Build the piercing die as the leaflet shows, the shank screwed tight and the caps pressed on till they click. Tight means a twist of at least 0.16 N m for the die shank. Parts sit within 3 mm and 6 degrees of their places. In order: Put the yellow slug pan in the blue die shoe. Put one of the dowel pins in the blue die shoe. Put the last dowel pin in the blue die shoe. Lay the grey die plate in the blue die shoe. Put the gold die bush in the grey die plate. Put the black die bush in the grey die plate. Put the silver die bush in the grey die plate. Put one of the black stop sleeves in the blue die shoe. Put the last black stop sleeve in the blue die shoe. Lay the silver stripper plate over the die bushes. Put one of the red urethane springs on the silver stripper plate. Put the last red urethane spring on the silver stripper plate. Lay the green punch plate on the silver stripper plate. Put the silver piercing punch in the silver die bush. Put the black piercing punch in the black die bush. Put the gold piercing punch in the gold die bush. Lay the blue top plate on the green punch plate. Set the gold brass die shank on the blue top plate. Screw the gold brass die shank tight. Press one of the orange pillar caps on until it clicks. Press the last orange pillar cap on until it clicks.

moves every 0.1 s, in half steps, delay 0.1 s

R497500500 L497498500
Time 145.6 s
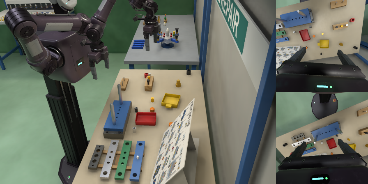C535 R441662521500600500541500591110e383575469 L509649568499600500541501591110e462577628

R497494500 L497494500
R497480500e501482501 L497480500e501482496
R499462501e503464500 L497464500e501464496
R499454501e503456500 L496452501e501456496
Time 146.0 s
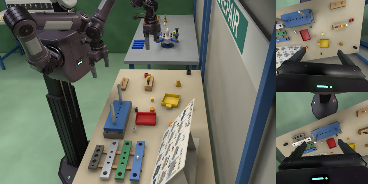C535 R441659521500600500541500591110e383574470 L509646568499600499541501591110e461576628

R496454501e501458501 L496452501e503458494
R497458500e503460500 L497458500e504460496
R497472500e508464500 L499472501e507466498
R497488500 L499488501
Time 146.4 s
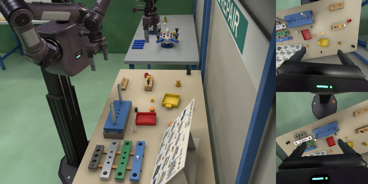C535 R441649521500600500541500591110e383564470 L509636568499600500541501591110e461566628

hold
hold
hold
hold
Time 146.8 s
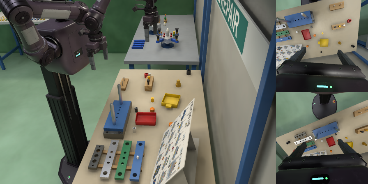C535 R441649521500600500541500591110e383562469 L509636568499600500541501591110e462564628

B500500502
B501498511
B503494528
B506491545
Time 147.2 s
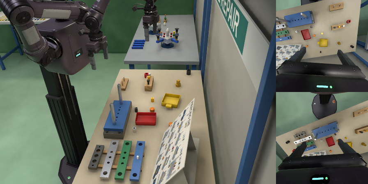C535 R442649522500600500539500592110e384562469 L509635570499600500538501592110e461564629

B507489556
B507488560
B507488557
B506490548
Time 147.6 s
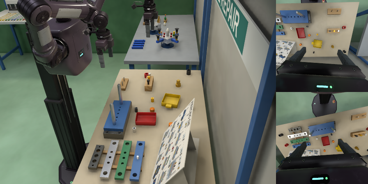C535 R452649528499600500520500598110e406562465 L508636588499600499520501598110e448564637

B504493534
B502497516
hold
hold
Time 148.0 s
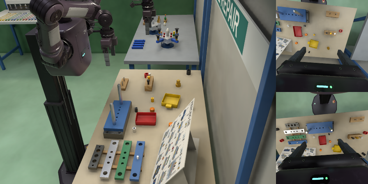C535 R454649530500600500514500599110e413562465 L506636594499600499514501599110e444564639

hold
hold
R507508501e523506502 L500508506500504500500
R520518503e543512505 L502518516500510500500
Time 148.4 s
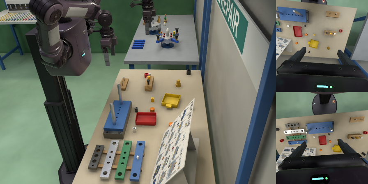C535 R455649530500600500514500599110e414562465 L506636595499600499515501599110e444564640

R540536508500502500500e555512518 L505530527501526504500
R555550515500506500500 L508536532502544507500
R567562517501520504500 L506536534504562507500
R574568519502536507484e576522546 L505532532504576507492
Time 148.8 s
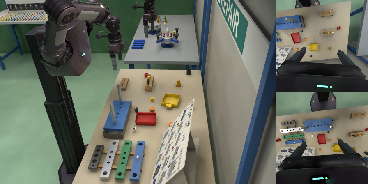C535 R465658532499600500518500598110e424564468 L508643600496600501539501592110e445565641

R578570517503556508500e577536541 L503528528507580507500e512500479
R579572519507570510467e581556526 L503526528509580506482e518506484
R579574519510578510500 L503528528510580507500e521510493
R584574520511580511465 L505528527511582505473e520512497
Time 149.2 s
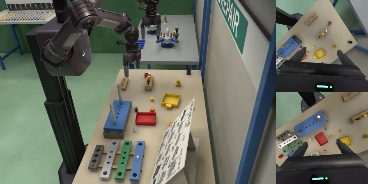C535 R483674537492599506559500581093e441573477 L509650607494599509585500553100e447565638

R585576521514580508500 L507528527511582503500e514512503
R584576523514578505500 L507528527510580501490e509512511
R585578524516578504500 L507526527511580500500e505512518
R587580523516578501500 L507526527511580497489e502514527
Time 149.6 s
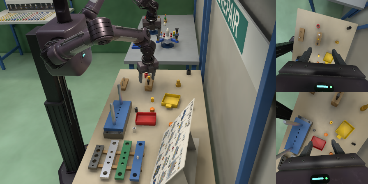C535 R502692542492598520594501533065e455590478 L512657614501598519600500493070e449568640

R585582521514574500500 L509526525510580496500e498518537
R582584519514568497500 L510526524510580496500e495524545
R574584516511552497500 L510528524508580494500e492534554
R564582512508536497500 L512528522507582493500e490548568
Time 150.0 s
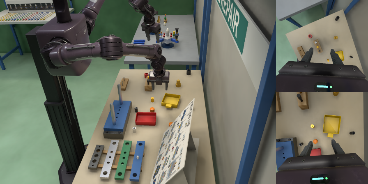C535 R521711547505595531598500481065e463610479 L514663619517596521577500436059e448572649

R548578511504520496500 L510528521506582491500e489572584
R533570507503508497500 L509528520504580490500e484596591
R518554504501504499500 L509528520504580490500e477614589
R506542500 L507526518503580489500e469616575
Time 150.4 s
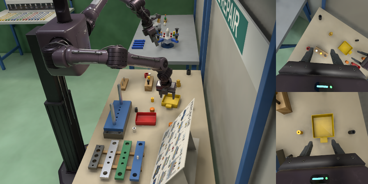C535 R531729549510594532595501468065e467627489 L518671625535594505517499401059e442594673

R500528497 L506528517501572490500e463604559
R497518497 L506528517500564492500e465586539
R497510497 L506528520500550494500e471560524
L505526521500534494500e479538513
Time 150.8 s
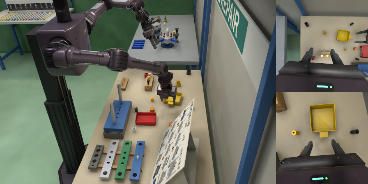C535 R531734549511594532595500468065e467630490 L519677629539591489473500404059e435611681

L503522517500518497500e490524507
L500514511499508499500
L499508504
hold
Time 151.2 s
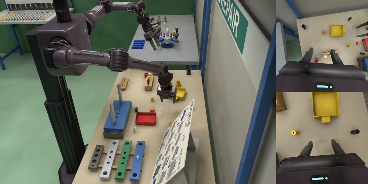C535 R531734549511594532595500468065e467630491 L521681633539591483461500408059e431618684

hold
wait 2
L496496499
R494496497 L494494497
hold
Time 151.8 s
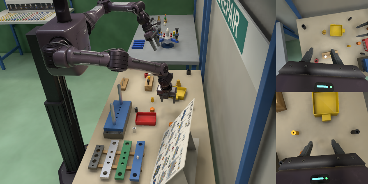C535 R531734549511594532595500468065e467630490 L520681633539591483461500408059e431618684

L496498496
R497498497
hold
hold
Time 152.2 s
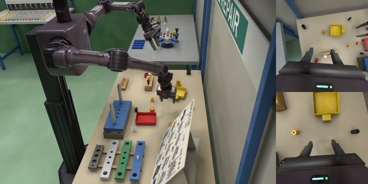C535 R531734549511594532595500468065e467630490 L520681632539591483461500408059e431618684

R496492499
R496486499
R497484497
R497488497
hold
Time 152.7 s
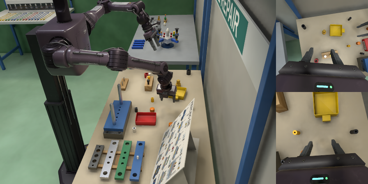C535 R531732549511594532595500468065e467628489 L520681632539591483461500408059e431618684

hold
hold
B500502504
B501509518
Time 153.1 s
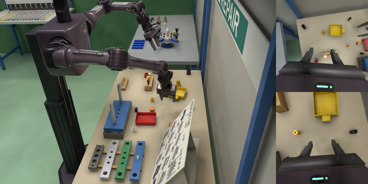C535 R531731549511594532595500468065e467628489 L520681632539591483461500408059e431618684

R497496500 B502518536
L497500509500500500500 B502524548
R497498511 B502525550
B501521541
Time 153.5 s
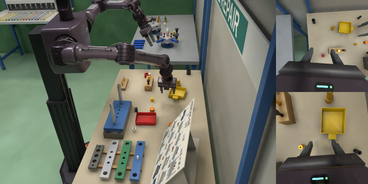C535 R533731578506594533598500481065e477628511 L511681660541591489473500404059e416618699

B501513524
hold
hold
hold
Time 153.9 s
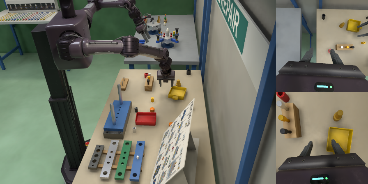C535 R532731588505594533599500485065e480628518 L507681669541590490477500403059e410618703

hold
hold
hold
hold
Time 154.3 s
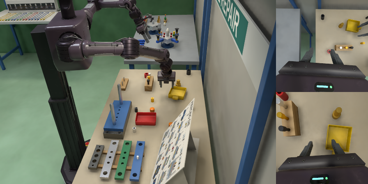C535 R532731587505594534599500485065e480628517 L508681668541591490477500403059e411618703

hold
hold
hold
R503496491
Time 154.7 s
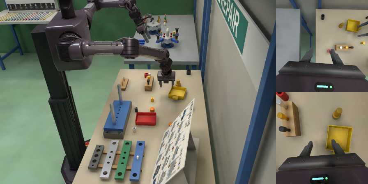C535 R532731587505594534599500485065e480628517 L508681667541591491477500403059e411618703

R510492481500504500500
R522486463500510500500
R530482449500516500500 L497498497
R536482443501520499500
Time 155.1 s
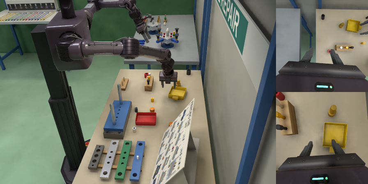C535 R536729582507594533598500480065e480627515 L507681668541591490477500403059e411618703

R535486444501522499500
R528498454500516500500
R518510467500508500500
R508522480500504500500
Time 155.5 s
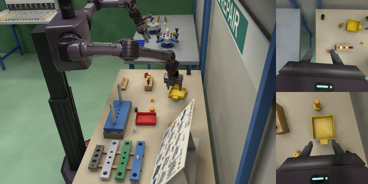C535 R544728571511594532594500467065e480627509 L507681668541591491477500403059e411618703

R503528491
R500524497
R497516497
R497506497
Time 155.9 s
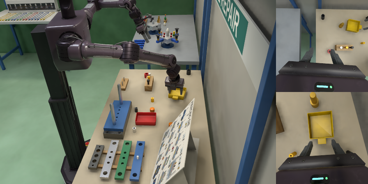C535 R545733570512594532594500466065e479630511 L507681668541591490477500403059e410618703

hold
hold
R497512500
R497526500
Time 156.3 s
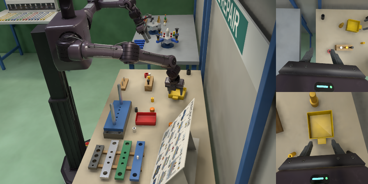C535 R545734570512594532594500466065e479631511 L507681668541591490477500403059e410618703

R497538500
R499540499
R497532500
R497520500
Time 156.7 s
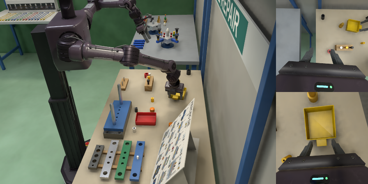C535 R545743570511594532594500466065e479637515 L508681668541591490477500403059e410618703

R497508497
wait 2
R497498497500500500460
R497498497500500500460
R496498499500500500460
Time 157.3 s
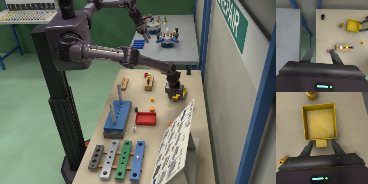C535 R545745570512594532594500466065e478639516 L507681668541591490477500403059e410618703

hold
R497498497
R497498497500500500460
R497498497500500500460
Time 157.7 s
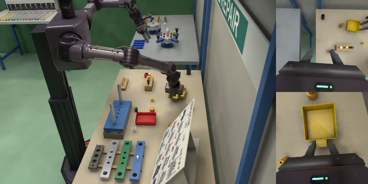C535 R545745570512594532594500466036e478639516 L507681668541591490477500403059e410618703

R497498497500500500490
R497498497500500500490
R497498497500500500490
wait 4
R496486499
R496468499
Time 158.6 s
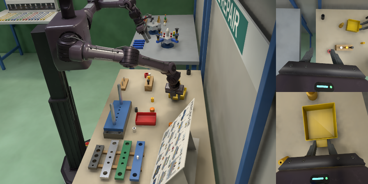C535 R545744570511594532594500466035e478639516 L508681668541591490477500403059e410618703

R497440497
R497416497
R497404497
R494404497
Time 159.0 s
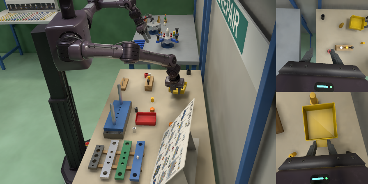C535 R545728570512594532594500466035e480627510 L507681668541591490477500403059e410618703

R496416499
R499436499
R499458499
R497474500
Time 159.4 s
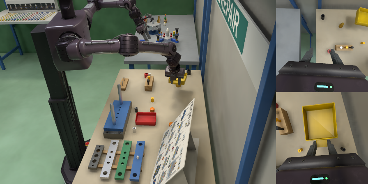C535 R545713570511594532594500466035e479618506 L507681668541591490477500403059e410618703

R497486497
hold
R497498497
hold
hold
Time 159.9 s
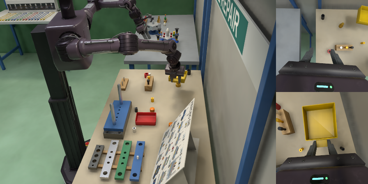C535 R545712570511594532594500466035e479617506 L507681668541591490477500403059e410618703

hold
B497499497
B487497488
R496496496501500499500 B474495475
B461492462
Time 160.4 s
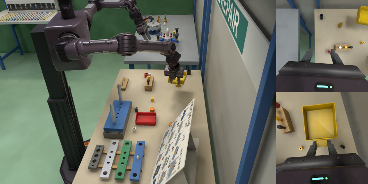C535 R541713563512594531593500463035e471617501 L507682662540591489474500404059e410618701

B451490453
R489494495 B444489447
B441489444
B443489445
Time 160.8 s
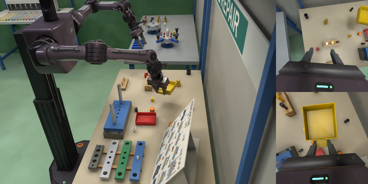C535 R511711533518594530586500448035e434617483 L494680636539591483459500409059e406618690

B448490450
B456492457
B467494467
B480496479
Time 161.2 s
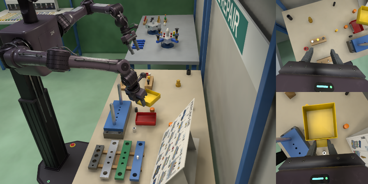C535 R485712513522594527578500437035e403618474 L482680617536591478447500415059e402618682

B492498492
hold
hold
hold
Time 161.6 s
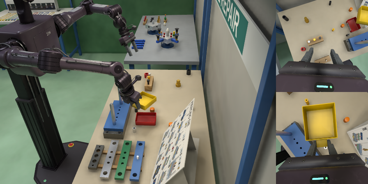C535 R483712511522594526577500436035e399618474 L481681616535591477446500416059e402617681

hold
hold
hold
hold
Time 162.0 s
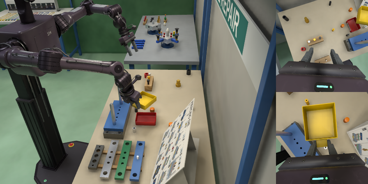C535 R483712511522594526577500436035e399617473 L481681616536590477446500416059e402618682

hold
hold
R489486500
R477472503
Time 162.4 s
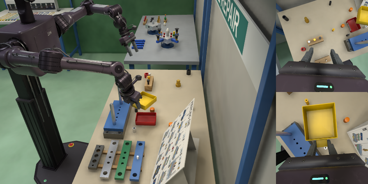C535 R483711511522594526577500436035e399617472 L481681616535591477446500416059e402618682

R453458511501506499500
R431452517500514500500
R411448523500528500500
R397446528501542501500
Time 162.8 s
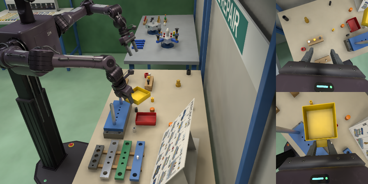C535 R469701515526594523569499427035e390610461 L481681616536591477446500416059e402618682

R390446530501550501500
R389448529501552501500e467472476
R386454529500554503500
R384462527500554503500
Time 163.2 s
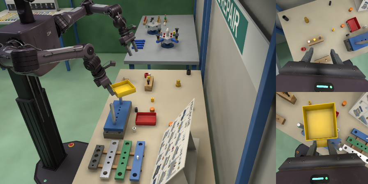C535 R448691520532594514540500408035e383606455 L481681616536591477446500416059e402618682

R387482527500554500500
R393502527500552500500e525478535
R406526525500542503500e535470550
R420550520500532503500e542488555
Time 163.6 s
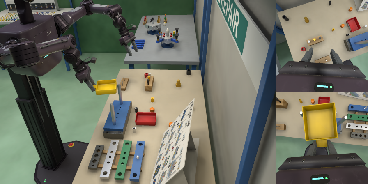C535 R424689526535594501501500400035e383601457 L481681616535591477446500416059e402618681

R432578515500522500500e550524552
R444600512500514500500
R456612511
R469616506500502500500
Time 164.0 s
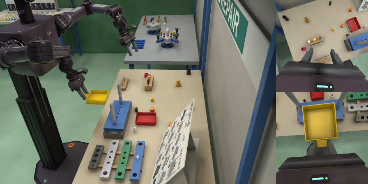C535 R410711530533594495486500401035e396609471 L481681616536591477446500416059e402618681

R479606502e523592514
R486592503e511578508
R492574500
R496554499
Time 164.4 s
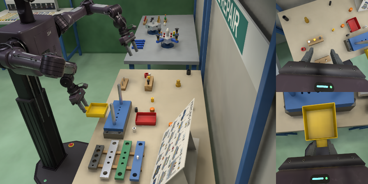C535 R407731531533594495486499401035e400623473 L481681616536591477446500416059e402618681

R497536500
R497526500
R497520500
R499514499
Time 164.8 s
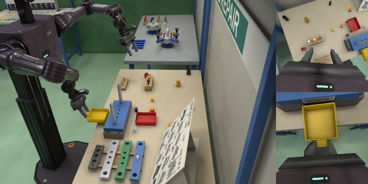C535 R407739531533594495486500401035e400630474 L481681616536591477446500416059e402618681

hold
R496500499
hold
hold
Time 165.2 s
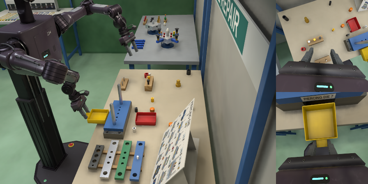C535 R407741531533594495486500401035e400632474 L481681616536591477446500416059e402618681

hold
R501506496500496500500
R504514490500492500500e488508483
R508514489501492499500e483512475
R511512489501492499500e483512472
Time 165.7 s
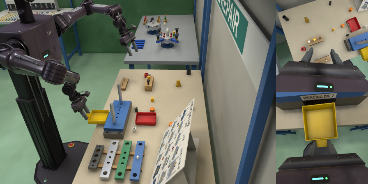C535 R408742530533594496489499401035e399632473 L481681616535591477446500416059e402618681

R511506491e487510479
R510502493e488510483
R507498493e487510485
R506498494e488508486
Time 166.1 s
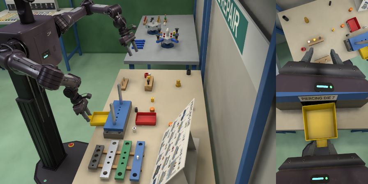C535 R410744528534594497493500400035e396635468 L481681615536591477446500416059e402618681

R507498498501504499500
R508500500
R504500499499504499500
R500498500
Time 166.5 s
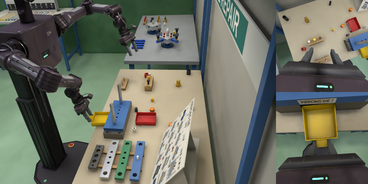C535 R412744528534594498491501400035e394636466 L481681616536591477446500416059e402618681

hold
hold
hold
hold
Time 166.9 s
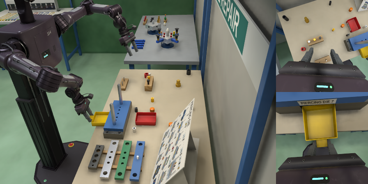C535 R413744528534594497490500400035e394637467 L481681616535591477446500416059e402618681

R499498496
hold
hold
hold
R511500500500504500500
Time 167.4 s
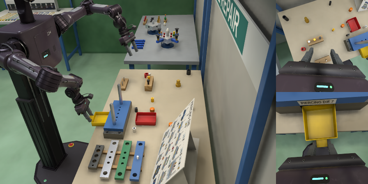C535 R413744528534594497491500400035e394636466 L481681616536591477446500416059e402618681

R525500500500508500500
R538498501500508500500
R551500499499508499500
R559500496
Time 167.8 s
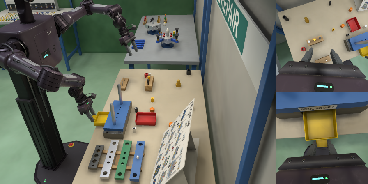C535 R420744528533594495486500401035e396637469 L481681616536591477446500416059e402618681

R556502491
R548502491
R537504494
R525504494
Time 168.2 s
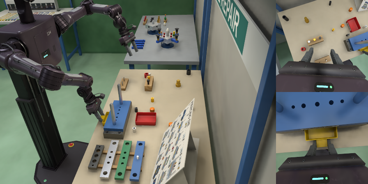C535 R431745527534594495485500401035e396636469 L481681616536591477446500416059e402618681

R515504496
R508506497
hold
hold
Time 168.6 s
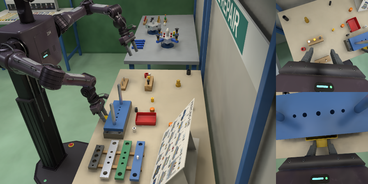C535 R435745527534594495485500401035e397636470 L481681616536591477446500416059e402618681

R497506497500500500520
hold
hold
hold
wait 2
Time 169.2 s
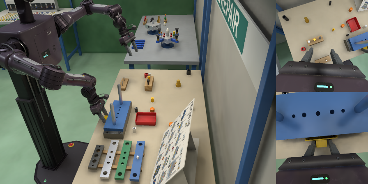C535 R435746526534594495485500401052e397636470 L481681616535591477446500416059e402618681

hold
hold
hold
hold
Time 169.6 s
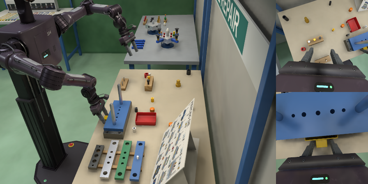C535 R435746527534594495485500401055e397636470 L481681616536591477446500416059e402618681

R499486499 L489508503
R497472497 L480520509499496499495
R496452485e496464485 L466536517496486493500
R492434468 L455552526493476487469
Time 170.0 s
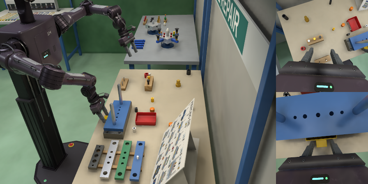C535 R435743526534594495485500401055e396635469 L479683617536590477447500415059e400620683

R489424442 L444568535491466480500
R487422421 L438578538490460476500e383558523
R484426407500498500500 L441582535491462478500e394520514
R486430400499496499500 L448582530495468482500e429486507
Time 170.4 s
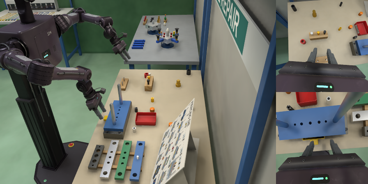C535 R434727515534594495485500401055e389622458 L468698624553583482469500405028e378634689

R487436398500496497500 L459584525498478487500e477466503
R489438400500496497500 L472582520498488493500e523456502
R487440398499496496500 L483572512e547468501
R486440397499496496500 L490556504e551484496
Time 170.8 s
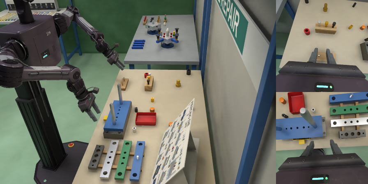C535 R431712493536593496488500401055e367613442 L459717630563577491486500401028e371628690

R484440398500496497500 L494538500
R483440397499496496500 L496526499
R484440396499496496500e402528486 L497518500
R484442398500496497500 L499512499
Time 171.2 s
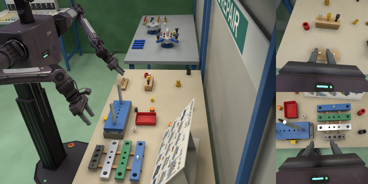C535 R428699470540592497492500400055e341613434 L458727631563577491486500401028e380626689

R486448408500496497500 L499508499
R489452420 Le516496498
R491462435499498499500
R492470451
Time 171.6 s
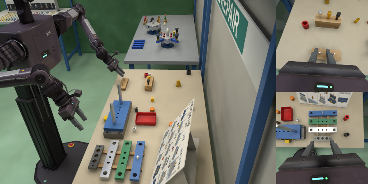C535 R425686448542591498495501400055e324618433 L458729630563577491486500401028e383625688

R494480466
R497486480
R497494492
hold
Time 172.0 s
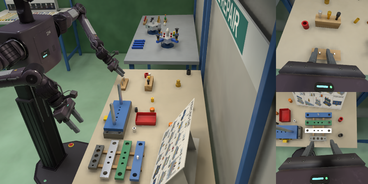C535 R425682441542591498495500400055e322619434 L458729630563577491486500401028e383625689

hold
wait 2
R497498503 L499500501
hold
R499498501
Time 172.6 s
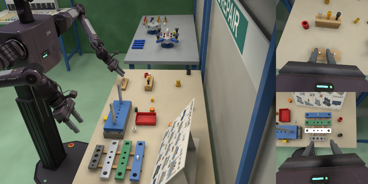C535 R425682441542591498495500400055e322619434 L458729631563577491486500401028e383625688

hold
L499500501
hold
L497506503
L499516507
L499528510
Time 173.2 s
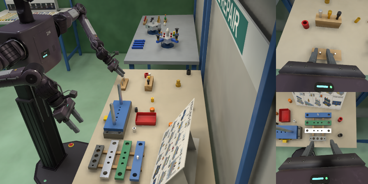C535 R425682441542591498495500400055e322619434 L458730631563577491486500401028e383625688

L499540507
L499538504
L499526501
L496516501
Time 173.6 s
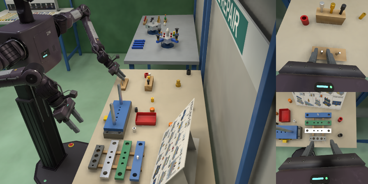C535 R425682441542591498495500400055e322619434 L459738632563577491486500401028e390627686

hold
hold
hold
L500498500501500499472
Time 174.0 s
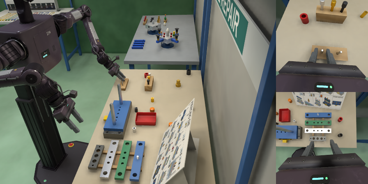C535 R425682441542591498495500400055e322619434 L458739632563577491486500401028e392628686

hold
L497500500500500500500
hold
hold
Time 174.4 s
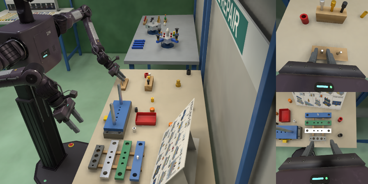C535 R425682441542591498495500400055e322619434 L459739632564577491486500401024e392628686

hold
hold
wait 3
L499486501
L499472501
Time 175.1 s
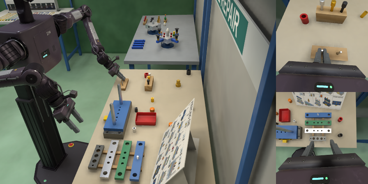C535 R425682441542591498495500400055e322619434 L458739632564577491486500401006e392628686

L499460499
Re501498501 L497452492e473484507
L497444469
L493438444
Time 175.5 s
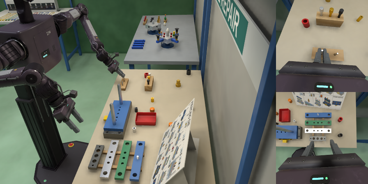C535 R425682441542591498495500400055e322619434 L458730631564577491486500401006e385624688

L492432420500498500500
L486434405500496500500
L484442410500494500500
L485450418
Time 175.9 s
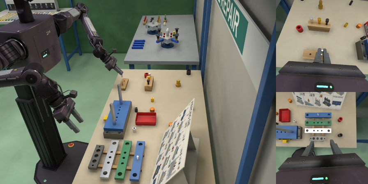C535 R425682441542591498495500400055e322619434 L457717615564577492488500401006e389625687

L483456425500496500500
L485460432
L486464437500496500500e631508402
L486466437e630496381
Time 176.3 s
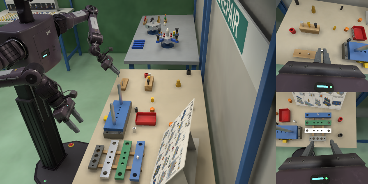C535 R425682441542591498495500400055e322619434 L453707598564577493490500400006e409628677

L488470444500496500500e611460374
L489476453e586420374
L491478461501496501500e558406380
L491478463501494501500e537422391
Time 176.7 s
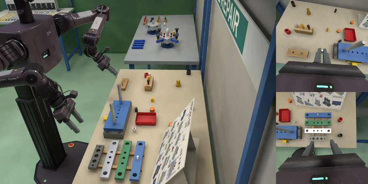C535 R425682441542591498495500400055e322619434 L451700585564576494492499400006e433619652

L488478461e521434401
L486474439500496500500e510426381
L485466413500494500500e494414354
L486470394500494500500e471414346
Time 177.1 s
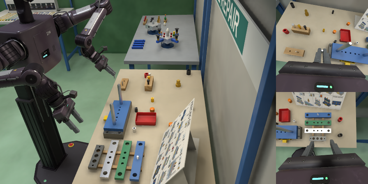C535 R425682441542591498495500400055e322619434 L449694572564577497496500400006e438597617

L490480387500496500500e451424358
L500500397e447450382
L511520416499500501500e468492416
L525542440499500501500
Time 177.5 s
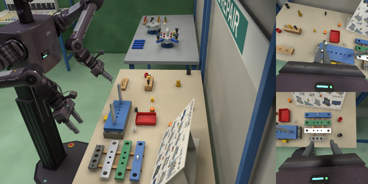C535 R424683440542591498495500400055e322619434 L448691550565576500499501400006e429586595

L536564460
L534578477e522572471
L522586488
L510578498e517568486
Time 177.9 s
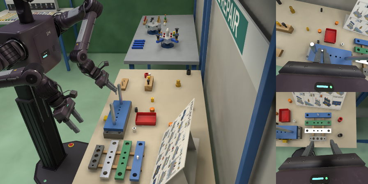C535 R425682441542591498495500400055e322619434 L455704539564577500500500400006e430596585

L503560503e517564497
L500544506e516552504
L499532507
L499522504
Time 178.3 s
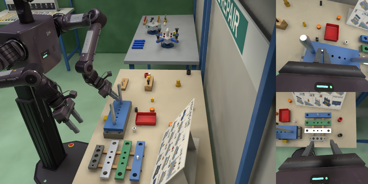C535 R425682441542591498495500400055e322619434 L457719539564577500500500400006e434611583

L499516501e504522501
L499510501e507524507
L497504503e507520510
Le504510507
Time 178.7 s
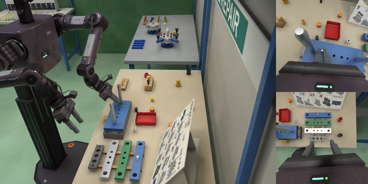C535 R425682441542591498495500400055e322619434 L457723538564577500499500400006e435614583

hold
hold
hold
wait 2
R499498504
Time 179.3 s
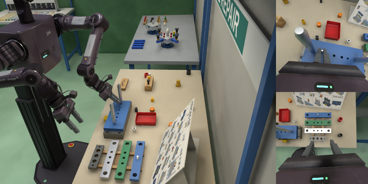C535 R425682441542591498495500400055e322619434 L457723539564577500499500400006e435615584

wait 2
L500506506
L503514508
L504516507
L501512504
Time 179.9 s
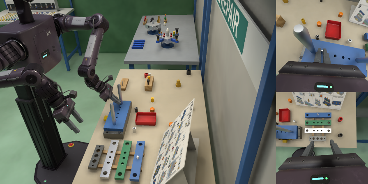C535 R425682441542591498495500400055e322619434 L458725539564577500499500400006e436616584

L497508503
hold
hold
hold
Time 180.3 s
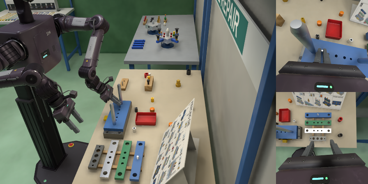C535 R425682441542591498495500400055e322619434 L458727539564577500499500400006e436618584

hold
hold
L499496504
hold
L500498503
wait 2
L499508504e503516503
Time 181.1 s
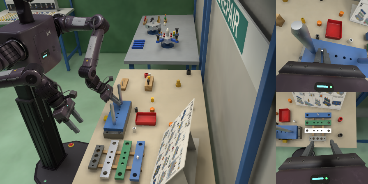C535 R425682441542591498495500400055e322619434 L458726539564577499499500400006e436618585

L499516504e504526507
L500518503e502526507
L500514503e502524507
hold
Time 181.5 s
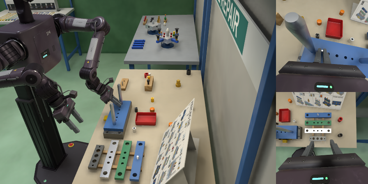C535 R425682441542591498495500400055e322619434 L458729539564577499499500400006e437622586

hold
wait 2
L499498504500500500512
hold
hold
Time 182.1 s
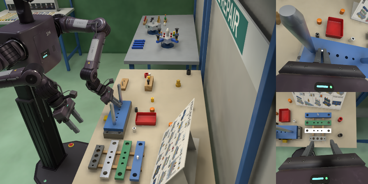C535 R425682441542591498495500400055e322619434 L458730539564577499499500400006e437623587

hold
hold
hold
L499500501
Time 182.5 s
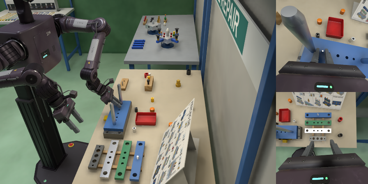C535 R425682441542591498495500400055e322619434 L458730540564577500499500400018e437623587

hold
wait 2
L499486501
L499470501
L497446503
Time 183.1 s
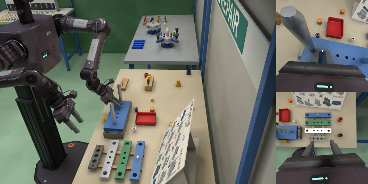C535 R425682441542591498495500400055e322619434 L458729540564577500499500400018e437622587

L499426504
L500406503
L499396501e492424514
L499404501e477406500
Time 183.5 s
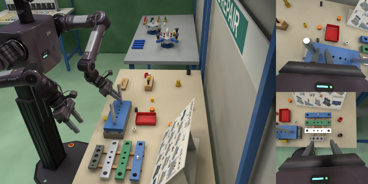C535 R425682441542591498495500400055e322619434 L458711540564577499499500400018e437608592

L499420504e472412498
L499438507e479440507
L497456514e490466519
L499472538
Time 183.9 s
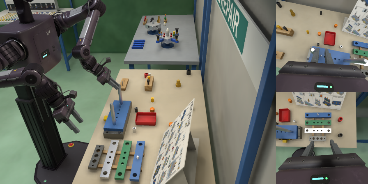C535 R424682441542591498495500400055e322619434 L458696540564577499499500400018e433594593

L502484564
L500500589500506503500
L499514608500512506505
L499524616502518507500e503500634
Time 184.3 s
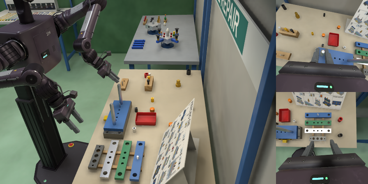C535 R425682441542591498495500400055e322619434 L458692552563578498497500400018e434590606

L497528615502522507510e487506652
L496528605500520508500e471518656
L496528596502518510500e454532656
L496528585503518508500e442560655
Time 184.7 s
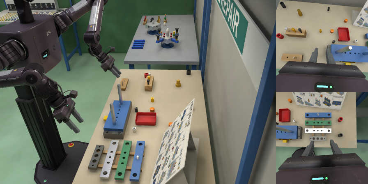C535 R425682441542591498495500400055e322619434 L458699579557582489481500402028e428594648

L494528575503516506500e427590650
L497528572503514506500e413606633
L497532572503514506500e397606612
L497540578503514506500e383600589
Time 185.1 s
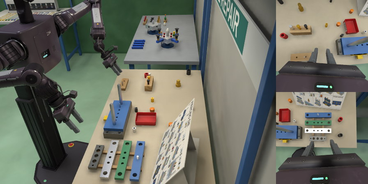C535 R425682441542591498495500400055e322619434 L457705593551584484471500404028e415610672

L497550581501514504500
L498556574501510504500
L498558559e455520515
L499554538501502501500e493494504
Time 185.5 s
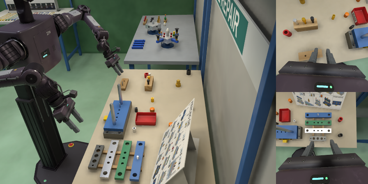C535 R424682441542591498495500400055e322619434 L456715610546586480462500408028e390629687

L497546520e513492496
L499532507e518492495
L497524503
L497516500
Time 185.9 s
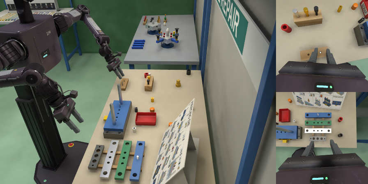C535 R425682441542591498495500400055e322619434 L456726616545587481461500408028e390628687

L497512500
L497508500
hold
hold
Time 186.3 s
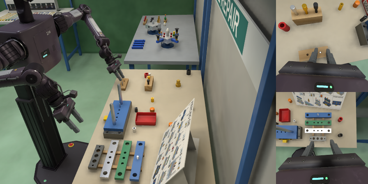C535 R425682441542591498495500400055e322619434 L456729616546587481461500408028e392627686

hold
hold
L499510504
L500522508
L500536508
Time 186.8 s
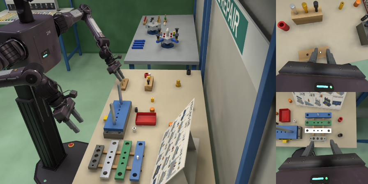C535 R425682441542591498495500400055e322619434 L457732616546587481461500408028e394627685

L499542504
L499532501e524504487
L497520500
hold
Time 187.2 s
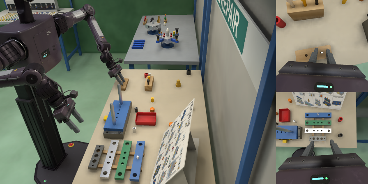C535 R425682441542591498495500400055e322619434 L457739617546587481461500408028e399627683

L499500501
hold
L499500501499500499472
hold
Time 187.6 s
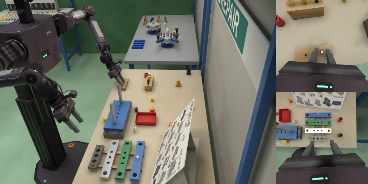C535 R425682441542591498495500400055e322619434 L457739617546587480461500408028e400627683

hold
hold
hold
hold
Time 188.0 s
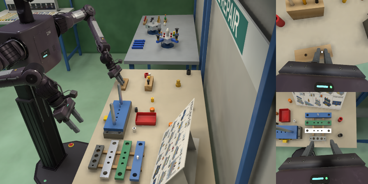C535 R425682441542591498495500400055e322619434 L457740617546586480461500408007e400627683

hold
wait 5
L499498499
hold
hold
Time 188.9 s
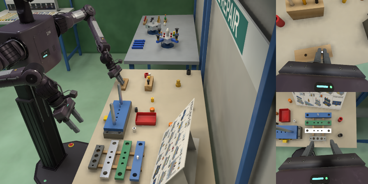C535 R425682441542591498495500400055e322619434 L457739617546586480461500408007e400627683

hold
L497486500
L497472500
L497462497
L497456492
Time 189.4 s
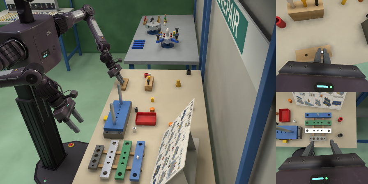C535 R425682441542591498495500400055e322619434 L457737617546586480461500408007e397627684

L498452467500502500500
L495450439500506500500
L490450412501514501500e552496478
L486450391501522501500
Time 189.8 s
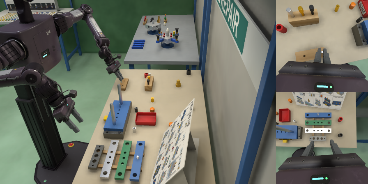C535 R425682441542591498495500400055e322619434 L456726609546586479459499409007e396626684

L478456382500530500500
L477456380499534499500
L474458380500536500500
L473460379500536500500e589484419
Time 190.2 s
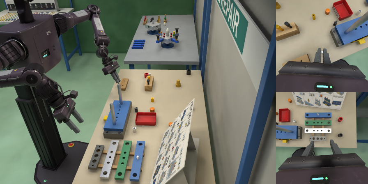C535 R425682441542591498495500400055e322619434 L453716584540586470441500419007e413626675

L474464380500536500500e582480410
L478466379500536500500e572482403
L483470377500536500500e562488399
L487472376497536500500e554490399
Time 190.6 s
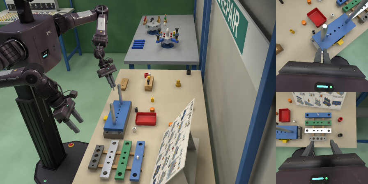C535 R425682441542591498495500400055e322619434 L448708557531587461421500439007e431623655

L495480378497532500500e542492396
L505486380499526499500
L515502387500516500500
L521518398
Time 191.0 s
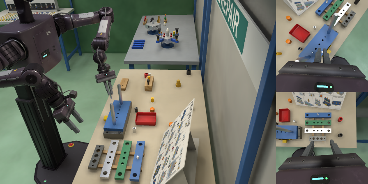C535 R425682441542591498495500400055e322619434 L447704529520587454408500460007e441621632

L523536422499502499500
L520552447
L515554473
L508550491
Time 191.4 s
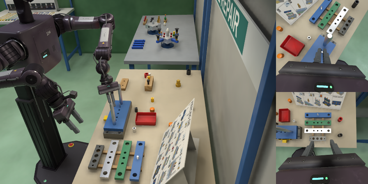C535 R425682441542591498495500400055e322619434 L452712510518587454407500463007e442626613

L503538503
L500528506
L501520504
L500514503
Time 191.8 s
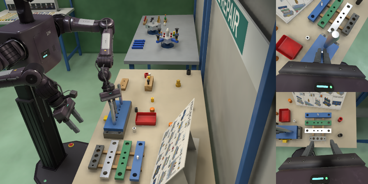C535 R425682441542591498495500400055e322619434 L453721508519586453407500463007e442631610

L497508503
hold
hold
hold
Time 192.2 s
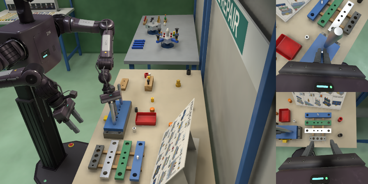C535 R425682441542591498495500400055e322619434 L453723508519586453407500463007e442632610

hold
L500498503
hold
L500498506
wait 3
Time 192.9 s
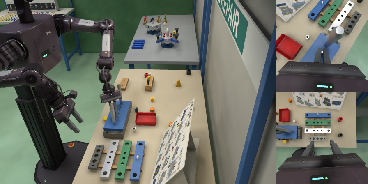C535 R425682441542591498495500400055e322619434 L453723508519586453407500463007e442632610

L499498501
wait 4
L497506503
L496514501
L497514503
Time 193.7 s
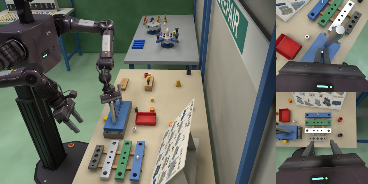C535 R425682441542591498495500400055e322619434 L453725508519586453407500463007e442633610

L499512504
hold
hold
L499498501
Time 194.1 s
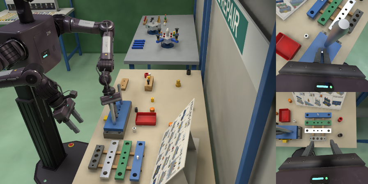C535 R425682441542591498495500400055e322619434 L453727508519586453407500463007e441634610

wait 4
L497498503
hold
hold
L499508501
L499516501
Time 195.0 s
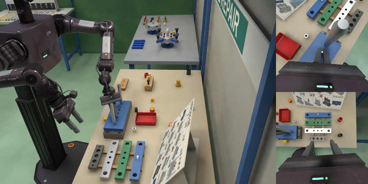C535 R425682441542591498495500400055e322619434 L453727508519586453407500463007e441634609

L497516503
L497512503
hold
L499502501
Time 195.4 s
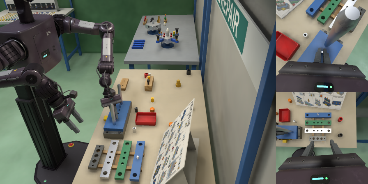C535 R425682441542591498495500400055e322619434 L453730508519586453407500463007e441636609

hold
hold
L497498503499500501511
hold
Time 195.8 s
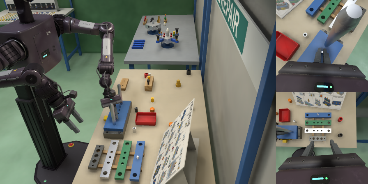C535 R425682441542591498495500400055e322619434 L453731508519586453407500463007e441637609

L497498503500500500500
hold
hold
hold
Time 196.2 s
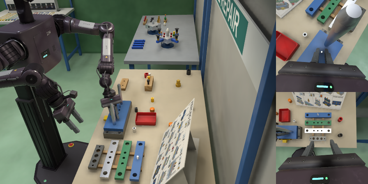C535 R425682441542591498495500400055e322619434 L453731508519586453407500463018e441637609

hold
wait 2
R500508506500498500500 L499484501
R504520510499492501500 L500466503e503480497
R507528515499476504500 L502440507e506462508
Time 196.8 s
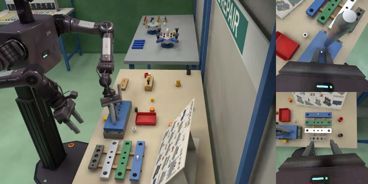C535 R425684441542591499497500400055e322619434 L453728508519586453407500463018e441636609

R507536518499458507500 L502416516
R507542521499442510500 L506398534
R509544522497430511504 L512392554
R509544522495426511500 L520400575500498500500
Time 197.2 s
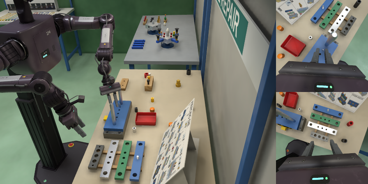C535 R427693445534593512532500405055e328617433 L454709513519586453407500463018e442626615

R507544521492424511505 L523416594501494501500
R506548520490424510500e582482510 L526432609501488501500
R506550520490426507500e587484517 L529448617501482501500
R507552515489430506500 L530462621504476501500e465482591
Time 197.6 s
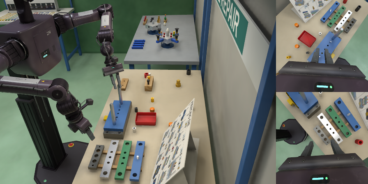C535 R429705449514597521583500445060e348613435 L460691537523587455411500454018e437615641

R504556513489436506500 L532472625506474503500e459486585
R506560511492448503500 L533480627504472504500e453496583
R506564511494464500500 L533486630504472504500e447502580
R504568510497480500500 L532490631504472504500
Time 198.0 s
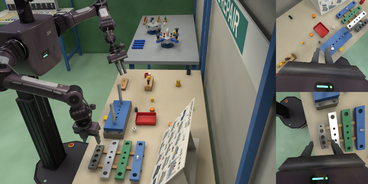C535 R431717451504598518598500479060e360614438 L467686561528588462421500439018e429613656

R503566506497492500500 L530492630503472503500
R500554503 L532492628504472501500
R499540501 L532492625506472503500
R499528501 L527492616503476503500
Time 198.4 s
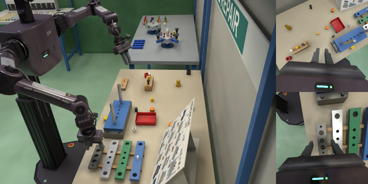C535 R432731453502599517599501485060e367619441 L474684590534590471435500424018e415616672

R499520499 L524492601501482501500
R497510500 L521492585501488501500
L515494565501492501500
L508496544
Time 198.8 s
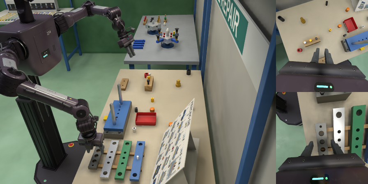C535 R432735453502599517599500485060e368622441 L479683611535590476445499416018e404620680

L503496525
L500498511
L500498503
hold
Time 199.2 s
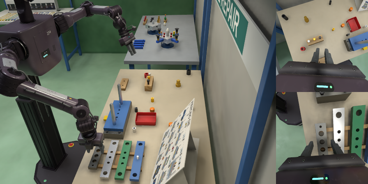C535 R432735453502599517599500485060e368622441 L480682616535591477446499416018e401621682

hold
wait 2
L496498499
L496498496
hold
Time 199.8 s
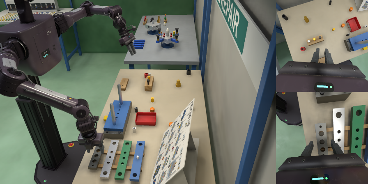C535 R432735453502599517599500485060e368622441 L480682616536591477446500416018e401621682

hold
hold
R497508497500498500500
R496518496
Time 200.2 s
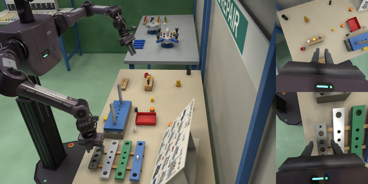C535 R432735452502599517599500485060e368622441 L480682615536591477446500416018e402621682

R497530497
R496536499
R496528499
R497516500
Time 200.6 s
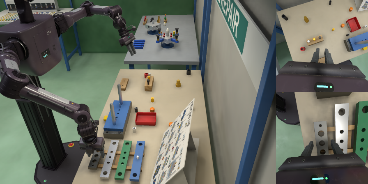C535 R431742452502599517599501486060e370625443 L481682615536591477446500416018e402621682

R497506500
hold
hold
R497498500501500499460
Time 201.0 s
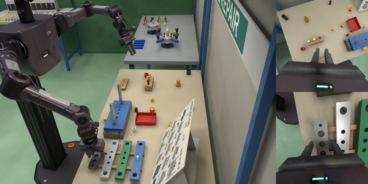C535 R431743452502599517599500486060e371627443 L480682616536591477446500416018e402621682

R500500500501500499460
R499500501500500500460
R497498500
R497498500500500500460
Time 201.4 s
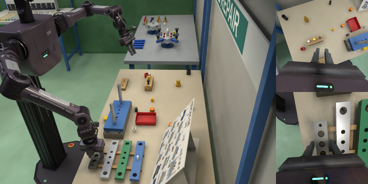C535 R432743452502598517599500486042e370627443 L481682615536591477446500416018e402621682

R497498500500500500460
R497498500500500500490
R497498500500500500490
R497498500500500500490
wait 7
R499496499
hold
hold
hold
R497484500
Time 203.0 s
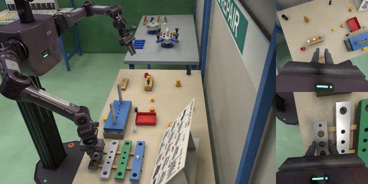C535 R431743452502598517599500486042e370627443 L480682615536591477446500416018e401621682

R499470501
R502450510
R502432527
R505424555
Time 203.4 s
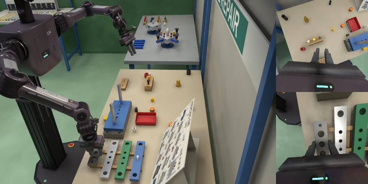C535 R432734454502598517599500486042e368622441 L481682615535591477446500416018e401621682

R504422582
R499426596
R494432603
R487438608
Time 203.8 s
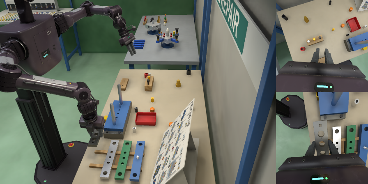C535 R432721471502599517599500486042e367617441 L481682615536591477446500416018e401621682

R485440608e521476515
R486444609e530476521
R489446609e537476528
R499446610
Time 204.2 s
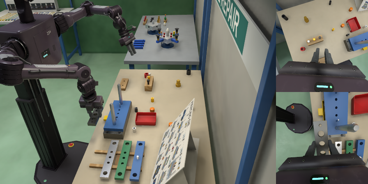C535 R430709496502599517599500486042e371612444 L480682615535591477446500416018e401621682

R507446607
R524450596
R539454580
R555458556
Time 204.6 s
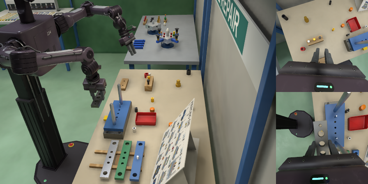C535 R435697520502599517599501486042e385606456 L481682616536591477446500416018e402621682

R564466534 L496498499
R561484515
R552506503
R542540497
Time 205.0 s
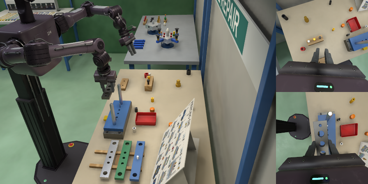C535 R447694525502599517599501486042e391605464 L481682616535591477446500416018e402621682

R532566495
R521578495
R510576496
R501564496
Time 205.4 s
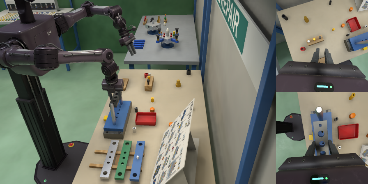C535 R455709525502598517599501486042e397612470 L481682616535591477446500416018e401621682

R497546497
R496530499
R494522497
R496514499
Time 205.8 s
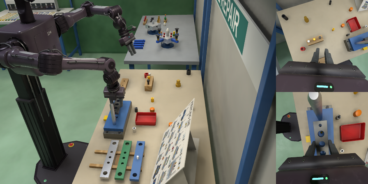C535 R455720525502599517599500486042e399619472 L480682616536591477446500416018e401621682

R499508499
R499502499
R496498499
hold
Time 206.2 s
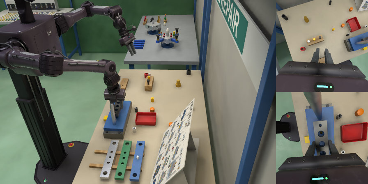C535 R455723525502598517599500486042e399621472 L481682616535591477446500416018e401621682

hold
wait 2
R496502499
R496508496
R496510496
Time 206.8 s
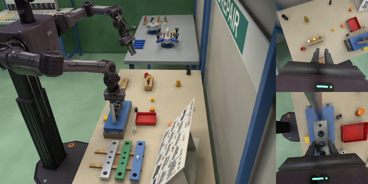C535 R455724525502598517599500486042e399621472 L481682616535591477446500416018e401621682

R497508497
R496502499
hold
hold
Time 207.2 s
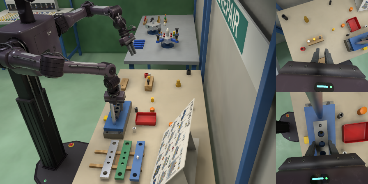C535 R455726524502599517599500486042e399623472 L481682616535591477446500416018e401621682

hold
R499508499
R499522499
R496524499
R496516499
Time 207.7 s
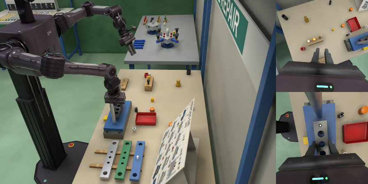C535 R455729524502598517599500486042e400624473 L480682616536591477446500416018e401621682

hold
hold
hold
hold
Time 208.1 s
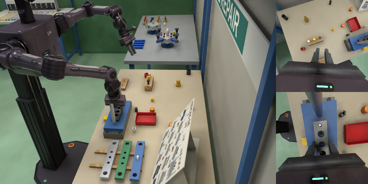C535 R455732524502599517599500486042e400626474 L481682616535591477446500416018e401621682

R497500500500500500512
hold
hold
hold
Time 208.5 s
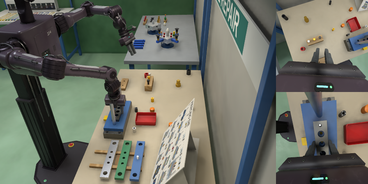C535 R455732524502599517599500486042e400626474 L480682616536591477446500416018e401621682

hold
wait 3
R496498499
R496496499 L497498497
R499486499 L501504490e513488490
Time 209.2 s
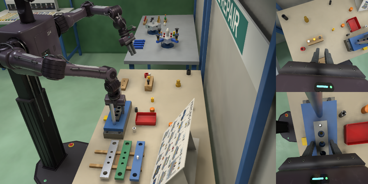C535 R455732524502599517599500486054e400626474 L480682616535591477446500416018e402621682

R497470497 L508512480
R496446496 L521526461503498503500
R494422492 L529542444504496507512
R490402476 L536552429506492508500
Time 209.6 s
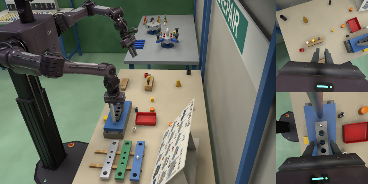C535 R454725524502599517599500486054e399622472 L483686611535591478447500415018e407619679

R484392462 L541558420509490511530
R477398447501502501500 L543562416509490514500
R471408435503508500500e450448451 L543564416507490513500
R466424426504522499500 L541566417507488513500
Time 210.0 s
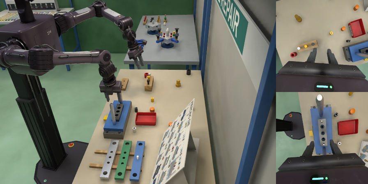C535 R452703517503598517599500485054e392610463 L493699595527595485452500412043e427617660

R463438420506536500500 L538568420507488513500
R462450410508552497500 L534572427506492511500
R462458399510566496500 L532572436503494508500
R459466393511574494500 L525566452501496504500
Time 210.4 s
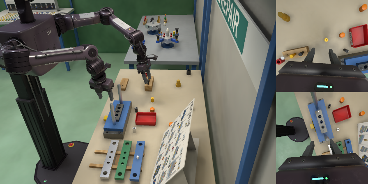C535 R445689499510597520591499459054e374604448 L503715577518598492459500409048e440623633

R457472392511576491500 L516560469
R459478390508576489500 L507550487
R460480392505576489500 L501538499
R463484400504570490500 L500528503
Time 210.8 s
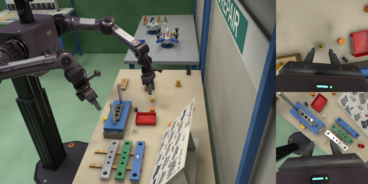C535 R435682471530594516547500412054e342612434 L507730569516599493461500408048e442633616

R468488410503562491500 L499520504
R469492417501550493500 L497510503
R472496425500538494500
R474500438499526496500
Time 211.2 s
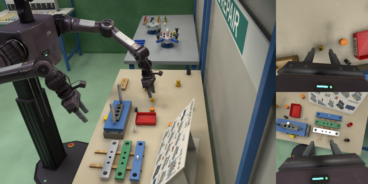C535 R429680453540592504509500400054e329617433 L507734569516598493461500408048e442634615

R478504451500514497500
R485508469499506499500
R491510486
R496506496
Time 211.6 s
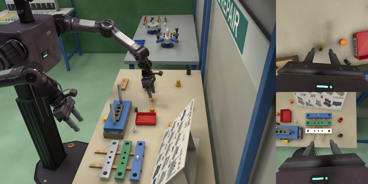C535 R424682441542591498495500400054e322620434 L507734569516598493461500408048e442634615

R499500501
hold
hold
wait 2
R500498506 L497498506
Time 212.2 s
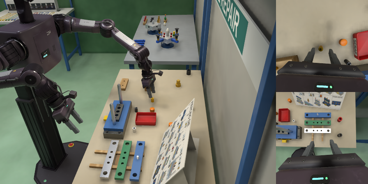C535 R424682440542591498495500400054e321620434 L507734569516598493461500408048e442634615

hold
hold
hold
L497510506
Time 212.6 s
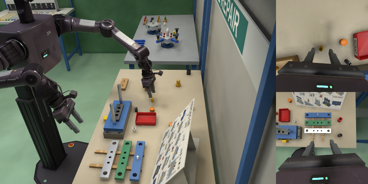C535 R425682441542591498495500400054e322620434 L507734569516598493461500408048e442634616

L499520507
L500530508
R499496504 L499536507
L497530506
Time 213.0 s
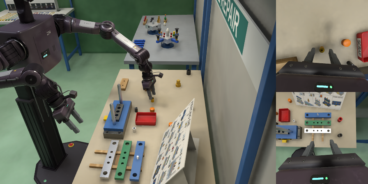C535 R425682441542591498495500400054e322620434 L508740570516598493461500408048e441638613

L497518503
R497498503
hold
L497498503500500500460
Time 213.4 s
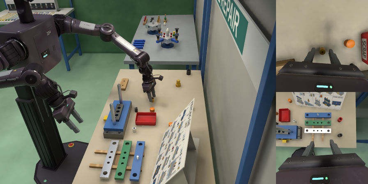C535 R425682441542591498495500400054e322620434 L508743570516598493461500408048e441640612

L497498503500500500460
L496498501500500500460
L497498503500500500460
L497498503500500500469
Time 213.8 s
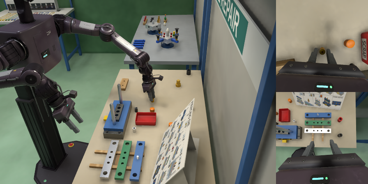C535 R425682441542591498495500400054e322620434 L508743570516598493461500408023e441640612

hold
hold
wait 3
L497486503
L496468501
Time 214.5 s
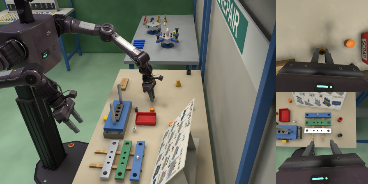C535 R425682441542591498495500400054e322620434 L508743570516599494461500408018e441640612

L489440497500498500500
L480418492500496500500
L466410481500488500500e507450521
L451416470499476501500e503454514
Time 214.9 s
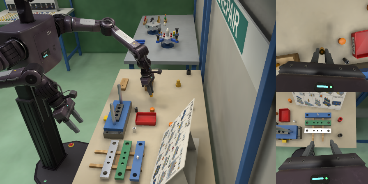C535 R425682441542591498495500400054e322620434 L504726567517598494465500406018e442630620

L440424461500458500500
L431428453500442500500
L420434445500428500500e504480465
Re506496500 L413440441499422501500e501462442
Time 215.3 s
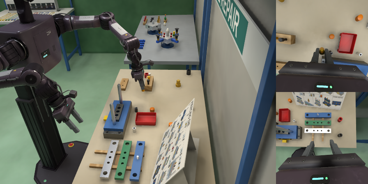C535 R424682441542591498495500400054e322620434 L491712558518598499499500400018e442624621

L413450443499422501500e497452428
L417460448501426501500e492454425
L424474452501438501500e488460427
L431486456499450501500e485464435
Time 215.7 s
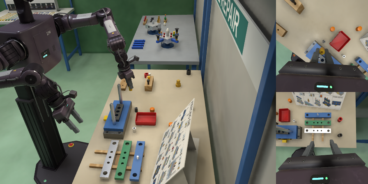C535 R424682441542591498495500400054e322620434 L473702545515598509553500415018e442615608

L439498460499466501500e485476444
L444512463500482500500e484482448
L451536467e484492448
L460554475e487506454
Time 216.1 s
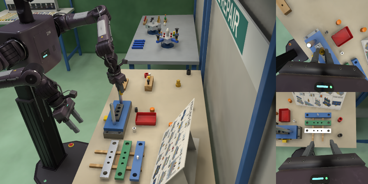C535 R425682441542591498495500400054e322620434 L460703536513598512570500429018e439608596

L477558486e492518468
L490552496e497526477
L496540501
L497526503
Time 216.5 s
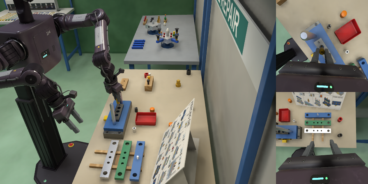C535 R425682441542591498495500400054e322620434 L456716533512598513570500429018e437611589

L497518503
L497514503
hold
L499500501
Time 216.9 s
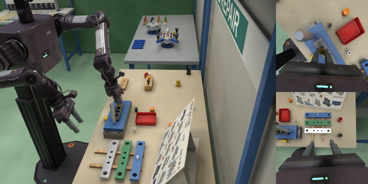C535 R424682441542591498495500400054e322620434 L456720533512598512570500429018e437615588

hold
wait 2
L499510504
L500520506
L501520504
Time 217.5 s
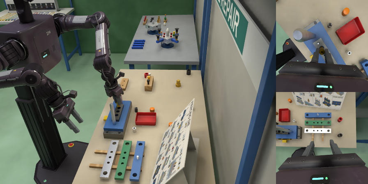C535 R424682441542591498495500400054e322620434 L456721533512598512570500429018e437615588

L500516503
L499508504
hold
hold
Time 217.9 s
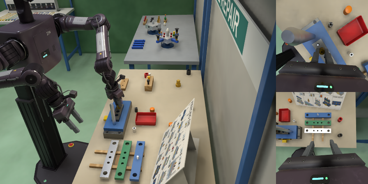C535 R425682441542591498495500400054e322620434 L456725533512598512570500429018e437618587

L497498503
L497500503
L499504501
L499510501
L497512503
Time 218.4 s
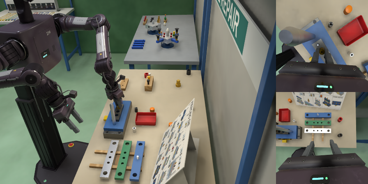C535 R424682441542591498495500400054e322620434 L456726533512598512570500429018e437618587

L497510503
hold
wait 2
L499498501500500500510
L499498501500500500508
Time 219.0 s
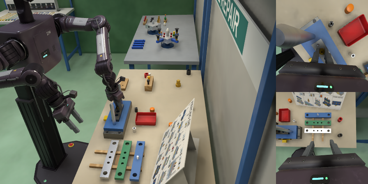C535 R425682441542591498495500400054e322620434 L456728533513598512570500429018e437620586

hold
hold
hold
L499498504
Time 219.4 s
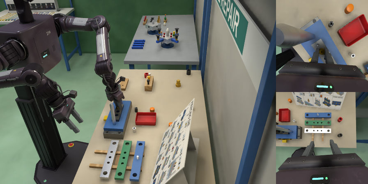C535 R424682441542591498495500400054e322620434 L456728533512598513570500429026e437620586

hold
hold
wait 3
L500500503
hold
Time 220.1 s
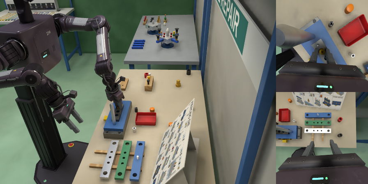C535 R424682441542591498495500400054e322620434 L456728533512598513570500429026e437620587

hold
hold
L497486503
L497472503
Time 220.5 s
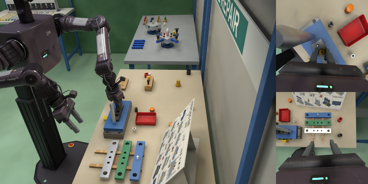C535 R425682441542591498495500400054e322620434 L457728533512598513570500429026e437620587

L496452504
L490438507
L478438509e500460517
L465448513e499464513
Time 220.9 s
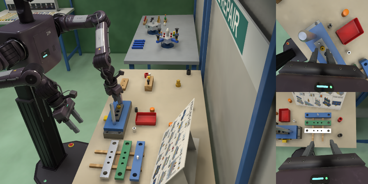C535 R425682441542591498495500400054e322620434 L454715534513598512570500429026e437612590

L458464515e500476514
L458478515e500486511
L466488512e497488500
L479492507e496486496
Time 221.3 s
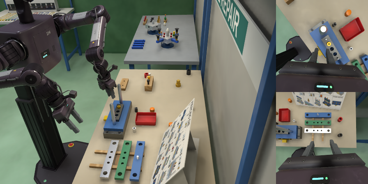C535 R424682441542591498495500400054e322620434 L446710536513598512570500429026e437608593

L490496504
L494498503
hold
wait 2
B505503494
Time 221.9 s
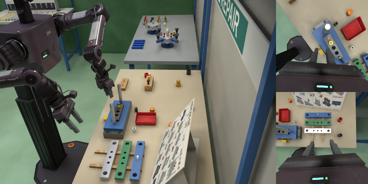C535 R425682441542591498495500400054e322620434 L445709537512598513570500429026e437606593

B513509485
B523515474
B532519465
B538523458
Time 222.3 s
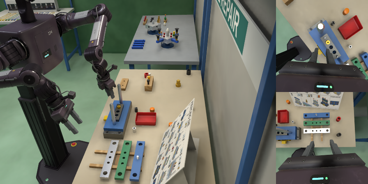C535 R424682438542591496490500401054e324619437 L450709532514598512566500425026e449606588

B542526453
B545527450
B546527450
B543525452
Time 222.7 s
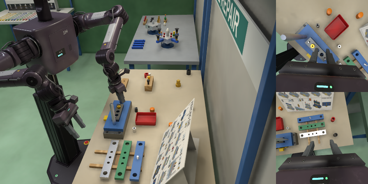C535 R427682431541591490477500403054e325620443 L465709522514598510556500417026e467606579

B539523456
B533520463
B525515472
B516510482
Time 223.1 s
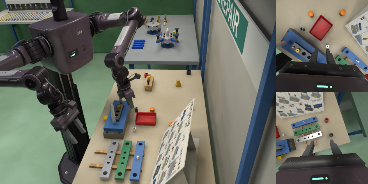C535 R428682424539591485464500407054e328620450 L477709508516598508544500410026e488606564

B506504492
hold
hold
hold
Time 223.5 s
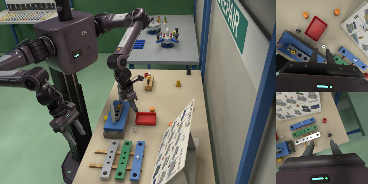C535 R428682422539591483461500408054e328620451 L480709505516598508541500409026e492605560

hold
hold
hold
hold
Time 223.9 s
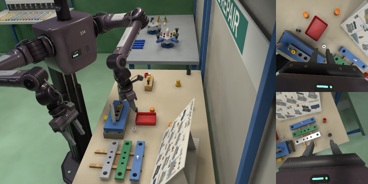C535 R428682422539591484461500408054e329620451 L480709505516598508541500409026e492606560

hold
hold
L511500508
L527502515
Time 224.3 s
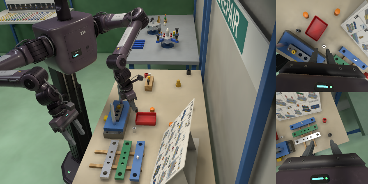C535 R427682422539591483461500408054e329620451 L479709505516598507541500409026e492606560

L550504526500504500500
L571506536500512500500
L588508544500520500500
L600510549500528500510e529490559
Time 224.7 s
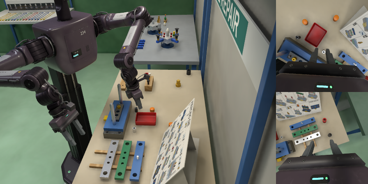C535 R428682422539591484461500408054e329620451 L490710509516598507537500407026e497605567

L607510551500534500500
L607510551500536500518e531512566
L607510551499536499500e531524569
L608512552500536500504e526532567
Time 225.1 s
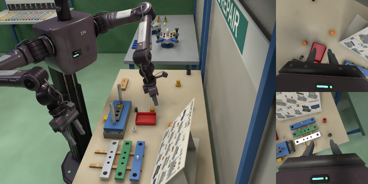C535 R427682422539591483461500408054e329620451 L516713521517599502510500401044e505606586

L608512552500538500500e521534562
L607514551500538500500e515532554
L605516549500536500500e510532538
L604520551500534500500e507534527
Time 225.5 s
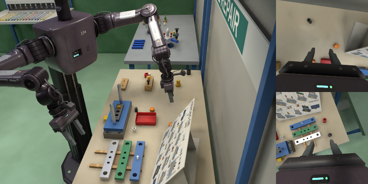C535 R428682422539591483461500408054e329620451 L537716531517599498485500401048e508611596

L598526548499530499500e504534513
L588532544499522499500e503534497
L571536536500514497500e503542489
L553540526e500546480
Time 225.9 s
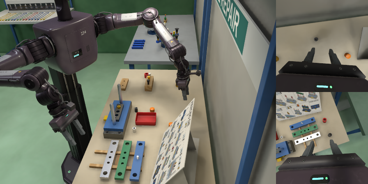C535 R428682422539591483461500408054e329620451 L559722541516599494464500407048e509618600

L530542518500502500500e498544476
L511536505e495532476
L500528503
L497518503
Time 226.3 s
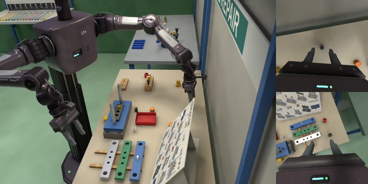C535 R428682422539591483461500408054e329620451 L567731545515599493461500408048e509627597

hold
L499500501
hold
hold
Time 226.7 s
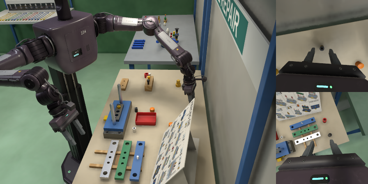C535 R428682422539591483461500408054e329620451 L567734545516598493461500408048e509628596

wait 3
L497498503
hold
hold
L499508501
L499520501
L499530501
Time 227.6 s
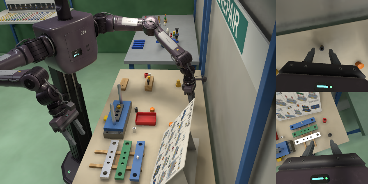C535 R428682422539591483461500408054e329620451 L567734545516598493461500408048e509629596

L500536503
L500528503
L497516503
L497506503
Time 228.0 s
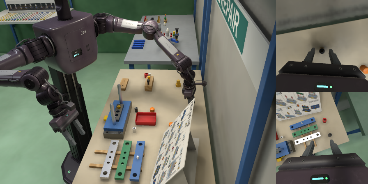C535 R428682422539591483461500408054e329619451 L568742545516599493461500408048e508634593

hold
hold
L499498501500500500460
L499498501500500500460
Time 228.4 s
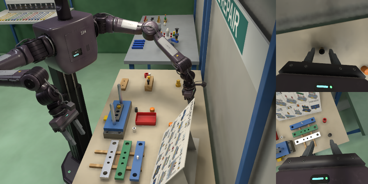C535 R428682422539591483461500408054e329620451 L568742545516598493461500408048e508634592

L497498503500500500460
hold
hold
L497498503500500500463
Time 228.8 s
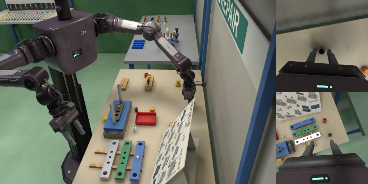C535 R428682422539591483461500408054e329620451 L568742545516598493461500408030e508634592

hold
hold
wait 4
L499486501
L494472503
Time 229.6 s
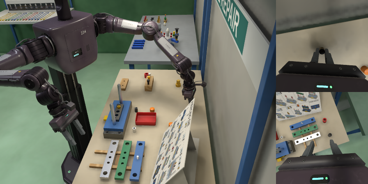C535 R428682422539591483461500408054e329620451 L567741545516599493461500408019e508634593

L477456500
L456448496500504500500
L426446490500512500500
L401448485500522500500
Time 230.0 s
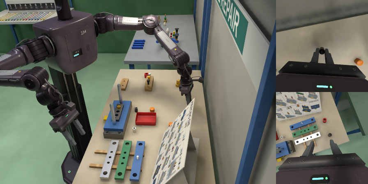C535 R428682422539591483461500408054e329620451 L561733544516598493459500409019e509627599

L387454482500532500500
L379462481501540501500e498464525
L378468479501544501500
L379472481501546501500
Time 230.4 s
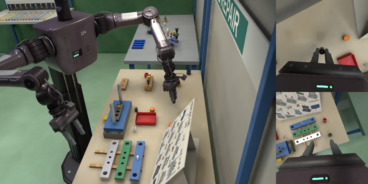C535 R427682422539591483461500408054e329620451 L535723539514598489436501423019e509618609

L377474481500546503500
L374476481500546503500
L375476479500548500500
L377478481500546500500e499482466
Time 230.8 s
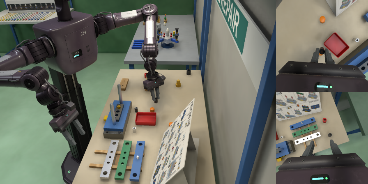C535 R428682422539591483461500408054e329621451 L508718534509598485413500450019e509615610

L377482481500544500500e499482455
L375482479499542501500
L377484481500532503500
L382488483501522501500
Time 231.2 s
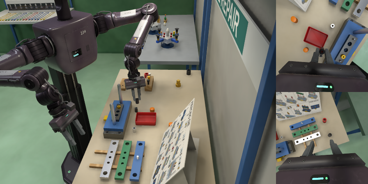C535 R428682422539591483461500408054e329620451 L481713529504598483402500481019e509611601

L394496486
L409502487
L431510491499500501500e482508438
L455518495
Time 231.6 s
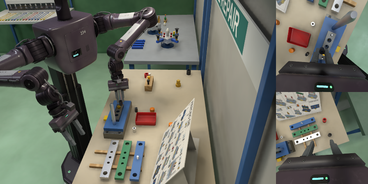C535 R427682422539591483461500408054e329620451 L457714525502599483401500487019e505612581

L477520500
L493520502
L500518503
L500514503
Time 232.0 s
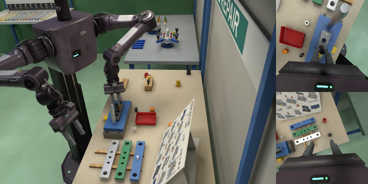C535 R428682422539591483461500408054e329620451 L454718524502599483401500487019e504615577

L500508503
hold
hold
hold
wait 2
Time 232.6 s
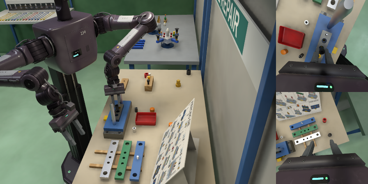C535 R428682422539591483461500408054e329620451 L454720524502599483401500487019e504616577

hold
L500500503
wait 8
L500506503
L501512501
L501516501
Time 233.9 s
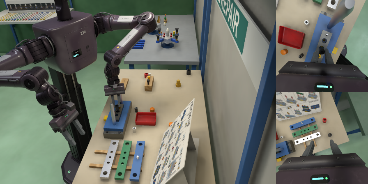C535 R427682422539591483461500408054e329620451 L455720524502599483401500487019e504617577

L501516501
L500514503
L500510503
L500506503
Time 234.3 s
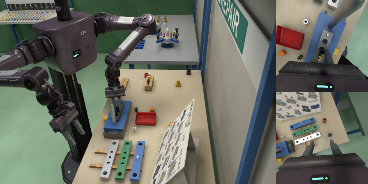C535 R428682422539591483461500408054e329620451 L455724524502599483401500487019e504620576

hold
hold
hold
L500504503
L500510503
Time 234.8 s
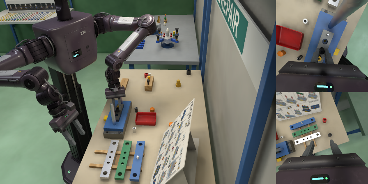C535 R427682422539591483461500408054e329620451 L455725524502599483401500487019e504620576

L499512504
L499510504
hold
hold
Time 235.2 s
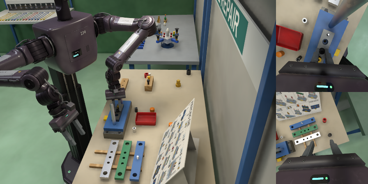C535 R428682422539591483461500408054e329620451 L455727524502598483401500487019e504621576

L500502503500500500510
L500502503500500500507
hold
hold
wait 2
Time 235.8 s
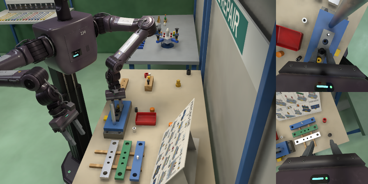C535 R427682422539591483461500408054e329620451 L455728524502598483401500487026e504622576

hold
hold
L500486503
L501472501
L510462490
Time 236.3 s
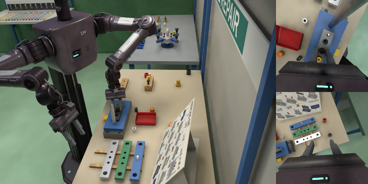C535 R428682422539591483461500408054e329620451 L455725524502598483401500487026e504620577

L522456477500502500512
L542456460500512500500
L556462443500520500522e497468503
L563474435500524500500e494474494
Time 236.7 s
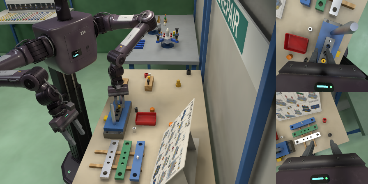C535 R427682422539591483461500408054e329620451 L462717517501598483400500493026e504615578

L563488435500528500500
L553508445500524500500
L540530458499516499500
L526554473499508499500
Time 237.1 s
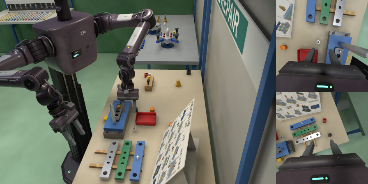C535 R428682422539591483461500408054e329620451 L475717503498599483401500512048e503612576

L517566486
L507560496
L503546500
L500532503
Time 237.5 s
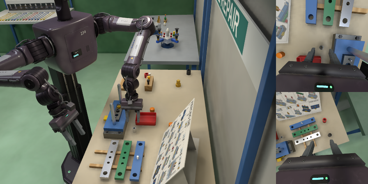C535 R428682422539591483461500408054e329620451 L478731500498599483401500514048e501621571

L499522504
L500510503
L500502503
hold
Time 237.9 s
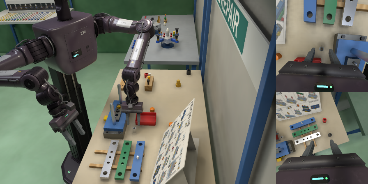C535 R427682422539591483461500408054e329620451 L478734500498598483401500514048e501623570

hold
L500508503
L501520501500502500500
L501530501
L500534500
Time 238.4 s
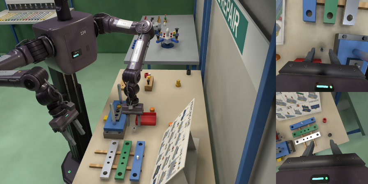C535 R427682422539591483461500408054e329620451 L478737500498598483401500515048e501625569

L499528501
L500516503
L500508503
hold
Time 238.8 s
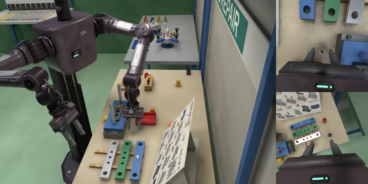C535 R428682422539591483461500408054e329620451 L479743499498599483401500515048e500629568

hold
L500498503500500500460
L500498503500500500460
L500498503500500500460
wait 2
L499498504500500500466
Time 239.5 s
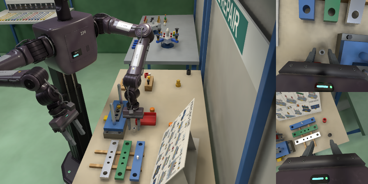C535 R427682422539591483461500408054e329620451 L479743499498599483401500515026e500629568

hold
L500498503
hold
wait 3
L500486503
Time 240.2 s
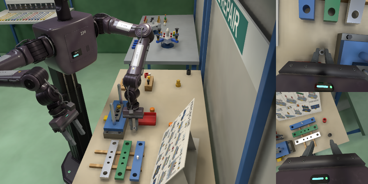C535 R428682422539591483461500408054e329620451 L478743499498599483401500515018e500629568

L500468503
L497442503e506462508
L494418506e507448513
L487406510500498500500e507442518
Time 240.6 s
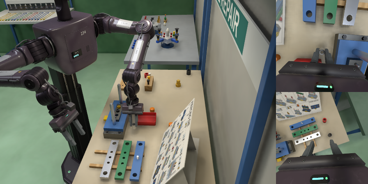C535 R428682422539591484461500408054e329620451 L478734499498599483401500515018e501624569

L482408516500496500500
L471428522500492500500
L464450526500486500500
L450470535501478501500
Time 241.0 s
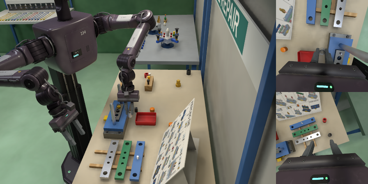C535 R427682422539591483461500408054e329620451 L473716503499598482400500510018e502613574

L438482543501474501500
L436492546500476500500
L440500542500480500500
L451512533
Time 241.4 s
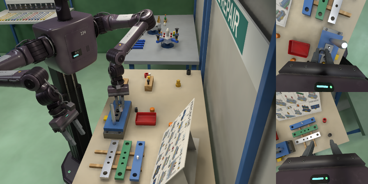C535 R427682422539591483461500408054e329620451 L460713512502599483400500492018e502612575

L466520523
L483524514500500500500
L496522507e497510492
L500518503e497506492
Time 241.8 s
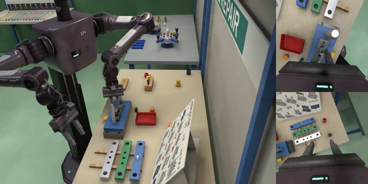C535 R427682422539591483461500408054e329620451 L454717515502599484401500489018e501615572

L499514501
L499508504
L500502503
hold
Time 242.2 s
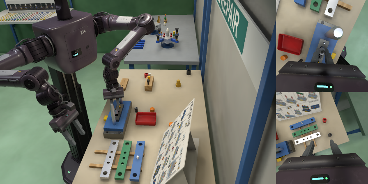C535 R427682422539591483461500408054e329619451 L454720515502599483401500489018e501617571

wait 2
L499510501
L499520501
L500522503
L500516503
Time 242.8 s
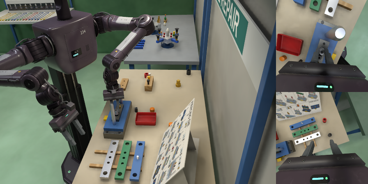C535 R427682422539591483461500408054e329619451 L454722515502599483401500489018e501618570

L500508503
hold
hold
L500506503
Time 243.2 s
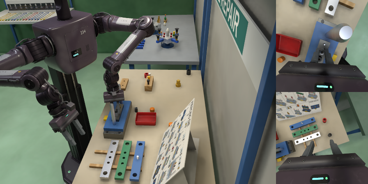C535 R428682422539591483461500408054e329619451 L454725515502599483401500489018e501620570

L500512503
L500512503
L500508503
L500504503
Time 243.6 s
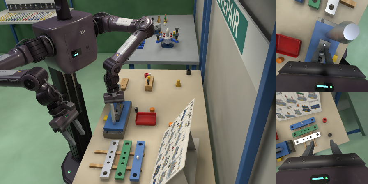C535 R428682422539591483461500408054e329619451 L454727515502599483401500489018e501622569

hold
hold
L499500501500500500510
L499500501500500500507
L500498503
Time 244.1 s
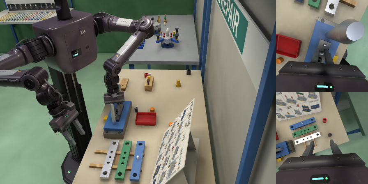C535 R427682422539591483461500408054e329619451 L454728515502599483401500489018e501622569

hold
hold
hold
hold
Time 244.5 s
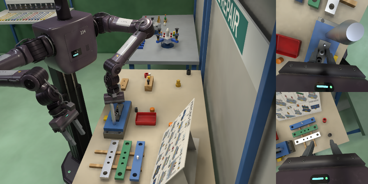C535 R428682422539591483461500408054e329619451 L454728515502599484401500489025e501622569

hold
R501508496 L499486504
R504524484499500496503 L501470504
R509544470496500490500 L514456511
R512560456491500483506 L531444522
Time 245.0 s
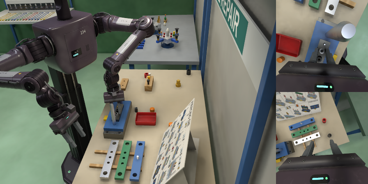C535 R428685420540590483461500408054e329620451 L454725515502599483401500489025e501620570

R516580446490500476500 L559438537499498501500
R518594445488502472500 L581438551497496500500
R513602452488502478500 L594444558496490499500e522460618
R509604464491500486500 L598450559493484499500e512470629
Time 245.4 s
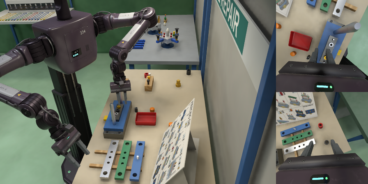C535 R432703408553582478460501408060e328623451 L466712523502598482401500487025e507611587

R505596477 L601454559490480499500e502486636
R501582490499500496500 L603456561489478497500
R500564500 L604460562490476496500
R500546503 L603462563490474496500
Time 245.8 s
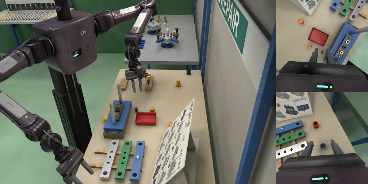C535 R433724402558577475460500408060e336627447 L489701535506597475404500473025e507607618

R499532501 L604462562489474495500
R500520503 L606462563489476495500
R499510501 L606462563490476493500
L603464561490476493500
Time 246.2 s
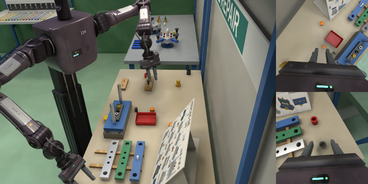C535 R433732402559577475460500408060e340629446 L512693549515594469411499455025e498613643

L594466555491480494500
L583470550496484496500
L569474541497490497500
L553478532497494497500
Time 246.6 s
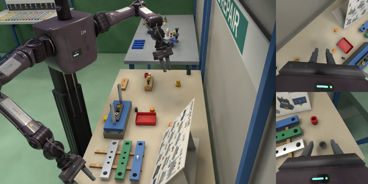C535 R433733402559577475460500408060e341630446 L533686562523591466418499442025e491618654

L533486524
L517492514
L507494507
R499498501
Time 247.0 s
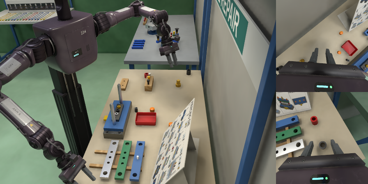C535 R433733402559577475460500408060e341630446 L542682567525591466420499440025e490619656

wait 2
L499500501
hold
L497500500
R497500500
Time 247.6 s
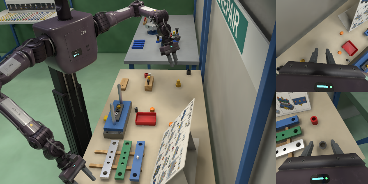C535 R433733402559577475460500408060e341630446 L542682567525590466420500440025e490619656

hold
hold
hold
R499508501
R499520501
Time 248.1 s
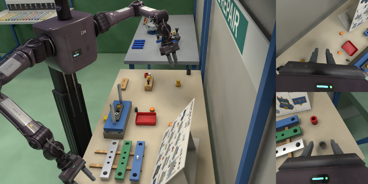C535 R433733402559577475460500408060e341630446 L542682567525591466420500440025e490619656

R497530500
R497534500
R499528501
R499518501
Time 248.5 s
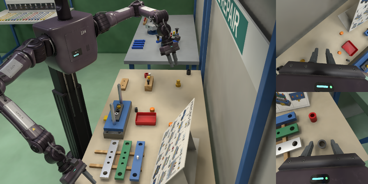C535 R433740402559577475460500408060e345633445 L542682567525591466420500440025e490619656

R499506501
hold
R499498501
R499498501499500499460
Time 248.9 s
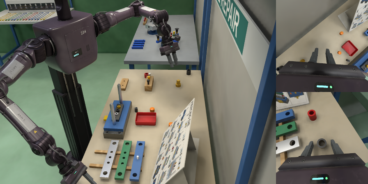C535 R433742402559577475460500408060e345633445 L542682567525591466420500440025e490619656

R499498501499500499460
R499498501500500500460
hold
R500498500500500500460
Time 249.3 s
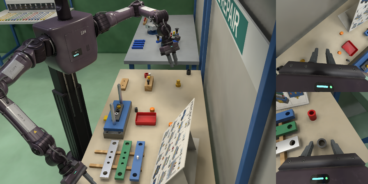C535 R433742402559577475460500408057e345633445 L542682567525590466420500440025e490619656

R499498501500500500460
R499498501500500500470
hold
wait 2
R499484501
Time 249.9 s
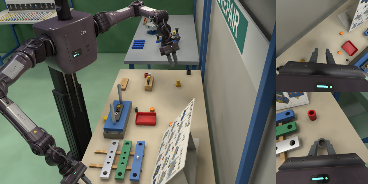C535 R433742402559577475460500408029e345633445 L542682567525590466420500440025e490619656

R500468506
R503446523500498500500
R508428547500494500500
R514420575500484500500
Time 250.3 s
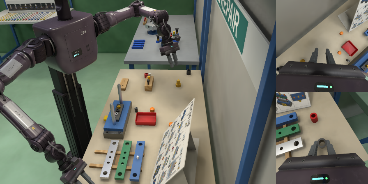C535 R434735404559577475461500408029e341631446 L542682566525591466420500440025e490619656

R521420596500470500500
R526424609500458500500
R526430614500450500500
R523434617500444500500
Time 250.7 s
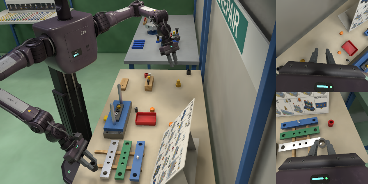C535 R438718423563577487481500402029e331626450 L542682567525590466420500440025e490619656

R523434620501444499500
R522436621503444500500
R522438621501442501500
R522440624500442500500e539480480 Le501498496
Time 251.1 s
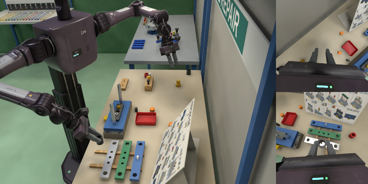C535 R443704449563577514522500402029e329625451 L542682567525591466420500440025e490619656

R522442624500442500500
R520444620500448500500
R519448619501458501500
R517454609503474500500
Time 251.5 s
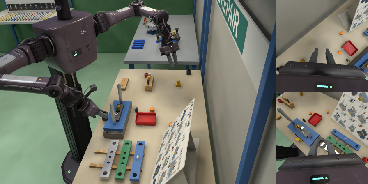C535 R448691476551577538560499420029e338620446 L542682567525591466420500440025e490619656

R516464596501488499500e549480489
R512478576 Le504490493
R511492558
R505510535
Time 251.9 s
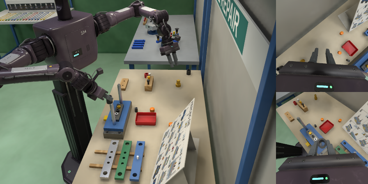C535 R452684498546577544570500428029e350616443 L542682567525590466420500440025e490619656

R500520517
R499522504
R497518500
R497510500
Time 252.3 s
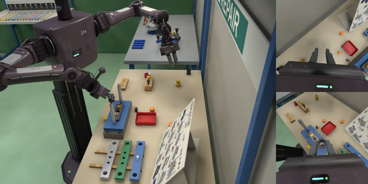C535 R453688502546577545570500428029e353618443 L542682567525590466420500440025e490619656

hold
hold
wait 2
R496498499
hold
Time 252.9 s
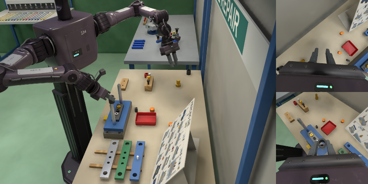C535 R453689502546577545570500428029e353618443 L542682567525590466420500440025e490619656

R496498499
hold
hold
hold
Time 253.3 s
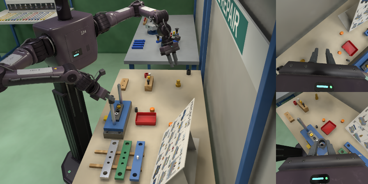C535 R452689502546577545570500428029e352618443 L542682567525590466420500440025e490619656

R494508497
R491518497
R493528499
R496538499
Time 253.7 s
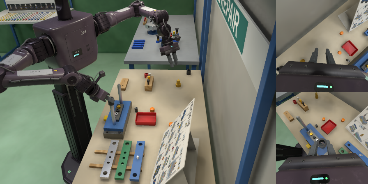C535 R452692501546577545570500428029e352619443 L542682567525590466420500440025e490619656

R497554500
R497568500
R497574500e527522495
R497576500
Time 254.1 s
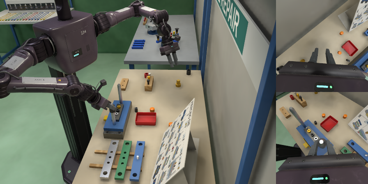C535 R452705501546577545570500428029e355623442 L542682567525590466420500440025e490619656

R496572499
R497564500 L497498500
R497552500 Le501488496
R497538500
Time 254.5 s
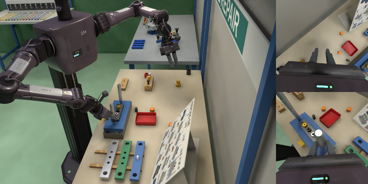C535 R452721501546577545570500428029e360629442 L542683567525591466420500440025e490619656

R497526500
R497516500
R497506500
hold
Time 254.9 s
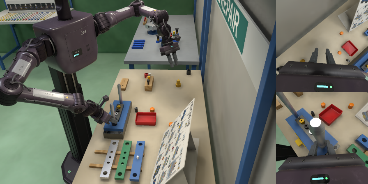C535 R452727501546577545570500428029e362632442 L542682567525590466420500440025e490618656

hold
R497500500500500500511
hold
hold
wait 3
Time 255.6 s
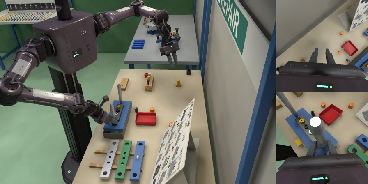C535 R452727501546577545570500428040e362632442 L542682567525590466420500440025e490618656

hold
hold
R497486500 L502502513
R494470497 L507508527
R487450487 L519518549499498499500
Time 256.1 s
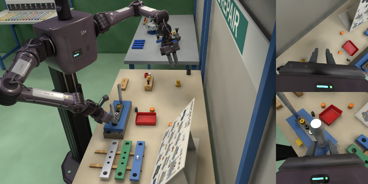C535 R451725501546577545570500428040e362632442 L543683568525591466420500440025e489618656

R476436473 L528528572497496497503
R464432451499504501500 L535536590496494496500
R457436433497512503500 L540538600493490493517
R459442413497528506500 L544540604491488492500e451538533
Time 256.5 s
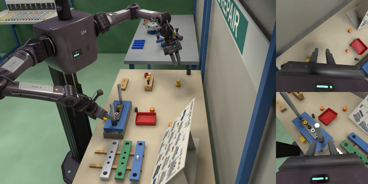C535 R445710491547578542566500425040e345625444 L551691588530588464423500436025e478628666

R465448399496544507500 L545542605493488493530e455536526
R469450389495558511500 L547540604491488492500e461528520
R471452380495566514500 L545542603491488492534e469522515
R475454376495568514500 L544544604493488493500
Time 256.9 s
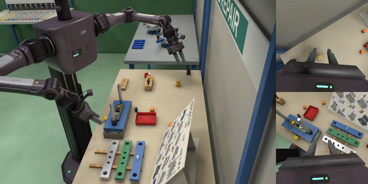C535 R438698467553583518531500405040e328623451 L562701612538584461429499429051e469634671

R475456376496568516500 L545544603493488490500
R477458380499564516500 L545548603493488490500
R479460390502560513500 L544550601493488490500
R479464404502550510500 L541552596494490492500e530476490
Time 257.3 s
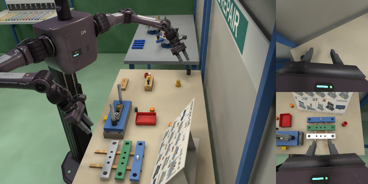C535 R434690444548588495488500401040e327622452 L571711632546579460435499424059e467635672

R479468415500540508500 L537558589497492494500e548462477
R481472431502528507500 L528558569499494496500e559466468
R485476444501516504500 L521552551e564478457
R485486461500508503500 L512546528e560492452
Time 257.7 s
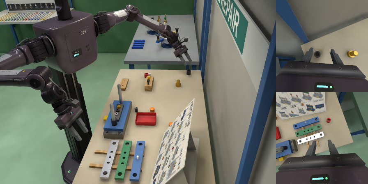C535 R430683427540590485463501407040e330620450 L579724650550577461439500421059e477628667

R490490476 L503538508499500499500
R493494490 L496532499
L494522497
R497500500 L496510496
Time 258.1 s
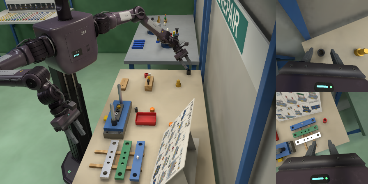C535 R429682422538591483461500408040e330620450 L580732653550577460438500421059e488629657

hold
hold
hold
hold
hold
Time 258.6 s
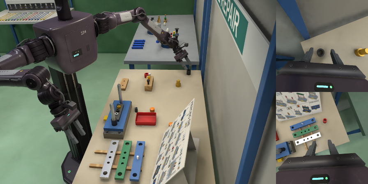C535 R429682422538591483461500408040e330620450 L580733652551577461439500421059e489629657

L496496499
L496494499
hold
hold
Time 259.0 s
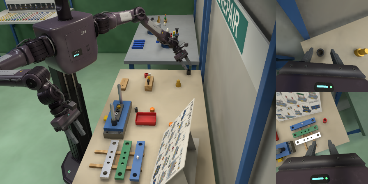C535 R429682422538591483461500408040e330620450 L580733652551577461439500421059e488629657

hold
L501506504
L504518504
L503532500
L501536499
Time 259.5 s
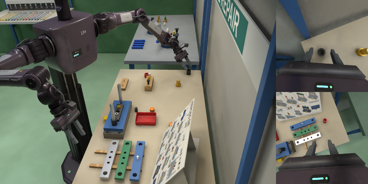C535 R429682422539591483461500408040e330620450 L581735653550577461439500421059e490632655

L497530500e503544486
L496518501e496528496
L496506501
hold
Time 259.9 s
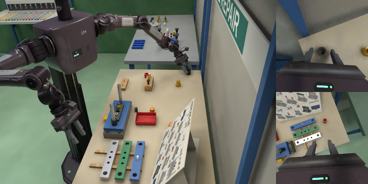C535 R429682422538591483461500408040e330620450 L581742653550577461439500421059e491640651

hold
L497498500500500500460
L497498500500500500460
L497498500499500499460
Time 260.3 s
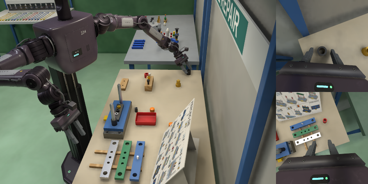C535 R429682422538591483461500408040e330620450 L581742653550577461439500421059e491641651

hold
L497498500500500500460
L497496500500500500463
hold
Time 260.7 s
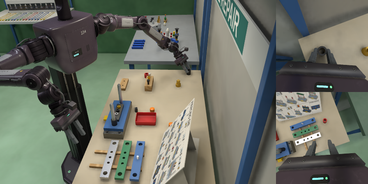C535 R429682422538591483461500408040e330620450 L581742653551576460439500421031e491641651

hold
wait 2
L497484500
L496470499
L486456489501500499500e478440543
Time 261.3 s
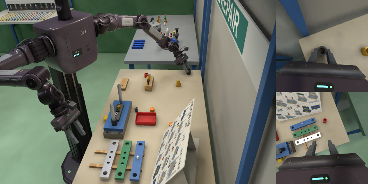C535 R429682422538591483461500408040e330620450 L581739653551576460439500421030e491637653

L469448475500502500500
L446442453500510500500
L424440432501520501500
L411438419501536501500
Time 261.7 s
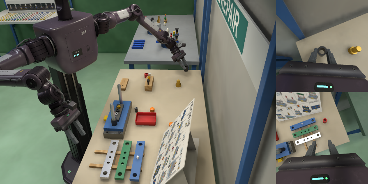C535 R429682422538591483461500408040e330620450 L573729645549576458435500424030e481627664

L408440417499550501500
L407448415499558501500
L403452414499562501500
L400454417499566501500e487484504
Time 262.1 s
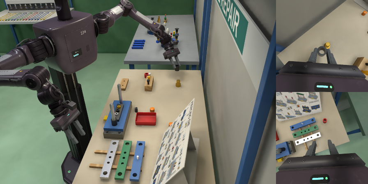C535 R429682422538591483461500408040e330620450 L550716624527577442409500459030e466619673

L398456418500566500500e494488500
L398456418500566500500e506488494
L396460418500568503500e518490493
L398460418500568503500e528498488
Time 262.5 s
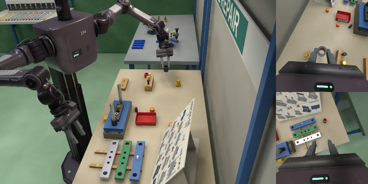C535 R429682422539591483461500408040e330620450 L528706606495577436400501508030e466616673

L397460420499566501500
L398462421499566501500
L397462422500568503500
L398462424500568503500
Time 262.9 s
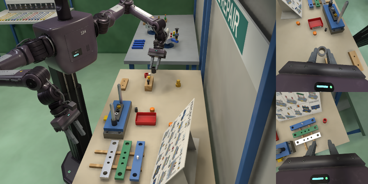C535 R429682422538591483461500408040e330620450 L509699591468577444414501550030e470617671

L400462425500566503500
L401464424500560503500
L403466422499554501500
L404466421499540501500
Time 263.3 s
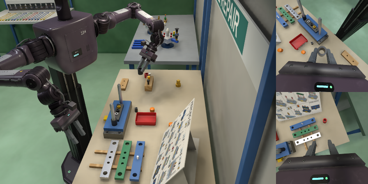C535 R429682422538591483461500408040e330620450 L487691574446577466447500585030e484623662

L404468421500526500500e554524436
L410472424500514500500
L418478429499504501500
L431486442
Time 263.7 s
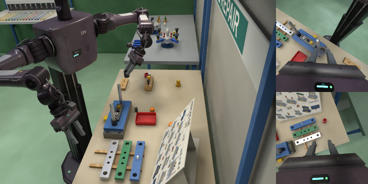C535 R429682422539591483461500408040e330620450 L467684557441577477463500593030e496629648

L447496454
L466508469
L483520486
L493522496
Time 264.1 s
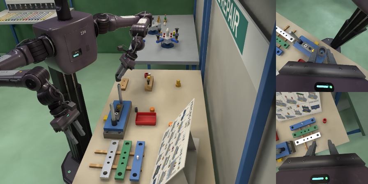C535 R429682422539591483461500408040e330620450 L457686547440577476463500593030e501634638

L497520503
L500512503
hold
L499500501
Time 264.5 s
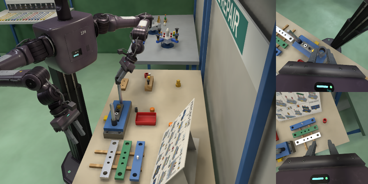C535 R429682422539591483461500408040e330620450 L457689547440577476463500593030e501635638

hold
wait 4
L500500506
hold
hold
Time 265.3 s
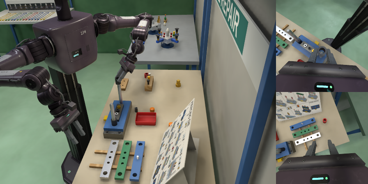C535 R429682422539591483461500408040e330620450 L457689547440577476462500593030e501635639

L501508504
L504518507
L503528506
L501538504
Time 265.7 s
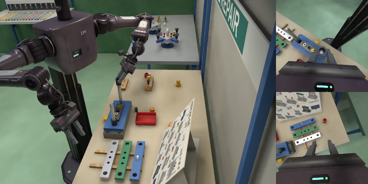C535 R429682422539591483461500408040e330620450 L457692548440576476463500593030e500635639

L500556503
L500570503
L500574503
L500574503
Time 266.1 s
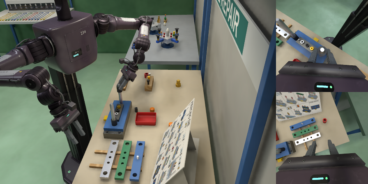C535 R429682422539591483461500408040e330620450 L458705548440576476463500593030e500639638

L499572504e500520489
L499568504e501516487
L500554503
L500538503
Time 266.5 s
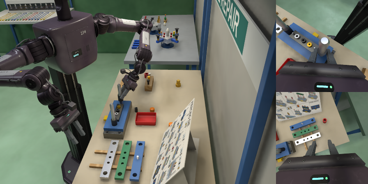C535 R429682422539591483461500408040e330620450 L458721548440576476462500593030e500644636

L500524503
L500516503
L500508503
L500502503
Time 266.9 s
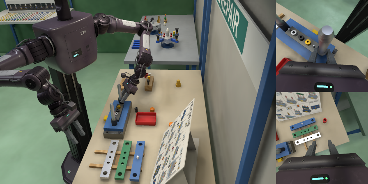C535 R429682422539591483461500408040e330620450 L458727548440576476462500593030e500647634

hold
hold
L499498504500500500510
hold
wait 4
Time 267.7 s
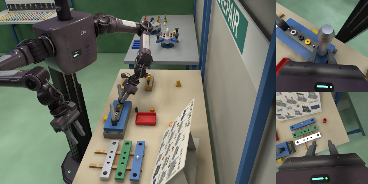C535 R429682422539591483461500408040e330620450 L458727548440576476462500593040e500647635

L500500500
L500500500
hold
hold
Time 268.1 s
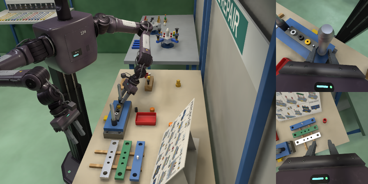C535 R429682422539591483461500408040e330620450 L458727548440576476462500593040e500647634

R504506510500502500500 L500488503
R513518518500508500500 L501472504
R520532528501524504500e534484485 L511454505
R525542535504540507509e560480475 L528444508
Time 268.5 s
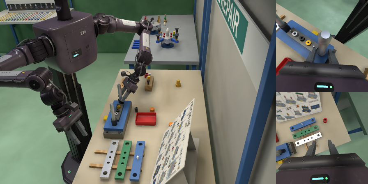C535 R431685424537591482456500410040e331620450 L458723548440576476462500593040e500645635

R529546539507558510500 L548440513500496500500
R532556545510574510520 L565442516500492500500
R533558549511580508500 L575450517501476499500
R532558550514582508500e633486487 L579456516503458494500
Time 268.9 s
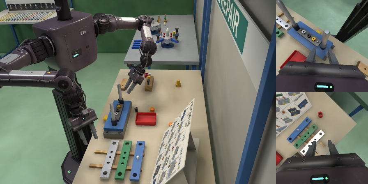C535 R437697433520595474419501441045e349616444 L470710551442577473457500590040e499639640

R529560550516580507500e627492498 L584458514504442493500
R528564549513574504500e613504507 L586460514507432493500
R525568543513562501500e591518510 L588462516507426493500
R525570535510548498500e572528512 L591464516508424494500
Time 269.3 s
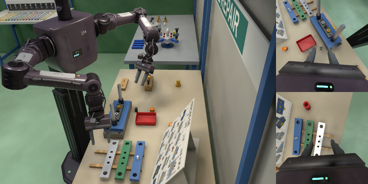C535 R444711444501598479400500495060e375615443 L490701554464581454421500562040e492630654

R520576528504528499500 L589466517510424496500
R513576521503512500500 L589466517510426496500
R506562511 L591466518511426497500
R501546504500502497500 L588466521511424500500
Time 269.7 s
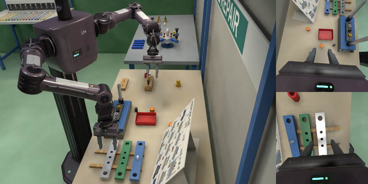C535 R449729449497598483401499514060e389625445 L513693559499586449400500501040e484623662

R500532500 L581468523510428501500
R497522500 L575470523508436500500
R497510500 L570472520507446501500
L563476519506456503500
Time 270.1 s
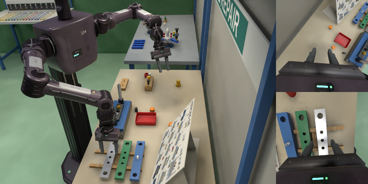C535 R449735449498598482401500514060e390627446 L529687563519589459410500457040e486624660

L553478515504472501500
L544480512503484500500
L530484509
L516490507500498500500
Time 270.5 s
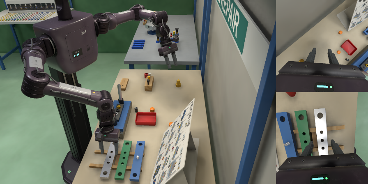C535 R449735449498598482401500514060e389628446 L541683566525591466420500440040e490625656

L506494503
hold
L496498499501500499500
hold
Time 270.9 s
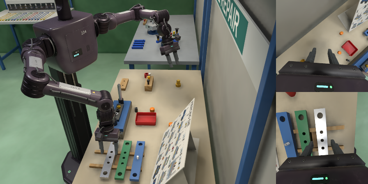C535 R449735449498598482401500514060e389627446 L542682567525591466420500440040e490625655

R497500500
L497498500
hold
R497504500
R497514497
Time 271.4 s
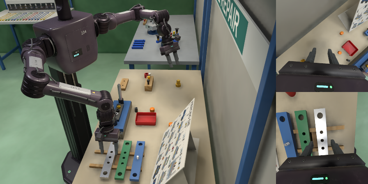C535 R449735449498598482401500514060e389628446 L542682567525591466420500440040e491626655

R496524496
R497532497
R496532499
R496522499
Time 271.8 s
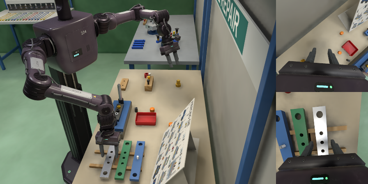C535 R449741449497598483401500514060e390630446 L542682567525591466420500440040e491626655

R497510500
hold
R499500499
R499500499500500500460
R499500501500498500460
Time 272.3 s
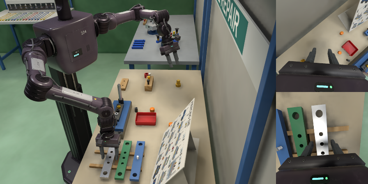C535 R449743449498598482401500514060e391632447 L542682567525591466420500440040e491626655

R499498501500500500460
R497498500
R497498500500500500460
R497498500500500500460
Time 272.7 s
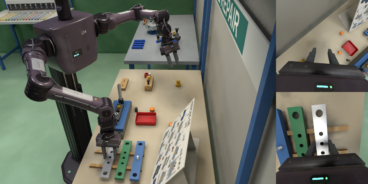C535 R449743449497598482401500514042e391632447 L542682567525591466420500440040e491626655

R497498500500500500490
R497498500500500500490
R497498500500500500490
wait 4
R497486500
R497470500
R500442500
R499418504
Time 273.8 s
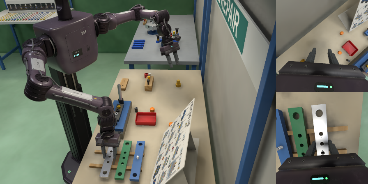C535 R449740449497598483401500514042e390629446 L543682566525591466420500440040e490626655

R499390510
R500374517e487442496
R503370528e499416504
R502374541e512394517
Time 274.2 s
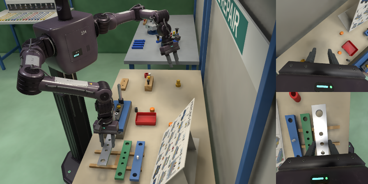C535 R449716451497598483401500514042e386616445 L542682567525591466420500440040e490626655

R502382558500498500500e520386531
R504392573e523388542
R506410592e533402552
R504428607e540426553
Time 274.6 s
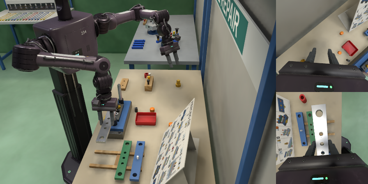C535 R450693465498598483401500514042e390592453 L542682567525591466420500440040e490626655

R506452617500500500500e550442557
R506470623e560458561
R508484627500500500500e569478558
R508490627e570490560
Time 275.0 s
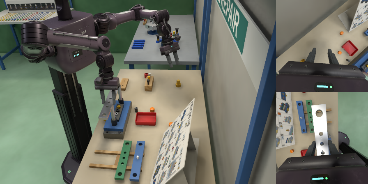C535 R452685488498598482401500514042e398584462 L542682567525591466420500440040e491626655

R508498622e566482573
R506504612e561486575
R503510592e553504560
R500520569e545516543
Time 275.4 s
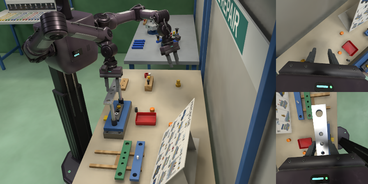C535 R454685517497598482401500514042e415581480 L543682567525591466420500440040e491626655

R501526540e533520529
R499526516e521520515
R497520503e514514508
R497514500e511510505
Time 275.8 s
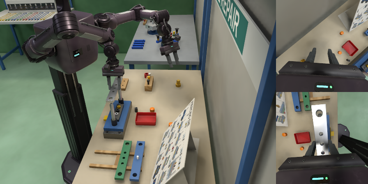C535 R455691524497598482401500514042e420585484 L542682567525591466420500440040e491626655

R496504501e507506504
R496498501e503502503
Re500500503
hold
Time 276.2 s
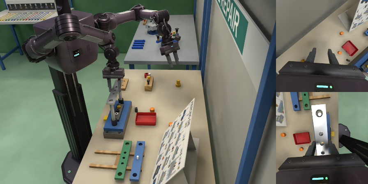C535 R455694524498598482401500514042e422586484 L542682567525591466420500440040e491626655

hold
hold
R496502496
R494512494
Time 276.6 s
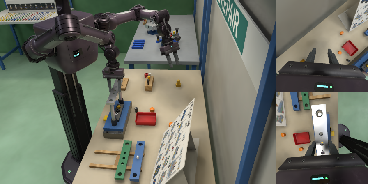C535 R455694524498598483401500514042e421586484 L542682567525591466420500440040e491626655

R496524496
R497534500
R496550499
R497562500e527540512
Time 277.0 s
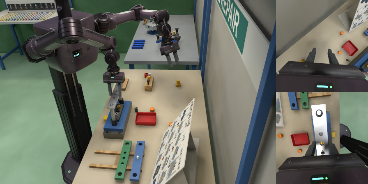C535 R455704523497598483401500514042e425592484 L542682567525591466420500440040e491626655

R497564500e526540514
R497560500e523540514
R496546499e517534511
R496532499e511524508
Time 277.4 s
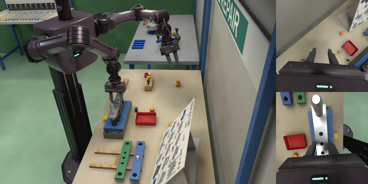C535 R455718523497598482401500514042e430601487 L542682567525591466420500440040e491626655

R497520500e509520506
R497512500e506512506
Re503504506
hold
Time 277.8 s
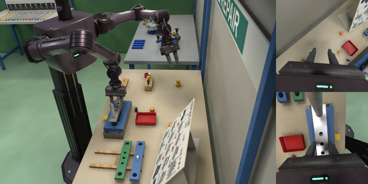C535 R455723523497598482401500514042e431604487 L542682567525591466420500440040e491626655

hold
R496498499500500500512
hold
hold
hold
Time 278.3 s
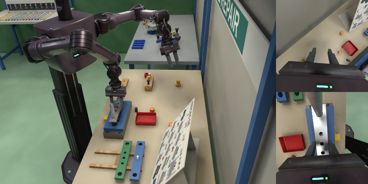C535 R455723523497598483401500514042e431604487 L542682567525591466420500440040e491626655

hold
hold
hold
hold
R497486500
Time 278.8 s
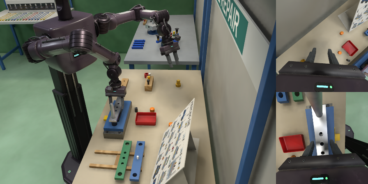C535 R455723523497598482401500514054e431604487 L542682567525591466420500440040e491626655

R497470500
R497444497
R498422490e473448485
R500406475e460436478
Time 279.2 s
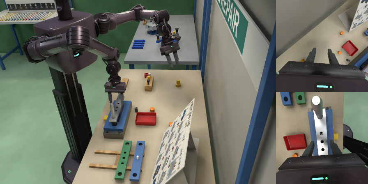C535 R455713523498598483401500514054e429599486 L542682567525591466420500440040e491626655

R501402456e447436468
R502418435e441448463
R504438415499498501500e443460461
R506462397496494501500e450474463
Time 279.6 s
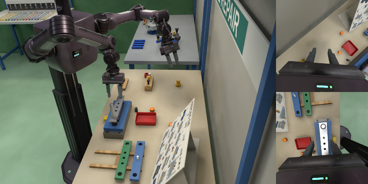C535 R456694512498598482401500514054e417586478 L542682567525591466420500440040e491626655

R508482382493490502503e457484467
R508500377490486502500e467494474
R509512375489484500506e477506475
R509522378487482499500e482528463
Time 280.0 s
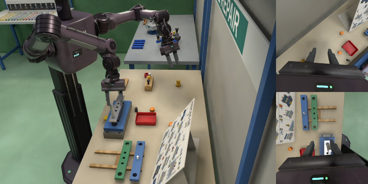C535 R459692482499597476400500504060e406582469 L542682567525591466420500440040e491626655

R508530380486480497503e484546454
R508538380484480499500e482556449
R510540381486482497500e479570447
R510542384486482497500e472582445
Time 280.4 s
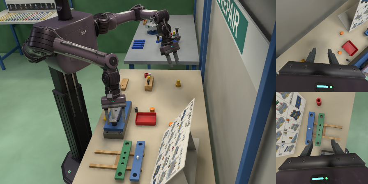C535 R461699459503595468400500490063e402590461 L542682567525591466420500440040e491626655

R510544384486480497500e468588450
R510546384487480496500e467578459
R508546385487482496500e474566472
R510548387487482496500e476564479
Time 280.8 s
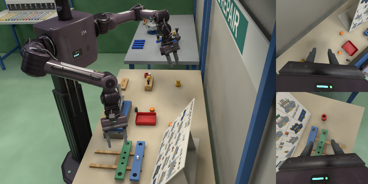C535 R464709433510591460403500476063e395607450 L542682567525591466420500440040e491626655

R511550388489484495500e486558486
R510550392490486496500e494552494
R510550401491488494500e504556499 Le504498496
R507550418e513552504
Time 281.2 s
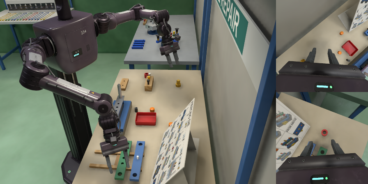C535 R466720408516588455406499465063e391619446 L542682567525591466420500440040e490625655

R506546439497498497500
R505540466
R503536486
R500528497
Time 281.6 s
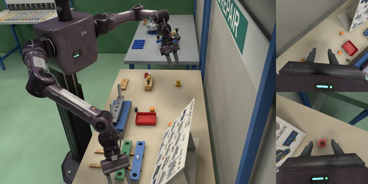C535 R467731396518587454407499463063e394628448 L542682567525591466420500440040e490626655

R499520501
R499510501
hold
hold
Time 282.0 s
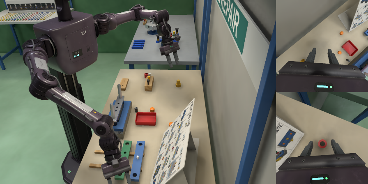C535 R468735396518587453407500463063e396632449 L542682567525591466420500440040e490626655

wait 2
R497508500
R496518499
R496528499
R497534500
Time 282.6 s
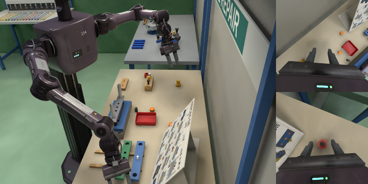C535 R468737396518587453407500463063e396633449 L542682567525591466420500440040e491626655

R497526500
R497516503
R496506501
hold
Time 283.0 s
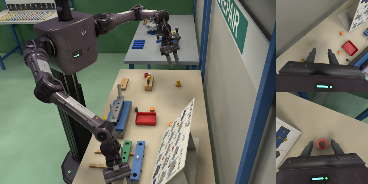C535 R468743396518587454407500463063e398638451 L542682567525591466420500440040e491626655

R497498500
R497498500500500500460
R497498500500498500460
R497498500500500500460
R496498501500500500460
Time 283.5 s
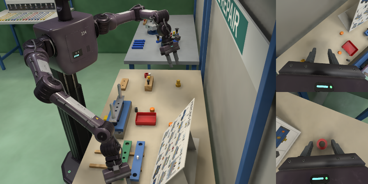C535 R468743396518587454407500462057e398638451 L542682567525591466420500440040e490626655

R497498503500500500460
R497498500500500500490
R497498500501500499490
R497500500501500499490
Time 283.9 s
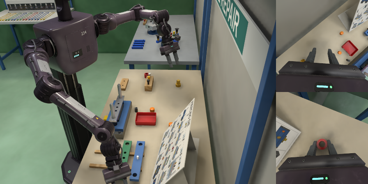C535 R468743396518587454407499463034e398638451 L542682567525591466420500440040e491626655

hold
hold
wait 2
R496486501
R496470504
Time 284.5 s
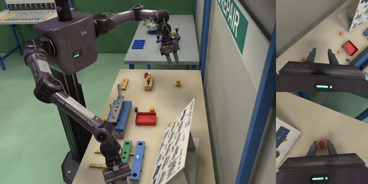C535 R468743396519587454407500463034e398638451 L542682567525591466420500440040e491626655

R495450520499500499500
R492436543
R487426565500498500500
R486424586
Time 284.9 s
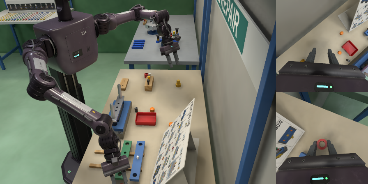C535 R467731402519586454407500462034e390627446 L542682567525591466420500440040e490626655

R483430598501496501500
R483434604
R483438606500496500500
R483440606500494500500
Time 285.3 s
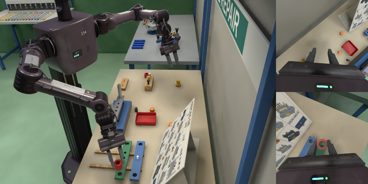C535 R464718421520587454408500460034e384620444 L542682567525591466420500440040e491626655

R482444608501494501500
R483444609500494503500
R483446612500494503500e541450518
R483446612500496500500e557420533
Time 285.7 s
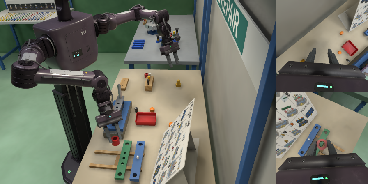C535 R460705445522587455410500456034e384615445 L542682567525591466420500440040e491626655

R483448612500496500500e563400550
R480450612501496501500e565394568
R480452612501496501500e562400580
R479456611e556416585
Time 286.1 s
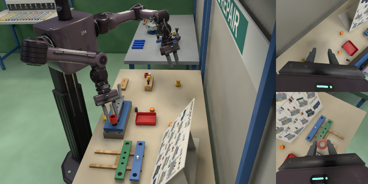C535 R457693469525586456412501452034e397594455 L542682567525591466420500440040e491625655

R479464602500498503500e547428587
R482472588e537442586
R486486572e529458573
R488500555e528480552
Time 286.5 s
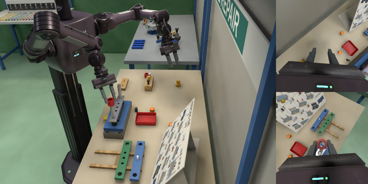C535 R453685491525586456413500451034e407578474 L542682567525591466420500440040e491625655

R492514531e527502526
R496524513e526514511
R497522503e518514504
R497516500e513510504
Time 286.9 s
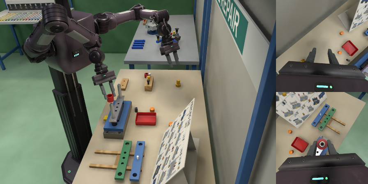C535 R452688499524587456413500451034e413577482 L542682567525591466420500440040e491625655

R496510501
hold
hold
hold
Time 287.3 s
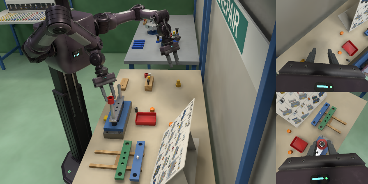C535 R452690500524587457413500451034e414578483 L542682567525591466420500440040e491625655

hold
R499508499
R499518499
R497528500
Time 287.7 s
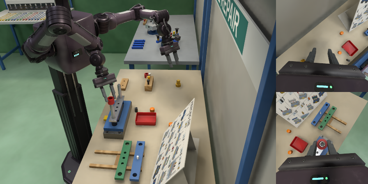C535 R452692499524587457413500451034e415578483 L542682567525591466420500440040e491625655

R497536500
R497548500
R497560500
R497562500
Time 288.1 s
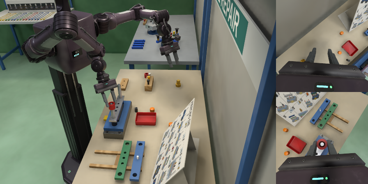C535 R452701499524587456413499451034e420584484 L542682567525591466420500440040e491625655

R497556500501500499500
R497544500e521532510
R497534500
R497522500
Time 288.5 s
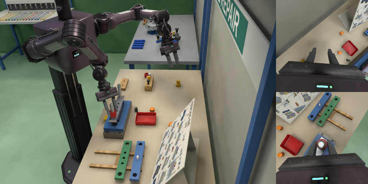C535 R452713499524587457413500451034e426593486 L542682567525591466420500440040e491625655

R497514500e506522491
R497508500e503518489
hold
hold
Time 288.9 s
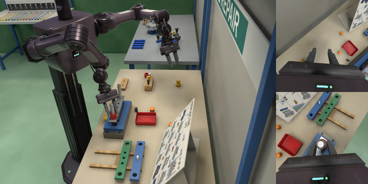C535 R452716499524587457413500451034e428597485 L542682567525591466420500440040e491625655

R497500500500500500511
hold
hold
hold
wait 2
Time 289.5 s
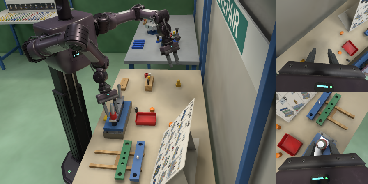C535 R452716499524587457413500451045e428597485 L542682567525591466420500440040e491625655

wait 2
R496484499 L490502510
R496468499 L485510524500498500500
R496446499 L472520546499492499500
R494426494 L461528566497486497500
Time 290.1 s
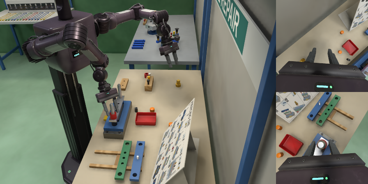C535 R452711499524587457413500451045e425592483 L541684570526591466421500439040e486623660

R490414482 L453536586494474494500
R487416468 L448540597493464493511
R482434449e426452459 L446542601493458493500e395452551
R478458434500496500500e421466452 L448544600493454490521
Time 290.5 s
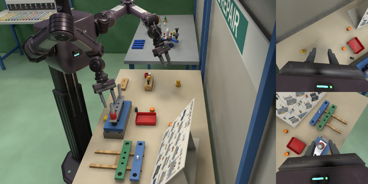C535 R450693494525587457413500451045e410580475 L530693590537588470436500423040e464612674

R475476414501486501500e401484435 L449544601494452489500
R472484400501478501500 L448544603496454490517
R466486392503470503500 L448544603496454490500
R462486390503466503500 L448544603496454487500e434474500
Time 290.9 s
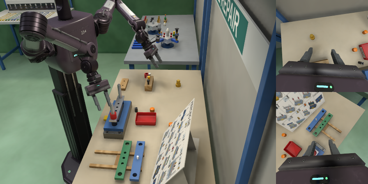C535 R446689478528587460418500443045e391578463 L521702610550584481464500407064e447605677

R465486399503466503500 L452544595497458489500e449490501
R469486409501468501500e348564470 L456544586498462490500e473500502
R472486408500468503500e362592478 L459550583500468492500e516494498
R470488401501466504500e375616488 L459556585501472493500e558490492
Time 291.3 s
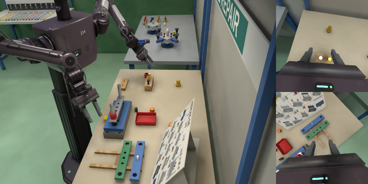C535 R438686455535589471435501424045e354588451 L510712631561579497496500400064e435601677

R469490400501466504500e405610500 L462560577500480494500e580504492
R469490409501472504500e441582504 L467558560500488497500e588520490
R472490425500480503500e469552503 L478552540e585530487
R478492440499488501500e483532503 L490546521e575538486
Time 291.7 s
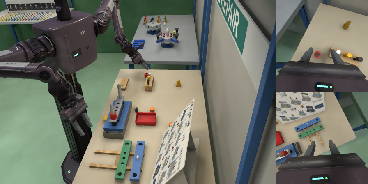C535 R432683431539590482457501410045e331613450 L501726648563577508512500401064e455604675

R482492455499494501500e494516500 L497538509e556536488
R488494472e499508499 L499526501e538530490
R493496485 L497514500e524520493
L497506500e513508496
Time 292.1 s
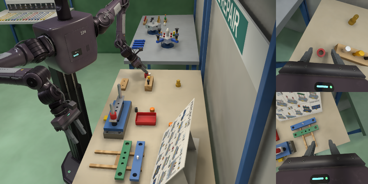C535 R429682423539591484461500408045e330616451 L501733650564577507512500401064e464609673

Le501504499
R499498501
hold
hold
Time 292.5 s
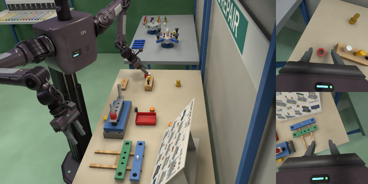C535 R428682422539591483461500408045e330616451 L500734650563577508512500401064e465610673

hold
R500500503 L499500499
hold
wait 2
L500508503
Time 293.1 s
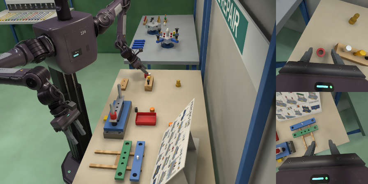C535 R429682422539591483461500408045e330616450 L500734650563577508512500401064e465610672

L501520504
L501530504e542534482
L499534501e545540480
L499528501e532532484
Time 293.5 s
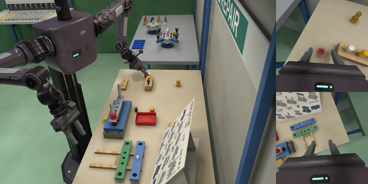C535 R429682422539591483461500408045e330616450 L501738650564577508512500401064e470614671

L499518501
hold
hold
hold
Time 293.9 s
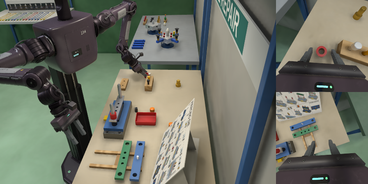C535 R429682422539591483461500408045e330616450 L501743650563577507512500401064e475619668

L499500501499500499460
L499500501499500499460
L499500501500500500460
hold
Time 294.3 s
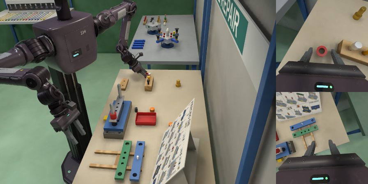C535 R429682422539591483461500408045e330616450 L501743650564577507512499401064e475619668

hold
L499498499501500499460
L499498499501500499461
L499500501
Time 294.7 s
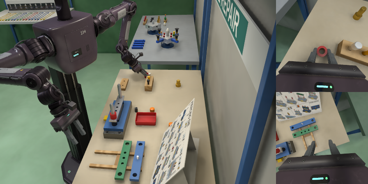C535 R429682422539591483461500408045e330616450 L501743650564576508512500401033e475619668

hold
hold
hold
hold
L497486500
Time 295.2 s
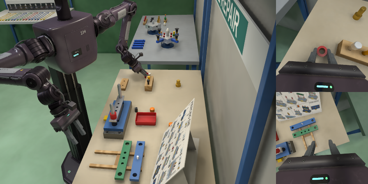C535 R429682422539591483461500408045e330616450 L501743650564576508512500401033e475620668

L496468499e486470506
L493448485e485450504
L487432465499506501500e480442500
L479426444500522500500
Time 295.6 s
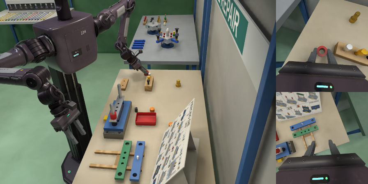C535 R429682422539591483461500408045e330616450 L500734648564577507511500401033e473613669

L476430427499538499500
L475438417499556499500
L472446414499572499500
L469454417497582500500
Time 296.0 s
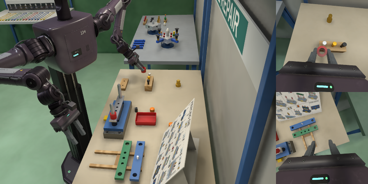C535 R429682422539591483461500408045e330616450 L494718629562577481470501405033e467597667

L468458418499584501500e480430475
L465460419500584500500e481434471
L462462421500584500500
L461462426499584501500
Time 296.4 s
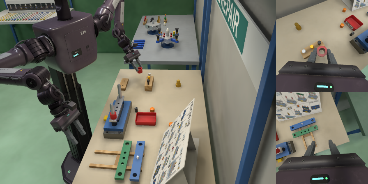C535 R429682422539591483461500408045e330616450 L488710612542577452424501435033e464585663

L461464428499582501500
L465470438499572501500
L472474448499564501500e525472457
L472474451500562500500e557468424
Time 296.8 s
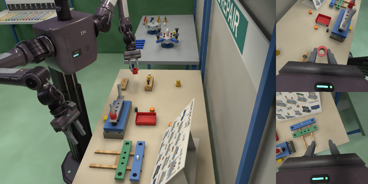C535 R429682422539591483461500408045e330616450 L480703597508576436401500487033e464575655

L467472443500570500500e554468416
L461470434499578501500e518486464
L459468436499582501500e495510517
L462466441499580499500e505532538
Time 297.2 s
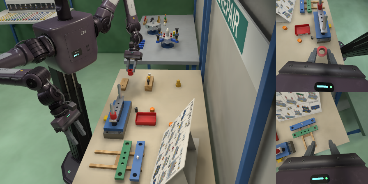C535 R429682422539591483461500408045e330616451 L473697584472576442409500542033e473570641

L470470448499570499500e527550535
L475474451500564500500e550556518
L477474447500556500500e561544481
L474470435500548500500e561518445
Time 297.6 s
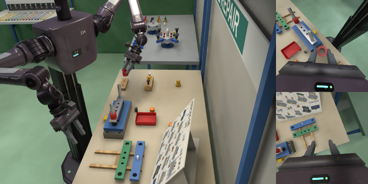C535 R429682422539591483461500408045e330616451 L466691572447576464444500583033e478579648

L469470426500534500500
L466472420499518499500
L471478427
L475490440
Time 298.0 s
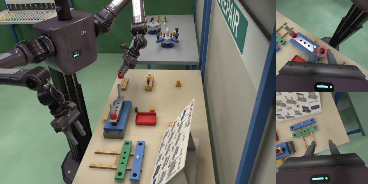C535 R429682422539591483461500408045e330616451 L460685555440577477463499593033e489581635

L484504459
L493518479e522516471
L500524492e521524487
L501520501e515524496
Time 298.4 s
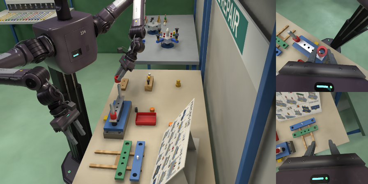C535 R429682422539591483461500408045e330616451 L457687547440577476463499593033e494583626

L500512503
hold
L500500503
L500500503
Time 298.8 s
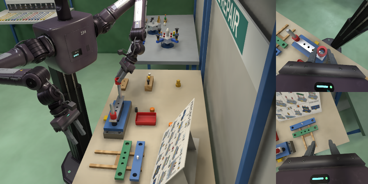C535 R429682422539591483461500408045e330616451 L457690547440577476463500593033e496586625

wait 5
L499498504
hold
hold
L501500504
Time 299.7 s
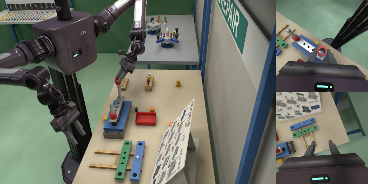C535 R429682422539591483461500408045e330616451 L457690547440577476463500593033e496586626

L501508504
L501518504
L500528506
L499534504
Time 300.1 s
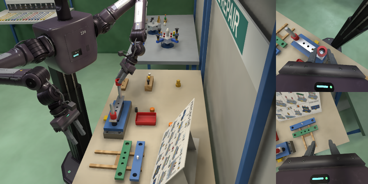C535 R429682422539591483461500408045e330616451 L457693548440577476463500593033e497586624

L500548503
L500560503
L500564503
L500558503
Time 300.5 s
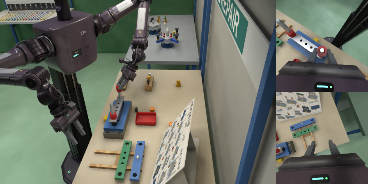C535 R429682422539591483461500408045e330616451 L457706548440576476463500593033e503593616

L500546503
L499534501
L499522504
L500514503
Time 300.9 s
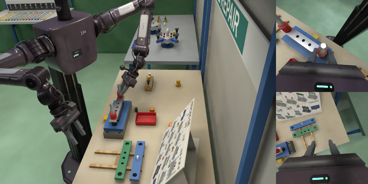C535 R429682422539591483461500408045e330616451 L457715548440577476463500593033e505599611

L500508503
hold
hold
L499500504500500500513
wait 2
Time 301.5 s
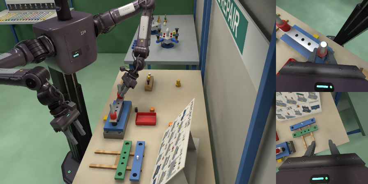C535 R429682422539591483461500408045e330616451 L457716548440577476463500593033e506599610

hold
L499498501
hold
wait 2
R509506508 L500486503
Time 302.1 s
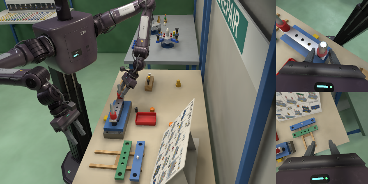C535 R429682422539591483461500408045e330616451 L457716548440577476463500593046e506599610

R520516514500506500500 L503470503
R531530522501520504500e545484480 L518452507
R543542530503534506506e577474472 L538442512
R553552537506552508500 L560444516500494500500
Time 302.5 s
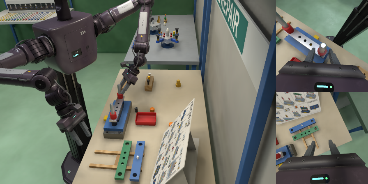C535 R434687425535592480451500413045e335614448 L460708548441577476462500593046e503595614

R560556539510570510513 L575452517501484499500
R563560544513578510500 L585460519501464496500
R562562546513580510514 L592466517504444493500
R560564547513580507500 L594470518507430493500
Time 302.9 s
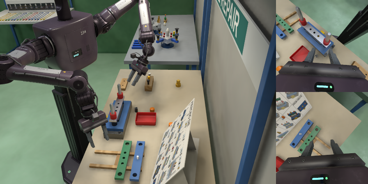C535 R447701433515596475414500450059e364608443 L478698552449578465444500583046e497589630

R557566547514578503500 L596472518510422493500
R552568542513566501500e608544527 L596474518510418493500
R547568535511552500500e588542530 L599474518511416494500
R539568526507534498500 L599476521513418496500
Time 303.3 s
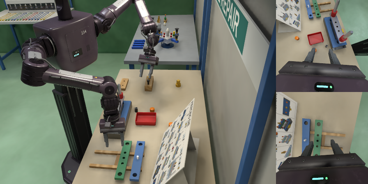C535 R462718444498598481400500506059e396618449 L503691556483584448404499529046e485595653

R530568521501518499500 L598476523514418497500
R516558512 L597476524513418498500
R506546506501500499500 L592478525511424500500
R500532500501500499500 L581478526510434501500
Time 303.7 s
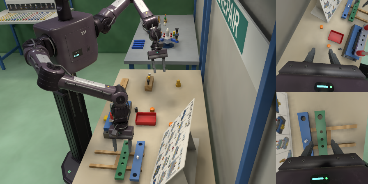C535 R467731447497598483401500514059e404626453 L524687561514589456405499469046e483594654

R497522500 L571480522507446501500
R497510500 L563482519504462501500
L553484518503476500500
R497498500 L536488512
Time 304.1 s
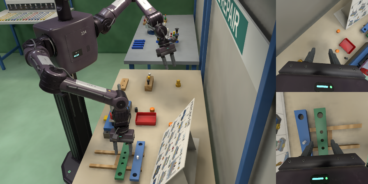C535 R467735447497599483401500514059e405628453 L539683566525590465419500441046e485591650

L520492508500496500500
L507494504
hold
hold
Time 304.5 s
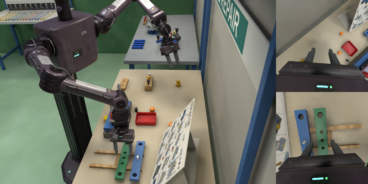C535 R467735447498599483401500514059e405628453 L543682567525591466420499440046e486591649

L497498500
hold
hold
R496498499
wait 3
R496510499
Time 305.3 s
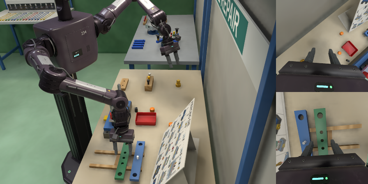C535 R466734447498599483401500514059e404628453 L543682567525590466420500440046e486591649

R494520497
R494530497
R496534499
R496528499
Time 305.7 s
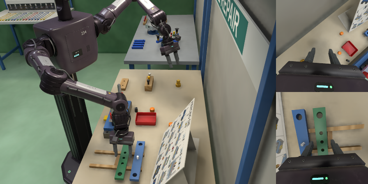C535 R466739446498599483401500514059e405631453 L543682567525590466420499440046e486591649

R497516500
R497508500
hold
hold
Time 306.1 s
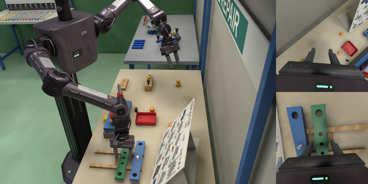C535 R466743446497598483401500514059e406634454 L543682567525590466420500440046e486591649

R496498501500500500460
R497498500500500500460
R497498500500500500460
hold
R497500500500500500460
R496500499500500500490
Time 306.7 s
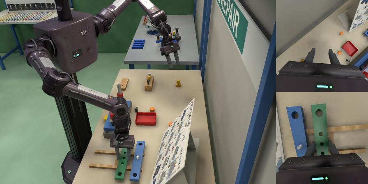C535 R466743446497598483401500514042e406634454 L543682567525590466420499440046e486591649

R496500499500500500490
R496500499500500500490
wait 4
R496486499
R496470499
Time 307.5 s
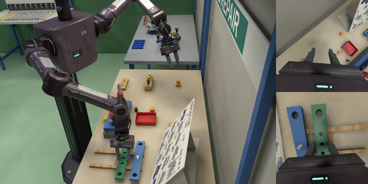C535 R466743446497599483401500514042e406634454 L543682567525590466420499440046e486590649

R501442501
R499418507
R496390518e486438486
R492376531e486434492
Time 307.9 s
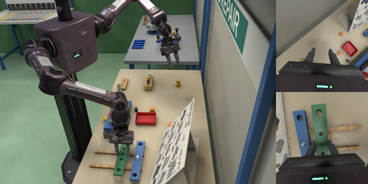C535 R466734446497599483401500514042e403628452 L543682566525591466420500440046e486591649

R494378547e489434497
R491390564e503420511
R490400579e512402525
R484412594e516404535
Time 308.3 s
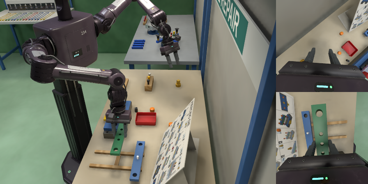C535 R464709456498599483401500514042e400612451 L543682566525591466420500440046e486590649

R482426605e516420538
R480438612e523432545
R482448616e528440549
R481456618e532448556
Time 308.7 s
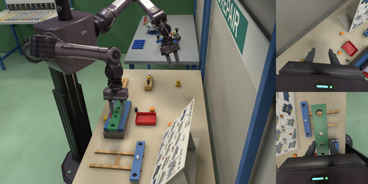C535 R461693478497598483401500514042e403594459 L543682567525591466420499440046e486590649

R479464622e535462556
R479470622e536460563
R481478615e538468564
R483488604e539488555
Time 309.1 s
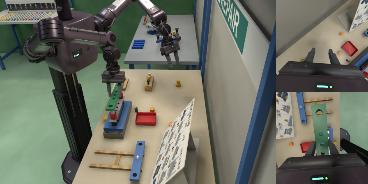C535 R457686504497598483401500514042e410584472 L543682567525591466420500440046e486590649

R486504584e539506543
R488518558e534514533
R492526531e527520521
R495526514e520520511
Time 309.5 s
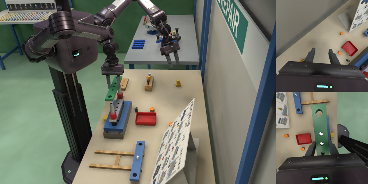C535 R455688523497598483401500514042e418583481 L543682567525590466420499440046e486590649

R496522504e514514505
R496514501e510510504
Re504506504
R497496503
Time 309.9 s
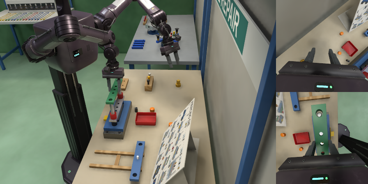C535 R454694524497598483401500514042e421587483 L543682566525591466420500440046e486590649

hold
hold
hold
R499502496
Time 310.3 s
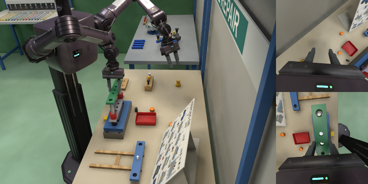C535 R454694524497599483401500514042e421587483 L543682567525591466420499440046e486590649

R498512493
R497520497
R497528500
R496540501
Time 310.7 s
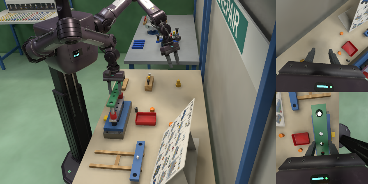C535 R455699524497599483401500514042e423590482 L543682567525591466420500440046e486590649

R497546500e520528511
R497540500e517522511
R496528501e513518507
R497516500e509514506
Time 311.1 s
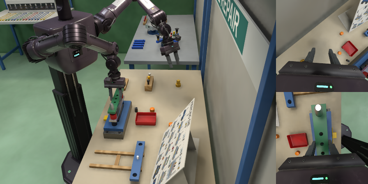C535 R455709524497598483401499514042e427596484 L543682567525591466420500440046e486590649

R497508500e504510501
R497502500e503504503
Re501500504
hold
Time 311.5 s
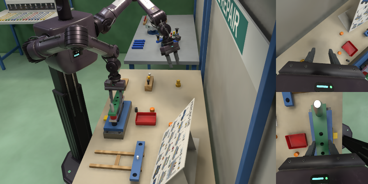C535 R455712524497598483401500514042e428598484 L543682567525590466420500440046e486590649

hold
R497500500500500500512
hold
hold
hold
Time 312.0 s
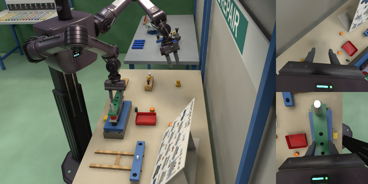C535 R455712524497598483401500514042e428598485 L542682567525590466420500440046e486590649

hold
R494498500
R494498500
hold
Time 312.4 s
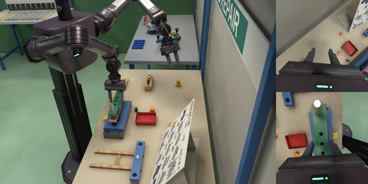C535 R455712524497598483401500514054e428598485 L543682567525590466420499440046e486590649

hold
hold
R497486500 L490502510
R497472497 L482508524503502500500
R493452490 L470514546504504501500
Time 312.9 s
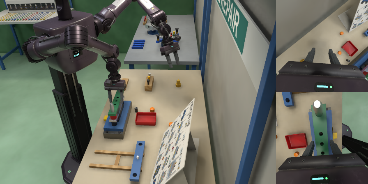C535 R455711524497599483401499514054e428597484 L542683567525591466420500440046e485591650

R490434479 L457522567503506503497
R484432454e450450465 L445530583507510504497e454490536
R475436428499496499500 L438536596513512507500e451462516
R470446407497488500500 L435538601514514508496e452456506
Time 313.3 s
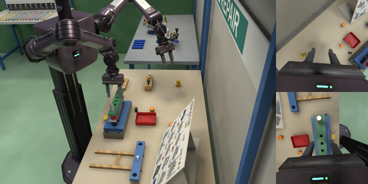C535 R453699518497598483401500514054e420589479 L534688581522592468417500444045e477591658

R469458394496478501500 L435540599514516508497
R469468389492462500500 L436542600514516508500
R469476386489450500500 L439544603514514508500
R469480386487446499500e405482460 L441548598513514507500
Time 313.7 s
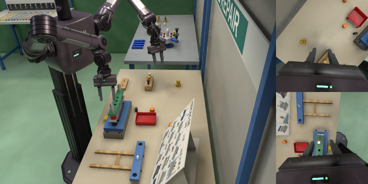C535 R447689496501598480400500496054e401580467 L520697603513596476411500454040e466582659

R470484384487444496500e392504451 L443552590511512505500
R471486386489442495500e377546431 L453552574509508503500
R469490383489442495500e363562437 L464550557507504501500
R467492382489442495500 L475548537
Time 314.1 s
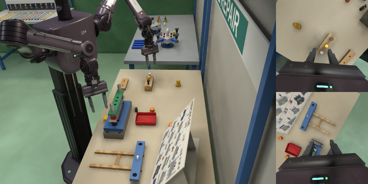C535 R441685471514596475411501455054e376583454 L508709623507598482408500462040e464579658

R470490387490442493500 L486544520
R473490396491444492500e367592491 L493532510500500500500
R472492403491450492500e388604500 L496524504
R473494410493460493500e421592507 L497518500
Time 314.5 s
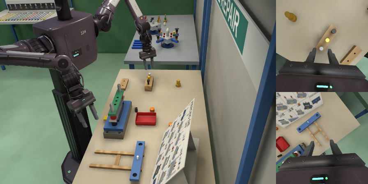C535 R435683443532592479442501418054e338606449 L505719629506599484407500463040e469585660

R476494418494470494500e448562511 L500512500
R479494432497482497500e473534507 L500506500
R484494448499490499500e489522503
R488496466e497512500 L499500501
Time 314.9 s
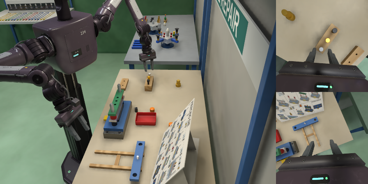C535 R430682426539591483459501409054e330616450 L505721628506599484407500462040e470586660

R491496480
R496496493
hold
hold
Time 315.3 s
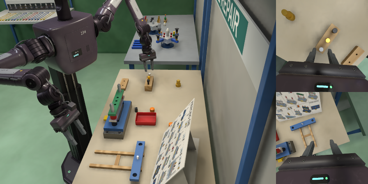C535 R429682422539591484460500408054e330617451 L505722628506599484407500462040e470586660

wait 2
L499498499
R500500503
hold
R499498501
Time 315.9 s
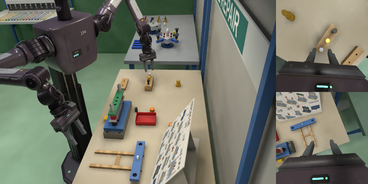C535 R429682422539591484460500408054e330616450 L505721628506599484407500462040e470586660

R497498500
L499502501
L497510503
L497520506
L500530506
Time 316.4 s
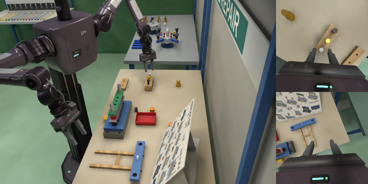C535 R429682422539591484460500408054e330616450 L505723628506599484407500463040e471588660

L500536506
L497528503
L499518501
hold
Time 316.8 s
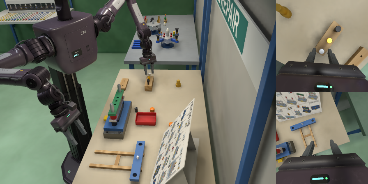C535 R429682422539591484460500408054e330616450 L505729629506599484407500463040e474593661

hold
L497498500500500500460
hold
hold
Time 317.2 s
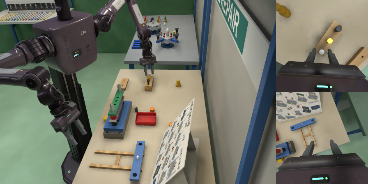C535 R429682422539591484460500408054e330616450 L505730629506599484407500463040e475594661

hold
hold
hold
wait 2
L499486501
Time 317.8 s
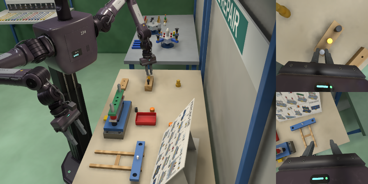C535 R429682422539591484460500408054e330616450 L505730629506599484407500463018e475594661

L499472501
L499458501
L497450500
L497444497
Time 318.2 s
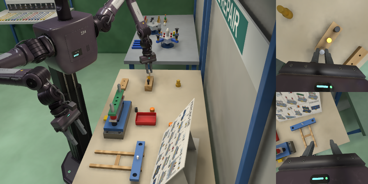C535 R429682422539591483460500408054e330616450 L505724629506599484407500463018e471587660

L494440492
L485434469
L475432442
L468440416500502500500
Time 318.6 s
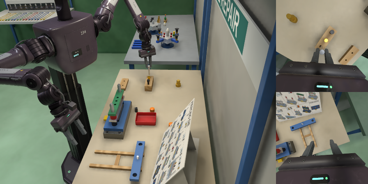C535 R429682422539591483460500408054e330616450 L504712626506599484407500462018e465579658

L465452402500504500500
L472470423499504499500
L485486452497504500500
L492492465
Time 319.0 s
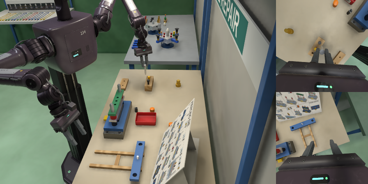C535 R429682422539591484460500408054e330616450 L497701607507599484407501465018e461575656

L491492466500502500500
L490492468e521518507
L490492468500502500500e516562541
L491492458499504501500e526616565
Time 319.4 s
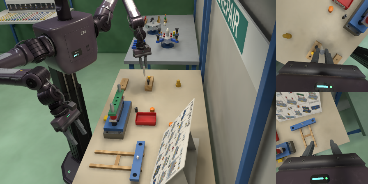C535 R429682422539591483460500408054e330616450 L496700599506599484406500466018e465578657

L491490441500506500500e554626539
L490488427501506499500e582620499
L492490428500504500500e580626483
L496494452e552598484
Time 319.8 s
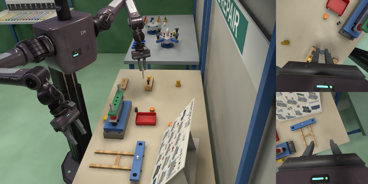C535 R429682422539591483460500408054e330616451 L494698586505599484405500470018e475603665

L498496479500502500500
L496498490
L497498492
L498498490
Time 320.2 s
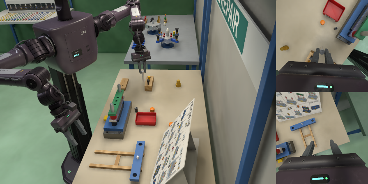C535 R429682422539591484460500408054e330616451 L494697578505599483404500471018e483618662

L501498487e518548487
L500498486e518534484
L498496484500502500500e520518483
L496498485e520506483
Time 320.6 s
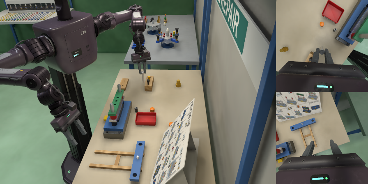C535 R429682422539591484460500408054e330616450 L494697575505599483404500471018e486627659

L498498487e518498484
L500496489499502499500e515496484
L500496489e514498486
L498498487e515498484
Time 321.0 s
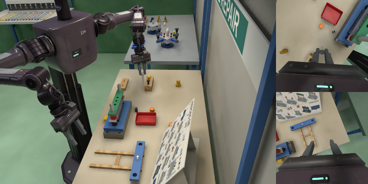C535 R429682422539591484460500408054e330616451 L494696572505598483404500472018e490627656

L500498486e515502481
L500496486e515504481
L500496489500502500500e515498481
L500496483e519496474
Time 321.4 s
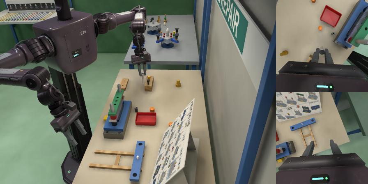C535 R429682422539591484460500408054e330616451 L494696568505598483404500473018e493627652

L506496445500504500500e544500434
L514494399500506500500e566492392
L526492378500508500500e563474375
R499500499500498500500e503496500 L533492376499510499500e545456379
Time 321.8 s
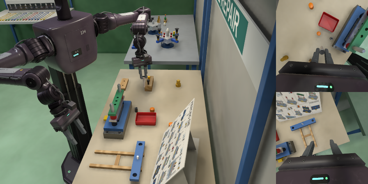C535 R429682422539591483460500408054e330616451 L496696556504599483403499476018e502626639

Re501502499 L539492382499510499500e528442385
L546490389499508499500e514434385
L556488393499508499500e503444388
L563490394497508500500e496470393
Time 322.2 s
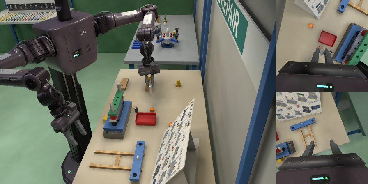C535 R429682422539591484461500408054e330617451 L505694529503599484402500483018e509614613

L565494404497506500500
L561494417499504499500
L541494437
L518492456497502500500
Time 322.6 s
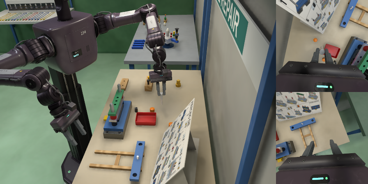C535 R429682422539591484461500408054e330617451 L521693505503599484401501487018e506609587

L481488482497504500500
L446484501499506501500
L415482515500510500500e500484511
L394480526500514500500e497470517
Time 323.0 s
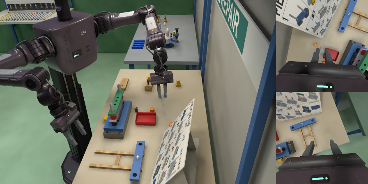C535 R429682422539591484461500408054e329617451 L514690501502598483400500491018e506607587

L386480531500516500500e496472513
L384480530500518503500
L386480529500518503500
L384482530501516501500e491478492
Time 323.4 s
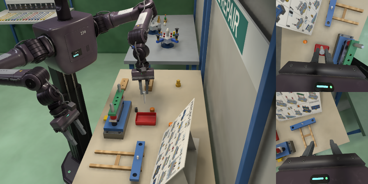C535 R429682422539591484461500408054e330617451 L489686507500598482400501504018e505603590

L387486530500514500500e486468483
L390490530500512500500e486474478
L403498526e488488472
L418506521500502503500
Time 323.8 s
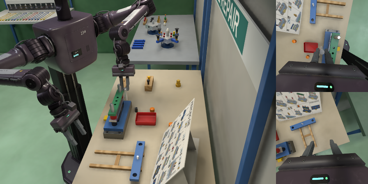C535 R429682422539591484461500408054e330617451 L465683513499599483401501514018e502597585

L444516515
L465522510
L482524507
L493522504
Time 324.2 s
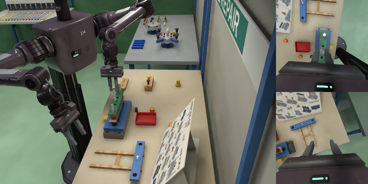C535 R429682422539591484461500408054e330617451 L454688515498599483401500514018e501599581

L499516504
L500512503
L500508503
R500498503
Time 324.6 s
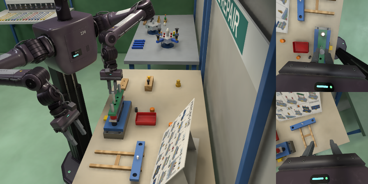C535 R429682422539591484461500408054e330617451 L453691515497599483401500514018e502601580

hold
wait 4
L501498504
hold
hold
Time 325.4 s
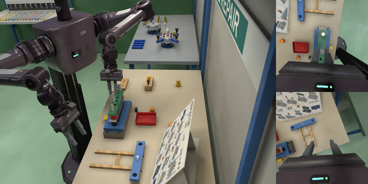C535 R429682422539591484461500408054e330617451 L454692515497599483401500514018e502601580

hold
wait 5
L500504506
L500512506
L499514504
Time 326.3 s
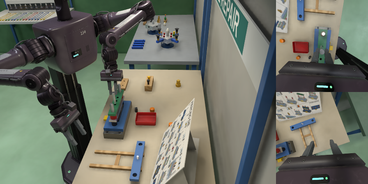C535 R429682422539591484461500408054e330617451 L454693516498599483401500514018e502602580

L500512503
hold
hold
hold
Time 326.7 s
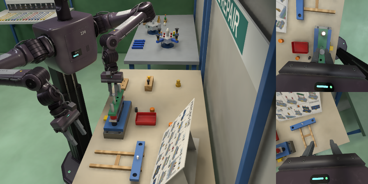C535 R429682422539591484461500408054e330617451 L454695516497599483401500514018e502603579

L499508504
L499522504
L500534503
L500540503
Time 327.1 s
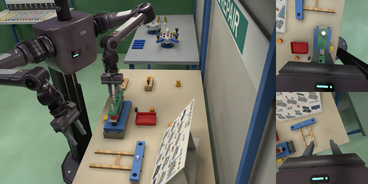C535 R429682422539591484461500408054e330617451 L454699516497599483401500514018e502606578

L500542503
L500538503
L500528503
L500516503e496506490
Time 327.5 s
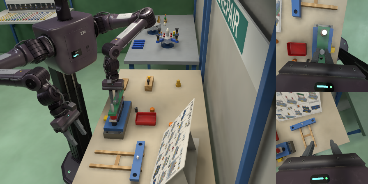C535 R429682422539591484461500408054e330617451 L454708516497599483401500514018e503611576

hold
L500500503
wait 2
L500500503500500500510
hold
L500498503
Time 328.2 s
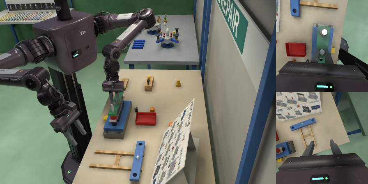C535 R429682422539591484461500408054e330617451 L454709516497599483401499514018e503611576

hold
hold
hold
hold
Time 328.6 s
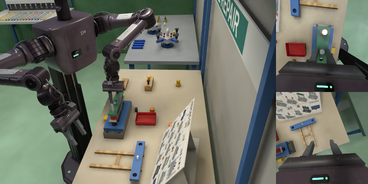C535 R429682422539591484461500408054e330617451 L454709516497599483401500514028e503611576

hold
L500488503
L501474504
L511468511
L526470519
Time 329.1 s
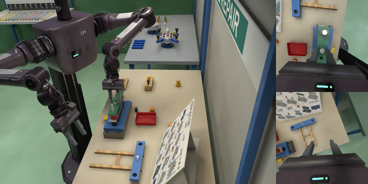C535 R429682422539591484461500408054e330617451 L454705516497599483401500514028e503609577

L553478535501500499500
L576484551501498499500
L589494569504492499500
L593500582507488498505e511496603
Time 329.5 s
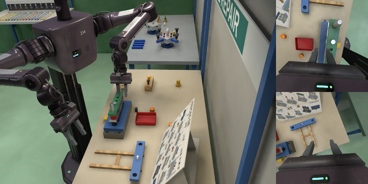C535 R429682422539591484461500408054e330617451 L470701527499599485401500511028e507606596

L590504588508482500500e504500605
L583506592506478500509e496512605
L575510601506478500500e489516612
L568512608504478499503
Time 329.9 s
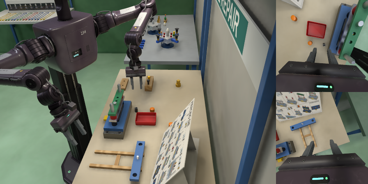C535 R429682422539591484461500408054e330617451 L487702544500599489400500498037e507607615

L558514612501476499500
L550514615500476500500
L539516618499478499500
L529518620496478499500
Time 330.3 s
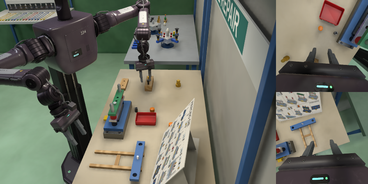C535 R429682422539591484461500408054e330617451 L499706569502599489402500481040e499615643

L519522619496478499500
L510524616494480497500e383546592
L504526602496486496500
L500528589497490497500
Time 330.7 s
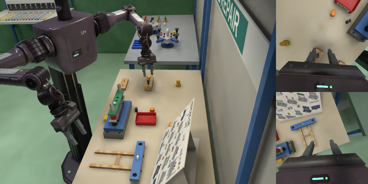C535 R429682422539591484461500408054e330617451 L502712597505599485406500465040e468629672

L501528562
L498532542
L499528521
L499524507
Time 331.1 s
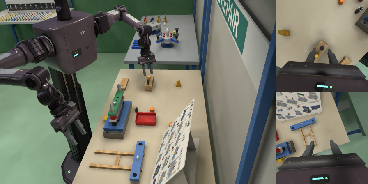C535 R429682422539591484461500408054e330617450 L502718607506599484407500463040e458629676

L499518501
L497514500
L497506500
L497502500
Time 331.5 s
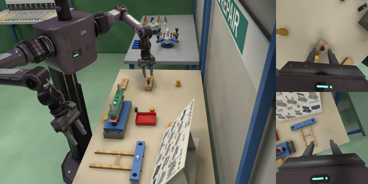C535 R429682422539591484461500408054e330617450 L503722607506599484407500463040e459629676

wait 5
L497498500
hold
hold
hold
L497510500e503506500
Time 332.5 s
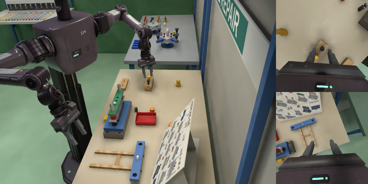C535 R429682422539591484461500408054e330617450 L502722607506599484407500463040e459629676

L496522501
L497530500
L497534500
L499528501e520488494
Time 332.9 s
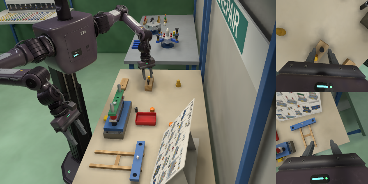C535 R429682422539591484461500408054e330617450 L502726606506599484407500463040e461629675

L499518501e518488493
Le510492498
hold
hold
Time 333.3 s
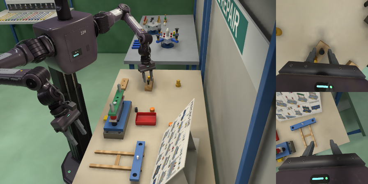C535 R429682422539591484461500408054e330616450 L502731606506599484407500463040e464627674

L497500500500500500460
hold
hold
L499498501
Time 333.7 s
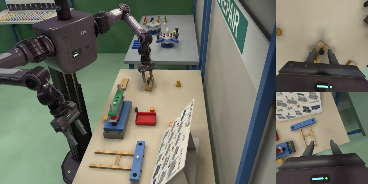C535 R429682422539591484461500408054e330616450 L502731606506599484407500463034e464627674

hold
hold
hold
hold
L499486501
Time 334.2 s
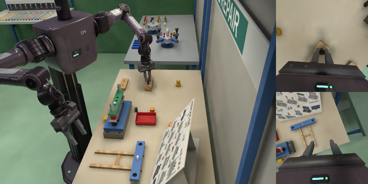C535 R429682422539591484461500408054e330616450 L502731606506599484407500463018e464627674

L499472501
L499462501
L497454500
L497448497
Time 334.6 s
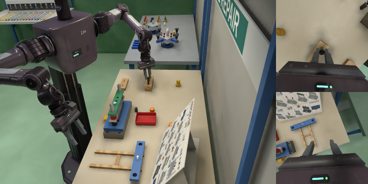C535 R429682422539591484461500408054e330616450 L502723606506598484407500463018e460627676

L498446490
L499442466500502500500e524508490
L500440436500504500500
L497442411500510500500
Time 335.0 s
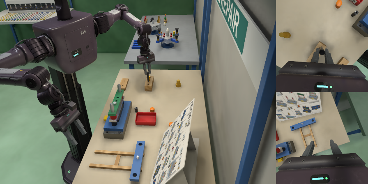C535 R429682422539591484461500408054e330616450 L502712601506598484407500464018e461628675

L491446394500518500500
L481450387500522500500
L471456386500524500500
L460460389499526499500
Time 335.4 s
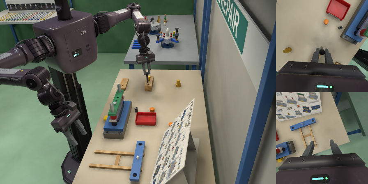C535 R429682422539591484461500408054e330616450 L499699574504599484402500479018e488622658

L452462392497526500500
L442464396499524501500e568460384
L435466401499524501500e553446379
L426466406500526500500e538436375
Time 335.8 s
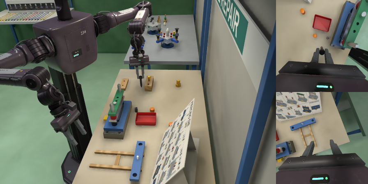C535 R429682422539591484461500408054e330617451 L489692553501599483400500496018e501617639

L417470414500526500500e522432377
L410474421497520500500e508448380
L408478431497512500500e498468381
L414486445499506501500e493480393
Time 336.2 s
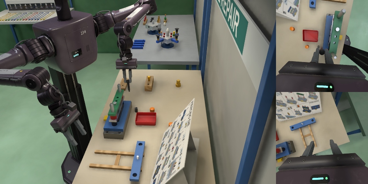C535 R429682422539591484461500408054e330617451 L470686534499599483401501512018e507603612

L427494457e487486410
L444504471
L462514482
L482520493
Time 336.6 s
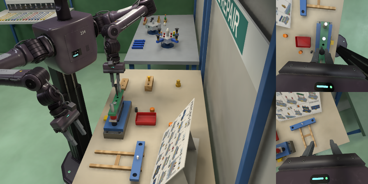C535 R429682422539591484461500408054e330616451 L455687524498599483401500514018e504600589

L496522501
L500518503
L500512503
L500506503
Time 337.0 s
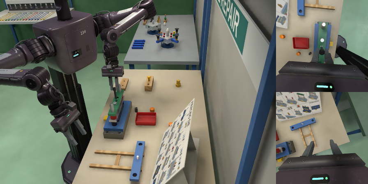C535 R429682422539591484461500408054e330616451 L455691524498598483401500514018e504602587

L499502504
L499500504
hold
hold
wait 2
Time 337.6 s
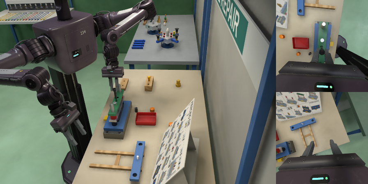C535 R429682422539591484461500408054e330617451 L454692524498598483401500514018e504602587

L501498504
hold
hold
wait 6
L500506503
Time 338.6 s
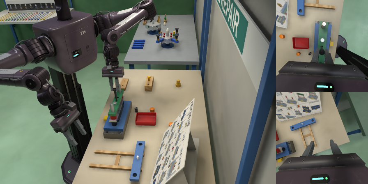C535 R429682422539591484461500408054e330617451 L455692524498598483401500514018e505602587

L500514503
L499514501
L499510501
L500506503
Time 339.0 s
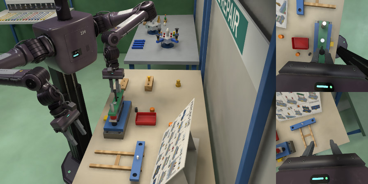C535 R429682422539591484461500408054e330617451 L455694524498598483401500514018e505604587

hold
hold
hold
L499508504
L499522504
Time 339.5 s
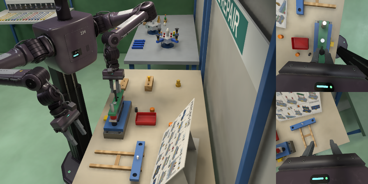C535 R429682422539591484461500408054e330616451 L455695524498598483401500514018e505605586

L500534503
L500540503
L500542503
L500538503
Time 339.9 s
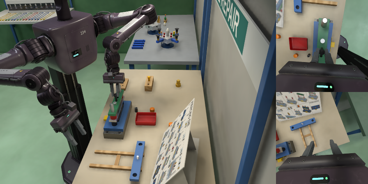C535 R429682422539591484461500408054e330616451 L455702524498599483401500514018e505609585

L500528503
L500516503
L500506503
hold
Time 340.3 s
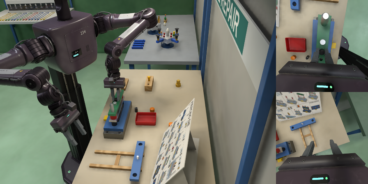C535 R429682422539591484461500408054e330616451 L455709524497598483401500514018e506613583

hold
L500500503500500500510
hold
hold
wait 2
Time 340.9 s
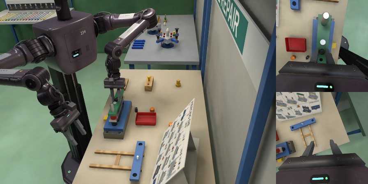C535 R429682422539591484461500408054e330616451 L455709524497599483401500514028e506613583

hold
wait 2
L500486503
L501474504
L510468510
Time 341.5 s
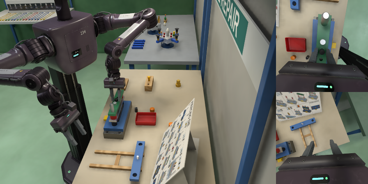C535 R429682422539591484461500408054e330617451 L455708524497598483401500514028e506613584

L526468517e503476534
L553476537e511480572
L577484555500498500500
L593492571500490500500
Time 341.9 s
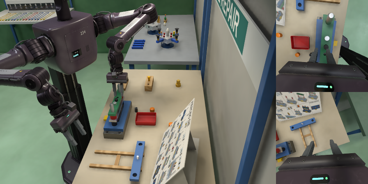C535 R429682422539591484461500408054e330617451 L461702528498599483401500514028e507608593

L597500581500480500505
L590506591501472499500
L583506595501468499509e472520623
L576508599500466500500e458526627
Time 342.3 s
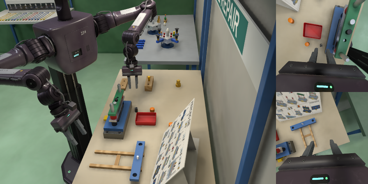C535 R429682422539591484461500408054e330617451 L484702548500599483400500497028e505612630

L568512608500466500512e444536624
L558514615501466499500
L551514619501466499500
L541516621501466499500
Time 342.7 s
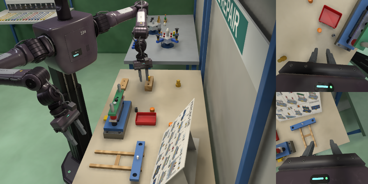C535 R429682422539591484461500408054e330617451 L497704568504598483403500475035e493619652

L530518621500466500500
L519520621500466500500e387530574
L510524621501470499500e391500558
L505526610501478499500e403494540
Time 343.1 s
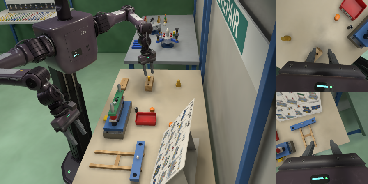C535 R429682422539591484461500408054e330617451 L504708595508598484413499451040e469629672

L500526592501486499500
L498530568501492499500
L496532547
L498528523
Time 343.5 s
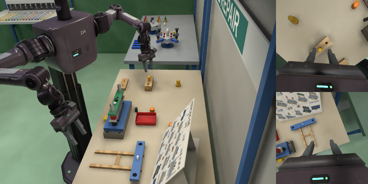C535 R429682422539591484461500408054e330616450 L504715615511598486420500440040e450628678

L497524509
L499520501
L499514499
L497506500
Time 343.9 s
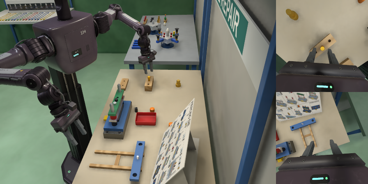C535 R429682422539591484461500408054e330616450 L504721618511598486420500440040e449628679

L499502501
hold
hold
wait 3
L496498499
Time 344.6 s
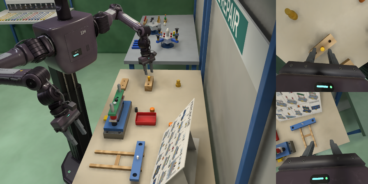C535 R429682422539591484461500408054e330616450 L504722618511598486420500440040e449628679

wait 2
L499500501
hold
L499502501
L499510501
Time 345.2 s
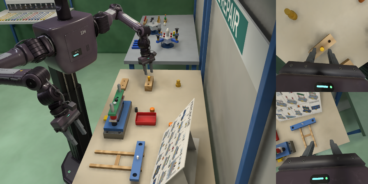C535 R429682422539591484461500408054e330616450 L504722618511598486420500440040e449628679

L499520501e507508498
L497528500
L497534500
L497528503
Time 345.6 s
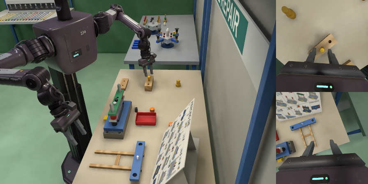C535 R429682422539591484461500408054e330617450 L504727618511598486420500440040e452628678

L499518501
hold
hold
L499498501500500500460
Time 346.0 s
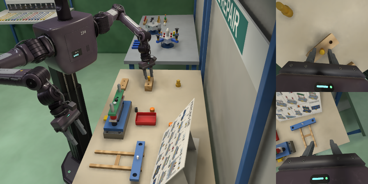C535 R429682422539591484461500408054e330617450 L504731618511598486420500440040e453628678

hold
hold
hold
hold
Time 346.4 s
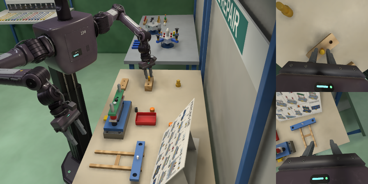C535 R429682422539591484461500408054e330617450 L504730618511598486420500440021e453628678

hold
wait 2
L497486500
L497472500
L499460501
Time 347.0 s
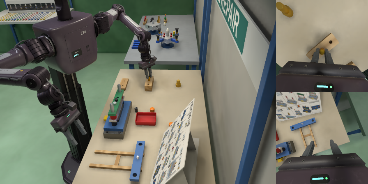C535 R429682422539591484461500408054e330617450 L504729618511598486420500440018e453628678

L499452501e484506502
L497448497
L498448487
L501444462500504500500
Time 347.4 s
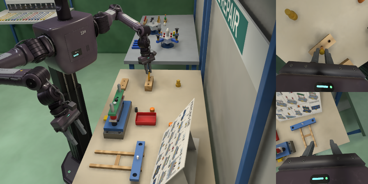C535 R429682422539591484461500408054e330616450 L504719617511598486420500440018e449628679

L502438432500508500500e562488485
L497440408500516500500e590480473
L488448391500526500500e608478460
L478454384499532501500
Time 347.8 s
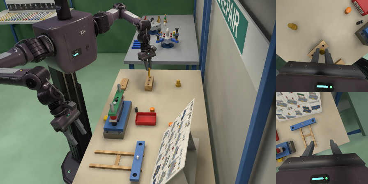C535 R429682422539591484461500408054e330616450 L504706604510598485416501446018e460626676

L473456384499536501500
L463460386500536500500
L453462388499536499500
L442464393499538499500e588480398
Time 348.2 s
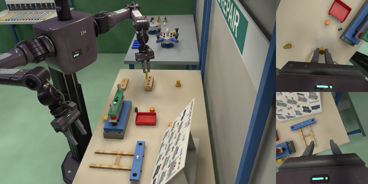C535 R429682422539591484461500408054e330617450 L499697578505599484405500470018e485623661

L433466396499538501500e578466389
L424468404499538501500e562446382
L417470411500536500500e546424378
L411474419500528500500e531424374
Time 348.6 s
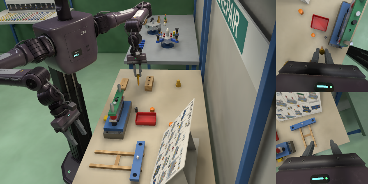C535 R429682422539591484461500408054e330617451 L485690554500598483400500498018e502616637

L406478428499520501500e517444377
L410486441499512501500
L423494453
L442504468
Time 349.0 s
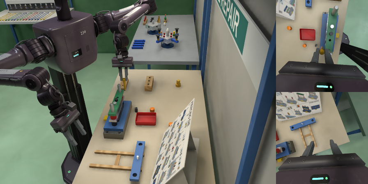C535 R429682422539591484461500408054e330617451 L465685538498599483401501514018e507602609

L460514481
L480520492
L493522502
L499518501
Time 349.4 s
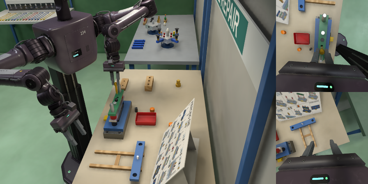C535 R429682422539591484461500408054e330617451 L456689532498599483401500514018e506603596

L500514503
hold
L500502503
hold
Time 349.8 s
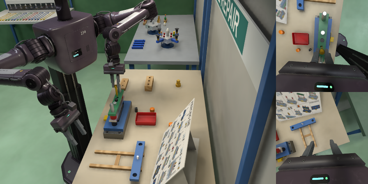C535 R429682422539591484461500408054e330617451 L456692532498599483401500515018e507605595

hold
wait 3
L499498504
L500498506
hold
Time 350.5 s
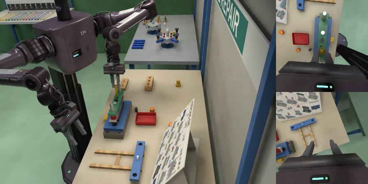C535 R429682422539591484461500408054e330617451 L456692532498599483401500515018e507605595

hold
hold
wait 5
L499506501
L500512500
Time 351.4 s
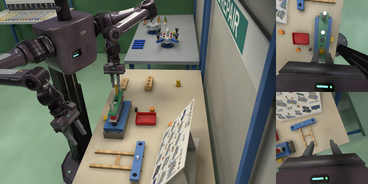C535 R429682422539591484461500408054e330617451 L456692532498599483401500515018e507605595

L501514501
L500512503
L499506504
hold
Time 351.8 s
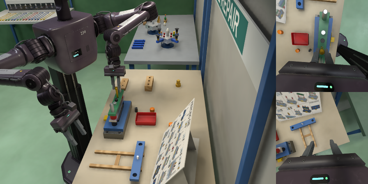C535 R429682422539591484461500408054e330617451 L456695532498599483401500515018e507607594

hold
hold
L499510501
L499522501
L500534503e501516490
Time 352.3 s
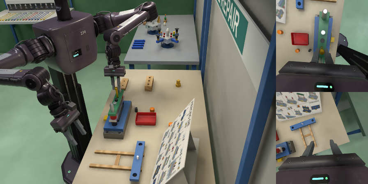C535 R429682422539591484461500408054e330617451 L456696532498599483401500514018e507607594

L500542503e501522490
L500542503e504524496
L499538501
L499526501
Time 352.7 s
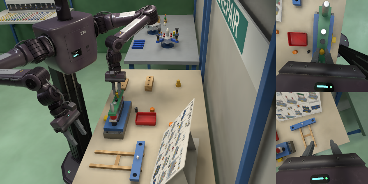C535 R429682422539591484461500408054e330617451 L456706532498599483401500515018e508613591

L499516501
hold
hold
hold
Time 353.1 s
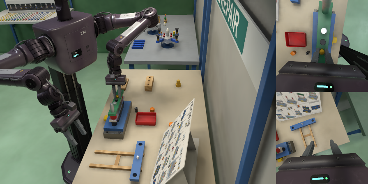C535 R429682422539591484461500408054e330617451 L456709532498599483401500514018e508614591

hold
L499500501500500500510
hold
hold
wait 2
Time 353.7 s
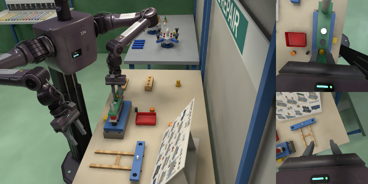C535 R429682422539591484461500408054e330617451 L456709532498599483401500514028e508614590

hold
hold
hold
hold
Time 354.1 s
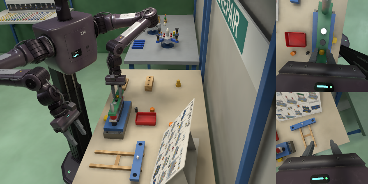C535 R429682422539591484461500408054e330617451 L456709532498599483401500515028e508614591

R510504507500502500500 L500486503
R521512512500504500500 L501470504
R536520518500512503500 L516456510
R551530522501522504500 L534448516
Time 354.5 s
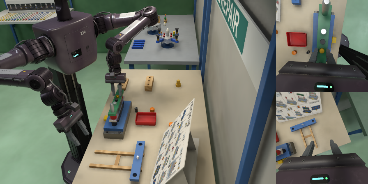C535 R432684423538591483458500409054e332616450 L456705532498599483401500515028e508613592

R565538527504540507500e603472469 L564448529497496500500
R573542531506556508504 L591454541497492500500
R580548536509566508500 L605460546493480502500
R581550537511572508506 L612468548490468502500
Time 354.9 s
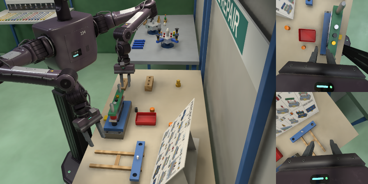C535 R447694428526594476430500428054e354610444 L472694539498598481400500510028e508608611

R583552538513574507500 L615474548489462500500e468516619
R583554538513574507500 L617478546487460499500
R577556538513570504500 L617480546487458496500
R573556537513564501500 L618480548486458495500
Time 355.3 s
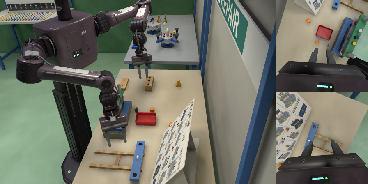C535 R466706436505597476403500477060e389612446 L499689549505596472402499480028e501612639

R564558532510550498500 L617480546487458493500
R557560527507536498500 L612482545489458495500
R546558519504522499500 L601484542491464494500
R533556512 L590484537493472493500
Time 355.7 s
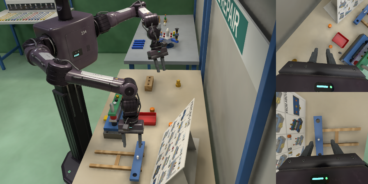C535 R480719444498599483401500512060e411623457 L525685560518592466413499450028e492619653

R514548505499502499500 L573486529494482494500
R504538501 L556488523497490497500
R499526499 L537492516
R496518499 L521494510
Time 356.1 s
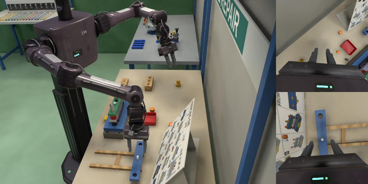C535 R484730445498598483401500514060e418632464 L541683566525591466420499440028e490620656

R494508500 L509496503
hold
hold
L494498500500498500500
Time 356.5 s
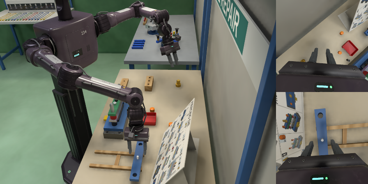C535 R484732445498598483401500514060e418633464 L543682567525591466420500441028e490620656

hold
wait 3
R496498499 L496496499
R493498499 L494496497
hold
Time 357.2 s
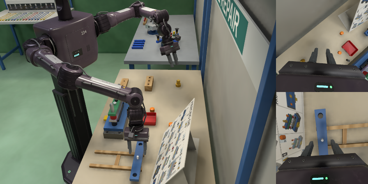C535 R484731445498598483401500514060e418632464 L542682567525591466420500440028e490620656

L496498499
hold
hold
R497512497
R496528496
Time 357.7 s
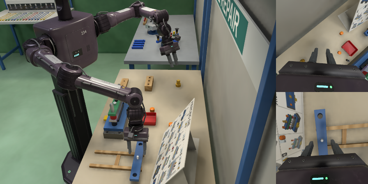C535 R484732444498598483401500514060e418633464 L542682566525591466420500440028e490620655

R496540496
R497546497
R496538499
R494524500
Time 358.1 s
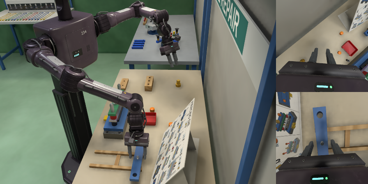C535 R484740444498598483401500514060e420638467 L542682566525591466420500440028e490620655

hold
R496500501
hold
R496498501500500500460
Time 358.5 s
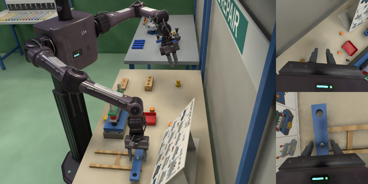C535 R484743443498598483401500514060e420640469 L542682566525591466420500440028e490620655

R496498501500500500460
R496498501500500500460
hold
hold
R494498500500500500460
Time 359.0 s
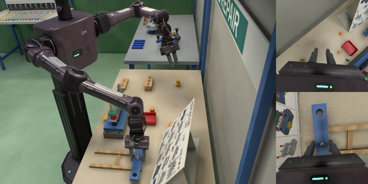C535 R484743444497598483401500514042e420640469 L542682567525591466420500440028e490620655

R496498499501500499490
R496498499501500499490
R496498499500500500490
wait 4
R496486499
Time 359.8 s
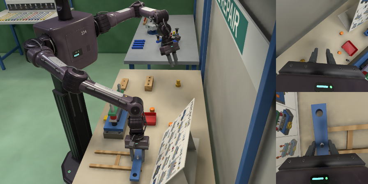C535 R484743444497598483401500514042e421640469 L542682567525591466420500440028e490620655

R496470501
R497442506e493460485
R490418516e488442475
R482396538e474436466
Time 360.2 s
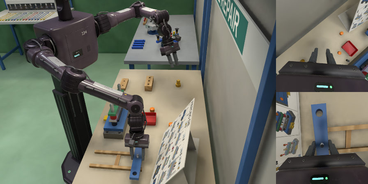C535 R484739444497599483401500514042e419636466 L543682566525591466420500440028e490620656

R475390563e473432471
R471398578e484420485 Le506494491
R467410588e494416500
R463422595500500500500e497422509
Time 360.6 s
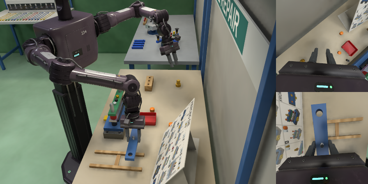C535 R478715458498598483401500514042e412616459 L542682566525591466420500440028e490620656

R462426600e500422517
R459430605e505424527
R458434607e508426535
R459440608e510438538
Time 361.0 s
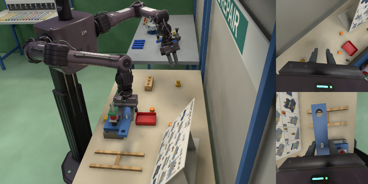C535 R472703477498598482401501514042e412603462 L542682566525591466420500440028e490620656

R459442608e513438546
R459446611e515446548
R461452610e515448556
R461462601e516460555
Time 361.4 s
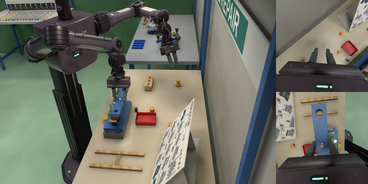C535 R462690504498598482401501514042e414586474 L542682566525591466420500440028e490620655

R465472588e519480544
R473490571e523498534
R480506553e524508527
R486518531e521514518
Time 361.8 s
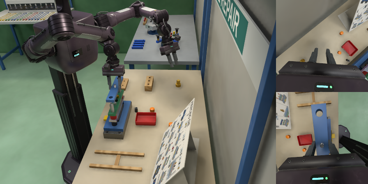C535 R456687520498598482401501514042e417584480 L542682567525591466420500440028e490620655

R493522513e519516510
R496518504e513514504
R497512503e509508506
R496502501e504504504
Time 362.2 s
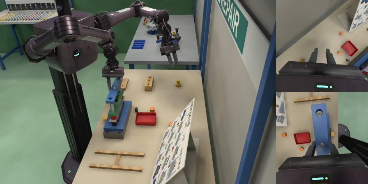C535 R455693524498598483401500514042e422588482 L542682566525591466420500440028e490620655

Re501500504
hold
hold
R497502497
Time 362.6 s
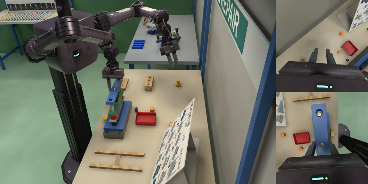C535 R454694524498598483401500514042e422588482 L542682567525591466420500440028e490620655

R497512494
R497520497
R497524500
R496524501
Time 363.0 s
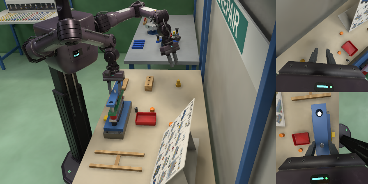C535 R455699524498598483401500514042e423590482 L542682566525591466420500440028e490620655

R496522501
R496514501
R494508500e506506506
R497500500e503500506
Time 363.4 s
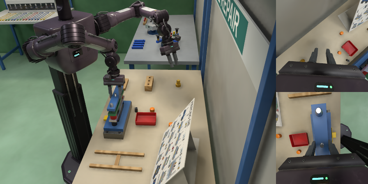C535 R455705524498598483401500514042e425594483 L542682566525591466420500440028e490620655

Re501498504
hold
hold
R496500499500500500512
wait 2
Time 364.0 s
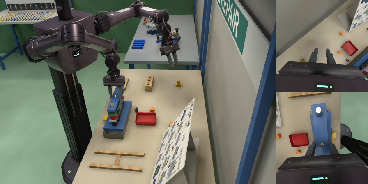C535 R455705524498598483401500514042e426595483 L542682567525591466420500440028e490619655

hold
hold
hold
hold
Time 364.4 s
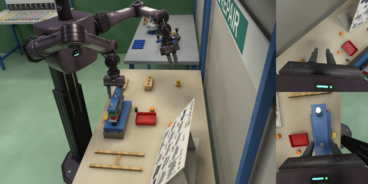C535 R455705523498598483401500514054e426595483 L542682566525591466420500440028e490620655

hold
R497484500 L500506511
R496470499 L505516524501498501500
R491458483 L512530545507490504500
R485452463500498500500 L515546565511482508517
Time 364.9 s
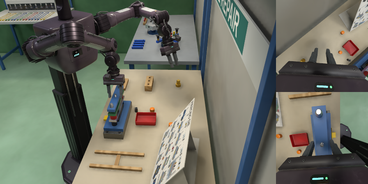C535 R454701523498598483401500514054e423591481 L543685570525591467421499439028e489621657

R479454430500496500500e441462454 L520560583517472517500
R470458401499490501500e424462443 L524568596522462521526
R466466386494476500500e416466443 L524574599523460525500
R464474379492460500500e413470449 L523576600520460525500e526492470
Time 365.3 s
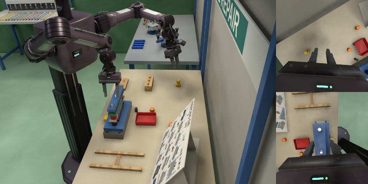C535 R450692509498598482400500510054e412585472 L548697587519597483435499424028e490622656

R466478377489448500500e406476453 L520576592516464524500
R467480379486442497500e397486453 L518576579512472520500
R467484379487438496500e383514442 L512574562507482513500
R466486377487438496500e368534441 L509566542504492504500
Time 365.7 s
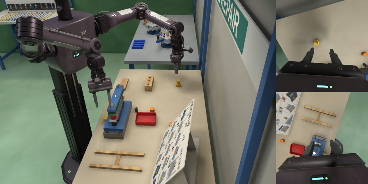C535 R443687479509596475405501467054e382581457 L554717609501600499459499409054e496622648

R466488377489440495500e358542457 L503554523
R467488382490442493500e355550474 L500542508500500500500
R469488389489442492500e358568485 L499530501
R473488396490444490500e371600492 L497522500
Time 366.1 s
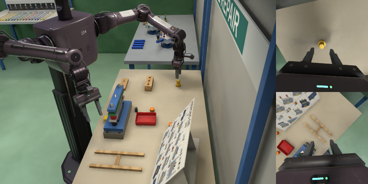C535 R437685455523594476426501433054e357589450 L555728613500600500461500408054e498624646

R474490403493454493500e400610497 L497512500
R473492410494464494500e431590505
R476494424496474496500e459558508
R479492438497484497500e485532504
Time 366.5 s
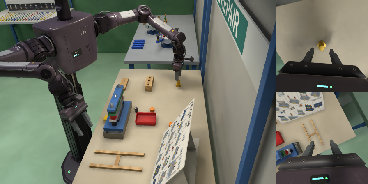C535 R432683433537591482454501411054e333611450 L555732613500600500461500408054e498625645

R485494458e497518500
R490496473
R494498486
hold
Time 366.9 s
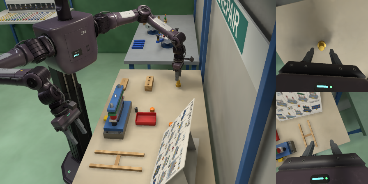C535 R429682423539591484461500408054e329617451 L555732613500600500461500408054e498625645

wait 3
R499498501
R500498503
hold
hold
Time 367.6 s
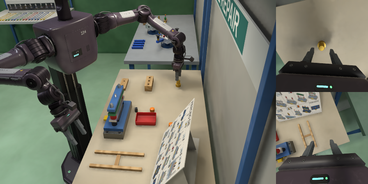C535 R429682422539591483460500408054e330617451 L555732613500600500461500408054e498625645

L499510501
L500524503
L500536503
L499540501
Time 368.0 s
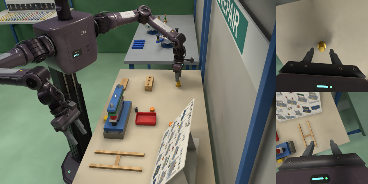C535 R429682422539591483460500408054e330616451 L555734613500600500461500408054e499626644

L499532501
R497498500 L497520500
hold
L497500500
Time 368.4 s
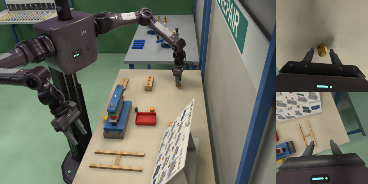C535 R429682422539591483460500408054e330616451 L555742614500600500461500408054e501628641

L497498500500500500460
L499498501500500500460
L499498501501500499460
hold
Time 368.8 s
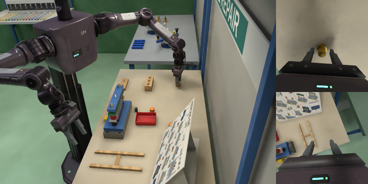C535 R429682422539591483460500408054e330616451 L555742614500600500461500408047e501628640

L497498500499500499460
L499498501499500499468
L497498500500500500500
hold
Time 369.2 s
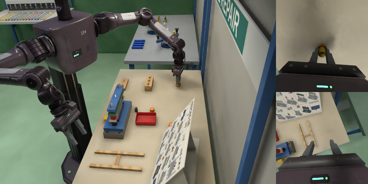C535 R429682422539591483460500408054e330616451 L555742614500600500461500408024e500628641

hold
hold
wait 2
L499484501
L496470499
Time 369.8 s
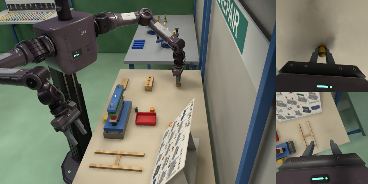C535 R429682422539591483460500408054e330616451 L555741614500600500461500408024e500628641

L483452486500498500500
L464438471500494500500
L443432453500482500500
L425432436500468500500
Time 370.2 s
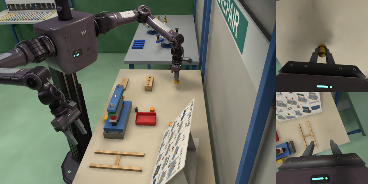C535 R429682422539591483460500408054e330617451 L548729607500600500467500406024e496625648

L417436428500450500500
L414442425499436501500
L414446425499426501500e503488494
L413448424500422500500e511486483
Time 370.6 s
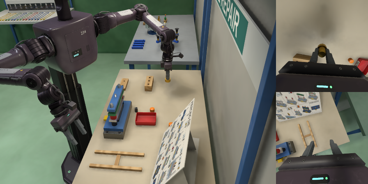C535 R429682422539591483460500408054e330616451 L530716591500600500513500401024e494623651

L411450422500420500500e521488470
L408452422499418501500e525486460
L407454421499418501500e532484450
L408454422499418501500e534482439
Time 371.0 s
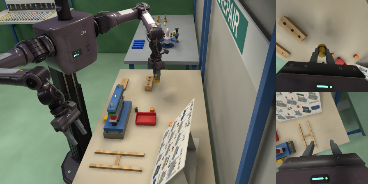C535 R429682422539591483460500408054e330616451 L513707576501600500562499422024e497621646

L410456424499420501500e534466427
L411458425499422501500e531446416
L413458426499422501500e523432402
L411458425499422501500e514426394
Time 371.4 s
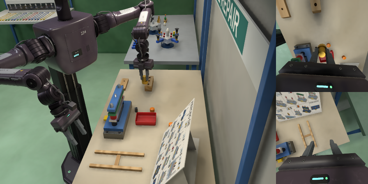C535 R429682422539591483460500408054e330617451 L494698559501600500596499471024e504613631

L411462425499428501500e500422388
L410462424499438501500e491434386
L410462424497456503500e477442386
R500498503500498500500 L410466424499474504500e471450392
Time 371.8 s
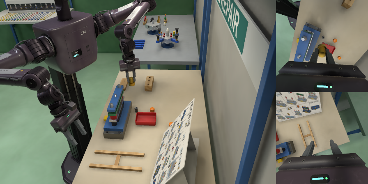C535 R429682422539591483460500408054e330616451 L472689540501600500597499524024e504594601

L418474432499488501500e472470400
L430482443e473488416
L447494457499500501500e478498434
L463506469e484504451
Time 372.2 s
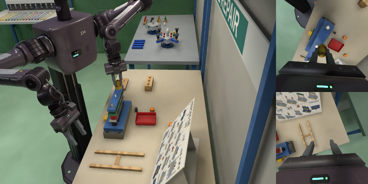C535 R429682422539591484461500408054e330616451 L458685527501600500596499529024e499590586

L479514485e492508468
L491518497e498512482
L500516503e500508492
L500514503
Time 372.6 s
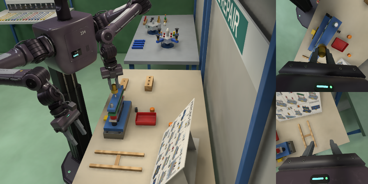C535 R429682422539591484461500408054e330616451 L455689524500600500596500529024e497592578

L499508501
hold
hold
hold
hold
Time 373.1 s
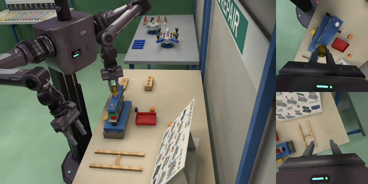C535 R429682422539591484461500408054e330616451 L454691523500600500596500529024e497592577

hold
hold
L503498506
L503498508
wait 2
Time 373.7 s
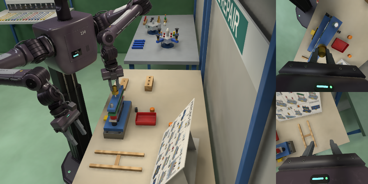C535 R429682422539591484461500408054e330616451 L455691524500600500596500529024e497592578

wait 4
L500498503
hold
hold
L499502504
L497508506
L496514507
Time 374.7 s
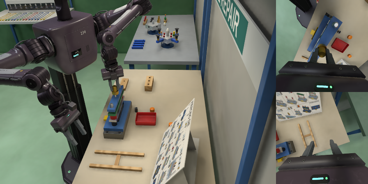C535 R429682422539591484461500408054e330616451 L455691524500600500596500529024e497593578

L497516506
L500514503
L500510503
hold
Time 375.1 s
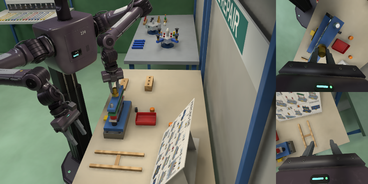C535 R429682422539591484461500408054e330616451 L455695525500600500596500529024e498595576

hold
L499502504500520500500
L499502504500546500500
L499502504500574500500e490484496
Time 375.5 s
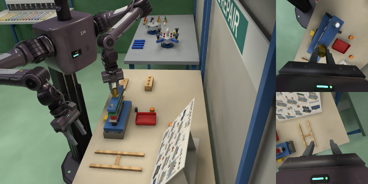C535 R429682422539591484461500408054e330616451 L455695525500600500598500519024e498594576

L499502504500596500500
L499502504499606499500
L499502504499608499500e486478495
L500502503500608500500
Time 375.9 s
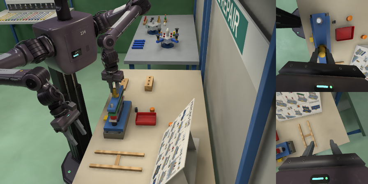C535 R429682422539591484461500408054e330616451 L455695525500600500591500458024e496591576

L500502503500608500500e483478495
L499502504499610499500
L499502504499610499500
L500502503500608500500e482478493
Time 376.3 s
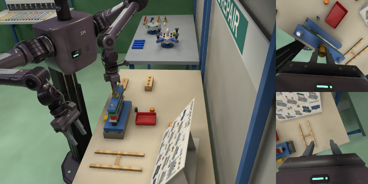C535 R429682422539591484461500408054e330616451 L455695525500600500530500405024e492586575

L500502503500608500500
L499502504499608499500e479478493
L499502504499610499500
L500502503500610500500e477478495
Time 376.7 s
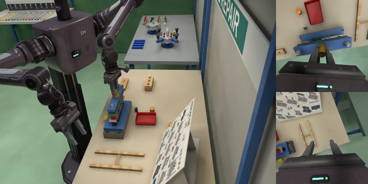C535 R429682422539591484461500408054e330616451 L455695524500600500451500413024e488580574

L500502503500610500500
L499502504499608499500e474478492
L499502504499608499500
L499502504500608500500
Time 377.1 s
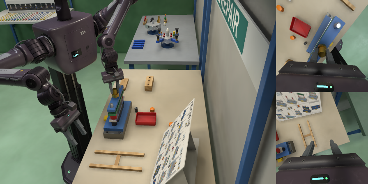C535 R429682422539591484461500408054e330616451 L455695524501600500401501488024e482574573

L499502504500608500500e472482492
L497502503500610500500
L497502503500608500500e469482489
L499502504500608500500
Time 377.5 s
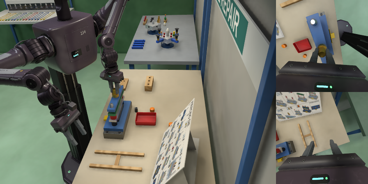C535 R429682422539591484461500408054e330616450 L455695524500600500418500557024e477570573

L499502504500610500500
L499502504500608500500e466486489
L499502504500606500500
L499502504500602500500e491500492
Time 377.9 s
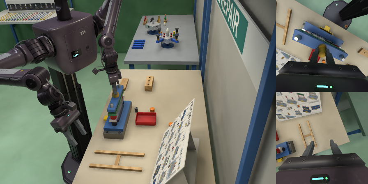C535 R429682422539591484461500408054e330616451 L455695524500600500487500599024e470566571

L499502504500592500500
L499502504500566500500
L499502504500542500500
L497502503500520500500
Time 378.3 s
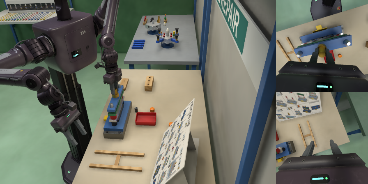C535 R429682422539591484461500408054e330616450 L455695524500600500550500586024e467565571

L499502504500506500500
hold
hold
L499504504500500500512
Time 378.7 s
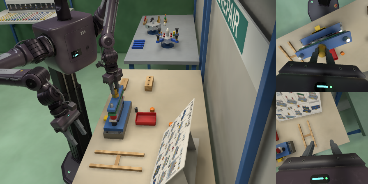C535 R429682422539591484461500408054e330616450 L455695524500600500559500581024e466565570

hold
hold
hold
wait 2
L499496501499488499500
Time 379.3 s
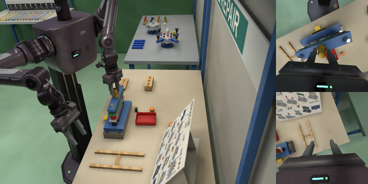C535 R429682422539591484461500408054e330616450 L455696525500600500559500581036e466565570

L499494501499470499500
L500496503499446501500
L500498503499418501500
L501498501500402500500
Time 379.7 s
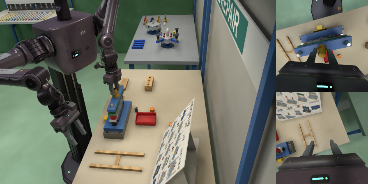C535 R429682422539591484461500408054e330616451 L454696524500600500538500592036e469566571

L500498503500398500500e528518502
L500500503499396501500
L499498501499396501500
L500498503500396500500e524520501
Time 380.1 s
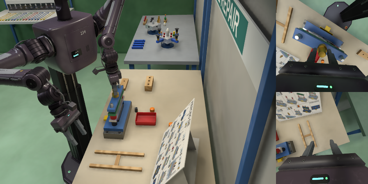C535 R429682422539591484461500408054e330616451 L455695524500600500463500593036e476570573

L499500504500396500500
L499500504499396499500
L500498503500396500500e523520500
L500498503499396501500
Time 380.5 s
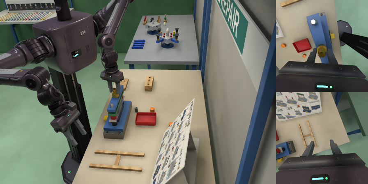C535 R429682422539591484461500408054e330616451 L455695524500600500407500538036e482574574

L500500503497396500500
L499500504500398500500e520524500
L499500504500396500500
L499498501500396500500e517522500
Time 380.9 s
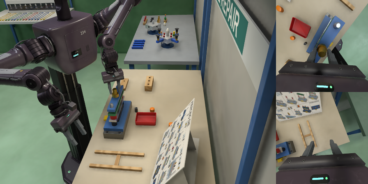C535 R429682422539591484461500408054e330616451 L455695525500600500408500460036e487579575

L499498501499396501500
L499500504499396501500
L500500506500396500500e513518498
L500500503500396500500
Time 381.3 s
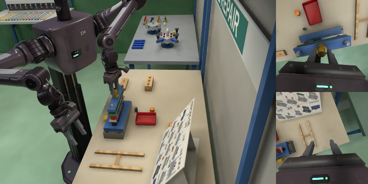C535 R429682422539591484461500408054e330616451 L455695524500600500465499406036e492585576

L499498501500396500500
L499498504500396500500
L499500504500398500500e511520500
L500500503499396501500
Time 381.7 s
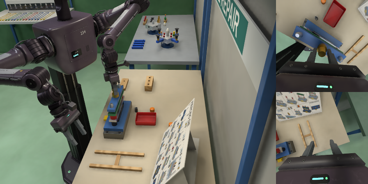C535 R429682422539591484461500408054e330616451 L455695524500600500543500410036e495589576

L500498503499396501500
L500498503500400500500e508520497
L500500503500408500500
L497500503500426500500
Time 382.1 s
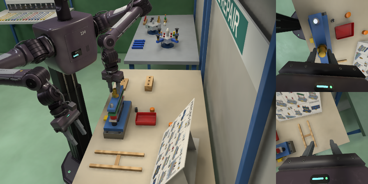C535 R429682422539591484461500408054e330616451 L455695525500600500594500467036e497594576

L499498504500450500500
L500498503500472500464
hold
hold
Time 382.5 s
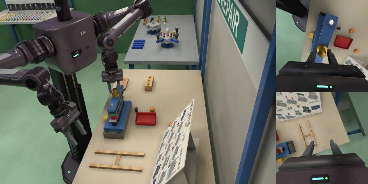C535 R429682422539591484461500408054e330616451 L455695524500600500600500509036e499597576

L499500504
hold
hold
L499500504500512500500e497494497
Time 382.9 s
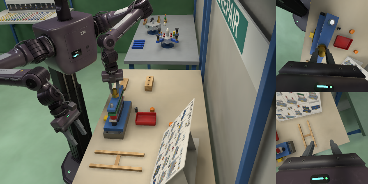C535 R429682422539591484461500408054e330616451 L455695524500600500600500509024e499597576

L499500504500532500500
L499502504500558500500
L499502504500586500500e490482496
L499504504500602500500
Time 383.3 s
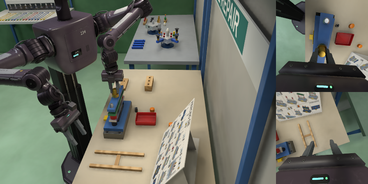C535 R429682422539591484461500408054e330616451 L455695524500600500599500484024e498595576

L499504504500608500500
L499504504500608500500e486480495
L499504504500608500500
L499504504499608499500
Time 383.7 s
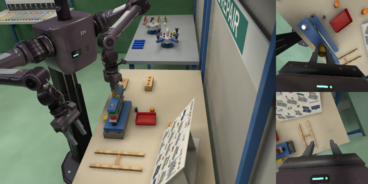C535 R429682422539591484461500408054e330616451 L455695524500600500548500412024e494589576

L500504503499610499500e483478495
L500504503500610500500
L500504503500610500500e482478493
L500504503499608499500
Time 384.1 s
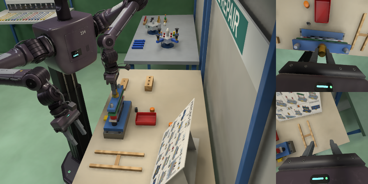C535 R429682422539591484461500408054e330616451 L455695524500600500477500403024e492585575

L500506503499608499500
L500506503500610500500e477478492
L500506503500610500500
L499506504499608499500
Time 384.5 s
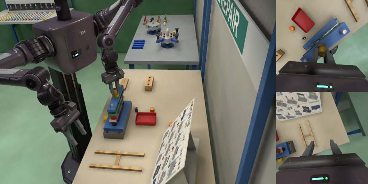C535 R429682422539591484461500408054e330616450 L455695525500600500408500461024e486578574

L499506504499608499500e476480490
L500506503500610500500
L497506503500610500500
L497506503500608500500e473482491
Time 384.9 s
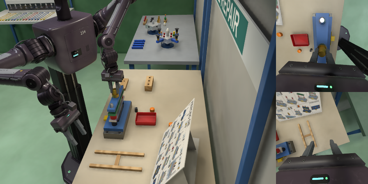C535 R429682422539591484461500408054e330616450 L455695525500600500405500532024e482574573

L497506503500608500500
L497506503500610500500
L499506504500610500500e469482489
L499506504500610500500
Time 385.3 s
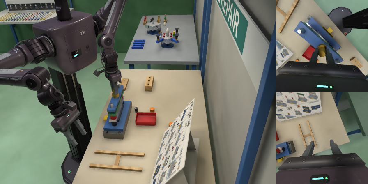C535 R429682422539591484461500408054e330616451 L455695524500600500469500595024e474569572

L497506503500608500500
L499506504500604500500
L499506504500600500500e466488486
L499506504500582500500
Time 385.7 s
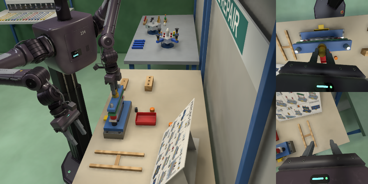C535 R429682422539591484461500408054e330616450 L455695524500600500547500588024e467565571

L499506504500554500500
L499506504500530500500
hold
hold
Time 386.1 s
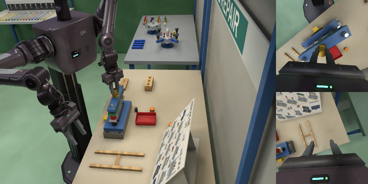C535 R429682422539591484461500408054e330616450 L455695524500600500575500566024e464564570

L499506504500500500512
hold
hold
hold
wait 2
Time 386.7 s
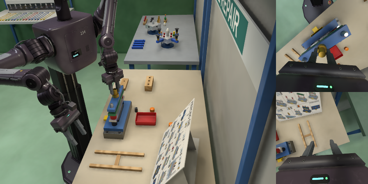C535 R429682422539591484461500408054e330616450 L455696525500600501576500565036e464564570

L499498501497496500500
L499494501497480500500
L501492501500458500500
L501494501500428500500
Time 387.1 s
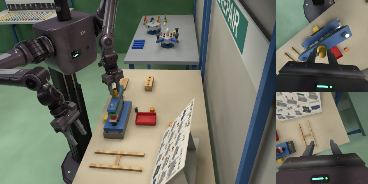C535 R429682422539591484461500408054e330616451 L455696524500600499571500570036e465564570

L500498503499404501500
L500500503499394501500e530516501
L499500504500392500500
L497500503500394500500
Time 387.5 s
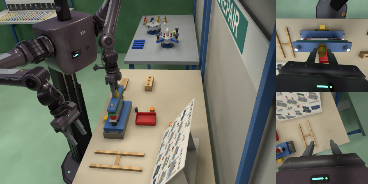C535 R429682422539591484461500408054e330616450 L455695524500600500502500600036e473568572

L499500501499392501500
L500500503499392501500e530522504
L500500503500392500500
L500498503500392500500
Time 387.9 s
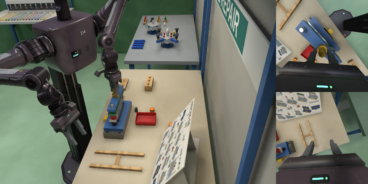C535 R429682422539591484461500408054e330616451 L455696524500600500428500569036e480573573

L500498503500392500500
L499500504500392500500e521522501
L499500504499394499500
L499500504499394499500
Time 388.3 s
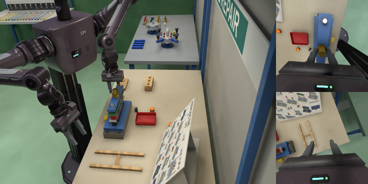C535 R429682422539591484461500408054e330616451 L455696524500600500400500503036e484576574

L499500504499392501500e521524501
L500498503499392501500
L500498503500392500500
L500500503500392500500e516522498
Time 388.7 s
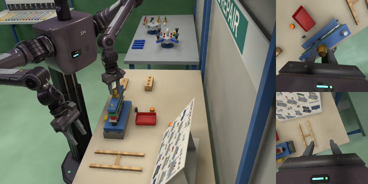C535 R429682422539591484461500408054e330616451 L455696524500600500430500429036e489581575

L500500503500392500500
L500500503500392500500
L497500503499392501500
L499500504497392500500e511522500
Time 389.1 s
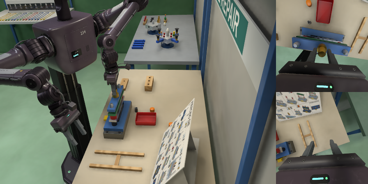C535 R429682422539591484461500408054e330616451 L455696524500600500505500400036e493587575

L500498503500392500500
L500498503500392500500
L499500504500394500500e510522498
L499500504499400501500
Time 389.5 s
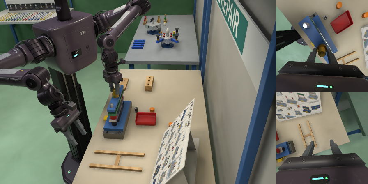C535 R429682422539591484461500408054e330616451 L455696524500600500584500445036e497593576

L500500503499410501500
L500500503500434500500
L499498501500460500464e500504494
L497498503500480500500
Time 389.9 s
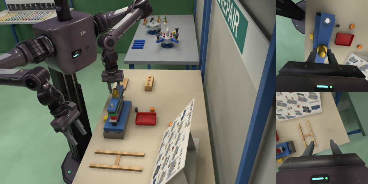C535 R429682422539591484461500408054e330616451 L455696525500600500600500501036e498597576

hold
hold
hold
hold
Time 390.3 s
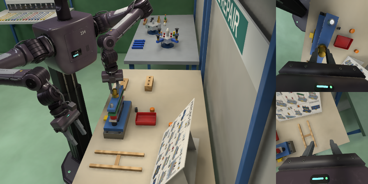C535 R429682422539591484461500408054e330616451 L455696524500600500600500507024e498596576

L500500503500504500500
L500500503500522500500
L499500504500544500500
L499500504500572500500e491484497
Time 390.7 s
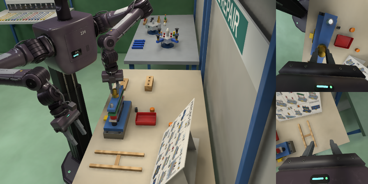C535 R429682422539591484461500408054e330616451 L455696524500600500600500499024e498596576

L499502504500596500500
L499502504499606499500
L499504504499608499500e486480495
L500504503500608500500
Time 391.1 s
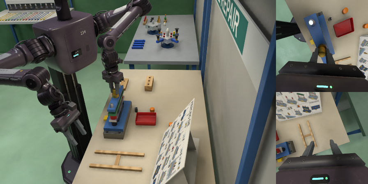C535 R429682422539591484461500408054e330616451 L455696525500600500571500430024e496591576

L500504503500608500500
L499504504499608499500e482476493
L499504504499608499500
L499504504500608500500
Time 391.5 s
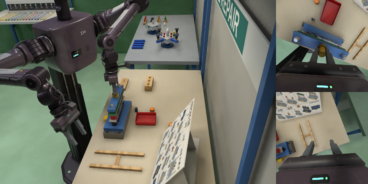C535 R429682422539591484461500408054e330616451 L455696524500600500506500400024e493587575

L499504504500608500500e482480493
L499504504499608499500
L499504504499610499500
L499504504500610500500e479480490
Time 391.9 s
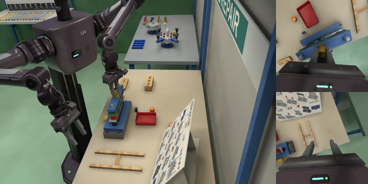C535 R429682422539591484461500408054e330616451 L455696524500600500424500436024e488581574

L499504504500608500500
L499504504500608500500
L499504504500608500500e474480492
L499504504500608500500
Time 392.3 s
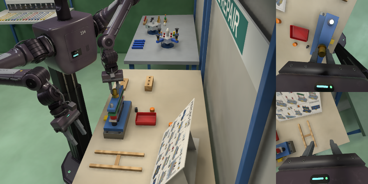C535 R429682422539591484461500408054e330616451 L455696524500600501400500503024e484577573

L499504504499608499500
L499504504500608500500e472480489
L499504504500610500500
L499504504500610500500
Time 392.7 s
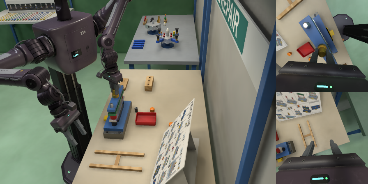C535 R429682422539591484461500408054e330616451 L455696524500600500435500576024e478572572

L499504504500608500500e469484489
L499504504500608500500
L499504504500608500500
L499504504500600500500
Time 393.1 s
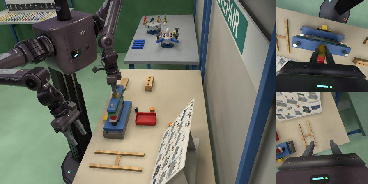C535 R429682422539591484461500408054e330616450 L455696524500600500523500597024e470566571

L499504504500590500500e467490488
L499504504500568500500
L499504504500542500500
L499504504500520500500
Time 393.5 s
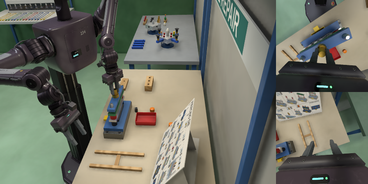C535 R429682422539591484461500408054e330616450 L455696524500600500571500570024e465564570

hold
hold
L499504504500500500512
hold
hold
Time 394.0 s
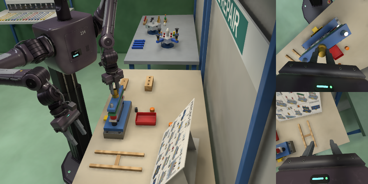C535 R429682422539591484461500408054e330616450 L455696524500600500577500563024e464564570

hold
hold
hold
L499498501500494500500
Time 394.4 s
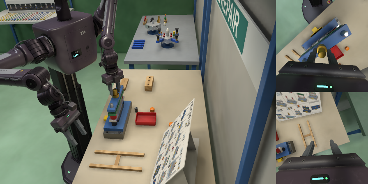C535 R429682422539591484461500408054e330616450 L455697525500600500577500563036e464564569

L499496501499476501500
L500494500497454500500
L501496501499426499500
L500500503500402500500
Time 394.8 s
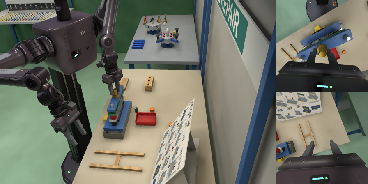C535 R429682422539591484461500408054e330616451 L455696524500600500558500581036e466565570

L500500503499392501500e531518502
L499498504499390501500
L499498504500390500500
L499500504500388500500
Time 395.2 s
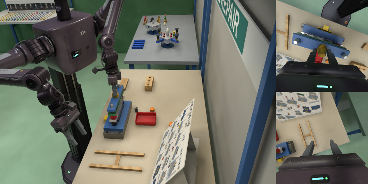C535 R429682422539591484461500408054e330616450 L455696524500600500480500598036e473568572

L500500503499388501500e528522502
L500500503499390501500
L500500503500390500500
L500498503500390500500
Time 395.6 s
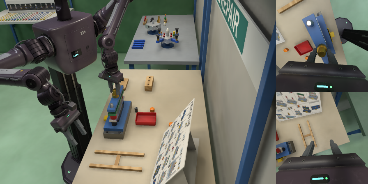C535 R429682422539591484461500408054e330616451 L455696524500600500408500540036e482575573

L500498503499396499500e521520501
L499500504499406499500
L497500503500430500500
L497500503499458501464
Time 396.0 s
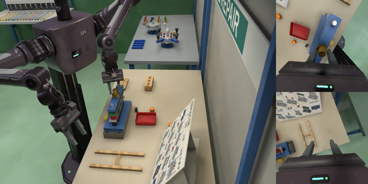C535 R429682422539591484461500408054e330616451 L455696525500600500403500477036e486578574

L500498503500480500500
L499500504500494500500
hold
hold
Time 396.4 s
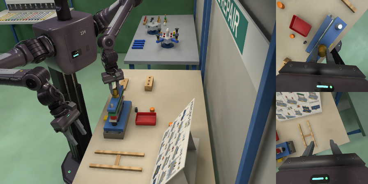C535 R429682422539591484461500408054e330616451 L455696524500600500407500463024e487580574

hold
L499500504500504500500
L499500504500520500500
L499502504500540500500e487490496
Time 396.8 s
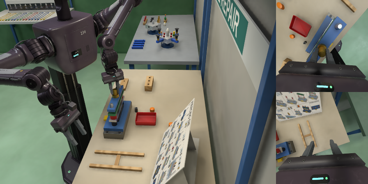C535 R429682422539591484461500408054e330616451 L455696524500600500405500469024e487579574

L499502504500568500500
L499504504500592500500
L499504504500602500500e477482489
L499504504500604500500
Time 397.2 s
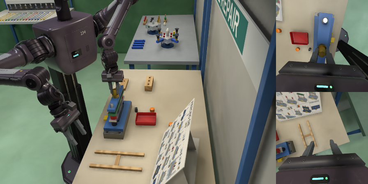C535 R429682422539591484461500408054e330616451 L455696524500600500402500522024e484576574

L499504504500606500500
L499504504500606500500e469482489
L499504504500604500500
L499504504500604500500
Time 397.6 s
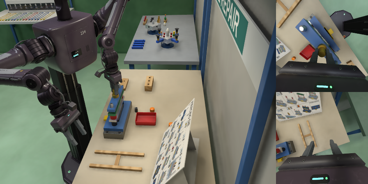C535 R429682422539591484461500408054e330616451 L455696524500600500448500585024e478571572

L499504504500606500500
L499504504499606499500e466484486
L499504504499600499500
L499504504500590500500
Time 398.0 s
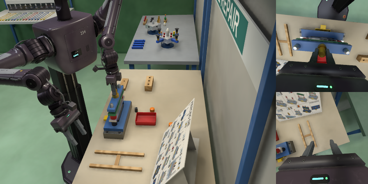C535 R429682422539591484461500408054e330616450 L455696524500600500531500595024e470566570

L499502504500566500500
L500502503500542500500
L500502503500522500500
hold
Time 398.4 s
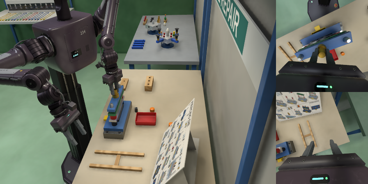C535 R429682422539591484461500408054e330616450 L455696525500600500561500579024e467565570

hold
L500502503500502500512
hold
hold
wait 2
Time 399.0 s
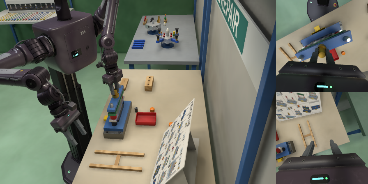C535 R429682422539591484461500408054e330616450 L455697525500600500561500579026e467565570

hold
hold
hold
L500486503
L500472503
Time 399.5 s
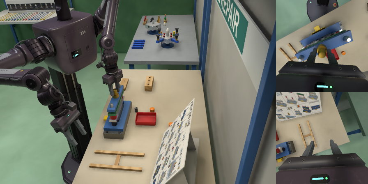C535 R429682422539591484461500408054e330616451 L455697525500600500562500579036e467565570

L500458503
L503450506
L517460511e506486537
L531480516500498500500e526500531
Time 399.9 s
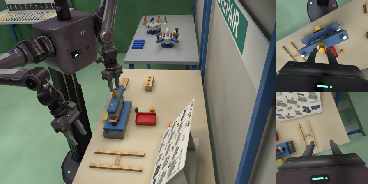C535 R429682422539591484461500408054e330616451 L455688525500600500562500579036e466561576

L546500522500490500500e534510522
L557518525501480501507e540518514
L563532527503460506500e567538517
L564540529503442508518e597564530
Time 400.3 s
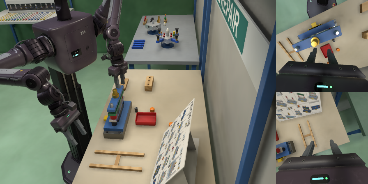C535 R429682422539591484461500408054e330616450 L465688529499600500555500583036e472562582

L568548533503430508500e611588546
L574556536500426508516e608604563
L574560536500424508500e594616572
L571564533500424508500e573620574
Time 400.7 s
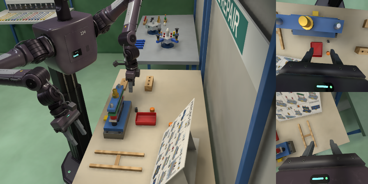C535 R429682422539591484461500408054e330616451 L480699535492600500508501600058e495581594

L568566530497430509500e551616571
L564566526496438507500e532606565
L557570525497452506500e519596549
L548572522497466503500e510578532
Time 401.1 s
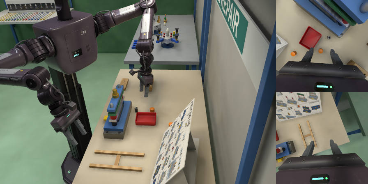C535 R429682422539591484461500408054e330616451 L495713541486599493455500589058e507606611

L537570516497480500500
L526566511
L513554507500498500500
L504540501
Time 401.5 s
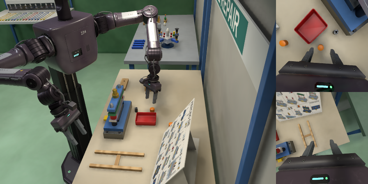C535 R429682422539591484461500408054e330616451 L504730545486598490440500580058e509619614

L500528500
L499520501
hold
L499502504
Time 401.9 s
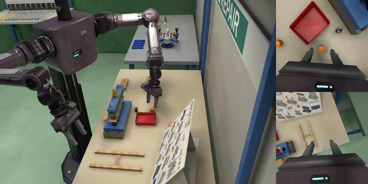C535 R429682422539591484461500408054e330616451 L505737545486598490440500580058e509623612

hold
hold
hold
hold
L500508500
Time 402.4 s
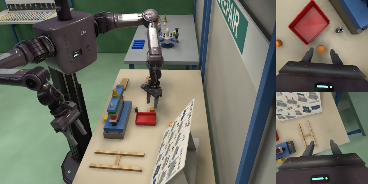C535 R429682422539591484461500408054e330616451 L505737545486598490440500580058e509623612

L499520499
L500530500
L501534499
L500528500
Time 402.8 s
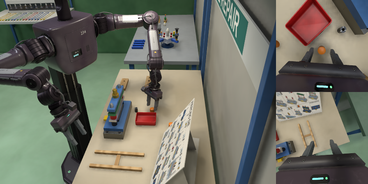C535 R429682422539591484461500408054e330616451 L505743545486598490440500580058e509626609

L500518503
hold
L499500501
L499498501499500499460
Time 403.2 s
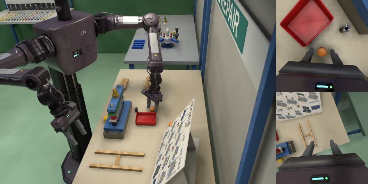C535 R429682422539591484461500408054e330616451 L505746545486598490440500580058e509627608

L499500501499500499460
L499500501500500500460
hold
L500498503500500500460
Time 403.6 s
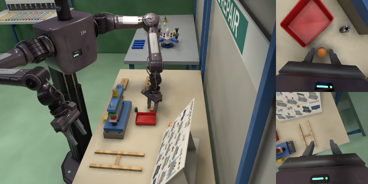C535 R429682422539591484461500408054e330616451 L505746545486599490440500580042e509628608

L500498503500500500465
hold
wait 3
L499486501
L497468503
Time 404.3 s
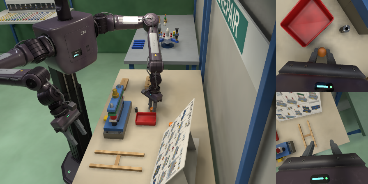C535 R429682422539591484461500408054e330616451 L505746545486599490440500580028e509627608

L489442503500502500500
L476420505500504500500
L460408506500514500500
L446404506500528500500
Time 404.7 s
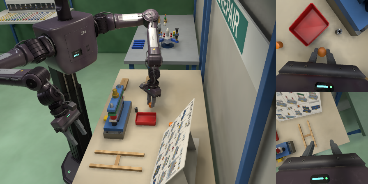C535 R429682422539591484461500408054e330616451 L503734545486599490441501581028e509621613

L434404508501544501500e494446503
L422406508501558501500e493442490
L415408510501566501500
L412412510503568500500
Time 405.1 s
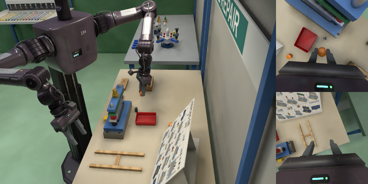C535 R429682422539591484461500408054e330616451 L489713546484599494469501595028e508610616

L418422510501564501500
L425432508501556501500
L431442508500540500500
L435452507500524500500
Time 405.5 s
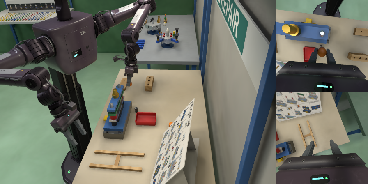C535 R429682422539591484461500408054e330616451 L471695547483599502516500599028e505600611

L445470508501510501500
L458488506
L475508503
L489522503
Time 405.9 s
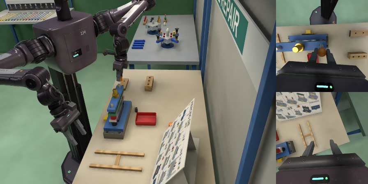C535 R429682422539591484461500408054e330616451 L459688548484599505527500596028e504595607

L496524504
L497518503e504504493
L500510503e500498494
hold
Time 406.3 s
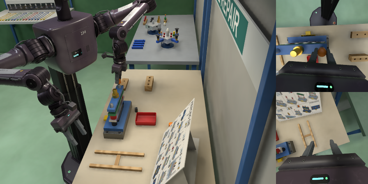C535 R429682422539591484461500408054e330616451 L457693548483598505527500596028e505597604

hold
hold
hold
L499508501
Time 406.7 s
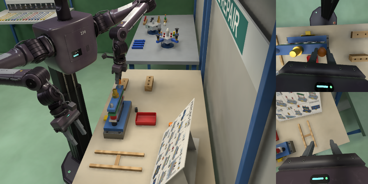C535 R429682422539591484461500408054e330616451 L457693548484599505527500596028e505597604

L497518500
L497526500
L499526501
L499524501
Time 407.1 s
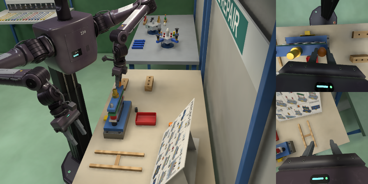C535 R429682422539591484461500408054e330616451 L457698548484599505527499596028e506599601

L499518501
L499516501
hold
hold
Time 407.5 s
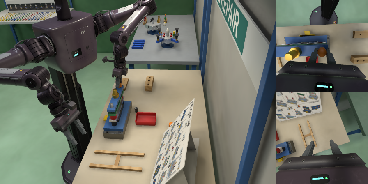C535 R429682422539591484461500408054e330616451 L457699548484599505527500596028e506600601

hold
L499510501
L499504501
L499500501
L499496501
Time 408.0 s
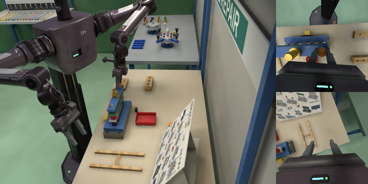C535 R429682422539591484461500408054e330616450 L457699548483598505527500596028e506600602

hold
hold
L499496501500500500516
hold
hold
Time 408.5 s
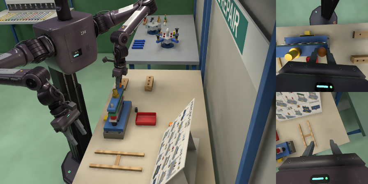C535 R429682422539591484461500408054e330616451 L457699548483598505527500596028e506600601

hold
hold
hold
hold
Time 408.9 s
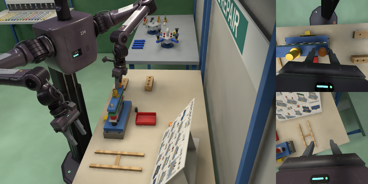C535 R429682422539591484461500408054e330616451 L457698548483598505527500596044e506600601

hold
L499486504
L501474501
L511472494
L527480487
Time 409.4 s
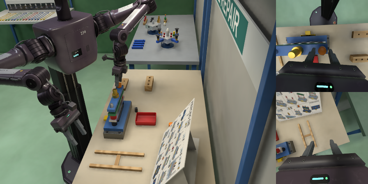C535 R429682422539591484461500408054e330616451 L458694547483599505527500596044e505598603

L551496474500496500500
L574510461500490500503
L588526452500472500500e505514489
L595536448499452499509e507522487
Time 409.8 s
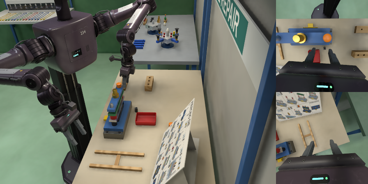C535 R429682422539591484461500408054e330616451 L473696539483598503516500599044e506599603

L598542445499442499500e510530484
L600544443499436499513e508534474
L602548443499434499500
L601550442497434500500
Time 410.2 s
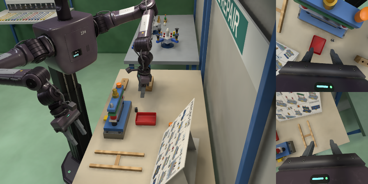C535 R429682422539591484461500408054e330616451 L493705527483598496476500597057e507604599

L600554443499434499500
L597556446499438499500
L588558452499448499500
L579560456499458499500
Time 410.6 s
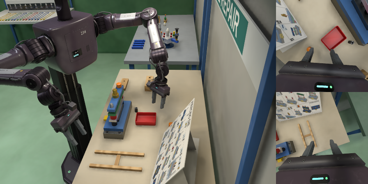C535 R429682422539591484461500408054e330616451 L518719514487598488431499572057e507617587

L563560464499472499500
L548558471499486499500
L528552483499494499500
L511544494
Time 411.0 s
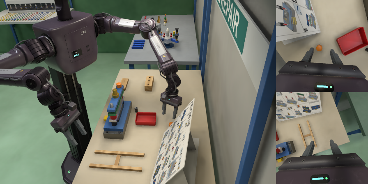C535 R429682422539591484461500408054e330616451 L529732507489599487422499562057e503628576

L501532501
L499522501
L497512503
hold
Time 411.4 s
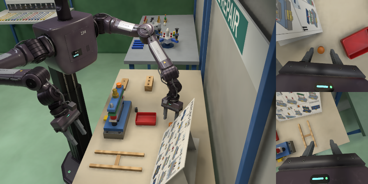C535 R429682422539591484461500408054e330616451 L529737507489598487422500562057e502631574

hold
hold
L503508506
L507518507
L506530506
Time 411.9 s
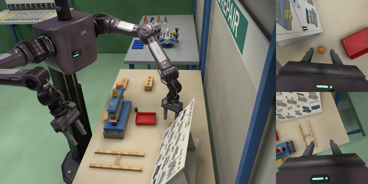C535 R429682422539591484461500408054e330616451 L530739507489599486421500562057e502633573

L504534504
L501528504
L499516504
L499506504
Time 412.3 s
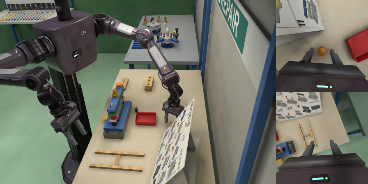C535 R429682422539591484461500408054e330616451 L531745507489598486422500562057e500638570

hold
L499498504
L499498504500500500460
L499498504500500500460
L497498503500500500460
hold
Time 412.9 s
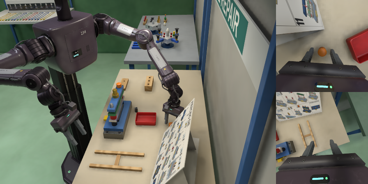C535 R429682422539591484461500408054e330616451 L531746507489599487422500562057e499638570

hold
L499498504500500500460
L499498504497500500468
hold
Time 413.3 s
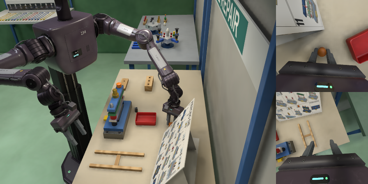C535 R429682422539591484461500408054e330616451 L531746507489599487422500562029e499638570

L499498504500500500500
hold
hold
hold
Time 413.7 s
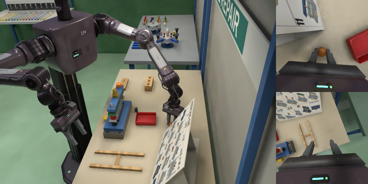C535 R429682422539591484461500408054e330616451 L531746507489598486422500562028e500638570

hold
hold
L497498506
hold
hold
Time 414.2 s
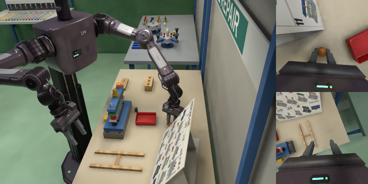C535 R429682422539591484461500408054e330616451 L531746507489598486422500562028e500638571

hold
L499486504
L496472504
L483452503
L466434501500498500500
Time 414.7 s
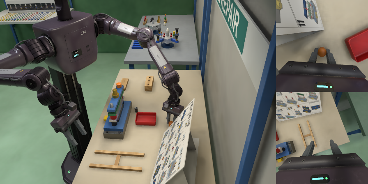C535 R429682422539591484461500408054e330616451 L531743507489598486422500562028e501636572

L445422499500490500500
L424420498500482500500
L412422496500472500500
L408426494500466503500
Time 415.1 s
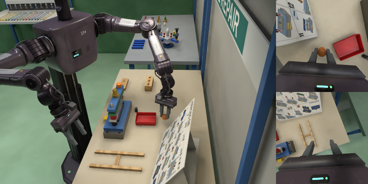C535 R429682422539591484461500408054e330616451 L519727506491598485417501556028e506625582

L405430494500464503500
L405434494499462501500
L404434496500460500500
L402436497501460501500
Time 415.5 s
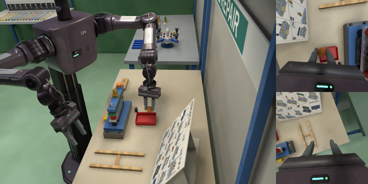C535 R429682422539591484461500408054e330616451 L498712504495598483405501531028e507620587

L401438493500460503500e487474465
L401440493499462501500e478452454
L401444496500468500500e471434450
L405448497500474500500e464432448
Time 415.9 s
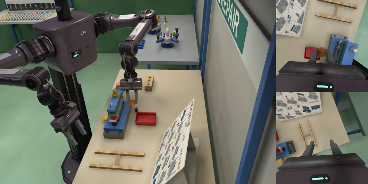C535 R429682422539591484461500408054e330616451 L477698502500598482400500501028e505612581

L415458498501484501500e463446452
L425470497e470464462
L441484498499498501500e478488468
L458498501e484502473
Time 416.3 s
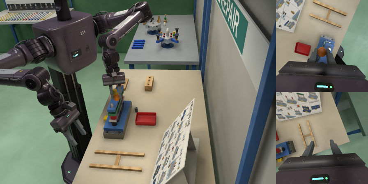C535 R429682422539591484461500408054e330616451 L457689501502599483401500489028e497600571

L476512502
L489522503
L496522501
L499516501
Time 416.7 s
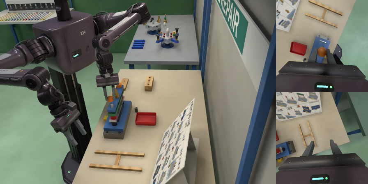C535 R429682422539591484461500408054e330616451 L451691501502598483401500488028e495601567

L500508503
hold
hold
hold
hold
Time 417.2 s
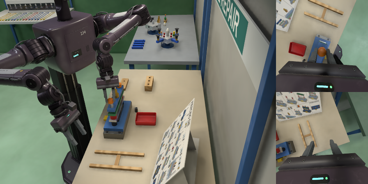C535 R429682422539591484461500408054e330616451 L451693500502598482401500488028e495603566

L500500503
hold
L500500503
hold
L500498503
hold
L500500503
L501508501
L501516501
L500524503
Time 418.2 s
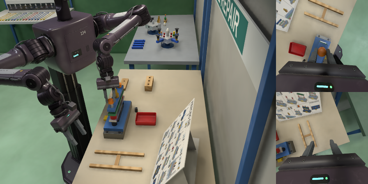C535 R429682422539591484461500408054e330616451 L452694500502598482401500488028e495603566

L500526503
L500522503
L500518503
L500516503
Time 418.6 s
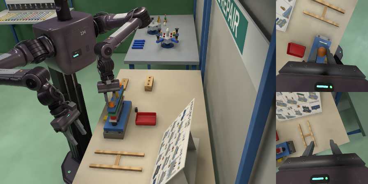C535 R429682422539591484461500408054e330616451 L452699500502598482401500488028e496606565

hold
hold
hold
L500510503
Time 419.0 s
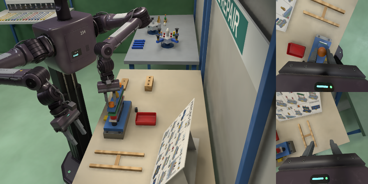C535 R429682422539591484461500408054e330616450 L452699500502598482401500488028e496606565

L500504503
L500498503
L500494503
hold
hold
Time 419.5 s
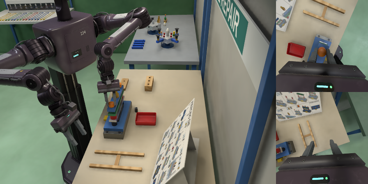C535 R429682422539591484461500408054e330616451 L452699500502598483401500488028e496606565

L500494503500500500516
hold
hold
hold
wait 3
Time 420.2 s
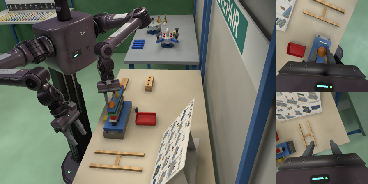C535 R429682422539591484461500408054e330616451 L452699500502598482401500488037e496606565

hold
L499500504
hold
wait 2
L499486504
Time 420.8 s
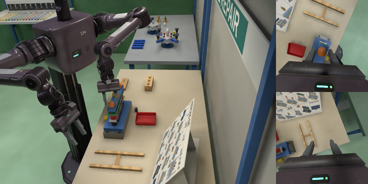C535 R429682422539591484461500408054e330616451 L452698500502598483401500488044e496606565

L500470506
L500446511
L496428521500500500509e496448524
L495430543e499444535
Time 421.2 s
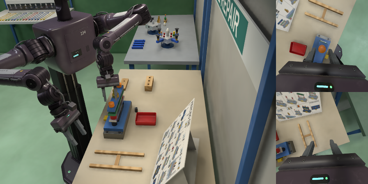C535 R429682422539591484461500408054e330616451 L452690501502598483401500488044e496602567

L492440560500500500511e499440550
L492456562e502452549
L494470558e506474542
L496482541
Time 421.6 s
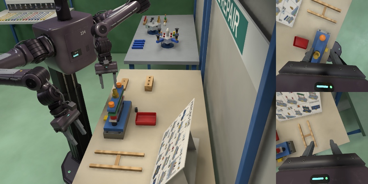C535 R429682422539591484461500408054e330616451 L450678513502598482401500488055e496590577

L499490524
L499496513
hold
hold
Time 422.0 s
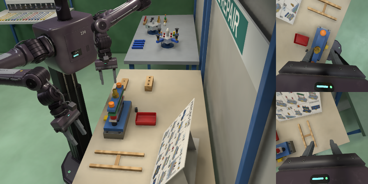C535 R429682422539591484461500408054e330616451 L450676518502598483401500488055e497588582

hold
hold
hold
hold
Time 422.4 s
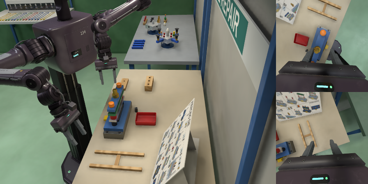C535 R429682422539591484461500408054e330616451 L450676518502598483401500488055e497588582

hold
hold
hold
hold
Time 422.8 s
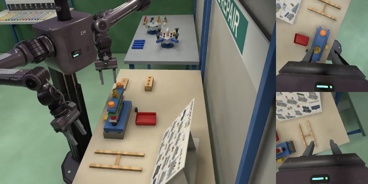C535 R429682422539591484461500408054e330616451 L450676518502598483401500488055e497588582

done
